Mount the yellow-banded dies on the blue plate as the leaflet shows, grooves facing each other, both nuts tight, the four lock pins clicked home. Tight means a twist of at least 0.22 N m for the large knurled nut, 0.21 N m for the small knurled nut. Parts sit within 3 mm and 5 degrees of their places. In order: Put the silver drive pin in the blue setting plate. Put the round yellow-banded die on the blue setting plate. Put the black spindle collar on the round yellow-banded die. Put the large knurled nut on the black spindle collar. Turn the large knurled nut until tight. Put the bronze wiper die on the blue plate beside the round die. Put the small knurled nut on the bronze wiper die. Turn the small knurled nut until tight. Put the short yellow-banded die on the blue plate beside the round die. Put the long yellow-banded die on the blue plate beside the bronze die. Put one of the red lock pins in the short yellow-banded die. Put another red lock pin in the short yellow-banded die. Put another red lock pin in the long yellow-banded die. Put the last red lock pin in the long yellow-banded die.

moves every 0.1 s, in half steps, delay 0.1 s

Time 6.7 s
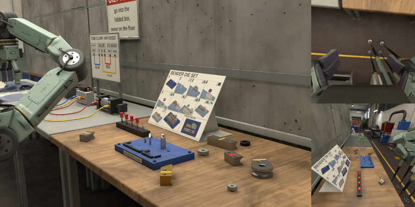C511 R354545609500600500561500421120e425527573

hold
B504501497
B513504490
B526507480
B538510471
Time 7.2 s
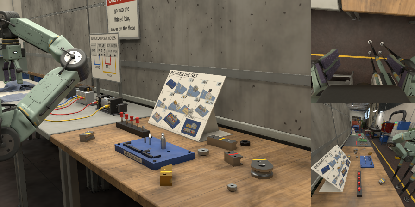C511 R358545611500600500560500420120e427527573

B550513462
B557515457
B561516453
B564516451
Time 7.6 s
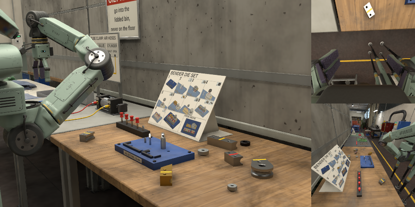C511 R386545624500600500550500414120e447527578

B562515452
B560515454
B553513459
B542511467
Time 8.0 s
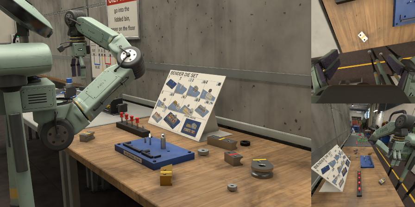C511 R421545635500600500538500407120e476527581

B531508476
B518505486
hold
hold
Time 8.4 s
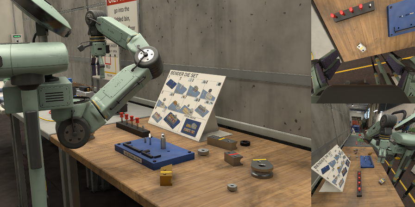C511 R437545638499600500532500405120e491528581

hold
hold
hold
hold
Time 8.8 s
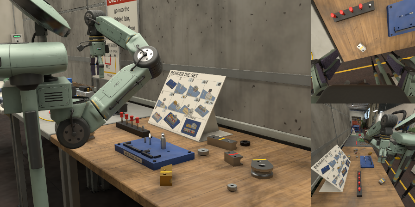C511 R437545638500600500532500405120e491527581

hold
R521520502500508500460
R545540506500518500460
R569560509500530500460
R582568510500538500460
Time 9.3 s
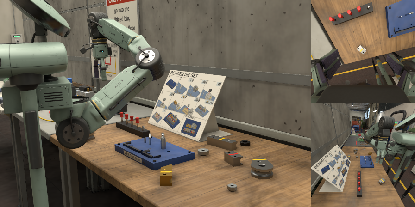C511 R441549639500600500527500404117e494530579

R590576510500544500460
R589574512500546500460
R589576512500548500460
R588578510500548500460
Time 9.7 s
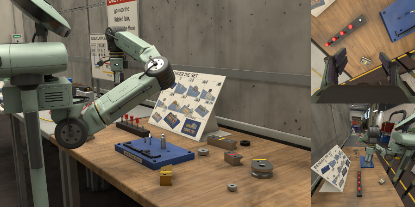C511 R459564641500600500497500400083e502537569

R586582511502546499460
R577580509501540498465
R559570508499532498500
R541556505499522498500
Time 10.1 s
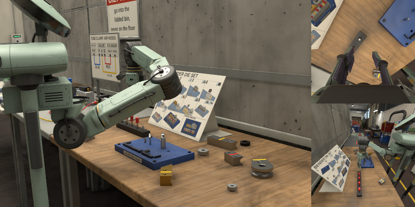C511 R476581643499600500465500406047e507545562

R520532503502510499500
hold
hold
hold
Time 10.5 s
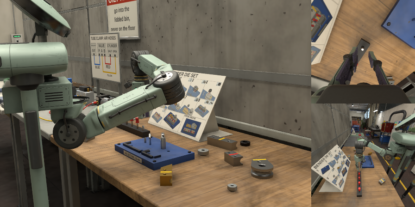C511 R482589643499600500456500410030e508548560

hold
hold
R501532502
R501562502
R500570500500502500500
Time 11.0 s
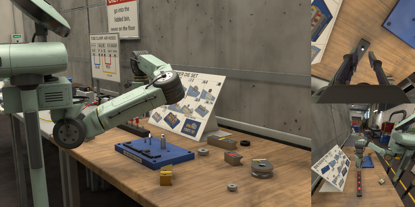C511 R481591644500600500456500410030e509549560

R500554500
R498530499
R500512500
hold
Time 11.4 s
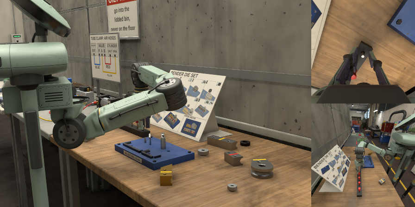C511 R481602644500600500455500411030e510554559

R500498500500500500470
hold
hold
hold
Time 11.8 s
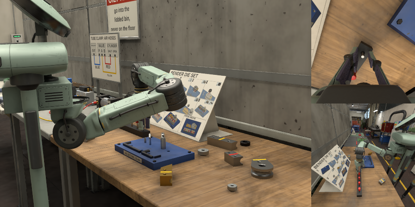C511 R481602644500600500455500411025e510554559

hold
hold
hold
hold
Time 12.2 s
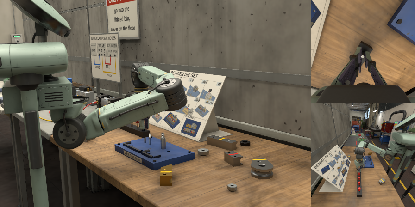C511 R481602644500600500455500411007e510554559

hold
hold
hold
R500490500
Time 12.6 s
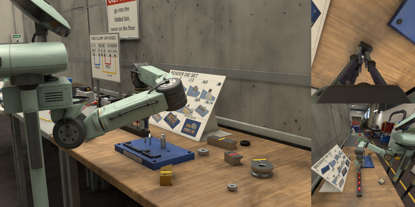C511 R481602644500600500455500411006e510554559

R500476500
R500456500
R500444500
R500442500
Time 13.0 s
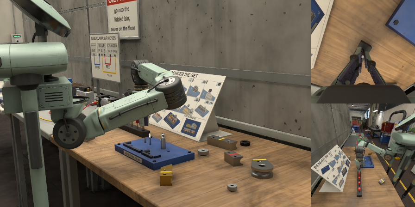C511 R481597644500600500455500411006e510552559

R500450500
R500470500
R500488500
hold
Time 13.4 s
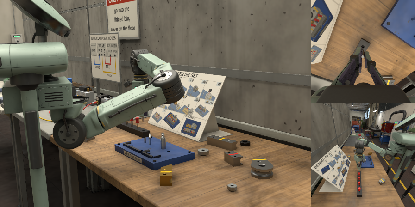C511 R481587644500600500455500411006e508547560

hold
hold
R527490484500506500500
R555480466500512500500
R581474448500520500500
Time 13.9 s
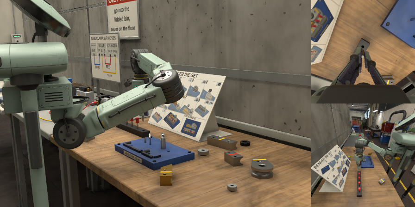C511 R483587643500600500454500411006e508547559

R592476436498526501500
R597478424498530501500
R590484416499532498500
R577490405499534498500
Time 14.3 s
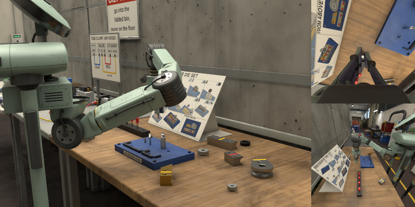C511 R501582630499600500439499421006e508547544

R563494394499534498500
R544498385500534500500
R524502381498534501500
R503506379498532501500e443486387
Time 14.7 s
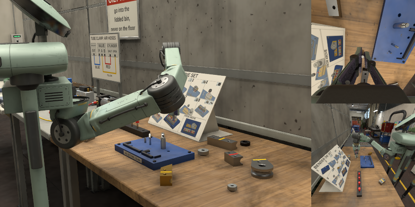C511 R515580608500600501422501438006e504548523

R486510377498532501500e425478382
R472516379498530501500
R462520388498528501500
R464522410499522502500
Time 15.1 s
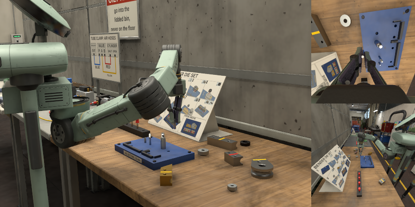C511 R512582583501600500410501457006e490547499

R472520437499514502500
R485514469
R495504491498502501500
R500500500
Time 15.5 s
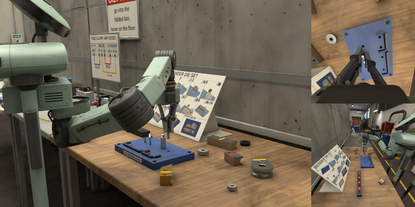C511 R506586569500600500405500468006e480551486

hold
hold
R498506501
R499512502
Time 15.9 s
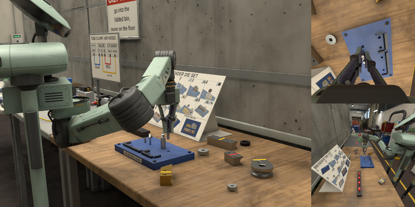C511 R506586569500600499405500468006e480551486

R501518502
R500520500
R500526500
R500530500e489494491
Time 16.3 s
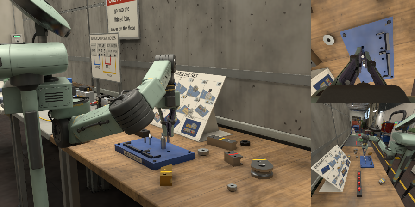C511 R506590569500600499405500468005e481553486

R500532500e481480491
R499532498e483486492
R500532500502500499500e494504493
R502530499
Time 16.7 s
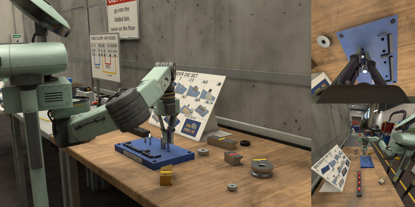C511 R506597569500600499405500468005e478551485

R500526500
R500520500
R500510500
hold
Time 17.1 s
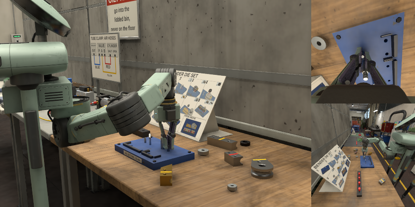C511 R506602569500600500405500468005e479553484

hold
R500502500500500500514
hold
hold
hold
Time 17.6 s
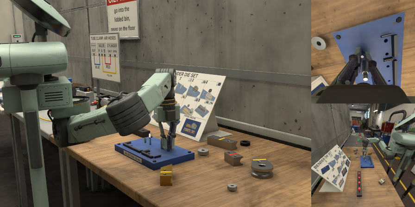C511 R506602569500600500405500468013e478553484

hold
hold
R502484499
R505458496
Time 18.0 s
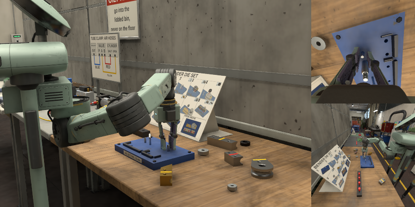C511 R506602569500600500405500468020e478553484

R526446482500490500540
R563454459500474500540
R592472443500460500540e496508495
R602490435498452501540e497502497
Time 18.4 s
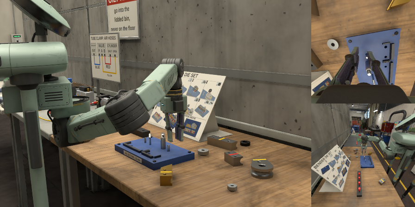C511 R515592563500600501410500457027e478552484

R605500432498444501540e496490501
R607506432499442498540e504496505
R609510429499440498540e515512508
R605512432499438498540e521506515
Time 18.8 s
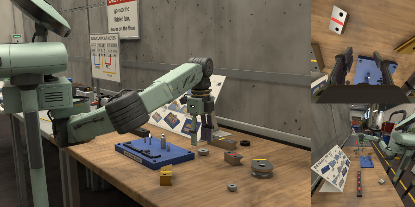C511 R537592549499600501433500426062e478552484

R607514432498438499540e524502520
R605514432497442497540e530506525
R605518432499444496534
R605520432499446498500
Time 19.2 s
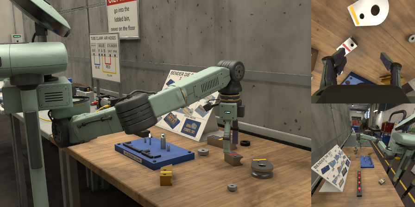C511 R559595535499600500470500404097e483554488

R595520440499456498500
R576520453497466497500
R548514470497480497500
R523508485
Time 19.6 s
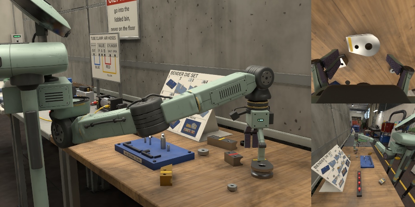C511 R576599524499600501499501400118e492558496

hold
hold
R500500500499500498500
R501514502499496498490
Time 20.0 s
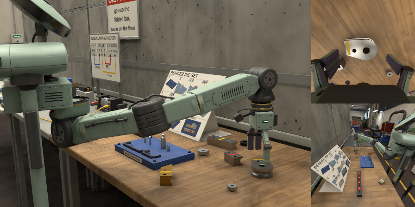C511 R577599523500600500501500400118e494559497

R500540506499492498500
R500558508500490500500
R502558506
R501540502
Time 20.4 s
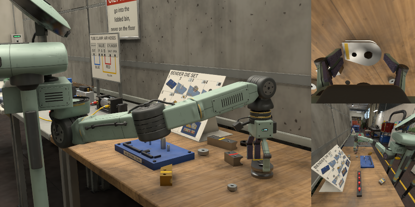C511 R578607524500600500506500400108e493562495

R500518500
hold
hold
R500500500500500500476
hold
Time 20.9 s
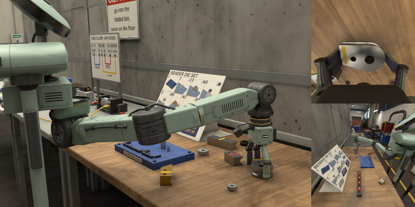C511 R578611524500600500506500400108e493565495

hold
hold
hold
hold
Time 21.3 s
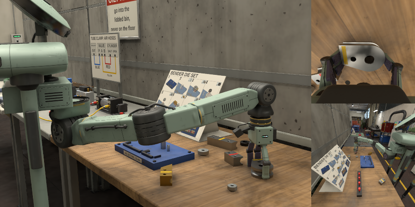C511 R578611524500600500506500400095e493565495

hold
hold
R500494500
R500482500
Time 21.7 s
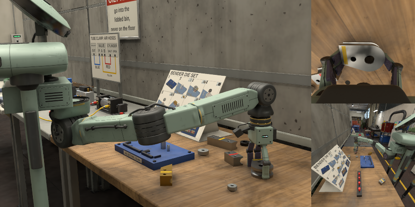C511 R578611524500600500506500400095e493565495

R498464501
R498440501
R499430502
R500428500
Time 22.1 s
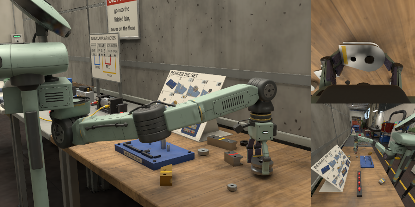C511 R578606524500600500506500400095e493562496

R500444500
R500466500
hold
R500494500
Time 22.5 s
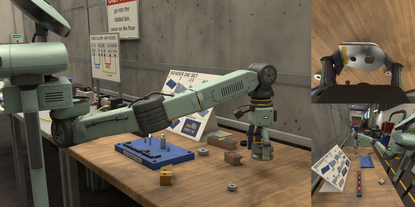C511 R578596524500600500506500400095e494557498

hold
hold
R498492501
R498492499
R498490499
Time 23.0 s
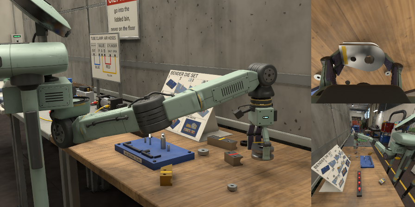C511 R578596524500600500506500400095e494557498

hold
R498492501
hold
R495490504499504498500
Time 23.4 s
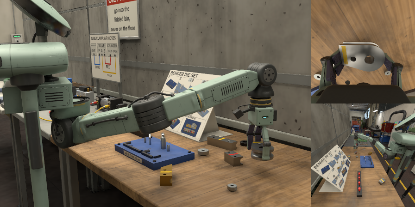C511 R577596524500600500506500400095e494557498

R477478515499518498500
R456466529502536499500
R442462537502550499500
R439464540502556499500
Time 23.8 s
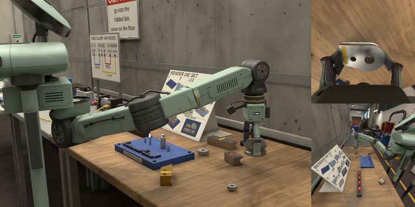C511 R572593528501600500488500401095e491555495

R443468539500556500500
R443472539501556502500
R444476537502556501500
R446478536502558499500
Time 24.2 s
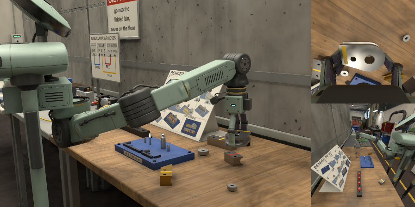C511 R560588536500600499450500414095e485551491

R450480535500558500500
R448480538500558500500
R447482534500558500500
R449484533502556499500
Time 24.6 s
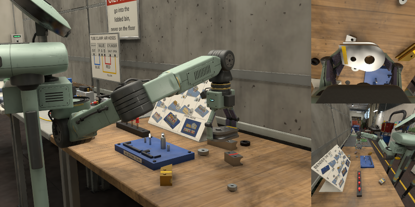C511 R549586544500600499419500442095e481546489

R449486533502558499500
R450486535500558500500e485482498
R451486533500556500500e493494498
R450488535500558500500e491492498
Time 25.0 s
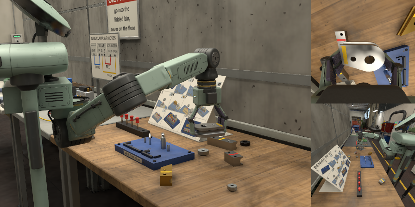C511 R539584551501600499402500480095e476541488

R447490534500558500500e495498497
R448490536500556500500e498498499
R448492536502558501500e503508497
R446492536502558501500e499496502
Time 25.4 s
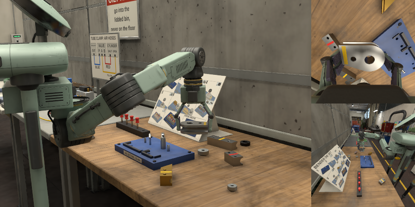C511 R528584558501600499402501521095e475541487

R445494539500558500500e497488505
R443496539500558500500e502492506
R441500540500556500500e506496507
R439504540501554502500e509500508
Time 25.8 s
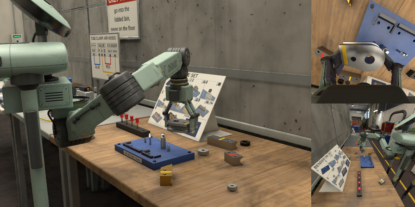C511 R516584566501600500420500559095e475540487

R441506542501550502500e513500511
R452508535500540500500e519510509
R472502518500524500500e516512506
R489498505e507508504
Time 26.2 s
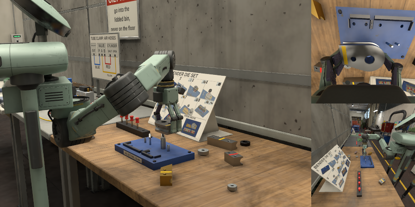C511 R505587574501600500443500582095e477541489

Re500500500
hold
hold
R500496500498500501500
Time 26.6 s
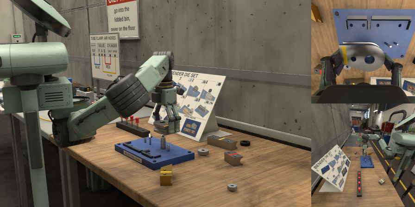C511 R505587574500600500444500583095e478542489

R498502501499500502500
R498510501
R498516501
R500522500
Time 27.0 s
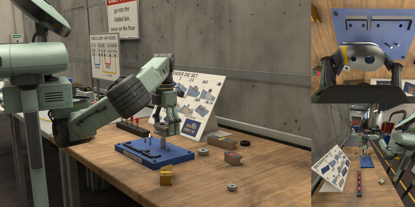C511 R505590574499600500444500583095e479543489

R500528500
R500530500
R499530498
R498532501
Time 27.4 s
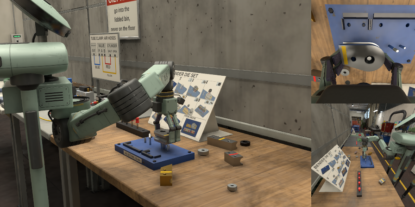C511 R505597574499600500444500583095e480545488

R500530500
R498524501
R500516500
R498504501
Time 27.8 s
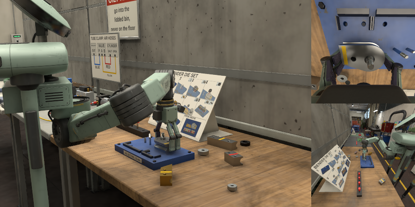C511 R505604574499600500445500583095e480548488

hold
hold
R500500500500500500517
hold
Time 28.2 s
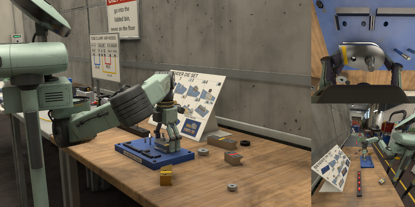C511 R505605574499600500445500583095e481549488

hold
hold
hold
hold
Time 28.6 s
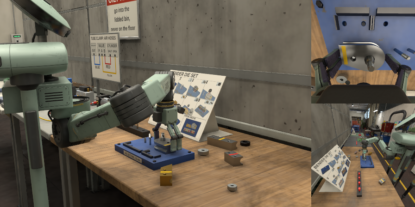C511 R505605574499600500444500583112e481549488

R500488500
R500466500
R509446504500496500500
R529436508500486500500
R561442518500468500460
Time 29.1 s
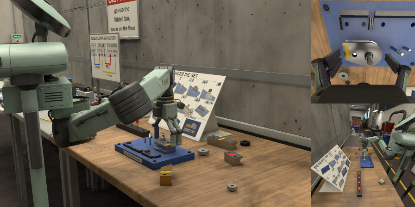C511 R505599575499600500444500583112e480546488

R591460528500446500460
R609482533498432501460
R612494535498424499460
R610500535499422498461
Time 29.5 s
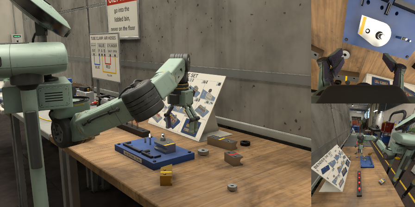C511 R522590579499600500420499559099e490548498

R605502532501422498500
R604506530501422498500e537502562
R600506530499424498500e531494566
R602504531499424496500
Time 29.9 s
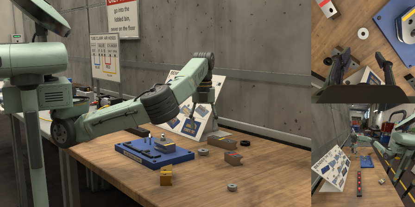C511 R544590586499600500400499508063e500552511

R607508534501422498500
R611510533501424498500
R614512534501426496500
R603512533499436496500
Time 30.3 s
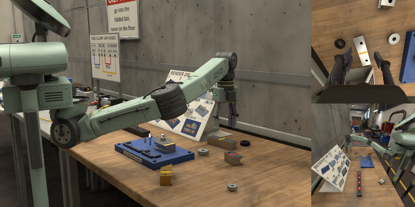C511 R566591592499600500411499455060e508554528

R582514526499452496500
R557510517499468496500
hold
hold
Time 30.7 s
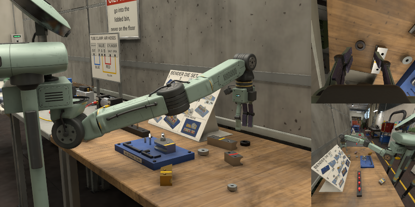C511 R583593598499600500433499426060e511556549

R502500499
hold
hold
hold
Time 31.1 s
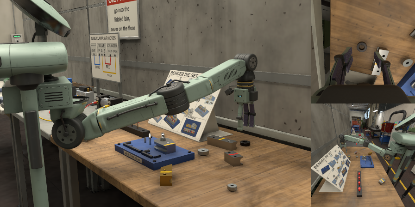C511 R584593598500600500434500425060e511556549

hold
R502502499
hold
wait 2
R501514504500478500500
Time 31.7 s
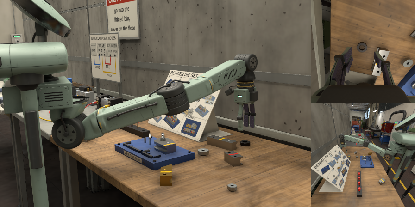C511 R584593598500600500434500425060e511556549

R504528505500456500500
R505534505500446500500
R502536501501444502500
R500538500500450500500
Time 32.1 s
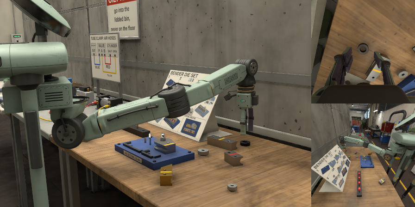C511 R585599598500600500459500409060e512558549

R500544500500462500500
R500544500500482500500
R500540500500494500468
R500524500
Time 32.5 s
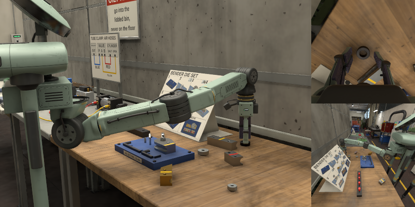C511 R585608599500600500480500402060e513563547

hold
hold
hold
hold
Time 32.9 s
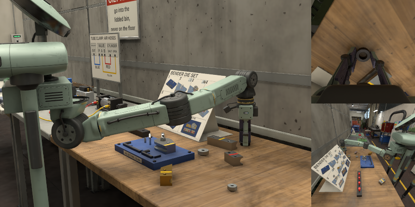C511 R585610598500600500480500402038e513564546

hold
hold
R500498500
R500488500
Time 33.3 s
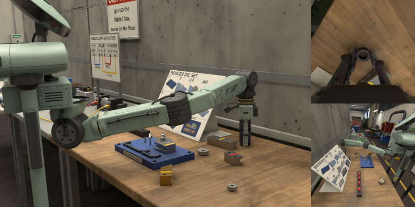C511 R585610598500600500480500402038e513564546

R500474500
R500456500
R500444500
R498442501
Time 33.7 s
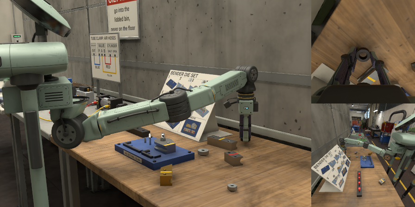C511 R585603598500600500480500402038e513562547

R498448501
R500468500
hold
hold
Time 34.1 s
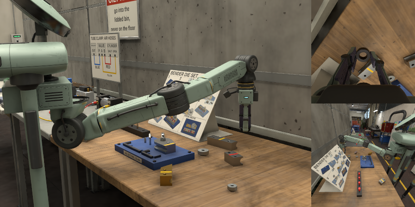C511 R585594598500600500480500402038e512557551

hold
R469484492500492500500
R435468483500484500500
R402456472500476500500
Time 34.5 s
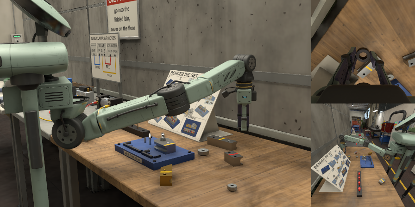C511 R581593598501600499484500401038e511556548

R384458467501470502500e470472388
R374466465501464502500e460466391
R369472463499462504500e457474400
R367478463499460504500e460488412
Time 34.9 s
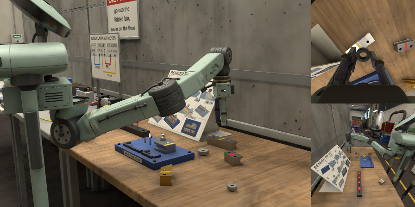C511 R557585591502600500506500400038e505551524

R367486465499460504500e462498419
R369492465499460504500e462504426
R369494465499462504500e459502431
R369502465499464504500e445484432
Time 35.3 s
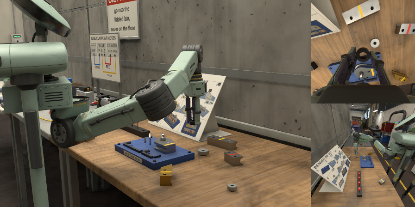C511 R530583584502600500534499406038e497549507

R371508464499466504500e444486437
R392514471499474502500e458502449
R421516479501482502500e478516467
R455512488e489510482
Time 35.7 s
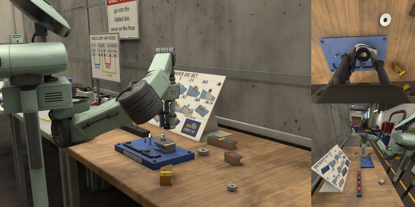C511 R506585578502600500553499415038e487548494

R484504496e496502495
hold
hold
R501504502
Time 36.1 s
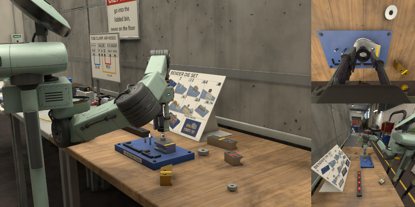C511 R502586577500600500555500416038e485549491

R501508502
R501516502
R500522500
R500530500
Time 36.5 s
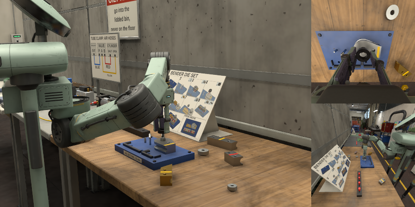C511 R502588577501600500555500416038e485550491

R500534500
R500530500
R500522500
hold
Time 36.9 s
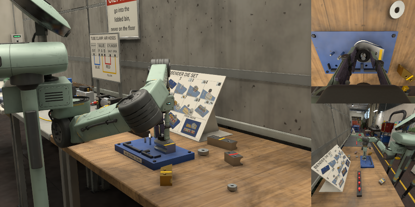C511 R502595577500600500555500416036e486553491

R500504500
hold
hold
R500504500498500501520
hold
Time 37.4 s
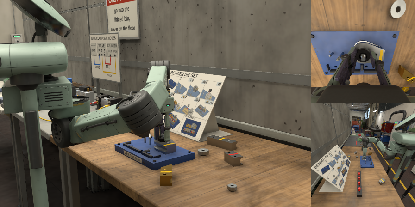C511 R502595577501600500555500416036e486554490

hold
hold
hold
R500498500
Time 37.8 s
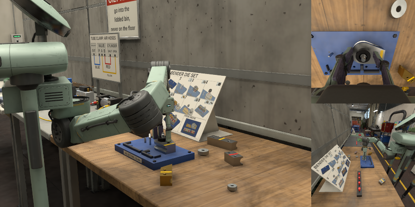C511 R502596577501600499555499416056e486554491

R502486501
R507464504
R531458514500500500506
R568470526e525482537
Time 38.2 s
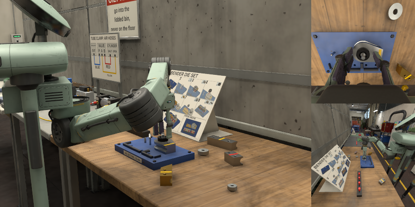C511 R504591578501600500555499416056e487553491

R598492524e531492541
R613508509
R611520487
R603530468
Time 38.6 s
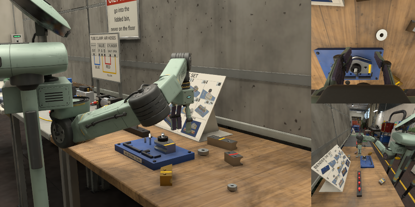C511 R524590581499600499555500416062e492551499

R584540459501498498500
R557544465
R529536477
hold
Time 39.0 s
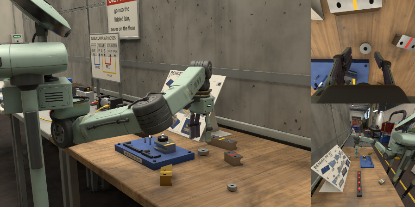C511 R539598574500600500556500417062e494557499

hold
hold
hold
R500526500
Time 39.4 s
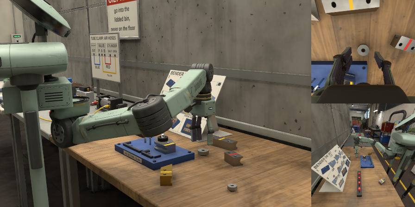C511 R539599573500600500556500417062e494559498

R499548498
R499554498
R500540500
R500524500
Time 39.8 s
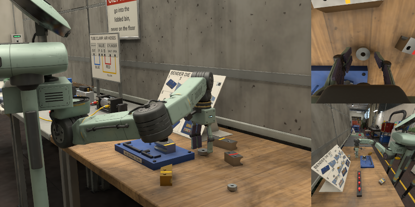C511 R539607573500600500556500417062e494563496

hold
hold
R500500500500500500468
hold
hold
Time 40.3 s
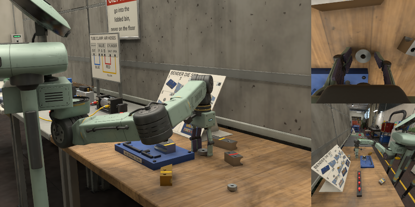C511 R539609573501600500556500417062e494564496

hold
hold
hold
hold
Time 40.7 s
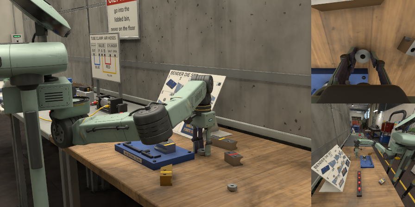C511 R539609573501600500556500417040e494564496

hold
hold
hold
R500498500
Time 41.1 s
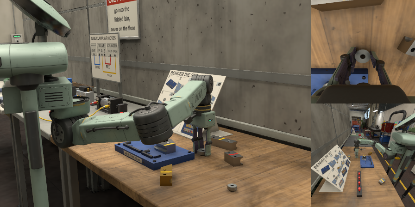C511 R539609573501600500556500417039e494564496

R500488500
R500474500
R500456500
R500444500
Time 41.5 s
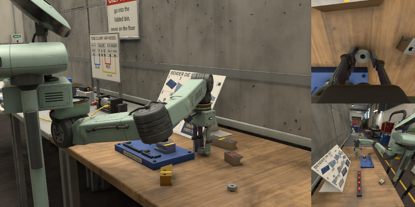C511 R539607573500600500556500417039e494563496

R500440500
R500446500
R500468500
hold
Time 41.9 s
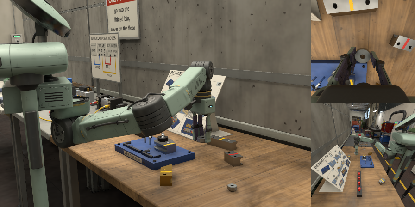C511 R539596573501600500556500417039e494557498

hold
hold
R478474502500494500500
R454450505500486500500
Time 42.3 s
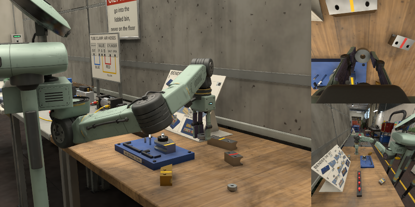C511 R539594573500600500556500417039e494557498

R423438507500476500500
R399444510499468502500
R384464510499466502500e478482481
R381486511501466502500e480492481
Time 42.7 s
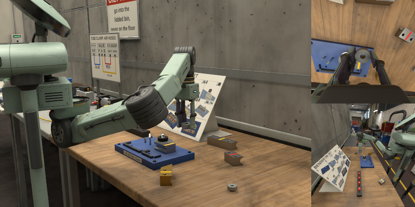C511 R522582575501600500570499429039e491552496

R400510508501474502500
R429526506499482502500
R461522503499490504500
R486508502
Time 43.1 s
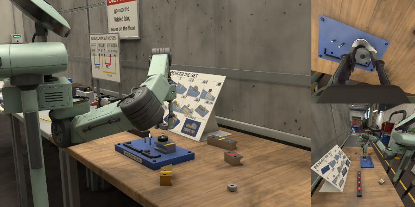C511 R503585577501600499581499442039e488552493

R498500501
hold
R500500500500498500500
R500504500500492500500
R498508501500488500500
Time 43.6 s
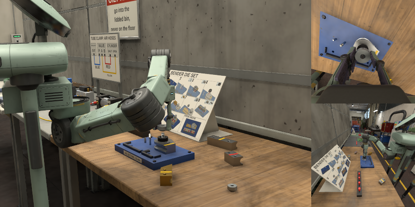C511 R502585577500600499582500443039e488553493

R498514501500490500500
R500518500
R500518500
R500516500
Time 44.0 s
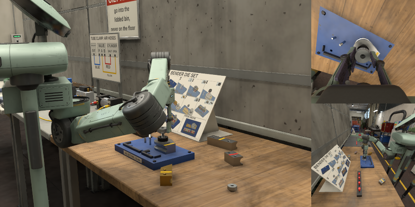C511 R502588577500600499586500448039e489556493

hold
hold
R500502500500550500500e481470491
R500502500502600499500
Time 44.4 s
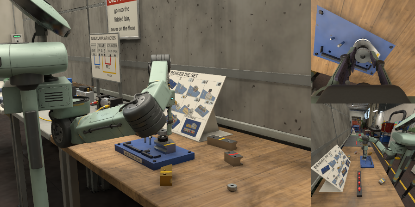C511 R502590577500600499585500448039e489557492

R500502500502624499500
R500502500500624500500e455432494
R501502502500626500500e470454498
R501502502500624500500e487482499
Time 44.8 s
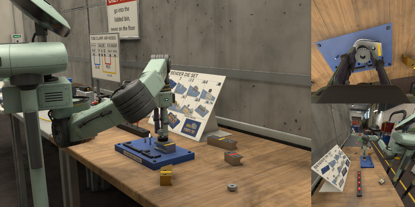C511 R502590577500600500523500403039e481544490

R501502502500626500500e500498500
R501502502499624498500e502502499
R502502501499624498500e500498500
R502502501500624500500e500500500
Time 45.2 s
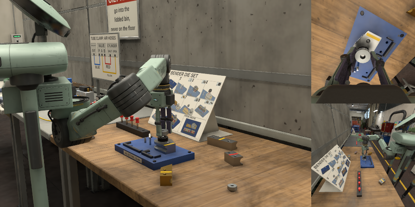C511 R502590577500600500438500421039e479542490

R502502501500628500500e504506499
R502502501499624498500e500500500
R502502499499624498500e498498499
R502502499499624498500e502502499
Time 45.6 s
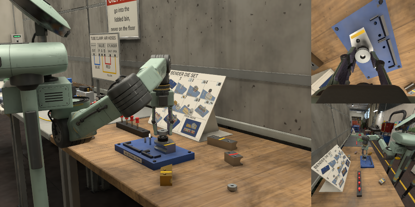C511 R502590577500600500400500500039e479542490

R502502499499624498500e504506499
R502502499499626498500e502502499
R502502499499626498500e500500500
R502502499499624498500e496494499
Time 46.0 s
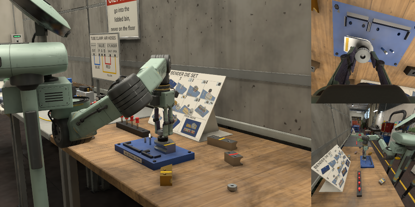C511 R502590577500600500438500578039e480542490

R501502498499624498500e496496501
R501502498499622498500e502504499
R501502498500624500500e506510500
R501502498500628500500e500500500
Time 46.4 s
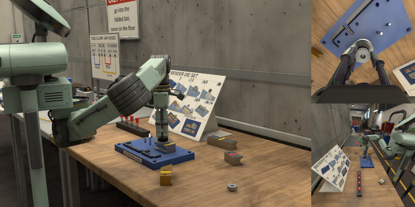C511 R502590577500600500521500598039e479542490

R499502498500628500500e494490502
R499502498500618500500e488482501
R499502498500572500500
R499502498500530500500e496496501
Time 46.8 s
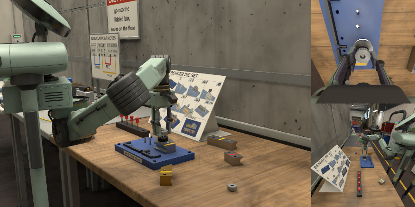C511 R502590577500600500589500546039e478540490

hold
hold
R499504498500498500514
R499504498500498500510
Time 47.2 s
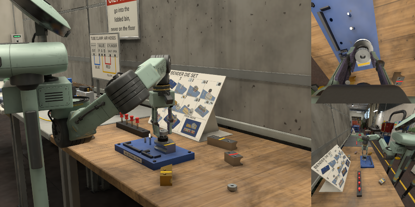C511 R502590577500600500594500533039e478540490

hold
R500500500500500500500
R501498502500492500500
R501498502500450500500
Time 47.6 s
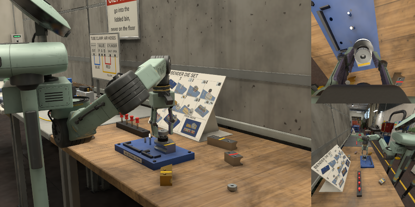C511 R502591577500600500594500534050e478540490

R500500500500404500500
R500502500500382500500e545570504
R500500500498378501500e535552507
R500500500498376501500e514518504
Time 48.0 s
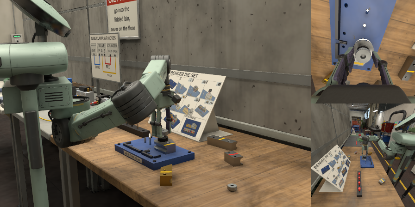C511 R502591577500600500562500579050e484549490

R500500500500374500500e503504503
R500500500500374500500e500500500
R500500500500376500500e500500500
R500500500500374500500e498496501
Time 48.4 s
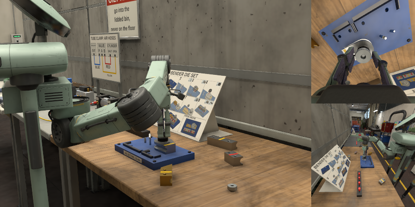C511 R502591577500600500477500597049e486552491

R500500500500376500500e502504501
R500500500500374500500e500500500
R500500500500376500500e500500500
R500500500500376500500e496494499
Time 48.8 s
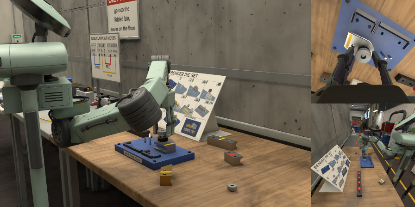C511 R502591577500600500409500542049e486552491

R500500500500378500500e500502500
R500500500500376500500e500500500
R500500500500374500500e499500498
R500500500498376501500e498492501
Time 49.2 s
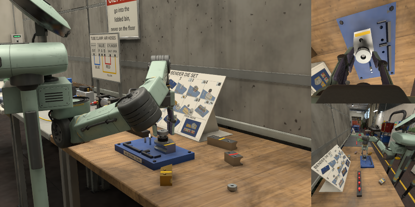C511 R502591577500600500411500455049e486552491

R500502500498376501500e502502501
R500500500500376500500e502504501
R500500500500374500500e499502498
R500500500500376500500e498496499
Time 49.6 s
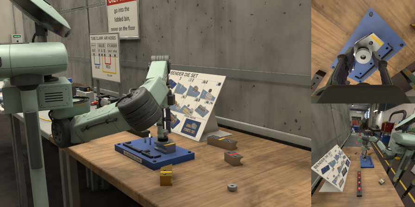C511 R502591577500600500480500402050e486552491

R500500500500376500500e500502500
R500500500500376500500e500500500
R500500500500384500480e509516504
R500500500498426501500
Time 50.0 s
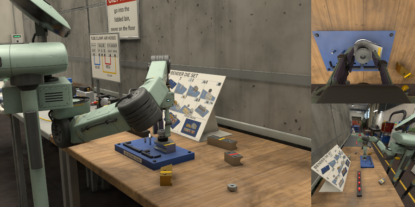C511 R502591577500600500564500423049e486552491

R500500500500470500500
R500500500500494500500
hold
hold
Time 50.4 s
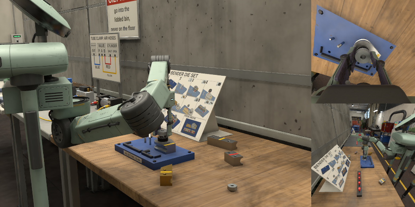C511 R502591577500600500586500448040e487555491

hold
hold
R500500500500508500500
R500500500500550500500
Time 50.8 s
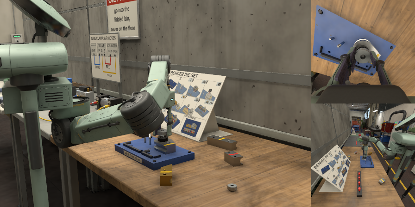C511 R502591577500600500586500448039e488555491

R500500500500596500500e467444493
R500500500500622500500
R500500500500624500500e468448497
R500500500500622500500e479468500
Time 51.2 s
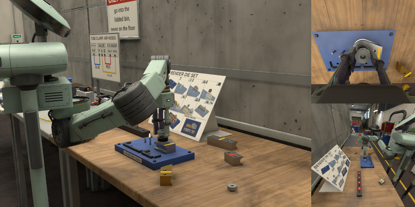C511 R502591577500600500544500410039e482546490

R501500502499624498500e492486500
R501500502499626498500e500500500
R502500501500628500500e502502499
R502500501500628500500e502502499
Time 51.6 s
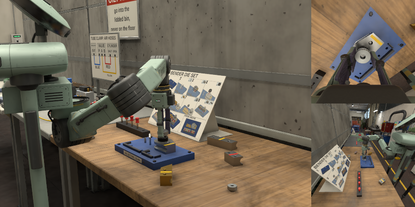C511 R502591577500600500458500409039e479542490

R502500499499624498500e502502499
R502500499499624498500e500500500
R502500499499624498500e500500500
R502500499499628498500e502502499
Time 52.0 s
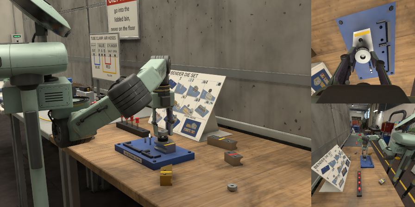C511 R502591577500600500403500476039e480542490

R502500499499626498500e498496499
R502500499499624498500e498496499
R502500499499626498500e498498499
R502500499499626498500e500500500
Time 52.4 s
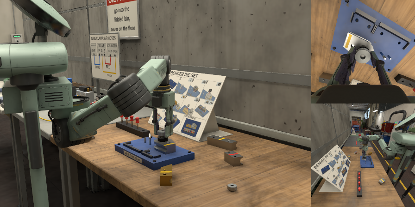C511 R502591577500600500421500561039e479542490

R501500498499624498500e502504499
R501500498499624498500e502504499
R501500498499628498500e496494501
R499500498499624498500e496494501
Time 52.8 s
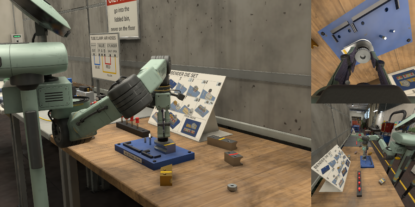C511 R502591577500600500500500600039e480543490

R499500498500624500500e502502501
R499500498500626500500e501500502
R499500498500616500500e494492502
R500500500500576500500
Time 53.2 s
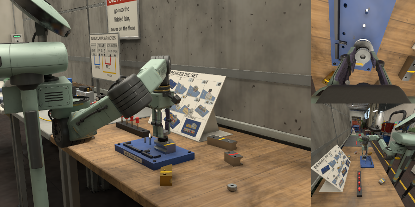C511 R502591577500600500578500563039e479542490

hold
R500500500500504500500
hold
R500500500500500500514
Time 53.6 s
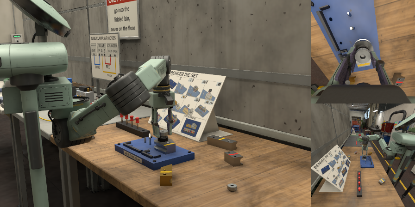C511 R502591577500600500594500534039e478541490

R500500500500500500511
hold
hold
R500500500500492500500
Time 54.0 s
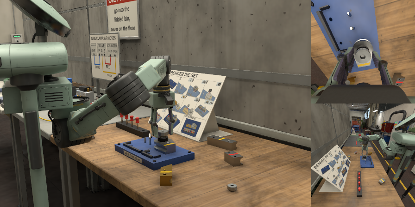C511 R502591577500600500594500534050e478541490

R500500500500450500500
R500500500500404500500e538558502
R500500500498382501500
R500500500498378501500e528542504
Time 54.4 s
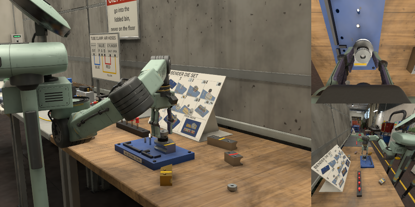C511 R502591577500600500577500564050e482546490

R500500500500376500500e511518503
R500500500500374500500e502504499
R500500500500376500500e500500500
R500500500500374500500e498496501
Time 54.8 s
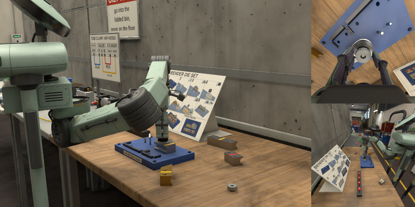C511 R502591577500600500499500600050e486552491

R500500500500376500500e500500500
R500500500500376500500e498498501
R500500500500374500500e500500500
R500500500500376500500e498496501
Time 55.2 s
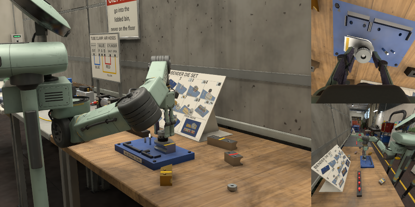C511 R502591577500600500421500561050e486552491

R500500500500376500500e500500500
R500500500500374500500e500502500
R500500500500374500500e502504501
R500500500498376501500e501496502
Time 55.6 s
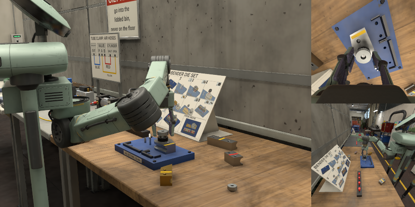C511 R502591577500600500403500476050e486552491

R500500500498376501500e500498500
R500500500500376500500e498498499
R500500500500374500500e499502498
R500500500500376500500e498496499
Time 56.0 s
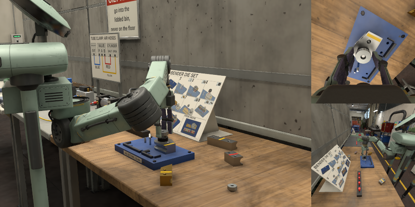C511 R502591577500600500458500409050e486552491

R500500500500372500500e500500500
R500500500500374500500e504508501
R500500500500374500500e502504501
R500500500498384501480e512516505
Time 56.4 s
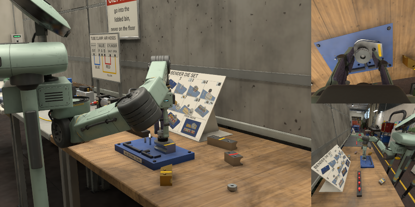C511 R502591577500600500545500411050e486553491

R499500498498424501500
R500502500500470500500
hold
hold
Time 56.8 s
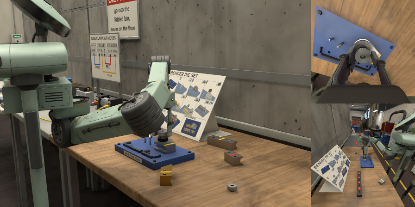C511 R502591577500600500585500448041e488556491

hold
hold
hold
R501500502500508500500
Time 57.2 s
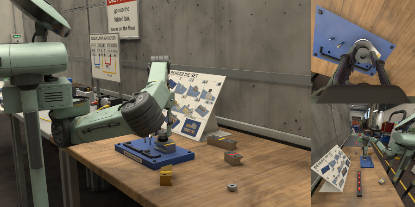C511 R502591577500600500585500448040e488556491

R501500502500550500500e481468493
R501500502500596500500
R501500502500622500500
R502500501502626499500
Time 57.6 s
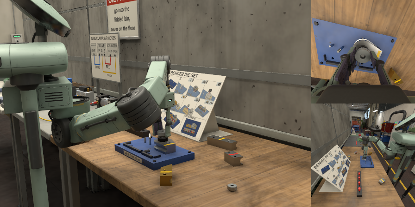C511 R502591576500600499564500423039e485550491

R502500501501624498500e477466498
R502500501499626498500e492488500
R502500501500626500500e500500500
R502500501499624498500e502502499
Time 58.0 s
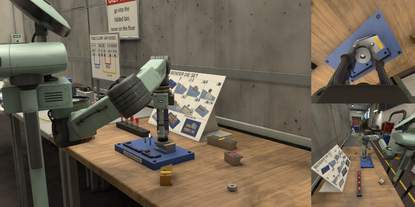C511 R502591577500600500479500402039e479542490

R504500501499628498500e498494501
R504500499499628498500e498494499
R504500499499626498500e501502498
R504500499500626500500e506510498
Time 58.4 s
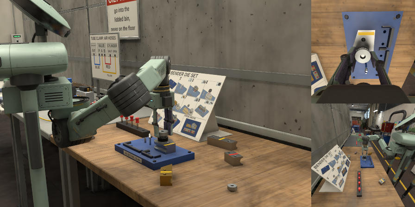C511 R502591577500600500410500456039e479542490

R504500499499628498500e499502498
R501500498499626498500e498498499
R501500498499626498500e495496497
R501500498499626498500e498498499
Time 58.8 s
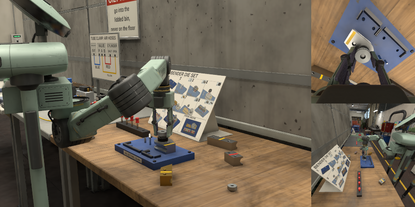C511 R502591577500600500409500542039e480542490

R501500498499628498500e501504498
R501500498499628498500e498496499
R499500498499626498500e496494499
R499500498499628498500e498498501
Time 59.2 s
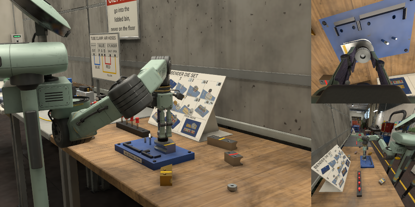C511 R502591577500600500476500597039e480542490

R499500498500626500500e504506501
R499500498500628500500e502502501
R498500499500624500500e494490502
R498500501500614500500e496494501
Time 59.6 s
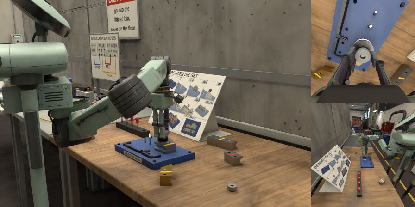C511 R503591577500600500563500578039e480543490

R498500501500576500500
R498500501500530500500e502502499
hold
hold
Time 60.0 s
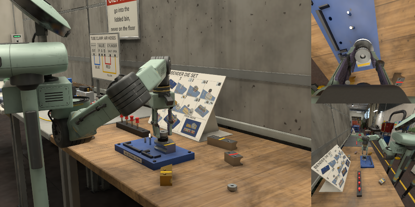C511 R502591577500600500594500533039e479541490

R498500501500498500514
R498500501500498500511
hold
hold
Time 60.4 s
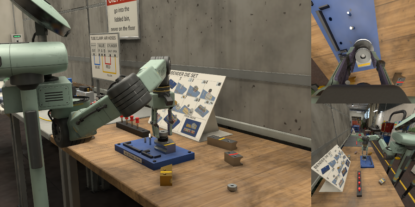C511 R502592577500600500594500534045e479542490

R502500501500492500500
R501500502500450500500
R500500500500404500500
R500500500500382500500
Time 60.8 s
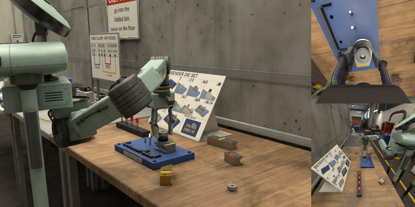C511 R502591577500600500589500546050e481544490

R500500500500378500500e524540505
R500500500498374501500e509512504
R500500500498372501500e502502501
R500500500500376500500e501500502
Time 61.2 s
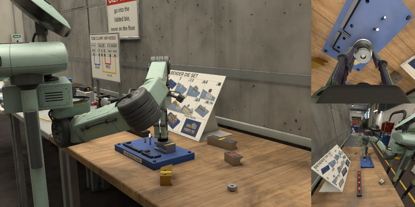C511 R502591577500600500521500598050e486552491

R500500500500376500500e498498499
R500500500500376500500e496494499
R500500500500378500500e500502500
R500500500500378500500e502504501
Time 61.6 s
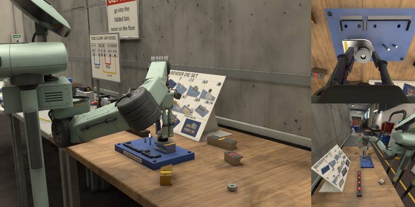C511 R502591577500600500436500577050e485552491

R500500500500372500500e500500500
R500500500498374501500e498494501
R500500500498374501500e500498500
R500500500500374500500e505508503
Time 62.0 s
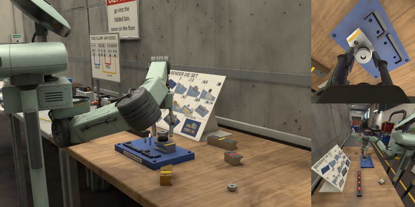C511 R502591577500600500400500499050e486552491

R500500500500376500500e502504499
R500500500500374500500e496492499
R500500500498374501500e498494501
R500500500500376500500e502506501
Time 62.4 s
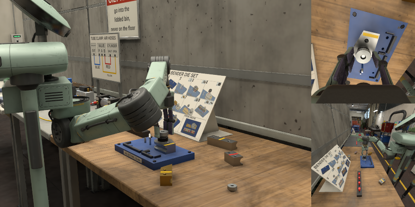C511 R502591577500600500439500421050e486552491

R500500500500374500500e500502500
R500500500500374500500e496492499
R500500500498374501500e500496500
R500500500498376501500e504506501
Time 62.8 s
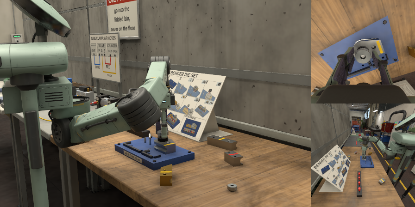C511 R502591577500600500524500403050e485552491

R500500500500384500480e514526504
R500500500500424500500
hold
hold
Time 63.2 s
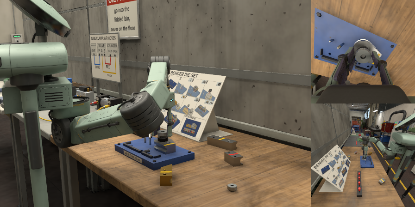C511 R502591577500600500585500447045e488556491

hold
hold
hold
hold
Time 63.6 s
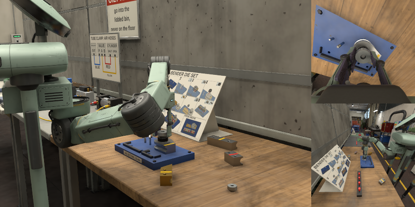C511 R502591577500600500585500448040e488556491

R502500499500508500500
R500500500500550500500
R500500500500596500500e469446492
R500500500500618500500
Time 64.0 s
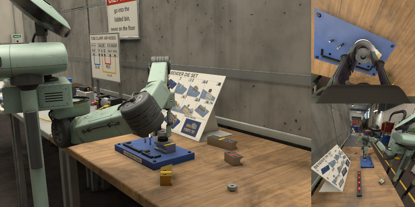C511 R502592577500600500577500436039e487554491

R499500498500624500500
R500500500500626500500e473458499
R500500500500624500500e492486500
R500500500500624500500e502504499
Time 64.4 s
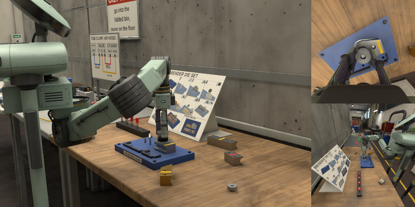C511 R502592577500600500501500400038e480542490

R500500500500626500500e498498501
R500500500500626500500e498496501
R500500500499624498500e502500499
R500500500499626498500e506508500
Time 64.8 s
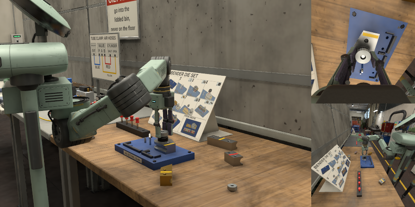C511 R502592577500600500423500437038e479542490

R500500500500624500500e502504499
R500500500499624498500e500500500
R500500500499624498500e496494501
R500500500499626498500e498496501
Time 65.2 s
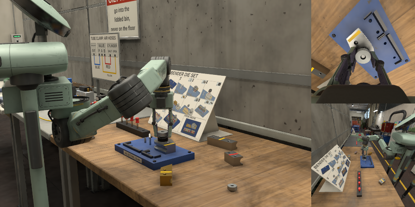C511 R502592577500600500402500521038e480543490

R502500499499624498500e502502499
R502500499499626498500e500498500
R502500499499624498500e498496501
R502500499499626498500e496494501
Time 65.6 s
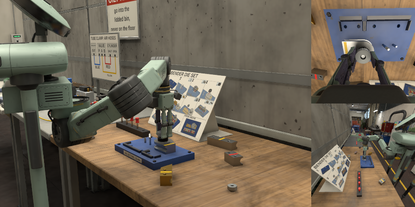C511 R502592577500600500456500590038e480543490

R502500499499624498500e499498502
R502500499499624498500e502502501
R502500499499624498500e498496501
R502500499499624498500e494488502
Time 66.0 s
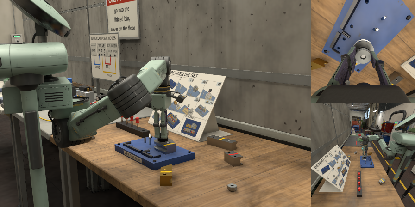C511 R502592577500600500543500590038e480543490

R502500499499618498500e488482501
R502500499500574500500
R502500499500532500500e496494501
hold
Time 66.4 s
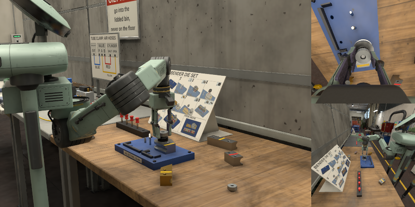C511 R502592577500600500593500536038e478540490

hold
R502500499500500500514
R502500499500500500512
hold
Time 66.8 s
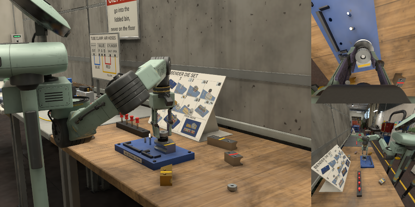C511 R502592577500600500594500533040e478540490

hold
R500500500500490500500
R500500500500448500500
R500500500500404500500
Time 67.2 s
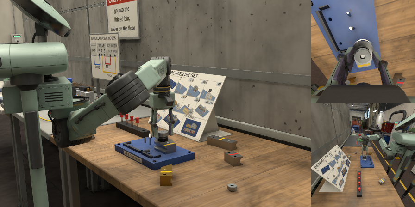C511 R502592577500600500594500535050e478540490

R500500500500380500500e545570504
R500500500500376500500e533552505
R498500501498376501500e518526505
R500500500498376499500e505504503
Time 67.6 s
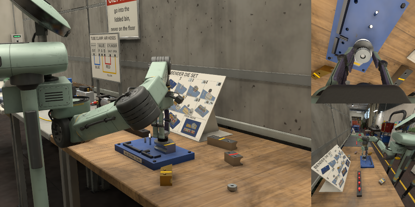C511 R502592577500600500543500590050e485552490

R500500500500376500500e498496499
R500500500500372500500e495494497
R500500500500376500500e502504499
R500500500500376500500e502504501
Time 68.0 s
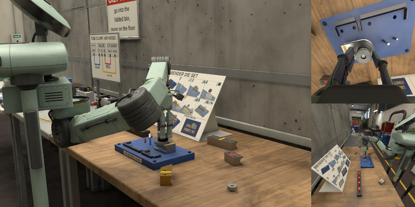C511 R502592577500600500455500589050e486552491

R500500500500374500500e496494499
R500500500500374500500e496494499
R500500500500374500500e502504501
R500500500500374500500e503504503
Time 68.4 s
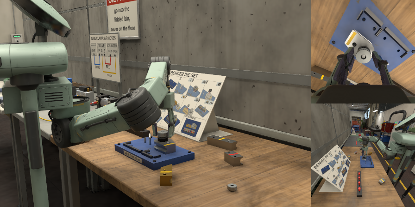C511 R502592577500600500402500521050e485552491

R500500500498376501500e500498500
R498500501498376501500e496490499
R500500500500376500500e500500500
R500500500500376500500e502504499
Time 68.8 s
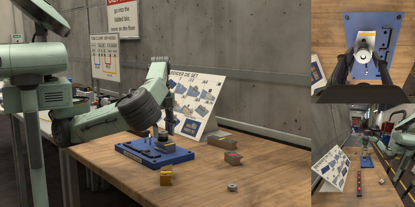C511 R502592577500600500423500436050e486552491

R500500500500374500500e500500500
R500500500498376501500e502502501
R500500500498374501500e503502503
R500500500500376500500e498498501
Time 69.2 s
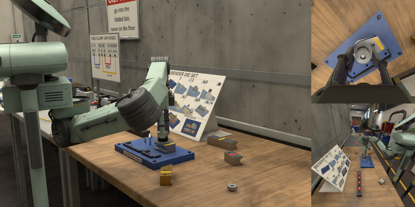C511 R502592577500600500502500400050e486553491

R500500500500376500500e506514500
R500500500500384500480e504510501
R500502500498426501500
hold
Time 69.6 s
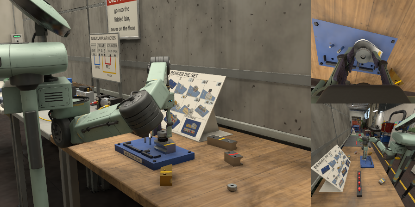C511 R502592577500600500578500438049e487554491

R500500500500496500500
hold
hold
hold
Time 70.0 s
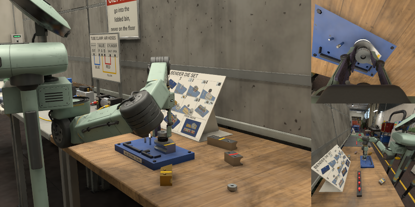C511 R502592577500600500586499448039e487555491

hold
R502500499500508500500e493488496
R502500499500550500500
R500500500500596500500
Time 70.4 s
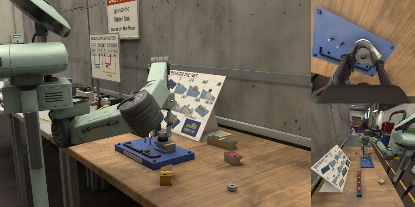C511 R502592577500600500585500447039e487554491

R499500498500620500500e459434495
R499500498500624500500e470454498
R499500498500624500500e485478500
R500500500500626500500e496494501
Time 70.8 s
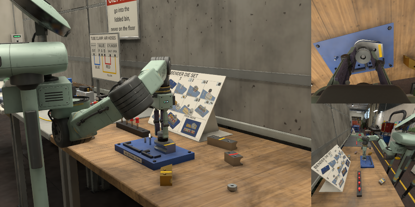C511 R502592577500600500524500403038e480543490

R500500500500624500490e498496501
R500498500500624500500e500500500
R500498500500624500500e502504499
R500498500499626498500e506508500
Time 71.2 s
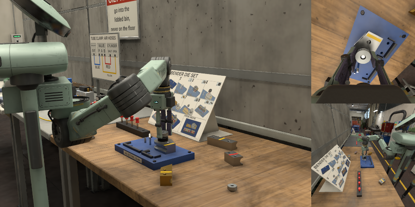C511 R502592577500600500439500421038e479542490

R500498500499624498500e500498500
R500498500499624498500e498494501
R500498500499624498500e500500500
R501498502499624498500e501500502
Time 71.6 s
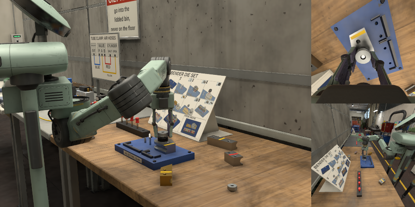C511 R502592577500600500400500499038e480543490

R501498502499624498500e501498502
R502498501499624498500e496492501
R502498499499628498500e498494501
R502498499499624498500e502502501
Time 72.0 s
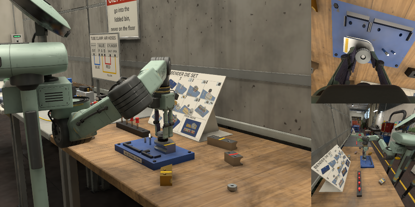C511 R502592577500600500437500578038e480543490

R502498499499626498500e501498502
R502498499499630498500e499494502
R502498501499634498500e494488502
R504498499500630500490e498496501
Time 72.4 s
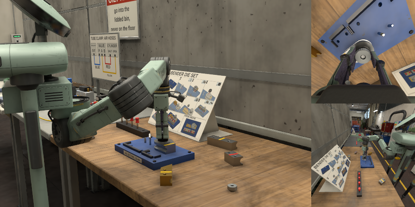C511 R502592577500600500518500598040e480543490

R499498498500614500500e500500500
R497498503500598500500e502502499
R497498503500576500500
R499498502502554499500
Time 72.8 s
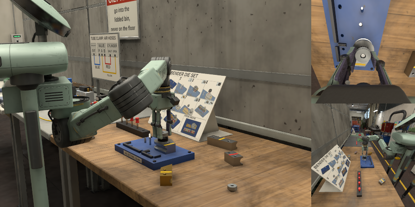C511 R502592576500600499583500556041e480543490

R499498498500530500500
hold
hold
R498498501500502500515
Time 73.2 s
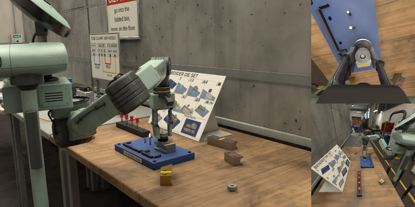C511 R502592577500600500594500534039e478540490

hold
hold
hold
hold
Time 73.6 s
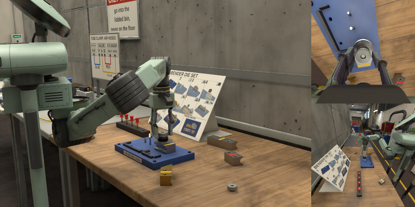C511 R502592577500600500594500534053e478540490

hold
R500496500
R501472498e498496501
R502448485e490494495
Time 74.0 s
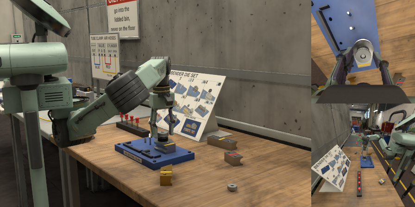C511 R502591577500600500594500534054e478540490

R503450445500504500505
R507466402500508500500
R508488375500512500500
R509504371500512500497e421550429
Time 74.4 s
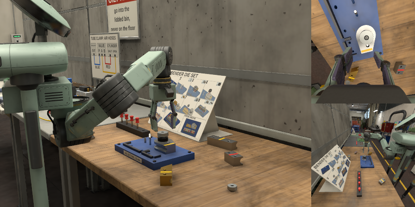C511 R503582563501600500595499530059e471541484

R508514369498512501500e411544436
R509518371498512501500e398522450
R509520371498514501500e395510461
R509520373498512501500e399500473
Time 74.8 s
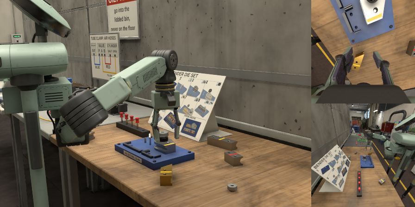C511 R505585536501600500598499521056e452549471

R507520394498510501500e426506482
R507518421498506501500e452512487
R502512458
hold
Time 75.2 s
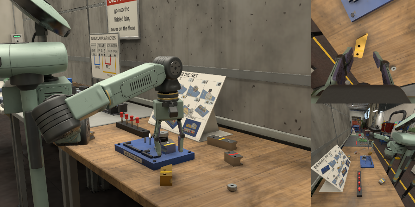C511 R506588516500600500599500515056e436551466

hold
R502500501
R500502500500504500500
R490516503500512500500
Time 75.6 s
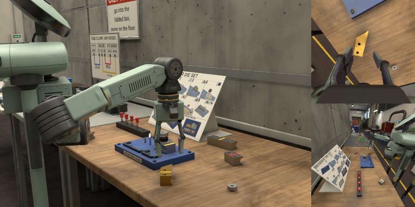C511 R506589516500600500599500515056e435552466

R479534508500522500500
R483548507500528500500
R492554502500526500500
R498558501500516500500
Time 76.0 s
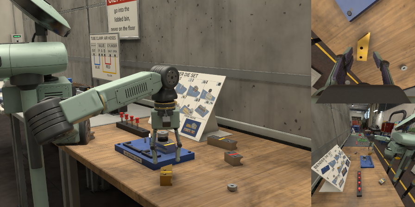C511 R503596517500600500600500499056e432552465

R498556501
R498548501
R500538500
R500520500
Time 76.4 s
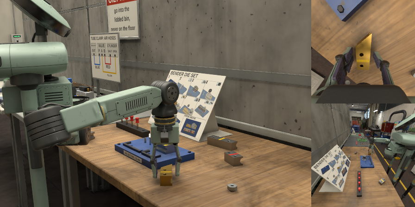C511 R503607517500600500600500495056e431556464

hold
R500500500
R502500499500502500468
hold
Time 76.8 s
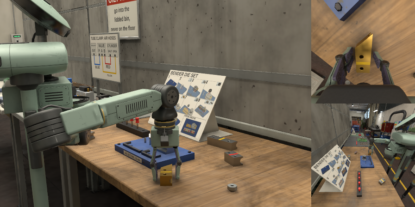C511 R503609517500600500600500495056e431557464

R500500500
hold
hold
hold
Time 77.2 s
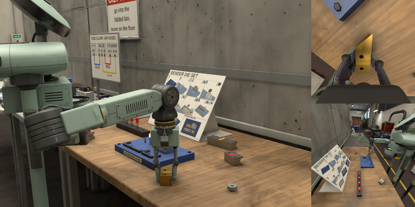C511 R503609517500600500600500494036e431557464

hold
hold
R500498500
R500488500
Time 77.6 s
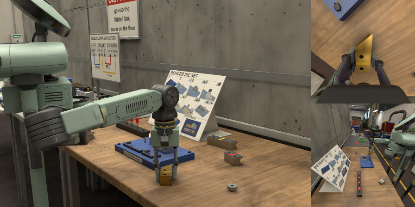C511 R503609517500600500600500494036e431557464

R500474500
R500454500e501486504
R500440500
R500434500
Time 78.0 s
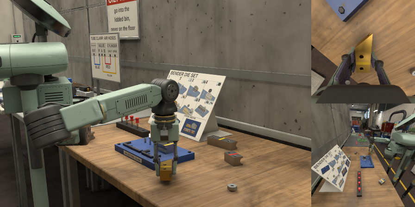C511 R503603517500600500600500494036e431556464

R500438500
R500462500
hold
hold
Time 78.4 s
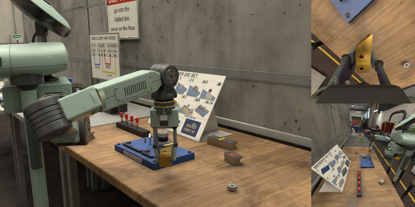C511 R503594517500600500600500494036e431551466

hold
hold
R489482520500472500500
R476466538500444500500
R467460551500426500500e512488505
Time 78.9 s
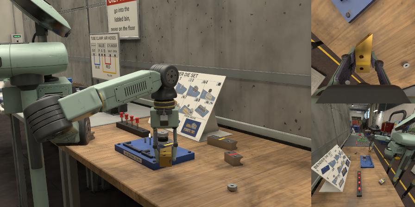C511 R502593518500600500600500500036e431551466

R467466553500422500500e512486505
R468472555500416500500e524496504
R469476552501416502500e521488507
R473480551501418502500e527490507
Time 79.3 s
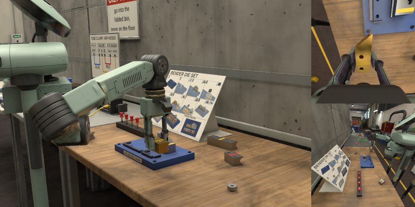C511 R496587529501600499584500554036e435550466

R475480551500418500500e541504505
R477484552500416500500e538496508
R479486552501418502500e539490512
R480488554501416502500e554500514
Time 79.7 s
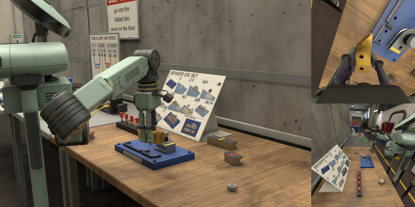C511 R491583539501600499539500592036e442549468

R484488552500416500500e554498516
R486492552500418500500e549490519
R486492552500418500500e560500522
R488494553501418502500e574512527
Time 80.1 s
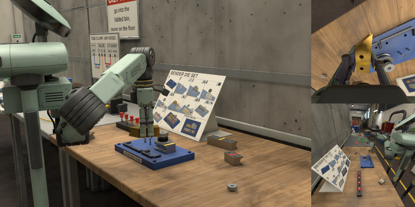C511 R487582551501600499479501598036e453547472

R493494554501416502500e561494532
R495496555500418500500e558490535
R495496555500418500500e572504540
R499500556500418500500e573508544
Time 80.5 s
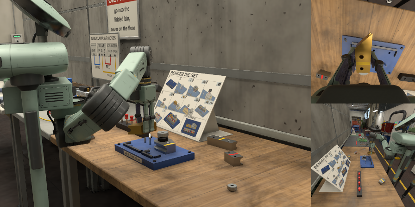C511 R485582562500600499427501568036e466547478

R502502558500418500500e559494546
R502504560500418500500e560498551
R503506562500416500500e573516558
R508512564502416501500e560508558
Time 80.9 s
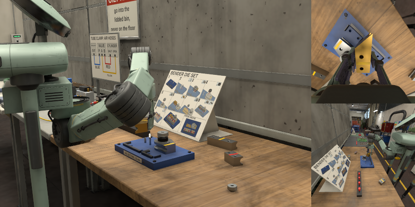C511 R485583574500600499401501516036e481548488

R510516566502418499500e549500557
R511520559500426500500e549510557
R510522549500440500500e548524551
R506514529500466500500
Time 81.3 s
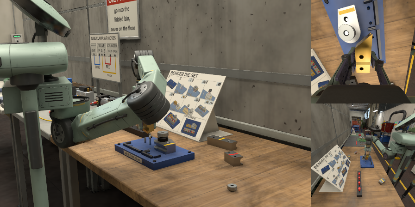C511 R487587587500600500409500458036e493550501

R501500510502488499500
hold
hold
R499500498e495492495
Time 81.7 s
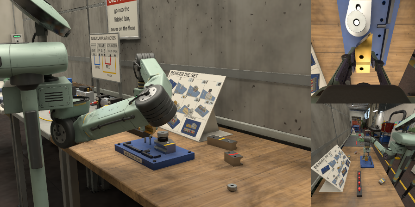C511 R488589591500600500417500445036e497553504

R498506499e489486491
R498512499e487484489
R499518498e487486489
R499524498e493498491
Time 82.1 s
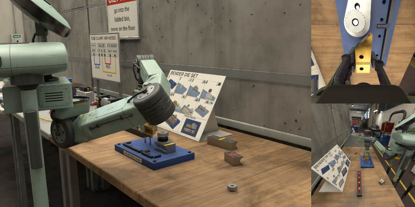C511 R488591591500600500417500445036e495551503

R500530500e500508494
R500534500e503514495
R500534500
R499526498
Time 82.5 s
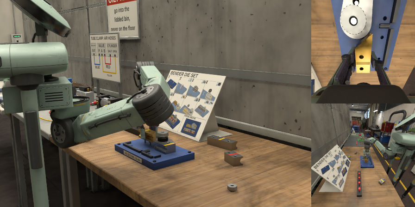C511 R488598591500600500417500445036e495552502

R500516500
R500506500
hold
hold
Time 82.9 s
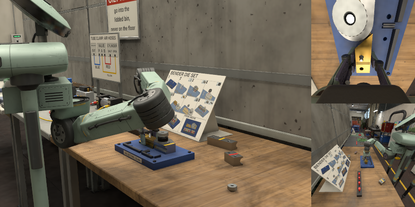C511 R488603591500600500417500445036e495554501

R498500501500500500514
hold
hold
hold
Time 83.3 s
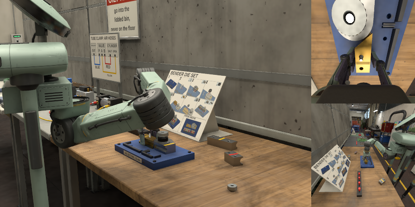C511 R488603591500600500417500445044e495554501

hold
hold
R499488498
R500464500
R506434492500498500500
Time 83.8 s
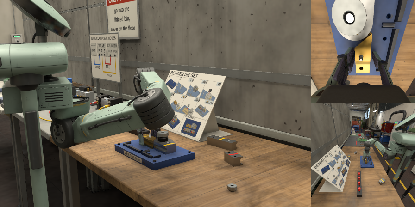C511 R488602591500600500417500445050e495554501

R513408480500492500500
R529408454500488500503e469478471
R547428426500482500503e449484446
R562456403498478501497e432490428
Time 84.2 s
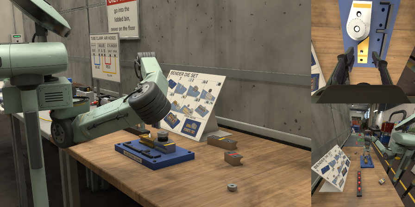C511 R491586586500600501419501441051e491549499

R569480393498476501500e423494426
R571496392498476501500e421494433
R571506392498476499500e426496444
R571514390498474499500e432500453
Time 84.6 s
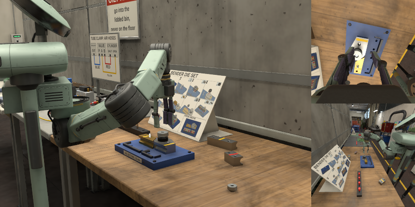C511 R504580565500600501430500429048e476548484

R570518388499472498500e443510460
R570522388500472500500e448502469
R569524393498472499500e464510477
R571528390498472499500e470506482
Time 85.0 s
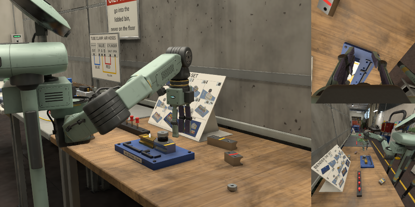C511 R518583543499600501445501417048e464549476

R571530392498474499500e480508487
R569530393498476499500e491516490
R571534392499474498500e496516493
R568536395499476498500e499504498
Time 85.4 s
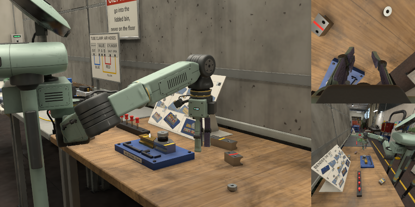C511 R533589521499600500462500408048e460552473

R569538393497478497500e508510500
R559538408497482497500
R547534430498486499500
R529524456498492499500
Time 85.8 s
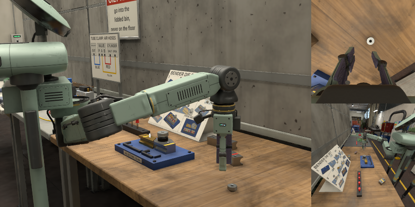C511 R546596499500600501476501403048e462555473

R515512481
hold
hold
hold
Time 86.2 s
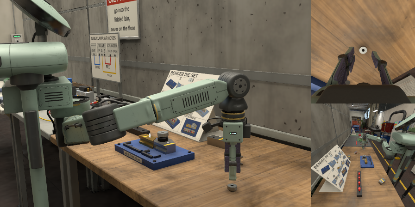C511 R550599494500600500480500402048e464557473

R499524498
R499546498
R500552500
R501540502
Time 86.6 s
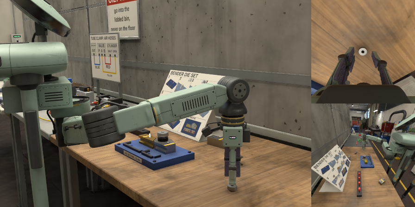C511 R550604493500600499480500402048e463559472

R498522501
hold
hold
R501500502500500500468
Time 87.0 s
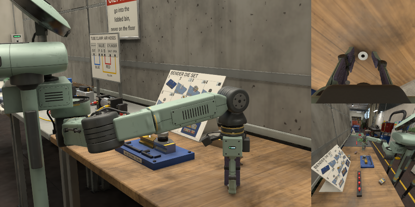C511 R549609494500600499480499402048e463562471

hold
hold
hold
hold
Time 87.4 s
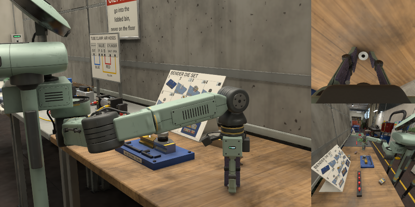C511 R549609494500600499480499402030e463562471

hold
hold
hold
hold
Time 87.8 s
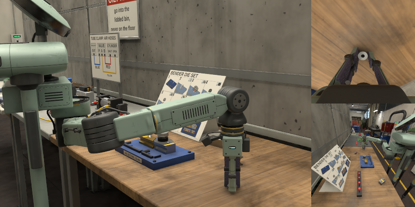C511 R549609494500600499480499402025e463562471

hold
R500498500
R500488500
R500474500
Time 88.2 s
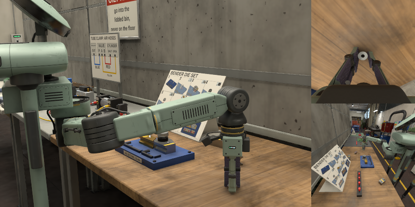C511 R549609494500600499480499402025e463562471

R500456500
R500444500
R500444500
R500448500
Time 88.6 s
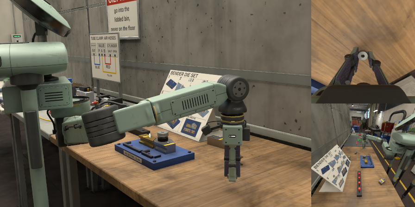C511 R549600494500600500480500402025e463558472

R499468498
hold
hold
hold
R488474522500490500500
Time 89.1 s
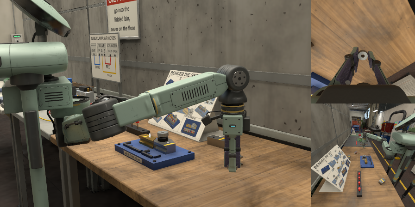C511 R549594494500600499480500402025e464554474

R471448546500480500500
R457430568500472500500
R446430582501466502500
R442436594501460502500
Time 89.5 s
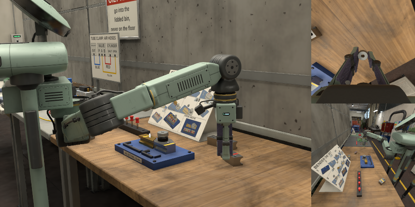C511 R544585502501600499492499400025e462550474

R437446601501458502500
R435456606501456502500e499476511
R432464611501452502500e506480513
R431476609502452501500e515486515
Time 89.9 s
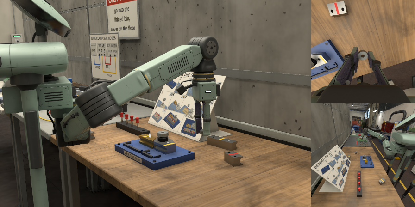C511 R532574523501600499522499402025e461544476

R430484612503450503500e521490517
R432492611501452504500e529488523
R431500613501452502500e539492528
R429510616502450501500e544494531
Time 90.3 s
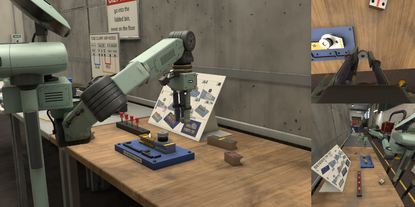C511 R518570545500600499553499415025e465541480

R431518613502452501500e550496538
R433528609502454501500e554496545
R433540609501456502500e573514552
R435554602501458502500e585532559
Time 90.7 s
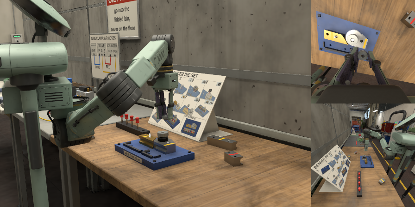C511 R504573568501600499578499438025e474540488

R442564594502462501500
R456562573502472501500
R470552548502480501500
R484532525
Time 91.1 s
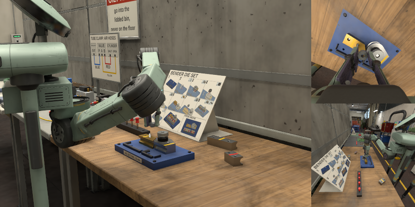C511 R492585587501600499592499460025e489544499

hold
hold
hold
R500504500
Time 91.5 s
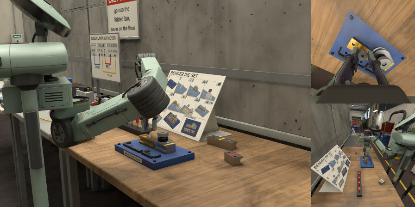C511 R490589590500600500594500465025e492546501

R500510500
R500516500
R500518500
R500518500
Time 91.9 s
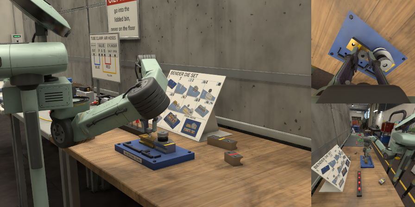C511 R490591590500600500593500465025e492547501

R500516500
hold
hold
R500502500500548500500e480468495
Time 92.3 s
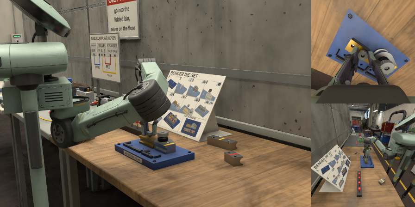C511 R490594590500600500593500464025e492548501

R500504500500598500500e477464494
R500504500500626500500e491486498
R500504500500626500500e496494499
R500504500500624500500e496494499
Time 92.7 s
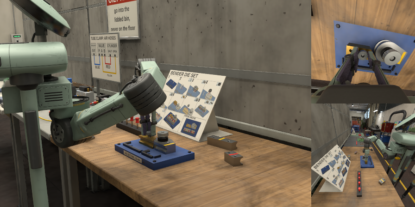C511 R490594590500600500560500420025e490544500

R502504501500626500500e500500500
R502504501500626500500e504506501
R502504501499626498500e502502499
R502504501499628498500e502502499
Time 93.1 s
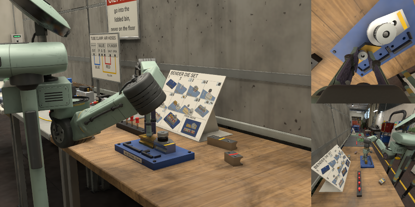C511 R490594590500600500476500403025e489543500

R502504501499628498500e502502499
R502504501499626498500e502502499
R504504499499624498500e499500498
R504504499499624498500e499500498
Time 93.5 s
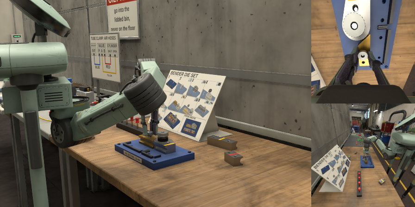C511 R490594590500600500409500459025e490543501

R504504499499626498500e502504499
R504504499499628498500e502504499
R504504499499626498500e498496499
R504504499499628498500e496494499
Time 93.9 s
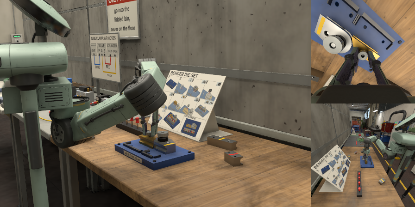C511 R490594590499600500411500545025e490544500

R504504499499626498500e500500500
R503504497499628498500e504508501
R501504498499628498500e500500500
R501504498499628498500e496494499
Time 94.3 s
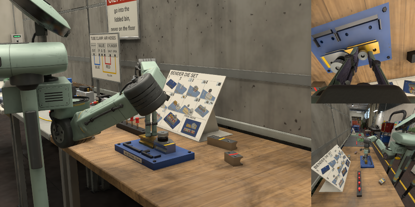C511 R490594590500600500480500598025e490544500

R501504498500628500500e496494501
R501504498498624501500e500498500
R501504498498616501500e491486498
R501504498500576500500
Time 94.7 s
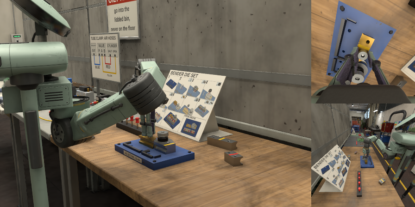C511 R490594590500600500565500576025e489543500

hold
hold
hold
R499504498498500501515
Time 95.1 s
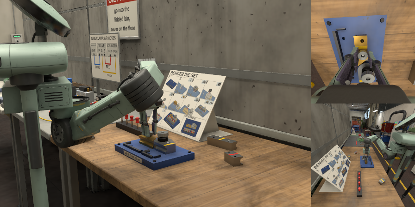C511 R490594590500600500586500551025e487540500

R499504498498500501511
hold
R500498500
R500498500500474500500
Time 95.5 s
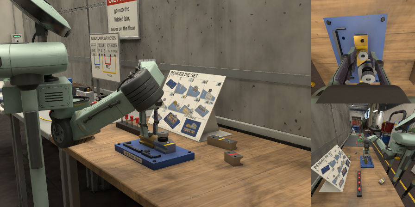C511 R490595590500600500586500551036e487540500

R500500500500426500500e531548506
R501500502500388500500
R502502501500378500500
R500500500500378500500e524540510
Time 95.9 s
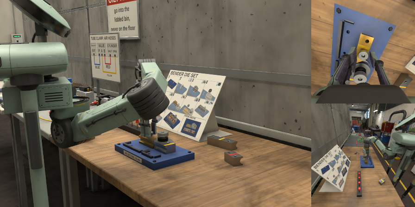C511 R490594590500600500555500584036e493548501

R500500500500374500500e509516502
R500500500500374500500e498496501
R500502500498374501500e502502501
R500500500500376500500e501500502
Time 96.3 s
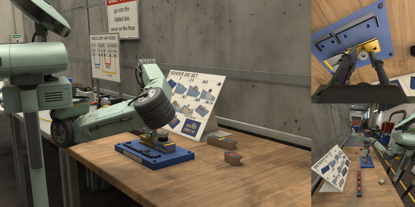C511 R490594590500600500470500595036e496554502

R500500500500374500500e498496499
R499500498500374500500e498496499
R500500500500376500500e505510503
R500500500500374500500e502506501
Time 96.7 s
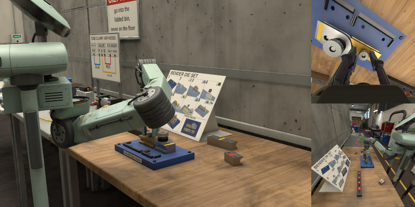C511 R490594590500600500407500536036e496553502

R500500500500374500500e496494499
R500500500500376500500e496492499
R500500500500372500500e500500500
R500500500500376500500e503504503
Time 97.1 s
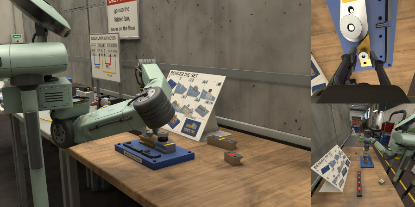C511 R490594590500600500414500449036e496554502

R500500500498376501500e502500501
R500500500498376501500e498492499
R500500500500376500500e498498499
R500500500500374500500e503506503
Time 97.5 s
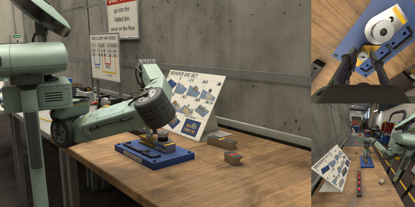C511 R490594590500600500486500401036e496553502

R500500500500376500500e502504501
R500500500500376500500e498496499
R500500500500374500500e505510503
R500500500500400500480
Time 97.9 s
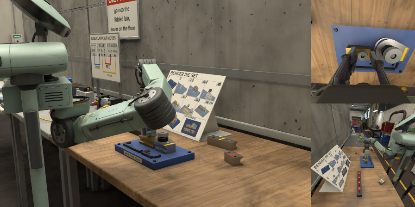C511 R490594590500600500569500427036e496554502

R500500500500448500500
R500502500
hold
hold
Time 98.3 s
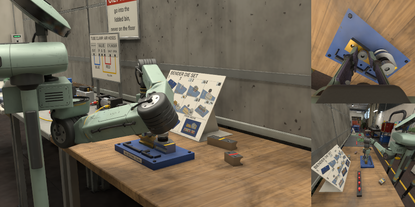C511 R490594590500600500594500465026e498558503

hold
hold
hold
R500500500500526500500
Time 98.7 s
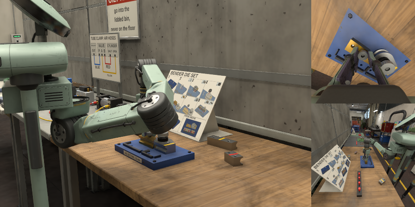C511 R490594590500600500594500465025e498558503

R500500500500574500500
R500500500500610500500e462434484
R500500500500624500500
R502500499500628500500e468448490
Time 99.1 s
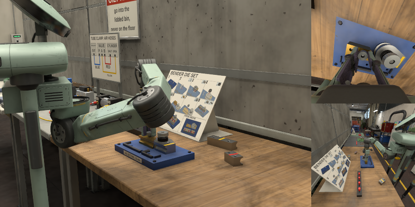C511 R490594590500600500570500428025e494551501

R502500499500624500500e484474496
R502500501499626498500e496490499
R502500501499624498500e500498500
R502500501499624498500e504504499
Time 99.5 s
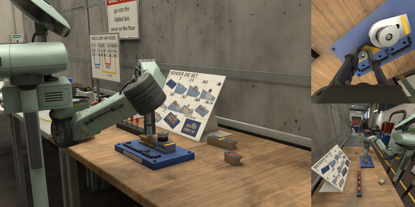C511 R490595590500600500486500401025e489543500

R502500501499626498500e502502499
R502500499499628498500e502502499
R504500499499624498500e502502499
R504500499499626498500e498496499
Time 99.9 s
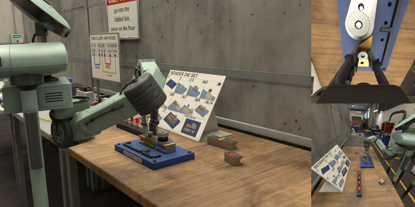C511 R490595590500600500414500449025e490543500

R504500499499626498500e498496499
R504500499499624498500e502502499
R504500499499626498500e504506501
R504500499499624498500e498498499
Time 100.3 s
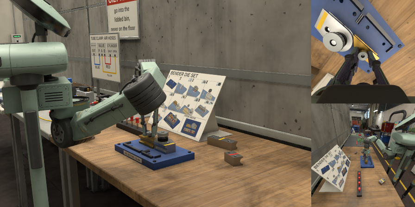C511 R490595590500600500407500536025e490543500

R504500499499626498500e496494499
R501500498499628498500e500500500
R501500498499626498500e504506501
R501500498499624498500e502502499
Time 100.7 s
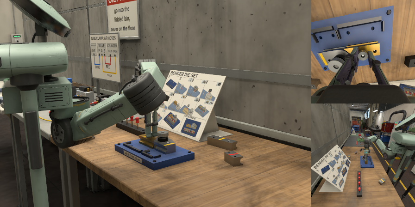C511 R490595590500600500470500595025e489543500

R501500498500624500500e498498501
R501500498500624500500e494492500
R501500498500626500500e494492500
R501500498500600500500e494492500
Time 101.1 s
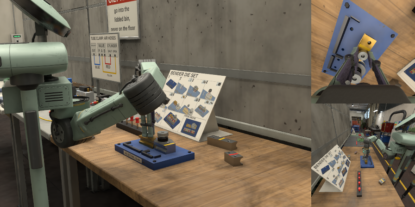C511 R490595590500600500555500583025e489543500

R499500498500550500500
hold
hold
R500500500500500500515
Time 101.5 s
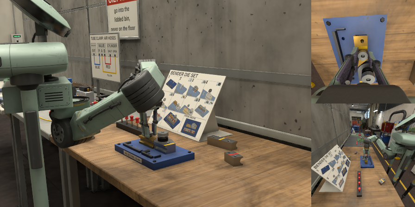C511 R490595590500600500586500550025e488541500

R500500500500500500511
hold
hold
R500500500500490500500
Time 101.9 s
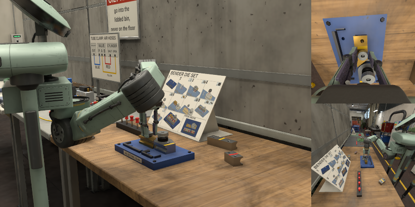C511 R490595590500600500587500550035e488541500

R500500500500450500500e522534504
R500500500500404500500
R502500499500382500500
R500500500498376499500e526540511
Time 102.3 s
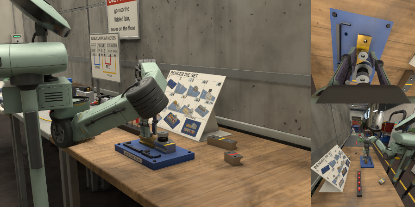C511 R490595590500600500564500577036e492548501

R500500500499372498500e513520509
R500500500500374500500e503504503
R500500500498378501500e502502501
R500502500498374501500e500498500
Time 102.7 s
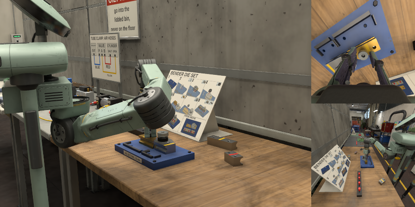C511 R490595590500600500481500598036e496554502

R500500500500374500500e500502500
R500500500500376500500e499500498
R500500500500376500500e502504499
R500500500500374500500e500500500
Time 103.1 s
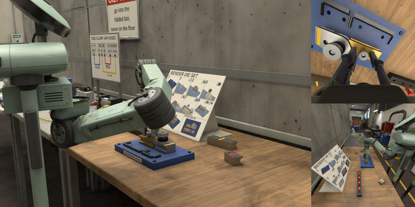C511 R490595590500600500411500546036e496554502

R500500500500376500500e496494499
R500500500498374501500e500498500
R500500500498374501500e505506503
R500500500500374500500e501504498
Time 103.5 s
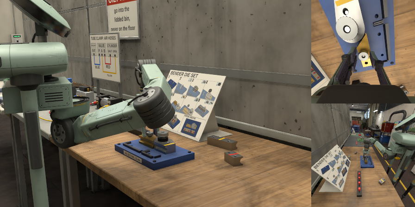C511 R490595590500600500409500459036e496554502

R500500500500374500500e495492497
R500500500500378500500e499498502
R500500500498376501500e502502501
R500500500498374501500e501500498
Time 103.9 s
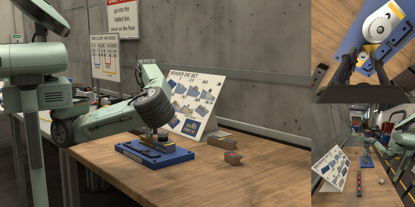C511 R490595590500600500475500403036e496554502

R500500500500374500500e498496499
R500500500500376500500e502506499
R500500500500374500500e505510503
R500500500498382501480e515526508
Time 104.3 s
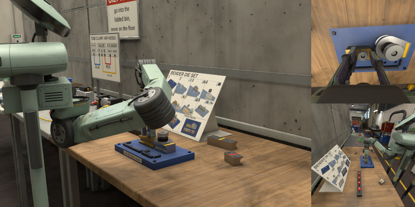C511 R490595590500600500560500420036e496554502

R500500500498424501500
hold
R500500500500496500500
hold
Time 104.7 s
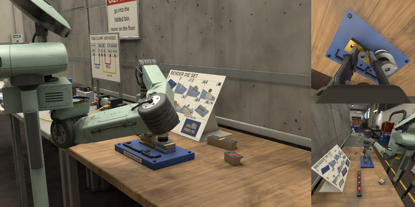C511 R490595590500600500594500465027e498558504

hold
hold
hold
R502500499500508500500
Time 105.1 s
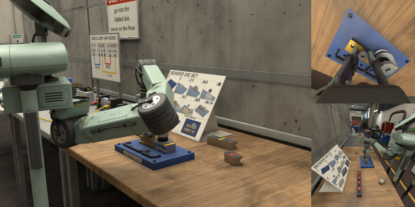C511 R490595590500600500594500465025e498559504

R502500499500550500500
R502500499500596500500e468442484
R502500499499622498500
R502500499499628498500
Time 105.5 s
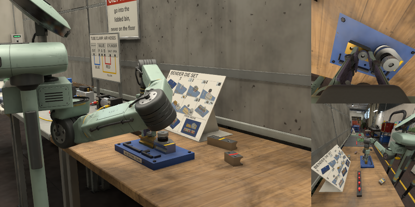C511 R490595590500600500578500437025e495553502

R502500499499626498500e473454493
R502500499499628498500e491484498
R502500499499630498500e496494501
R502500499499626498500e496494501
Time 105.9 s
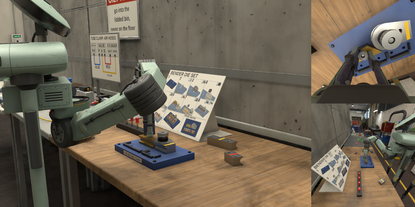C511 R490595590500600500498500400025e490544500

R502500499499628498500e498496501
R504500499499626498500e501500502
R504500499499626498500e501500502
R504500499499628498500e502500501
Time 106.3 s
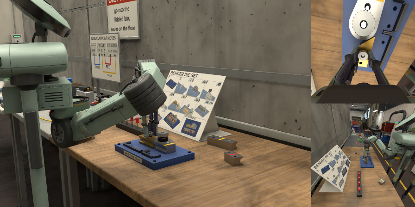C511 R490595590500600500421500439025e490544500

R504500499499626498500e502502501
R504500499500624500500e496494499
R504500499500626500500e496494499
R502500499499630498500e500498500
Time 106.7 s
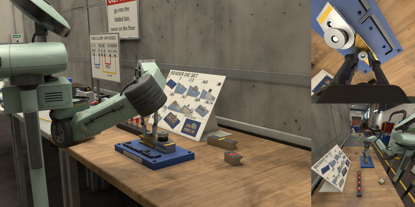C511 R490595590500600500403500523025e490544500

R501500498499628498500e504508501
R501500498500628500500e498498501
R501500498500626500500e496494499
R501500498500628500500e498498501
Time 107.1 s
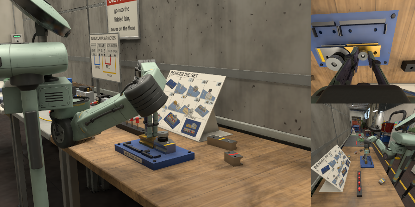C511 R490595590500600500458500591025e490544500

R501500498500626500500e502506501
R501500498500626500500e501502502
R501500498500626500500e489484499
R502500499500620500500e483472499
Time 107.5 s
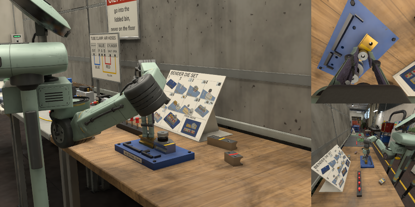C511 R490595590500600500545500589025e490544500

R500500500500578500500e487482499
R500500500500532500500
hold
hold
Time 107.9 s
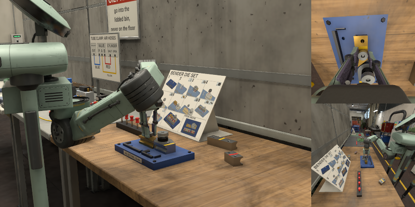C511 R490595590500600500586500551025e487540500

R500500500500500500515
R500500500500500500511
hold
hold
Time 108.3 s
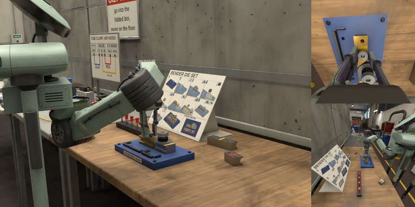C511 R490595590500600500586500551031e487540500

R500500500500492500500
R500500500500450500500
R500500500500404500500e538558508
R502500499500382500500
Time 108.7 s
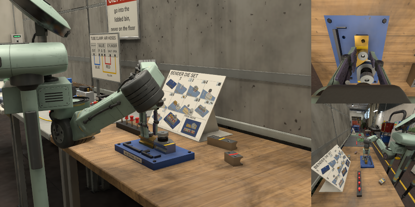C511 R490595590500600500578500562036e489542500

R500500500500374500500
R500500500499376498500e520532511
R500500500498376499500e504502501
R500500500498376501500e496488501
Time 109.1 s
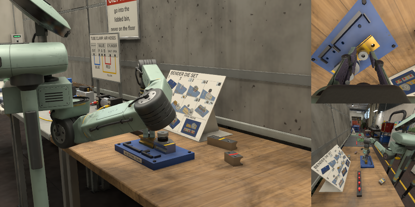C511 R490595590500600500502500600036e496555502

R500500500498374501500e496490499
R500500500500376500500e502504499
R500500500500376500500e502504499
R500502500500376500500e500502500
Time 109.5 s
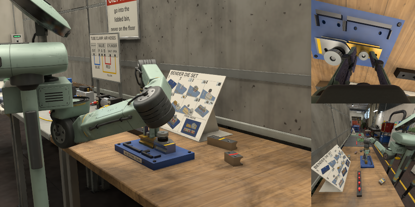C511 R490595590500600500423501564036e496554502

R500500500500374500500e498498499
R500500500500374500500e502506499
R500500500498374501500e502502501
R500500500498374501500e498494499
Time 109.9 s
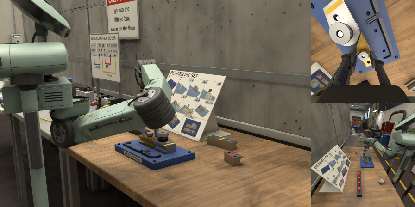C511 R490595590501600500402501481036e496554502

R500500500498374501500e496490501
R500500500500374500500e502506499
R500500500501374502500e502506501
R500500500501374502500e498498499
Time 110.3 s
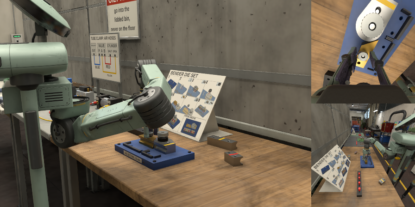C511 R490595590501600500454500411036e496554502

R500500500500374500500e498496499
R500500500500372500500e503506503
R500500500500376500500e503504503
R500500500500376500500e499496502
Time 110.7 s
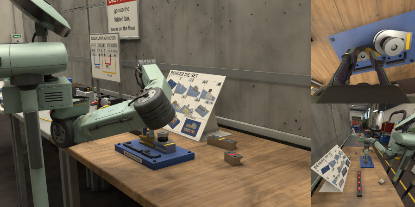C511 R490595590500600500542500409036e496555502

R500500500499382498480e505508505
R500500500499426498500
R500500500500470500500
hold
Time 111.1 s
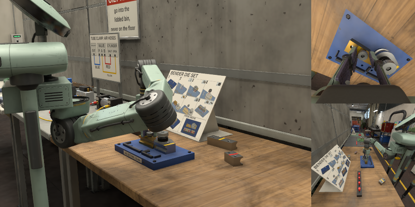C511 R490595590501600500593499463031e497556503

hold
hold
hold
hold
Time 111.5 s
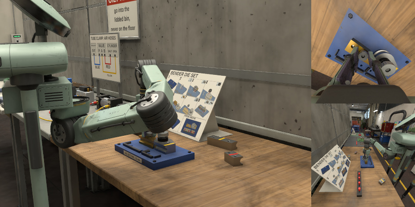C511 R490595590500600500594500465025e497557503

R502500499500510500500
R502500499500550500500
R502500499500596500500e469444486
R501500498500622500500
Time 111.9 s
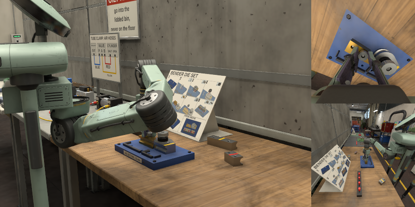C511 R490595590500600500588500453025e496555502

R501500498500630500500e464442490
R502500499500628500500e478464496
R502500499500626500500e489482499
R502500499500626500500e500498500
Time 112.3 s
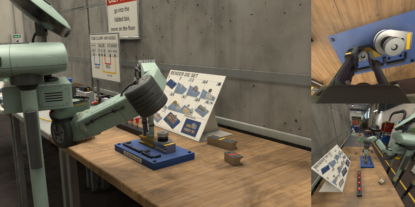C511 R490595590500600500520500402025e490544500

R502500499500628500500e504508501
R502500499500628500500e501502502
R502500499500630500500e498498501
R502500499500630500500e496492499
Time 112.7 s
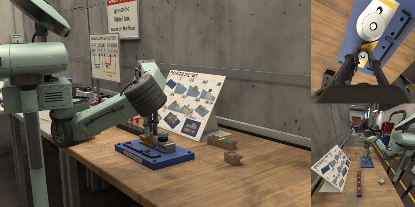C511 R490595590500600500437500422025e490544500

R502500499500626500500e498496501
R502500499500626500500e502504501
R502500499500626500500e506510500
R502500499499626498500e498496501
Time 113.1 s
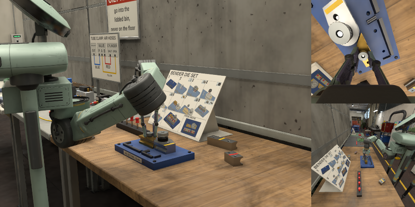C511 R490595590500600500400500502025e490544500

R502500499499628498500e496492499
R502500499499630498500e500500500
R502500499499628498500e504506501
R502500499499628498500e500498500
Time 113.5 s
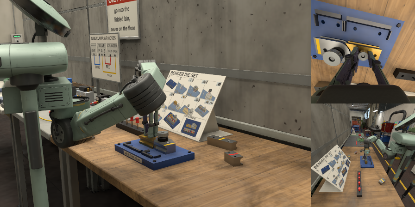C511 R490595590500600500439500579025e490544500

R502500499499628498500e498494501
R502500499499628498500e500498500
R502500499499628498500e502502499
R502500499499628498500e494490500
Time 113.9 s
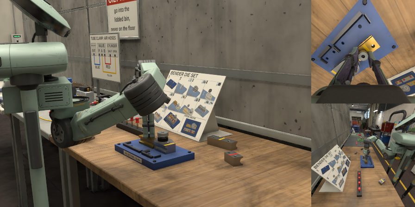C511 R490595590500600500524500597025e490544500

R502500499499620498500e489482499
R502500499499576498500
R502500499499532498500
hold
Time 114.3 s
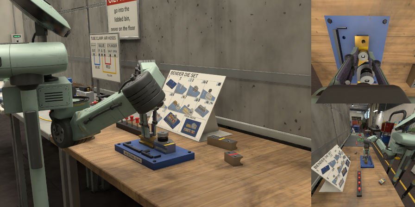C511 R490595590500600500585500553025e488542500

hold
R502500499500502500514
R502500499500502500511
hold
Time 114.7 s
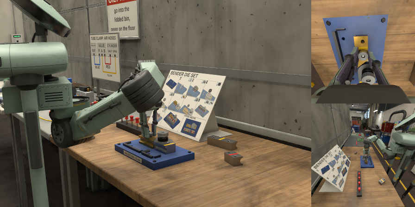C511 R490595590500600500586500551027e488541500

hold
R500500500499492498500
R500500500500450500500
R500500500500404500500e538560508
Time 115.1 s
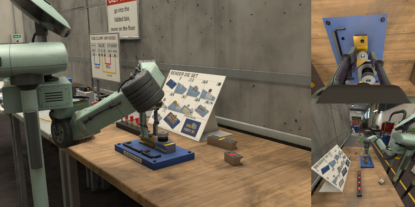C511 R490595590500600500585500552036e488541500

R502500499500380500500
R500500500498374501500e533554513
R500500500498374501500e513520509
R500500500500378500500e504508501
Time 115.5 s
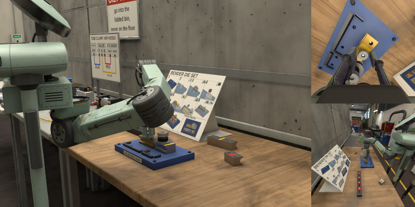C511 R490595590500600500524500597036e495553502

R500500500500374500500e500500500
R500500500500374500500e500500500
R500500500500376500500e498496499
R500500500500376500500e502504501
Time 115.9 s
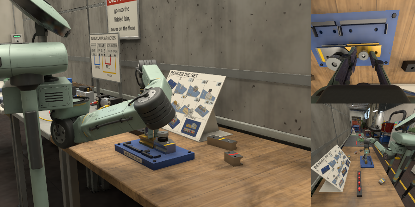C511 R490595590500600500439500579036e496554502

R500500500500376500500e501500502
R500500500500376500500e500500500
R500500500500374500500e498496499
R500500500500374500500e502506501
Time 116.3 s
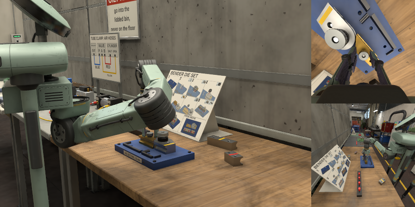C511 R490595590500600500400500503036e496554502

R500500500498376501500e501498502
R500500500498374501500e498492499
R500500500500374500500e498496499
R500500500500374500500e502506501
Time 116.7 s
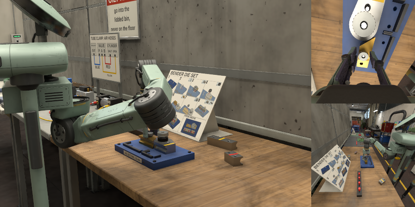C511 R490595590500600499435500424036e496554502

R500500500500374500500e502504499
R500500500500374500500e498496499
R500500500500376500500e498496499
R500500500498376501500e504506501
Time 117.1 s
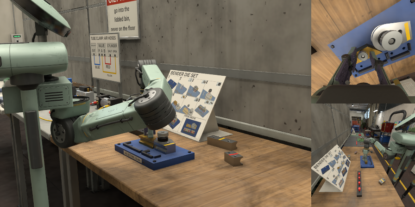C511 R490595590500600500521500402036e496554502

R500500500498374501500e503504503
R500500500500384500480e508516506
R500500500500424500500
hold
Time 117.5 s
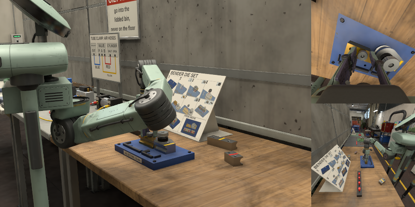C511 R490595590500600500588500453036e497556503

hold
hold
hold
hold
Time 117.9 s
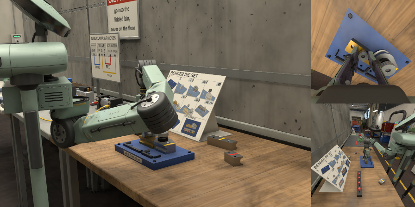C511 R490595590500600500594500465025e498558503

hold
R501500498500508500500
R501500498500550500500
R501500498500596500500
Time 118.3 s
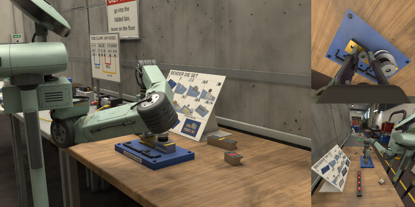C511 R490595590500600500593500464025e498557503

R499500498500622500500e458428483
R499500498500628500500e457430487
R499500498499626498500e476460495
R500500500499626498500e494488500
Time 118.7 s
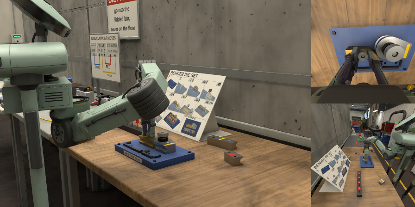C511 R490595590500600500541500409025e491545500

R500500500500630500500e500498500
R500500500500628500500e501500502
R500500500500626500500e502504501
R500500500500624500500e498496501
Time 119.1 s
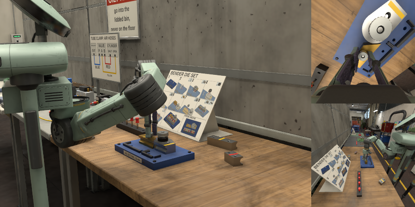C511 R490595590500600500454500411025e490544500

R500500500500626500500e498494501
R502498501500624500500e502502501
R502498501500626500500e500500500
R502498501499626498500e498496501
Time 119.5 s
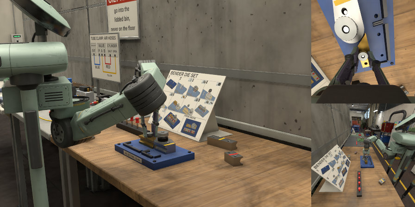C511 R490595590500600500402500480025e490544500

R502498501499624498500e500498500
R502498501499624498500e502500499
R502498501499624498500e502500499
R504498501499624498500e502502499
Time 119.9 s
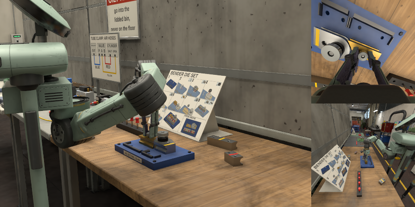C511 R490595590500600500424500565025e490544500

R504498499499628498500e502502499
R504498499499626498500e496492499
R503498497499628498500e494490500
R501498498499624498500e501500502
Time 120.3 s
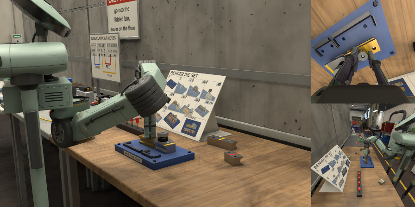C511 R490596590500600500502500600025e490544500

R498498501500612500500e496492501
R498498501500596500500e501498502
R500498500500576500500e498496501
R501496498500552500500
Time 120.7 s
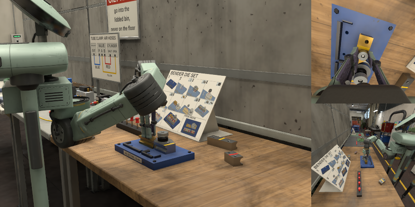C511 R490596590501600500572500570025e490544500

R499498498500528500500
hold
R500496500
hold
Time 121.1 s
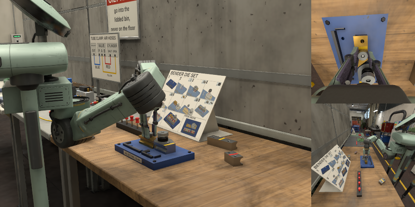C511 R490596590500600500586500551025e489542500

R500496500500504500500
R500496500500516500500
R500496500500528500500
R500496500500524500500
hold
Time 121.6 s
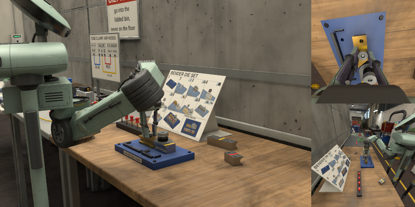C511 R490596590500600499591500542025e487540500

hold
R501496502502500499514
R501496502502500499511
hold
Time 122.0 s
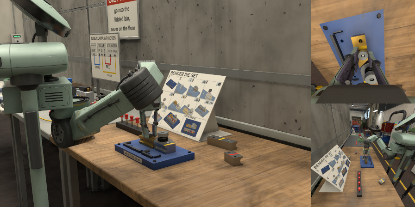C511 R490596590500600499592500538025e487539500

hold
R500502500501494502500
R500502500501460502500
R500500500500424500500e533550505
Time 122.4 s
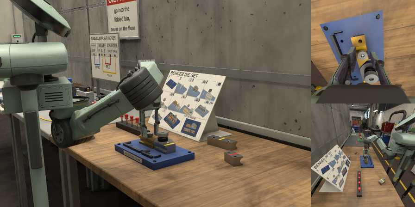C511 R490595590500600500592500540038e487540500

R500500500500404500500
R500500500498400501500
R500502500498400499500e524536510
R500500500499402498500e512522507
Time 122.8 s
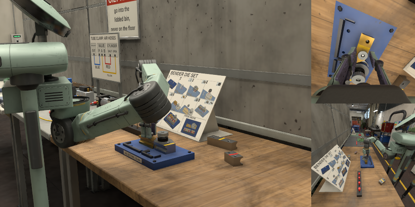C511 R490595590500600500552500585036e494550501

R498500499500400500500e500502500
R500500500500400500500e500502500
R500500500500400500500e500500500
R500500500500408500480e502504501
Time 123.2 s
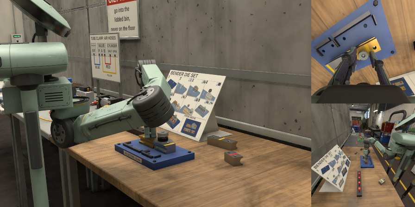C511 R490595590500600500483500598036e495553502

R500500500500438500500e500500500
hold
hold
hold
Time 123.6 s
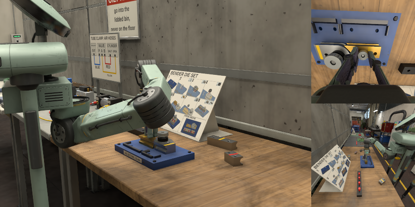C511 R490595590500600500442500581026e495553502

hold
R501500498498500501500
hold
R501500498498508501500
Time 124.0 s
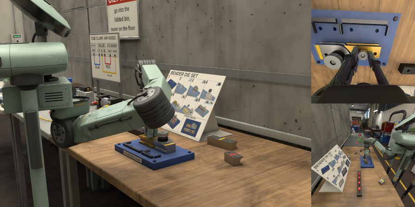C511 R490595590500600500442500581025e495553502

R501500498500542500500
R501500498499578498500
R501498498499598498500
R499498498500602500500e480468495
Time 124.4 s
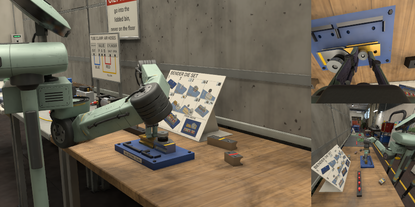C511 R490596590501600500465500594025e493549501

R499498498500608500500e498496501
R501498498500606500500e500500500
R501498498500604500500e499498498
R499496498500602500500e489484499
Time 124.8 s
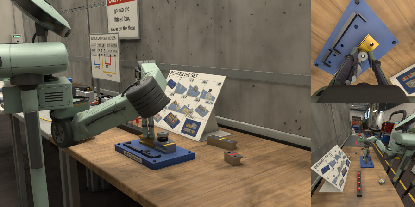C511 R490596590500600500535500594025e491545500

R498498501500590500500
R500498500500574500500e485478498
R501496498500556500500e500500500
R500498500500542500500
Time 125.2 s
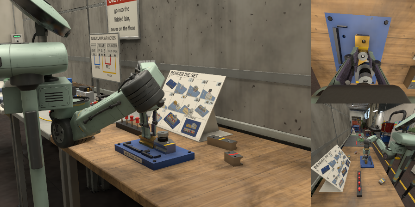C511 R490596590500600500583500556025e488541500

R500496500500526500500
hold
hold
R501496502502502499515
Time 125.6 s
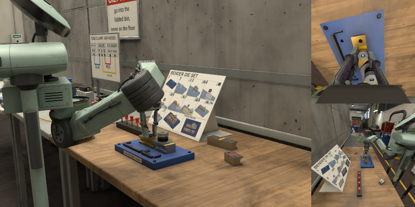C511 R490596590500600499592500539024e488541500

hold
hold
R500500500
hold
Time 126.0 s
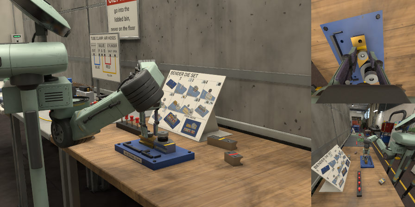C511 R490595590500600500593500538037e488541500

hold
hold
hold
R494474502498498501500e502494506
R488450508498494501540e503488512
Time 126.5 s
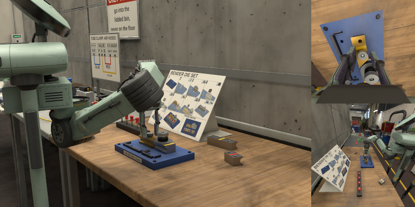C511 R490595590500600500593500538040e488541500

R474450518500472500540
R458468527500448500540
R447486534500430500539
R446496536500424500500
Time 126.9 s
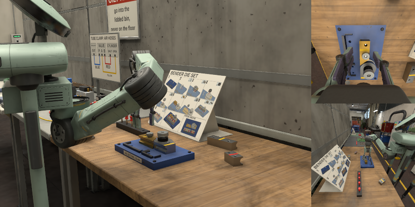C511 R483586594501600500580500560059e490540504

R447500534500422500500e546524560
R447502534499420502500e548528565
R449504533499420502500e545528568
R452506530500422500500e536524569
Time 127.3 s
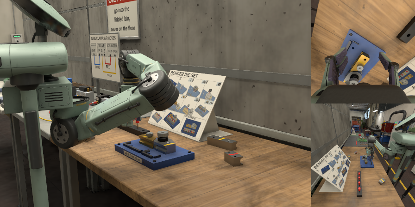C511 R472586601500600499535500594086e499544516

R452506530500422500500e534524569
R454506530501422502500e531528572
R454506530501422502500e528528575
R456506529500424500500e514506565
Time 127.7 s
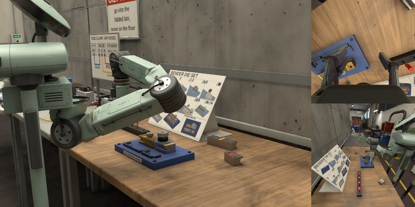C511 R463587608500600500478500598086e507549531

R456506527500422500500e504492559
R458508527500422500500
R456508527501422502500
R456508529501420502500e500500565
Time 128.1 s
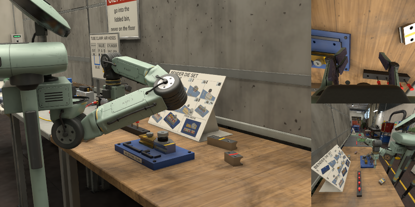C511 R454589614501600500429501570086e509550545

R458508529500422500500e496494559
R454508528500420500500
R454508530501422502500
R454508530501422502500e491500563
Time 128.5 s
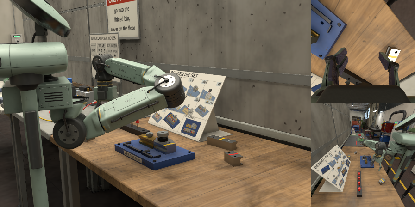C511 R444590620501600499402501520086e509551559

R454510530500422500500e485490558
R452510530500422500500e485508571
R452512530500422500500e485514571
R451512531501420502500e478498562
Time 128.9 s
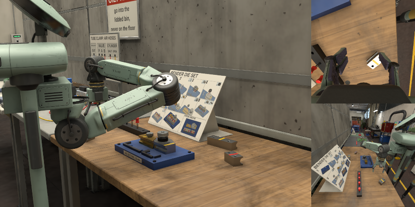C511 R434593626500600499407500464086e507552574

R447512534501422502500e475500565
R445514534500424500500
R449518533500430500500
R458516527501444502500
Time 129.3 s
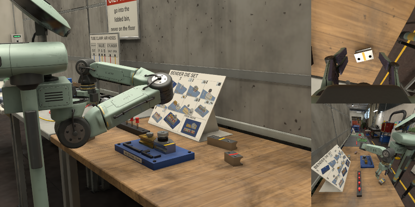C511 R424595633501600499440500420086e502553589

R473510516502468501500
hold
hold
R500500500500500500500
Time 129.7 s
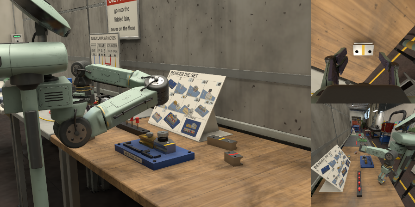C511 R419597636500600500457500410086e498556597

hold
R500504500
R502524499
R504546499
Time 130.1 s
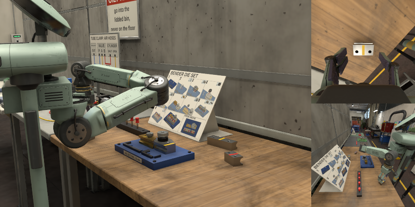C511 R419598636500600500457500410086e498556597

R502552499
R499544498
R499524498
hold
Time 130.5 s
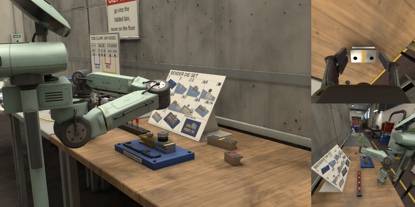C511 R419608636501600500457500410086e499560597

hold
R501500502500500500466
hold
R500500500
hold
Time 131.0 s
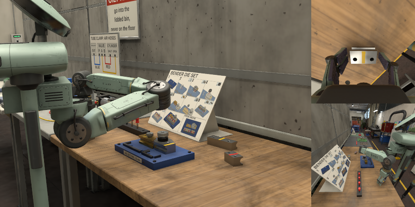C511 R419608636500600500457500410082e500561597

hold
hold
hold
hold
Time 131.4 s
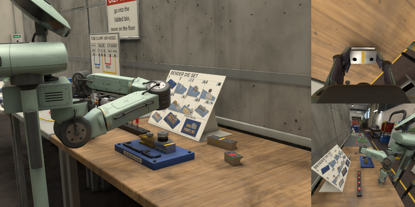C511 R419608636500600499457500410064e500561597

hold
hold
R500498500
R500488500
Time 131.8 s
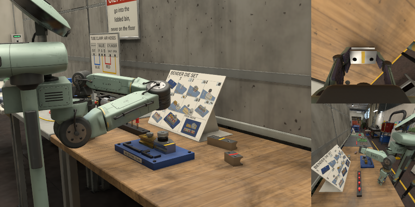C511 R419608636500600499457500410064e500561597

R500474500
R500456500
R500442500e493462491
R500436500e491444484
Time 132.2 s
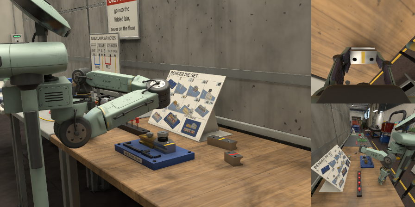C511 R419604636500600500457500410064e499558597

R500442500e491450484
R498464501e495472491
Re499492498
hold
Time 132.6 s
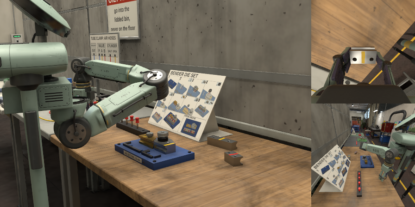C511 R419593636500600500457500410064e497550594

hold
R523490477500492500500
R547484453500484500500
R569480430501478502500e549508403
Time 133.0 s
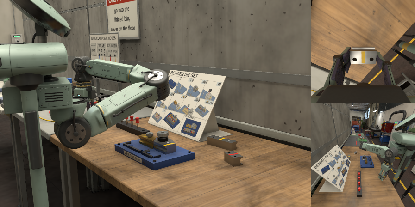C511 R422592633500600500460500408064e498550593

R581480419500472500500e550504377
R589482410499466498500e542492349
R590486408498464499500e530494335
R590490408498462499500e513494321
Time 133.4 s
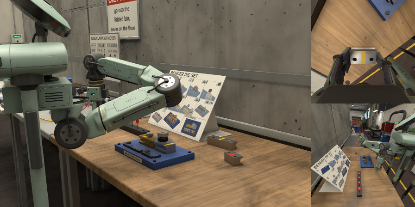C511 R439589616500600501481501402064e508552569

R587492411498462499500e494494319
R587494411498460499500e476498313
R588494408498460499500e455502315
R586496409498460501500e438510328
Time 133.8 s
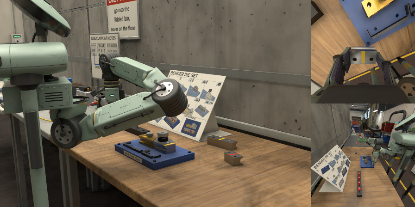C511 R457588597500600500509500400064e508552531

R587498411499460498500e421510340
R587500411499462498500e409510356
R588502408499464498500e397504373
R589504410498466501500e393498387
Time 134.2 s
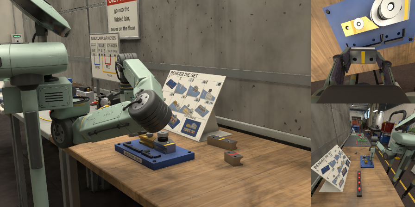C511 R475588578500600500536500407064e493555497

R584508416499470498500e394488412
R569510428499476498500e405478438
R549508446499482498500e426474461
R527504471e460480482
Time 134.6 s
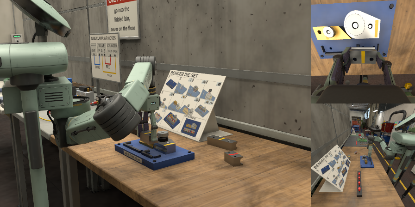C511 R490591562499600501553501415064e471554478

Re486490496
hold
hold
R502502499
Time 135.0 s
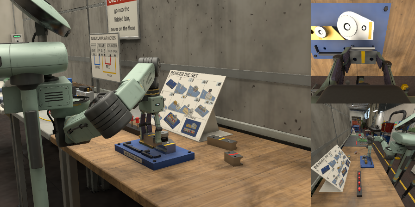C511 R492591560500600500555500417064e466552476

R502508499
R500512500
R498514501
R500518500
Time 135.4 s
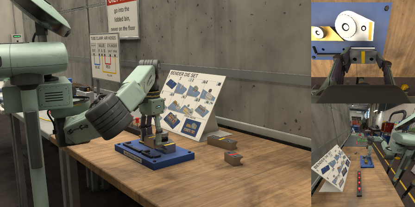C511 R492594560500600500555500417064e467553476

R500522500
R500526500
R500524500
R500518500e498502499
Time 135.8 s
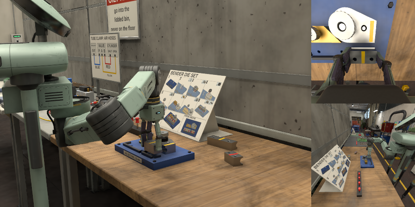C511 R493599560500600500555500417064e467556475

R500512500
R500506500
hold
hold
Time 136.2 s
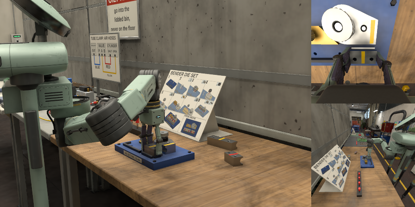C511 R493602560500600500555500417064e467556475

R500500500500500500514
R500500500500500500512
hold
hold
hold
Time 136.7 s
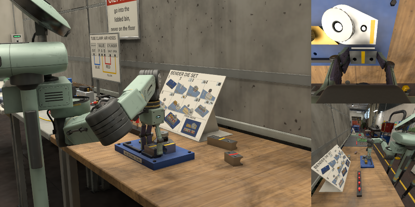C511 R493602560500600500555500417076e467556475

hold
R500486500
R500462500
R502432501500506500500
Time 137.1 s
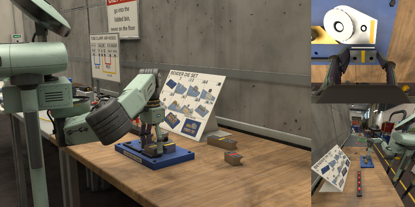C511 R493600560500600500555500417076e467556475

R508406506498520501500e495440520
R527398515498534501480e497420534
R551404527500546500500e522432548
R574432541500554500500e548454557
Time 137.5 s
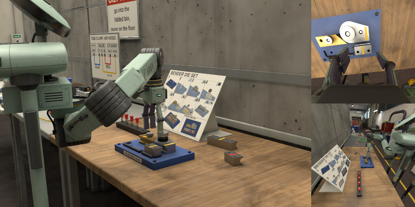C511 R496581562500600500540499408073e466545479

R596468552500558500500e554458566
R606502557500562500500e565480567
R610522558499564498500e569496568
R607538555499564498500e574520564
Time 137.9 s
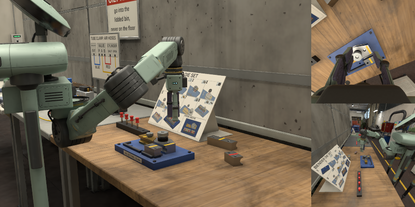C511 R516575573499600500499500400056e477537492

R603546554501564498500e570528561
R603550556501564498500
R603552556499562496500
R603552554499558496500
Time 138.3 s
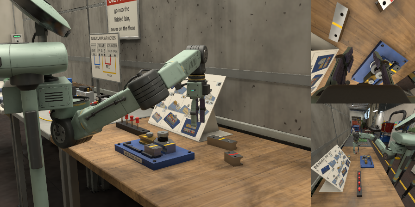C511 R537584584499600500456499410056e492541506

R603550554501556496500
R593544548501548498500
R574534539501534498500
R548522524501520496500
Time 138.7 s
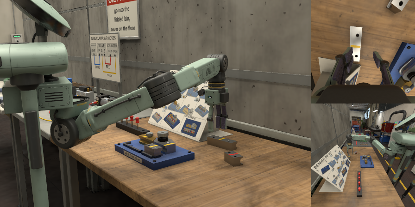C511 R557593594498600500427499432056e502544522

R524512510499510496500
hold
hold
hold
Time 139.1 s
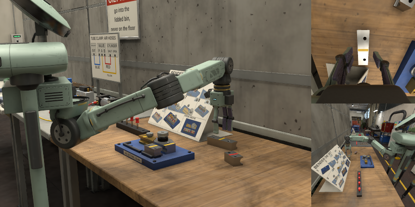C511 R561596596500600499422499437056e505546527

R500526500
R500552500
R502560499
R502550499
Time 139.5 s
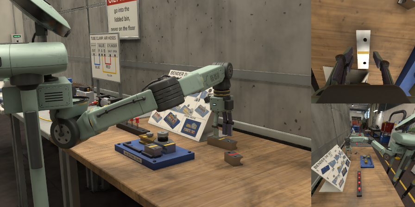C511 R561602596500600499423500437056e505548526

R499528498
R500508500502500499500
R500500500
R500500500500500500468
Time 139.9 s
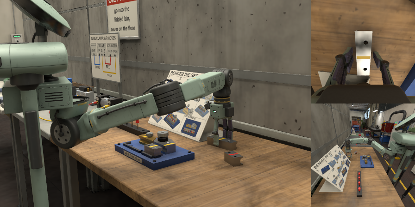C511 R561607596500600500422500437056e506551525

hold
R500498500
hold
hold
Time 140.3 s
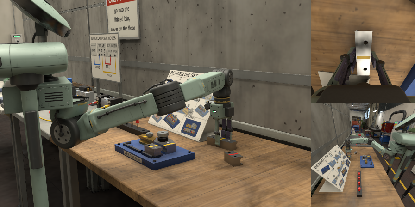C511 R561607596500600500422500437036e506551525

hold
hold
hold
R500498500
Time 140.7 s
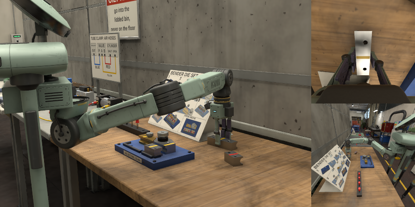C511 R561607596500600500422500437035e506551525

R500488500
R500474500
R500452500
R498436501
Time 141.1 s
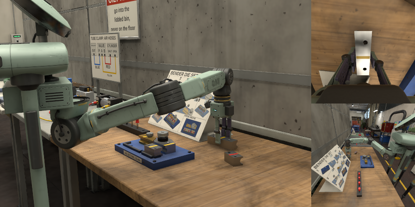C511 R561605596500600500422500437035e506550525

R498428501
R500434500
R500458500
hold
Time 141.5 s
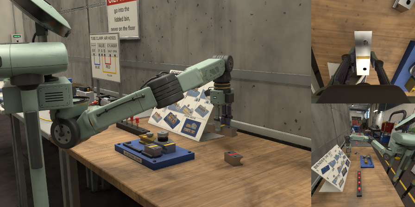C511 R561593596500600500422500437035e504545527

hold
hold
R489458499
R476424496
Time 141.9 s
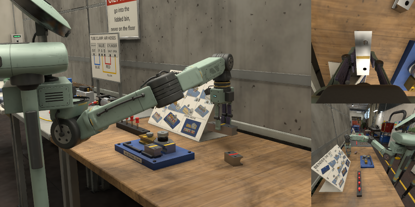C511 R561592596500600500422500437035e504545527

R448406492501502498500
R421414487500504500500e471470463
R401432482500504500500e469478451
R393450481
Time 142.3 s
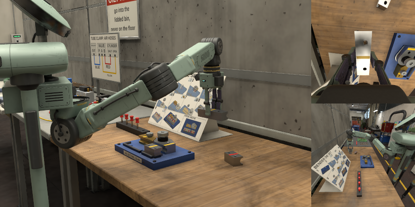C511 R549575594501600500421501438035e499538524

R384466481499504502500e472494446
R380472480e476506446
R382484480501504502500
R381492478501504502500
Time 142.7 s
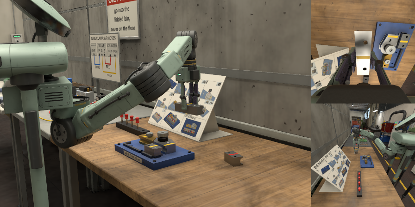C511 R525570590501600500420501440035e493536512

R379500478498504501500
R378508481499504502500
R382518482501504502500
R386530481501504502500
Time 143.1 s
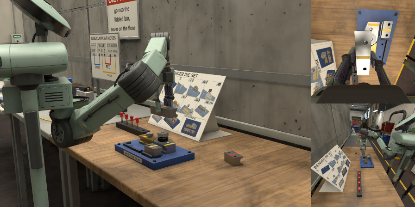C511 R501571587501600499418501442035e486535502

R394548480e488524466
R411562486501502502500e510542476
R439570490501502502500
R467564495
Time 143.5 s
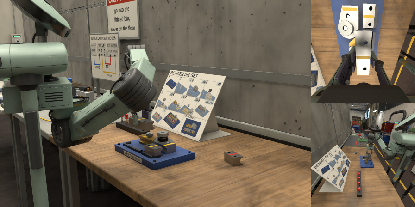C511 R480583583502600500417501444035e483539495

R487536498
R496510499501502502500
hold
R500494500
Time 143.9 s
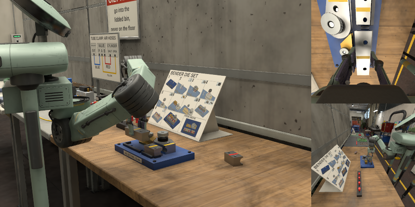C511 R478591583500600500417500445035e484543494

hold
R500498500
R498504501499500502500
R498510501
R500512500
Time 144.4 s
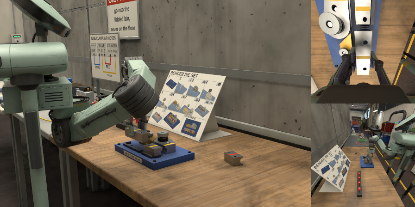C511 R478592583499600499417499445035e484543494

R500514500
R500518500
R500522500
R498522499
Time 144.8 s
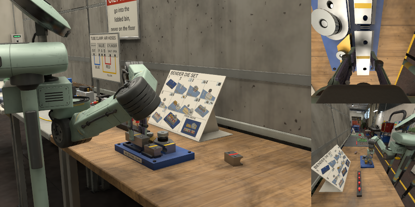C511 R478597583499600499417499445035e485545494

R498516499
R500510500
hold
hold
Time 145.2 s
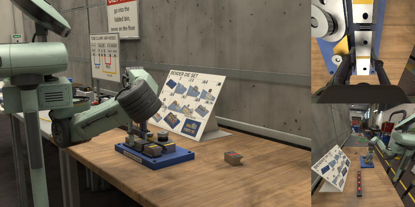C511 R478601583499600499417499445035e486547494

R500502500500500500514
R500502500500500500506
hold
hold
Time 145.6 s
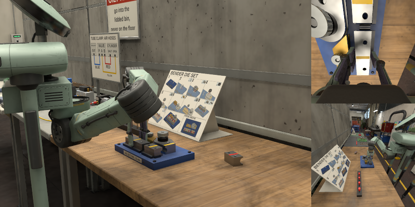C511 R478601583499600499417498445041e486547494

R500498500
R501476502
R499452504500498500500
R489436526500484500500
R477432552500468500495
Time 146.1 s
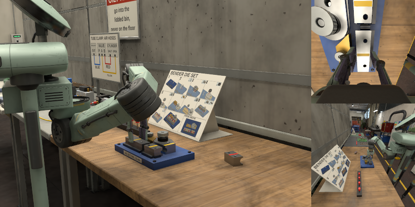C511 R478596583499600499417499444041e485545494

R472446583500448500500e548460601
R470460604500434500500e562470628
R472476614500426500500e579508652
R480484612500426500500e570526651
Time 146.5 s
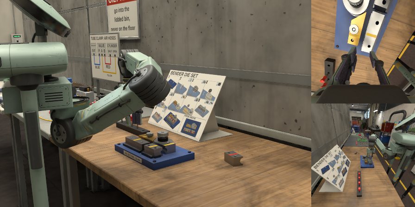C511 R472584599500600499440499420036e495538513

R488492610502426499500
R493494612502424499500
R499498613502424499500e517514624
R506500615502426499500e505508613
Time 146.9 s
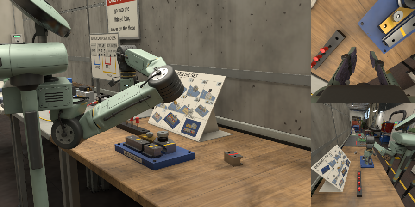C511 R470582622500600499490499401036e506543543

R515504616502426499500e500514608
R520508615502432499500
R523514593502446501500
R519516565502464499500
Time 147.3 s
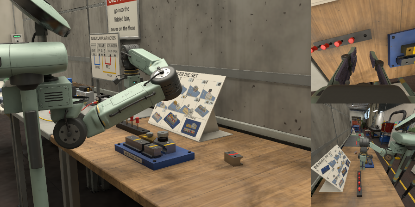C511 R472582646500600499541499409036e506546567

R512512534504482499500
hold
hold
hold
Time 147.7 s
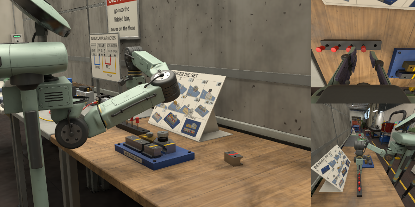C511 R474585655500600499556500417036e506549574

R504528499
R503556497
R503564497
R500548500
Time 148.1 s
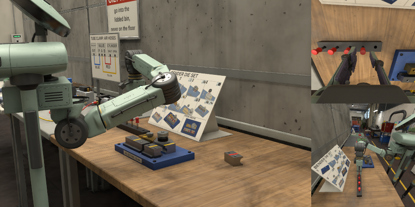C511 R475590654500600500555500417036e507552573

R500528500
hold
hold
R500498500500500500471
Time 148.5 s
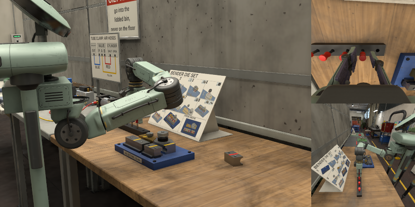C511 R475597654500600500555500417036e508555572

hold
hold
hold
hold
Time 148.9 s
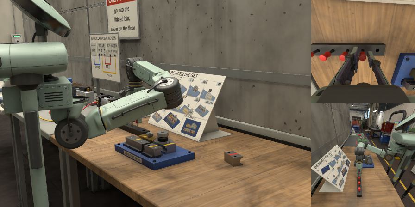C511 R475597654500600500555500417020e508555573

hold
hold
hold
hold
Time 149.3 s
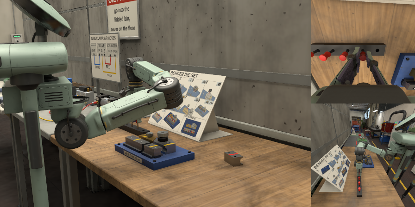C511 R475597654500600500555500417015e508555573

hold
R500498500
R500488500
R500476500
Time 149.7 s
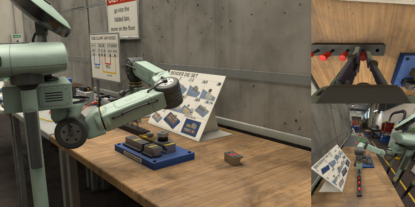C511 R475596654500600500555500417015e508555573

R500458500
R498446501
R498440501
R500450500
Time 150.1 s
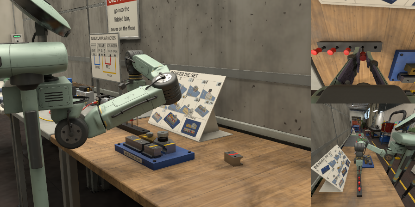C511 R475587654500600500555500417015e507551573

R500470500
hold
hold
R500500500
R500498494
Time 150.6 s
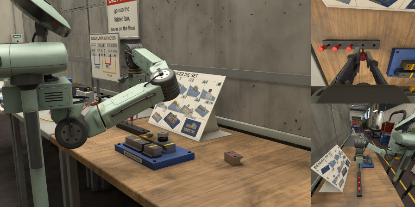C511 R475582654500600500555500417015e505548574

R507488465
R516476431
R523470398
R527472378e507486379
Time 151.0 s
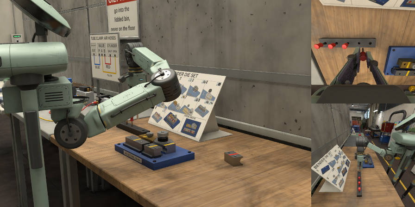C511 R476579647501600501555500417015e507547567

R529480367e496480362
R527484363e490494362
R527490368e477496361
R530494365496500499500e463494355
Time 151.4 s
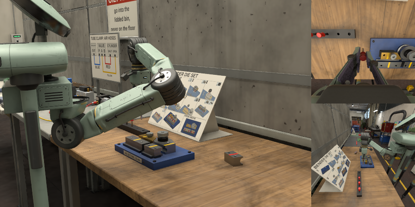C511 R482575621501600501555501417015e507545540

R529496361e446494349
R529502363e433502353
R530508365e415504356
R529512363e400506362
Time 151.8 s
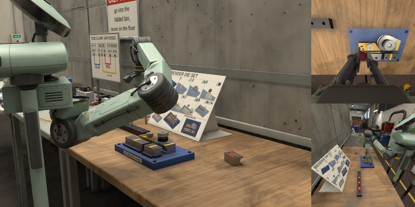C511 R487574593502600500555500417015e497545510

R527518368e390510376
R526524372e381510390
R523528391e395510416
R515524423e418502446
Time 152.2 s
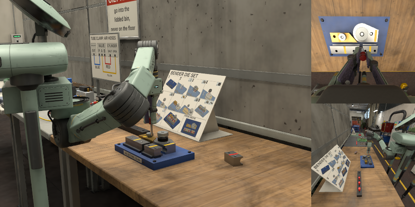C511 R493578566501600500555500417015e474548483

R509516458e451496473
R504506484e479494491
hold
hold
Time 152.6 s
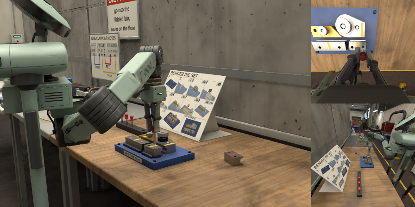C511 R495581555501600500555499417015e463548476

R500508500
R502514499
R502520501
R501520502
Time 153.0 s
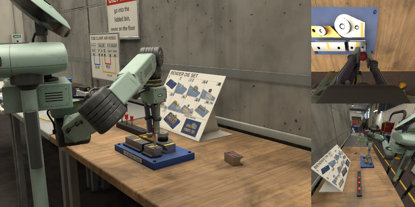C511 R495583555501600499555499417015e463549475

R500526500
R500530500
R500534500
R500534500
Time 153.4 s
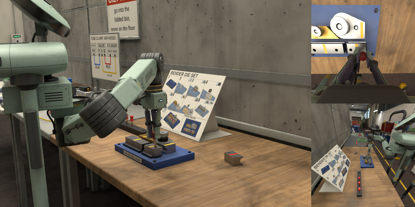C511 R495588555501600499555499417015e463552475

R500536500e496512495
R502536499
R502534499
R502528499
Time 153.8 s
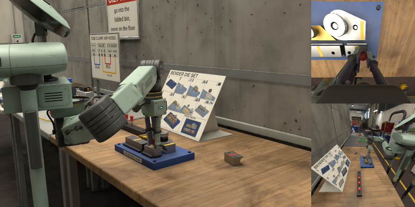C511 R495594555501600500555499417015e463554474

R502520499
hold
hold
R502508499
R502500499
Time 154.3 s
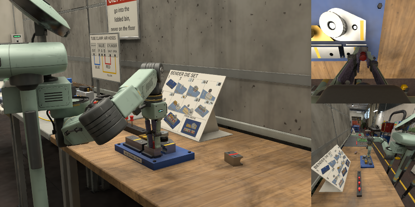C511 R495596555501600500555499417015e463555473

hold
R502500499500500500514
R502500499500500500513
hold
hold
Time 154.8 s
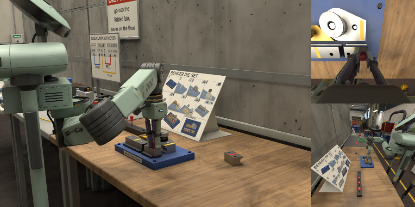C511 R495596555501600500555500417015e463555473

hold
hold
hold
hold
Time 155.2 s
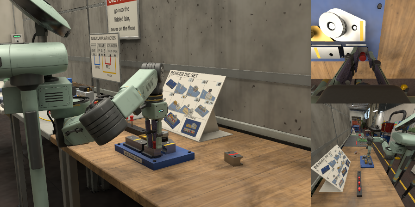C511 R495596555501600500555499417028e463555473

R500494500
R500470500
R498444507
R490420532e515442531
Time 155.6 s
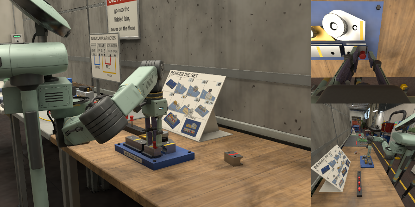C511 R495592555501600500555499417028e463554474

R485412563498500501508e529420552
R477430594e546416572
R471456616500500500500e575444589
R467480630e594464602
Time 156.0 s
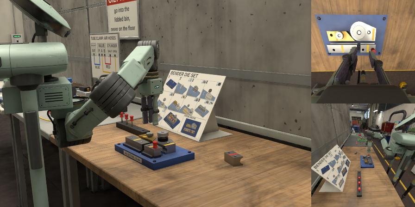C511 R492576570501600499555498417036e469540483

R467492632e599482613
R466502635e598496626
R466506635e595510637
R466510635e585518646
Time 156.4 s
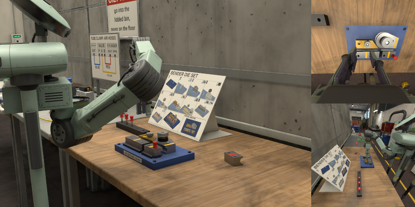C511 R485574597501600498555498417036e489535507

R466514635502500501500e563512646
R467518630e546518645
R467518630e530514641
R467520630e511506634
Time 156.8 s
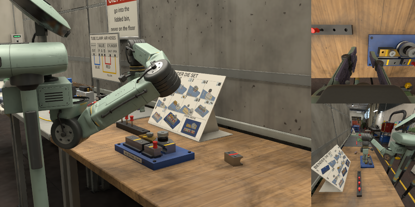C511 R478577624500600498555498417036e503537538

R466522635e505520642
R465524633e496528638
R466528628
R473524603504500499500
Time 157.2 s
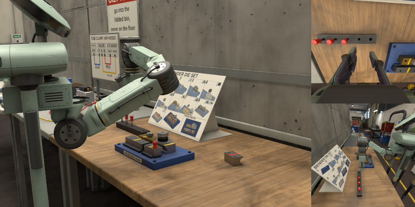C511 R471581651500600498555499417036e504540567

R482520576
R491512540
hold
R501502502
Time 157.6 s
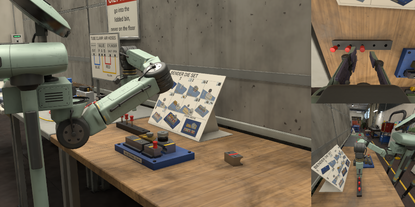C511 R468584665500600499555499417036e500542582

hold
hold
hold
R498530501
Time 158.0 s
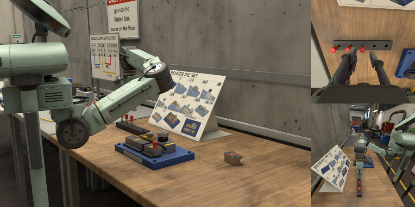C511 R468584665500600500555500417036e500542582

R499556502
R501564502
R500550500
R499528498
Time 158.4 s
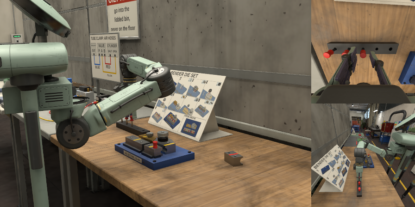C511 R468595665500600500555500417036e502546583

hold
hold
R500498500500500500471
hold
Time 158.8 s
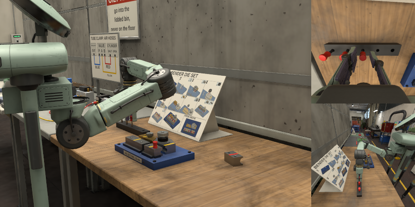C511 R468597665500600500555500417036e503548582

hold
hold
hold
hold
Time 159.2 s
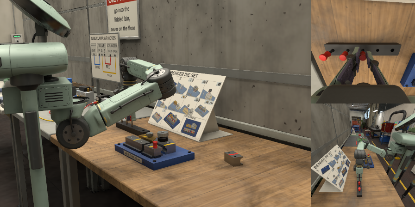C511 R468597665500600500555500417016e502548582

hold
hold
hold
hold
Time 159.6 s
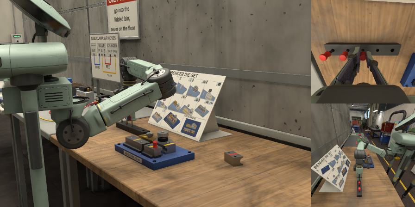C511 R468597665500600500555500417014e502548582

R500498500
R500488500
R500476500
R500458500
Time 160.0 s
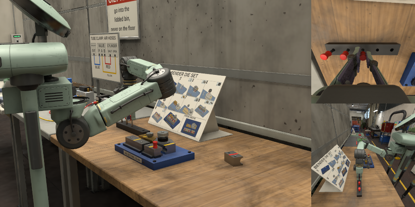C511 R468595665500600500555500417014e502547582

R500446500
R500442500
R498448501
R498468501
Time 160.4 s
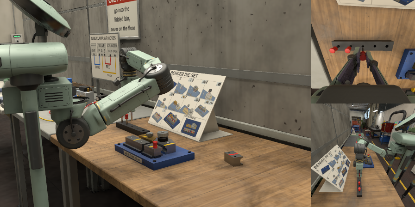C511 R468584665500600500555500417014e500543582

R500490500
hold
hold
R506490471
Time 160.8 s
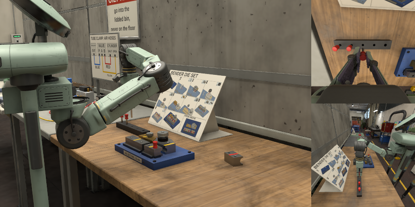C511 R468582665500600500555500417014e499541583

R513478438
R522472409
R524474389
R526478380
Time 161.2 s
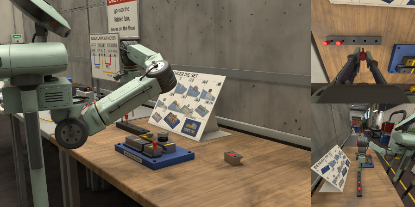C511 R471578651501600501555500417014e502540572

R525482378e515504385
R525488378e509508385
R527492378
R527496376
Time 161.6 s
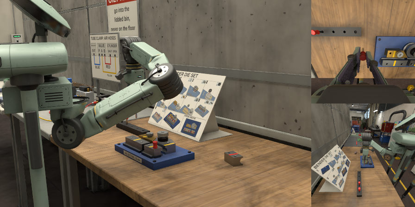C511 R476574626501600501555500417014e506541548

R527500378e484518378
R527502378e466508366
R527504376e445500360
R527508378e434506363
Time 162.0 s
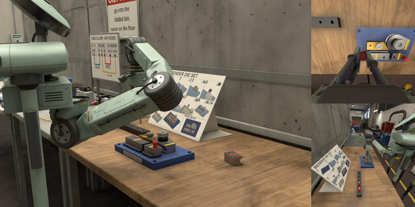C511 R481574601501600501555500417014e503545522

R526512380e421508369
R525518383e408510374
R525524385e392504383
R519526407e395494409
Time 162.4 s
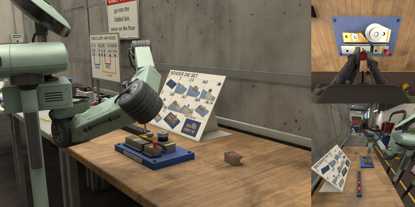C511 R486577576501600501555500417014e486548494

R514524434498500499500e423498441
R509514464e461502472
hold
hold
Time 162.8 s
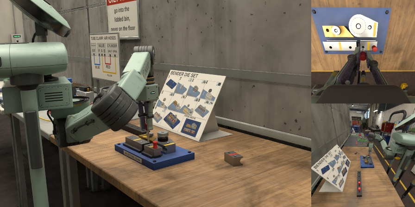C511 R489581564501600500555499417014e470548480

hold
R501506502
R501514502
R500518500
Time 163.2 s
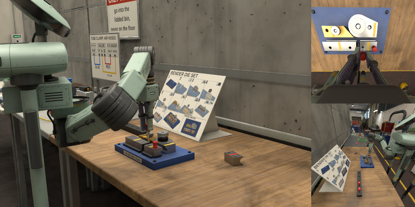C511 R489582564501600500555499417014e470548480

R500520500
R500526500
R500530500
R500532500
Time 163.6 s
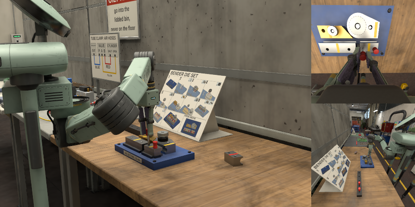C511 R489587564501600500555499417014e471550479

R500534500
R502536499500500500500e498512494
R502536499
R500534500
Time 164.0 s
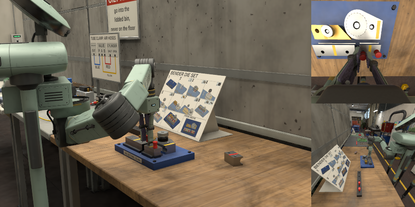C511 R489593564501600500555499417014e471553478

R500528500
R500518500
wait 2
R502506501
R501500502
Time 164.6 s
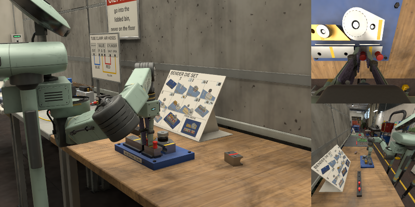C511 R489596564501600500555499417014e471555478

R501498502
R500498500500500500514
hold
hold
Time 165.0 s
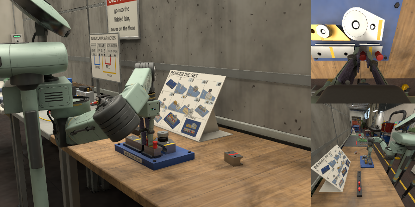C511 R489596564501600500555499417015e471555478

hold
R500496500
R501472502
R498444509500500500508
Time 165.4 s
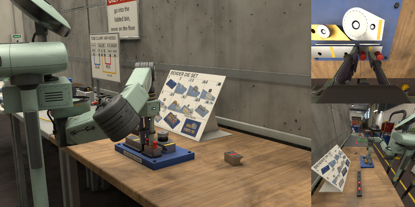C511 R489595564501600500555499417028e471555478

R491426540e517440539
R480424576e533418565
R472438606e547412591
R469456623e578444613
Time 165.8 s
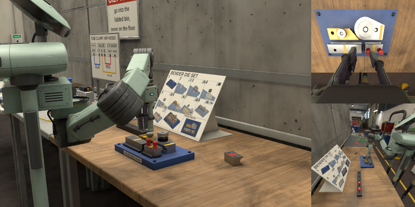C511 R487582572501600500555499417036e475544485

R467474630e600478632
R465484633e600498644
R465490633e585506652
R464492635e563502655
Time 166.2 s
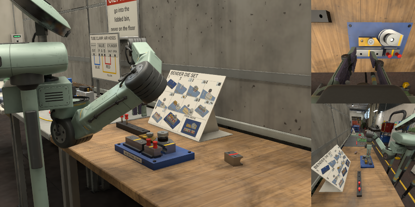C511 R481575598501600499555499417036e492536512

R465498633e546506653
R465502633e528502648
R467506632e520516648
R465510633e503512641
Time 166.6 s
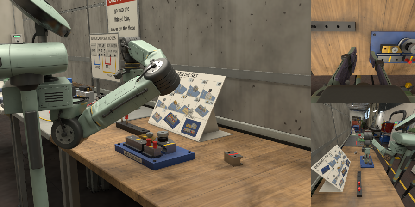C511 R474574625500600499555499417036e503536544

R463516633
R465522631
R467530630
R470538627
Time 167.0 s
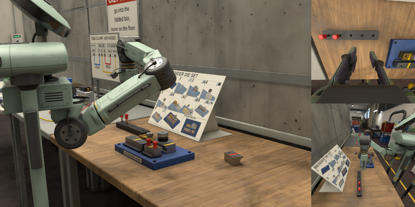C511 R466576652500600498555499417036e501537572

R475538601
R481536572
R490524538
hold
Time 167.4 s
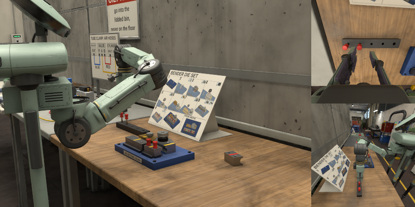C511 R461583673500600499555499417036e494540592

R501502502
hold
R501506502
R500530500501500502500
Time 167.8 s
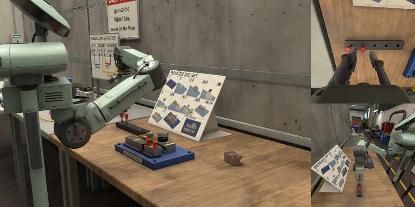C511 R461584675501600499555499417036e494541593

R502556499
R502564499
R500550500
R500528500
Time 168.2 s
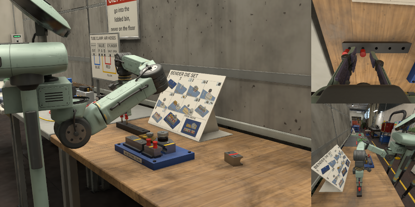C511 R461593675500600500555500417036e496545593

hold
hold
R500498500500500500470
hold
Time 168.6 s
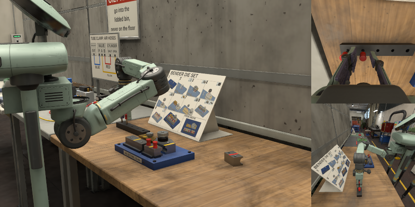C511 R461597675500600500555500417036e497547593

hold
hold
hold
hold
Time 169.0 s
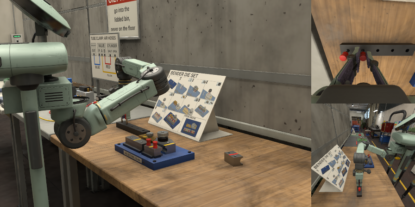C511 R461597675500600500555500417016e497547593

hold
hold
hold
hold
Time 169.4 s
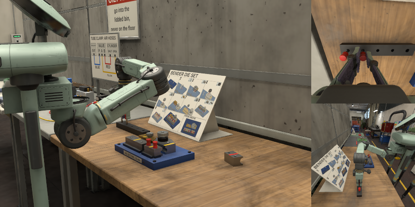C511 R461597675500600500555500417015e497547593

hold
R500488500
R500476500
R498458501
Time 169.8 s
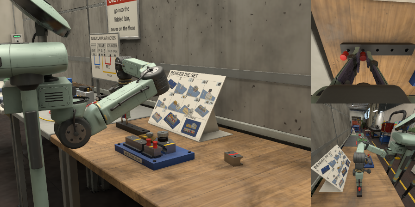C511 R461595675500600500555500417015e497546593

R500446500
R500440500
R500448500
R500470500
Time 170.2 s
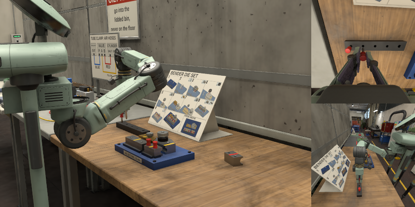C511 R461584675500600500555500417015e494542593

R500490500
hold
hold
R507492465e514488463
R516486425
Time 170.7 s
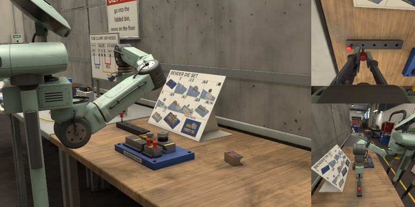C511 R461582675500600500555500417015e493540593

R525482391
R528484373
R530488366
R531490362
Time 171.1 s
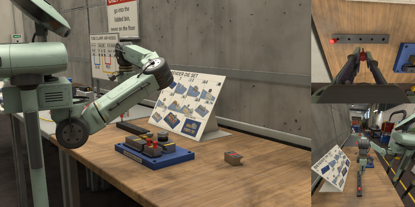C511 R465579656500600501555501417015e501538575

R530494365
R531496360498500499500
R529500363e506528367
R530502365e496534368
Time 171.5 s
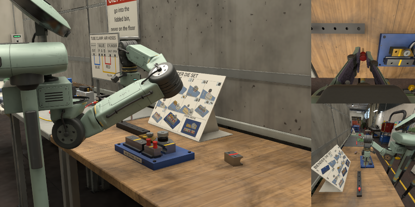C511 R471577627501600501555501417015e506541547

R529504363e481532362
R531506362e457518348
R531510362e429508339
R529514367e410508345
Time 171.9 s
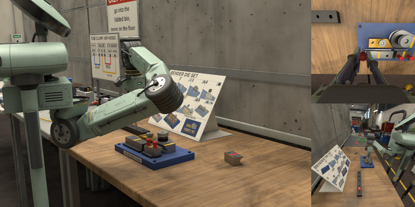C511 R477578599501600501556500417015e502547517

R522516390e413510377
R518514416e422502410
R510508455e452494456
hold
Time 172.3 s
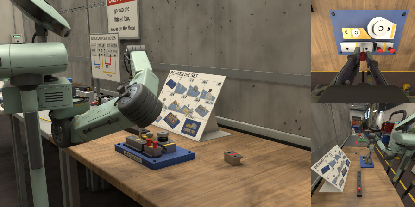C511 R482581576501600501555500417015e484550491

hold
hold
R500506500
R500514500500500500500
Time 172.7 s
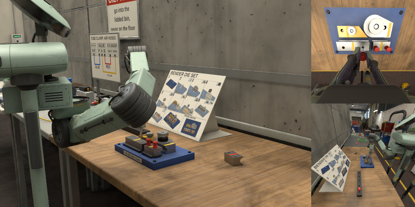C511 R482582574501600500556499417015e482549489

R500518500
R500520500
R500526500
R500530500
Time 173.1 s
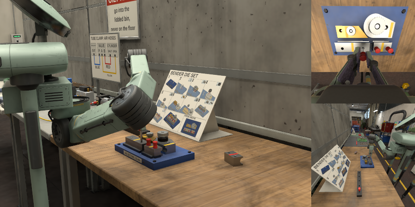C511 R482585574501600500555499417015e482551488

R500532500
R500532500
R501536502
R501536502e500514494
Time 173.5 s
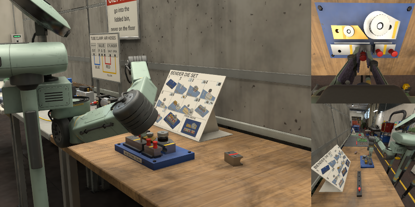C511 R482591574501600500555499417015e483554487

R500534500e498512494
R500528500
R500518500
hold
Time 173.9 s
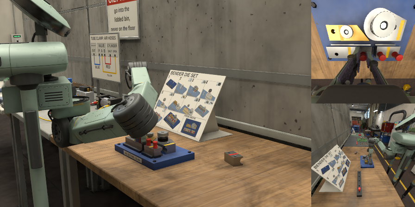C511 R482596574501600500555499417015e483556487

hold
R500508500
R500502500
R500500500
R500500500500500500514
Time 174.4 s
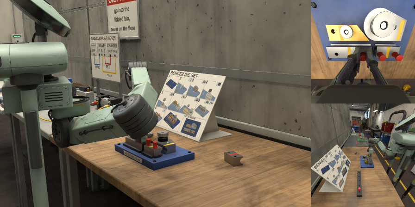C511 R482596574501600500555499417015e483556487

R500500500500500500513
hold
hold
R500494500
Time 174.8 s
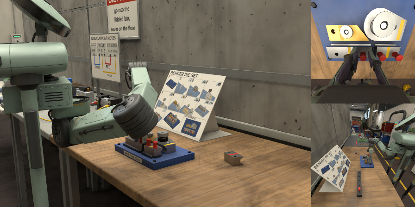C511 R482596574501600500555499417028e483556487

R501470502
R498444509500500500508
R491426540e513438544
R480424576e526414578
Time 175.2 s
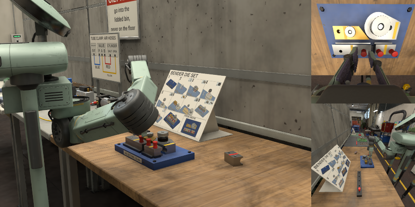C511 R482588576501600500555500417031e483553488

R473438608
R467456624e558438631
R467474630e571474648
R465482633e571498661
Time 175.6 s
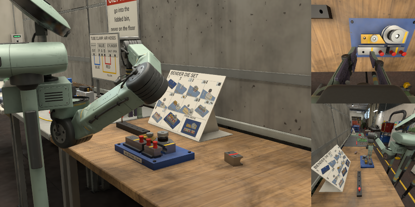C511 R476576598501600499555499417036e491537508

R465490633e551502658
R465494633e537508658
R465498633e516502651
R466502635e505508648
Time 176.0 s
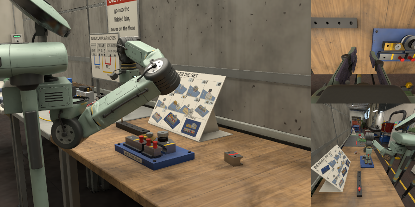C511 R469574625500600499555499417036e503536541

R467506632e493514641
R466510635502500501500e480512635
R465516633
R465520633
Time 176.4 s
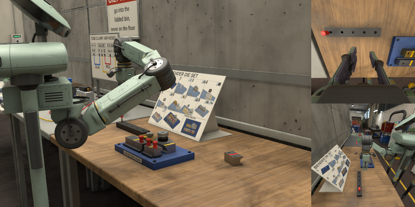C511 R463575653500600498555499417036e501537572

R467530630
R469536625
R473540603
R482536574
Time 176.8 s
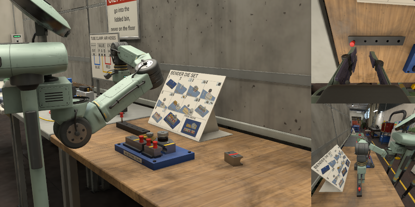C511 R456580679499600498555499417036e491540596

R493524540
hold
hold
hold
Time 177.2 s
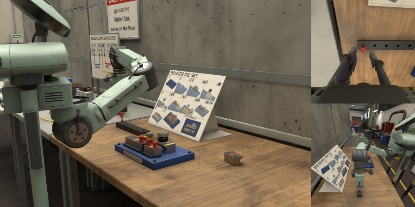C511 R454584686500600499555499417036e487543604

R500532500502500499500
R500558500
R502564499
R500548500
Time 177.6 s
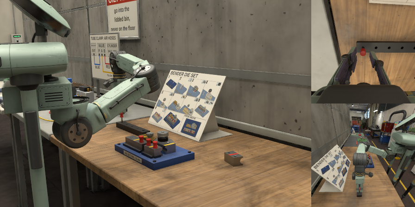C511 R454592686500600500555500417036e489545604

R498528501
hold
R500500500
R499500498500500500471
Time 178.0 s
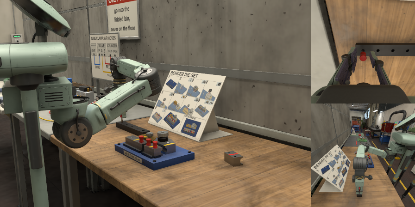C511 R454597686500600500555500417036e490548604

hold
R500500500
hold
hold
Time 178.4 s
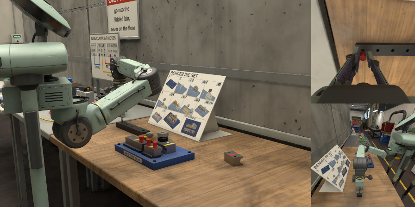C511 R454597686500600500555500417016e490548604

hold
hold
hold
R500498500
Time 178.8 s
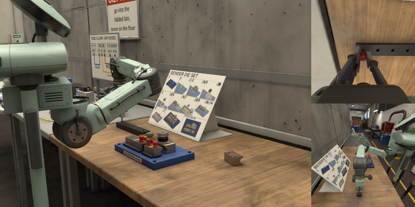C511 R454597686500600500555500417015e490548604

R500488500
R500474500
R500458500
R500446500
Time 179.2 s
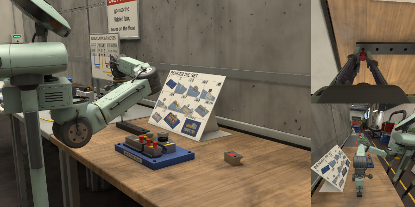C511 R454593686500600500555500417014e490547604

R500444500
R500446500
R500468500
hold
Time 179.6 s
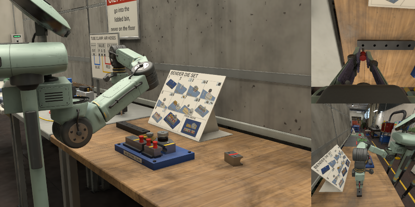C511 R454582686500600500555500417014e487543604

hold
hold
R507494467
R513486430
R520482396
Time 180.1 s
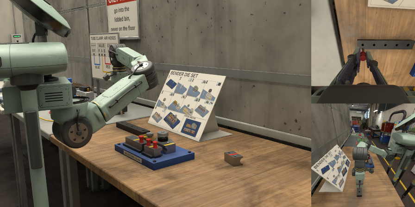C511 R454582684500600500556500417014e488542602

R522484379
R524488373
R527492369e544492384
R527494368
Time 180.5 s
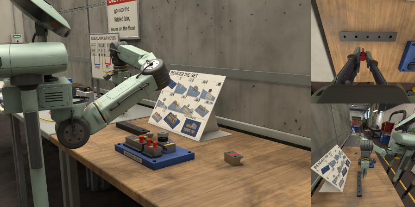C511 R458578661501600501555501417014e499539582

R525496368
R523500371
R525502368
R525504368
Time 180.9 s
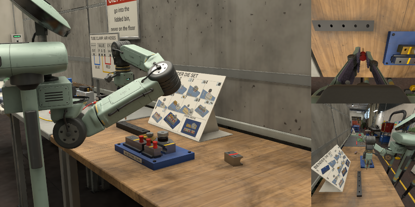C511 R463578634501600501555501417014e505541557

R525506370
R525510370e483524359
R524514373e457504342
R518516395e449500365
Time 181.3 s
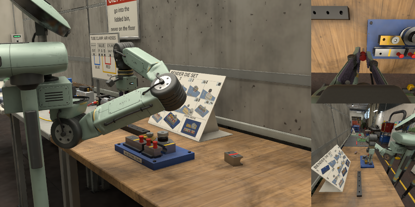C511 R469579607500600501556501417014e506548529

R514516425e463514409
R509510460e483514457
hold
R499500498499500498500
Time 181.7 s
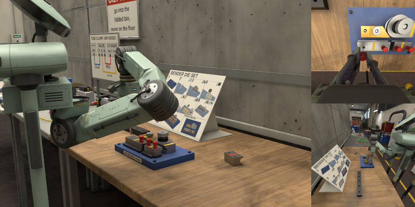C511 R472582590500600501555500417014e498550508

hold
hold
R500506500e495496495
R501512502501500502500e491494490
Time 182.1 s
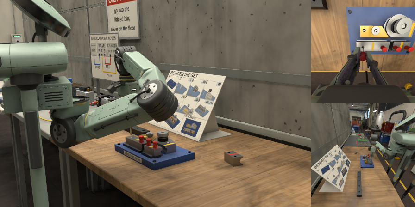C511 R471582590501600500555500417014e498550508

R502516499e485490485
R502518499e488492487
R500526500e493498490
R500530500
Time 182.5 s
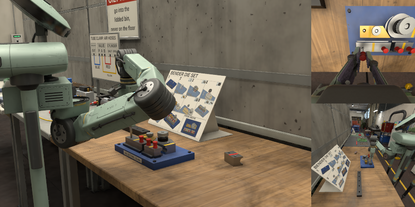C511 R472585590500600500555500417014e496548506

R500532500
R500532500
R500534500
R500536500
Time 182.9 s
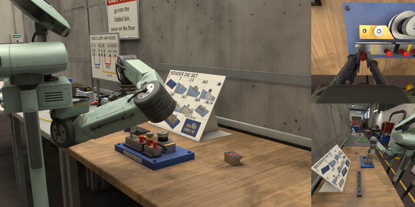C511 R472591590500600501555500417014e496550505

R500534500
R500528500
R500518500
hold
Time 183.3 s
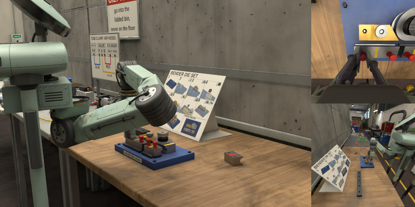C511 R472596590500600501555500417014e497553505

hold
R500506500
R500500500
R500498500
R500498500500500500515
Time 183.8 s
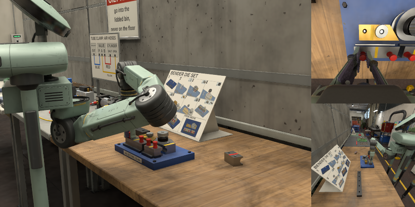C511 R472596590500600501555500417014e497553505

R500498500500500500513
hold
hold
hold
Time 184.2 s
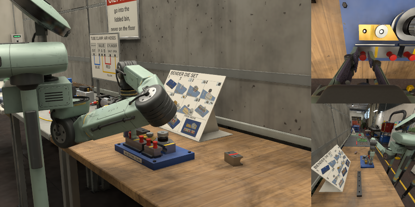C511 R472596590500600501555500417028e497553505

hold
R500498500
R500480500
R502458499
R510434491e486474496
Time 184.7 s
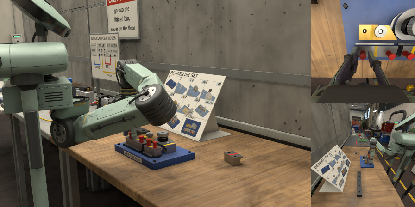C511 R472593590500600501555501417027e497552505

R521420477500500500540e479478485
R538420460498500501540e462476463
R552430448498500501540e450476450
R552450448498500501540e448478450
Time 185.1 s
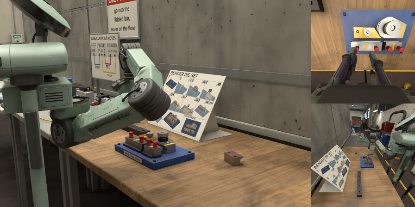C511 R477577584500600501555500417039e492547501

R540470457498500501540e455482461
R524486476498500501540e471486477
R510496491499500498540
R502500499
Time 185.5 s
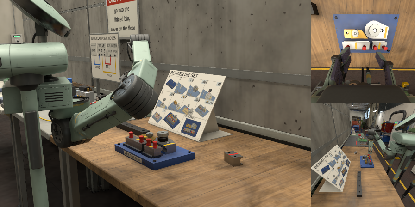C511 R484571577499600500556501417073e483544493

hold
hold
hold
hold
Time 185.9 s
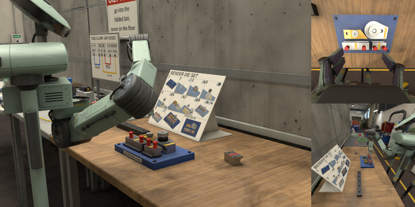C511 R484571577500600500556500417100e483544493

hold
hold
hold
hold
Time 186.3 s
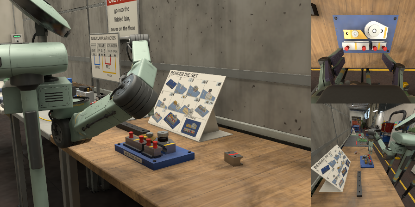C511 R484571577500600500556500417100e483544493

hold
hold
hold
hold
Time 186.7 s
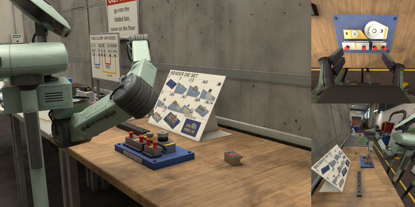C511 R484571577500600500556500417100e483544493

done
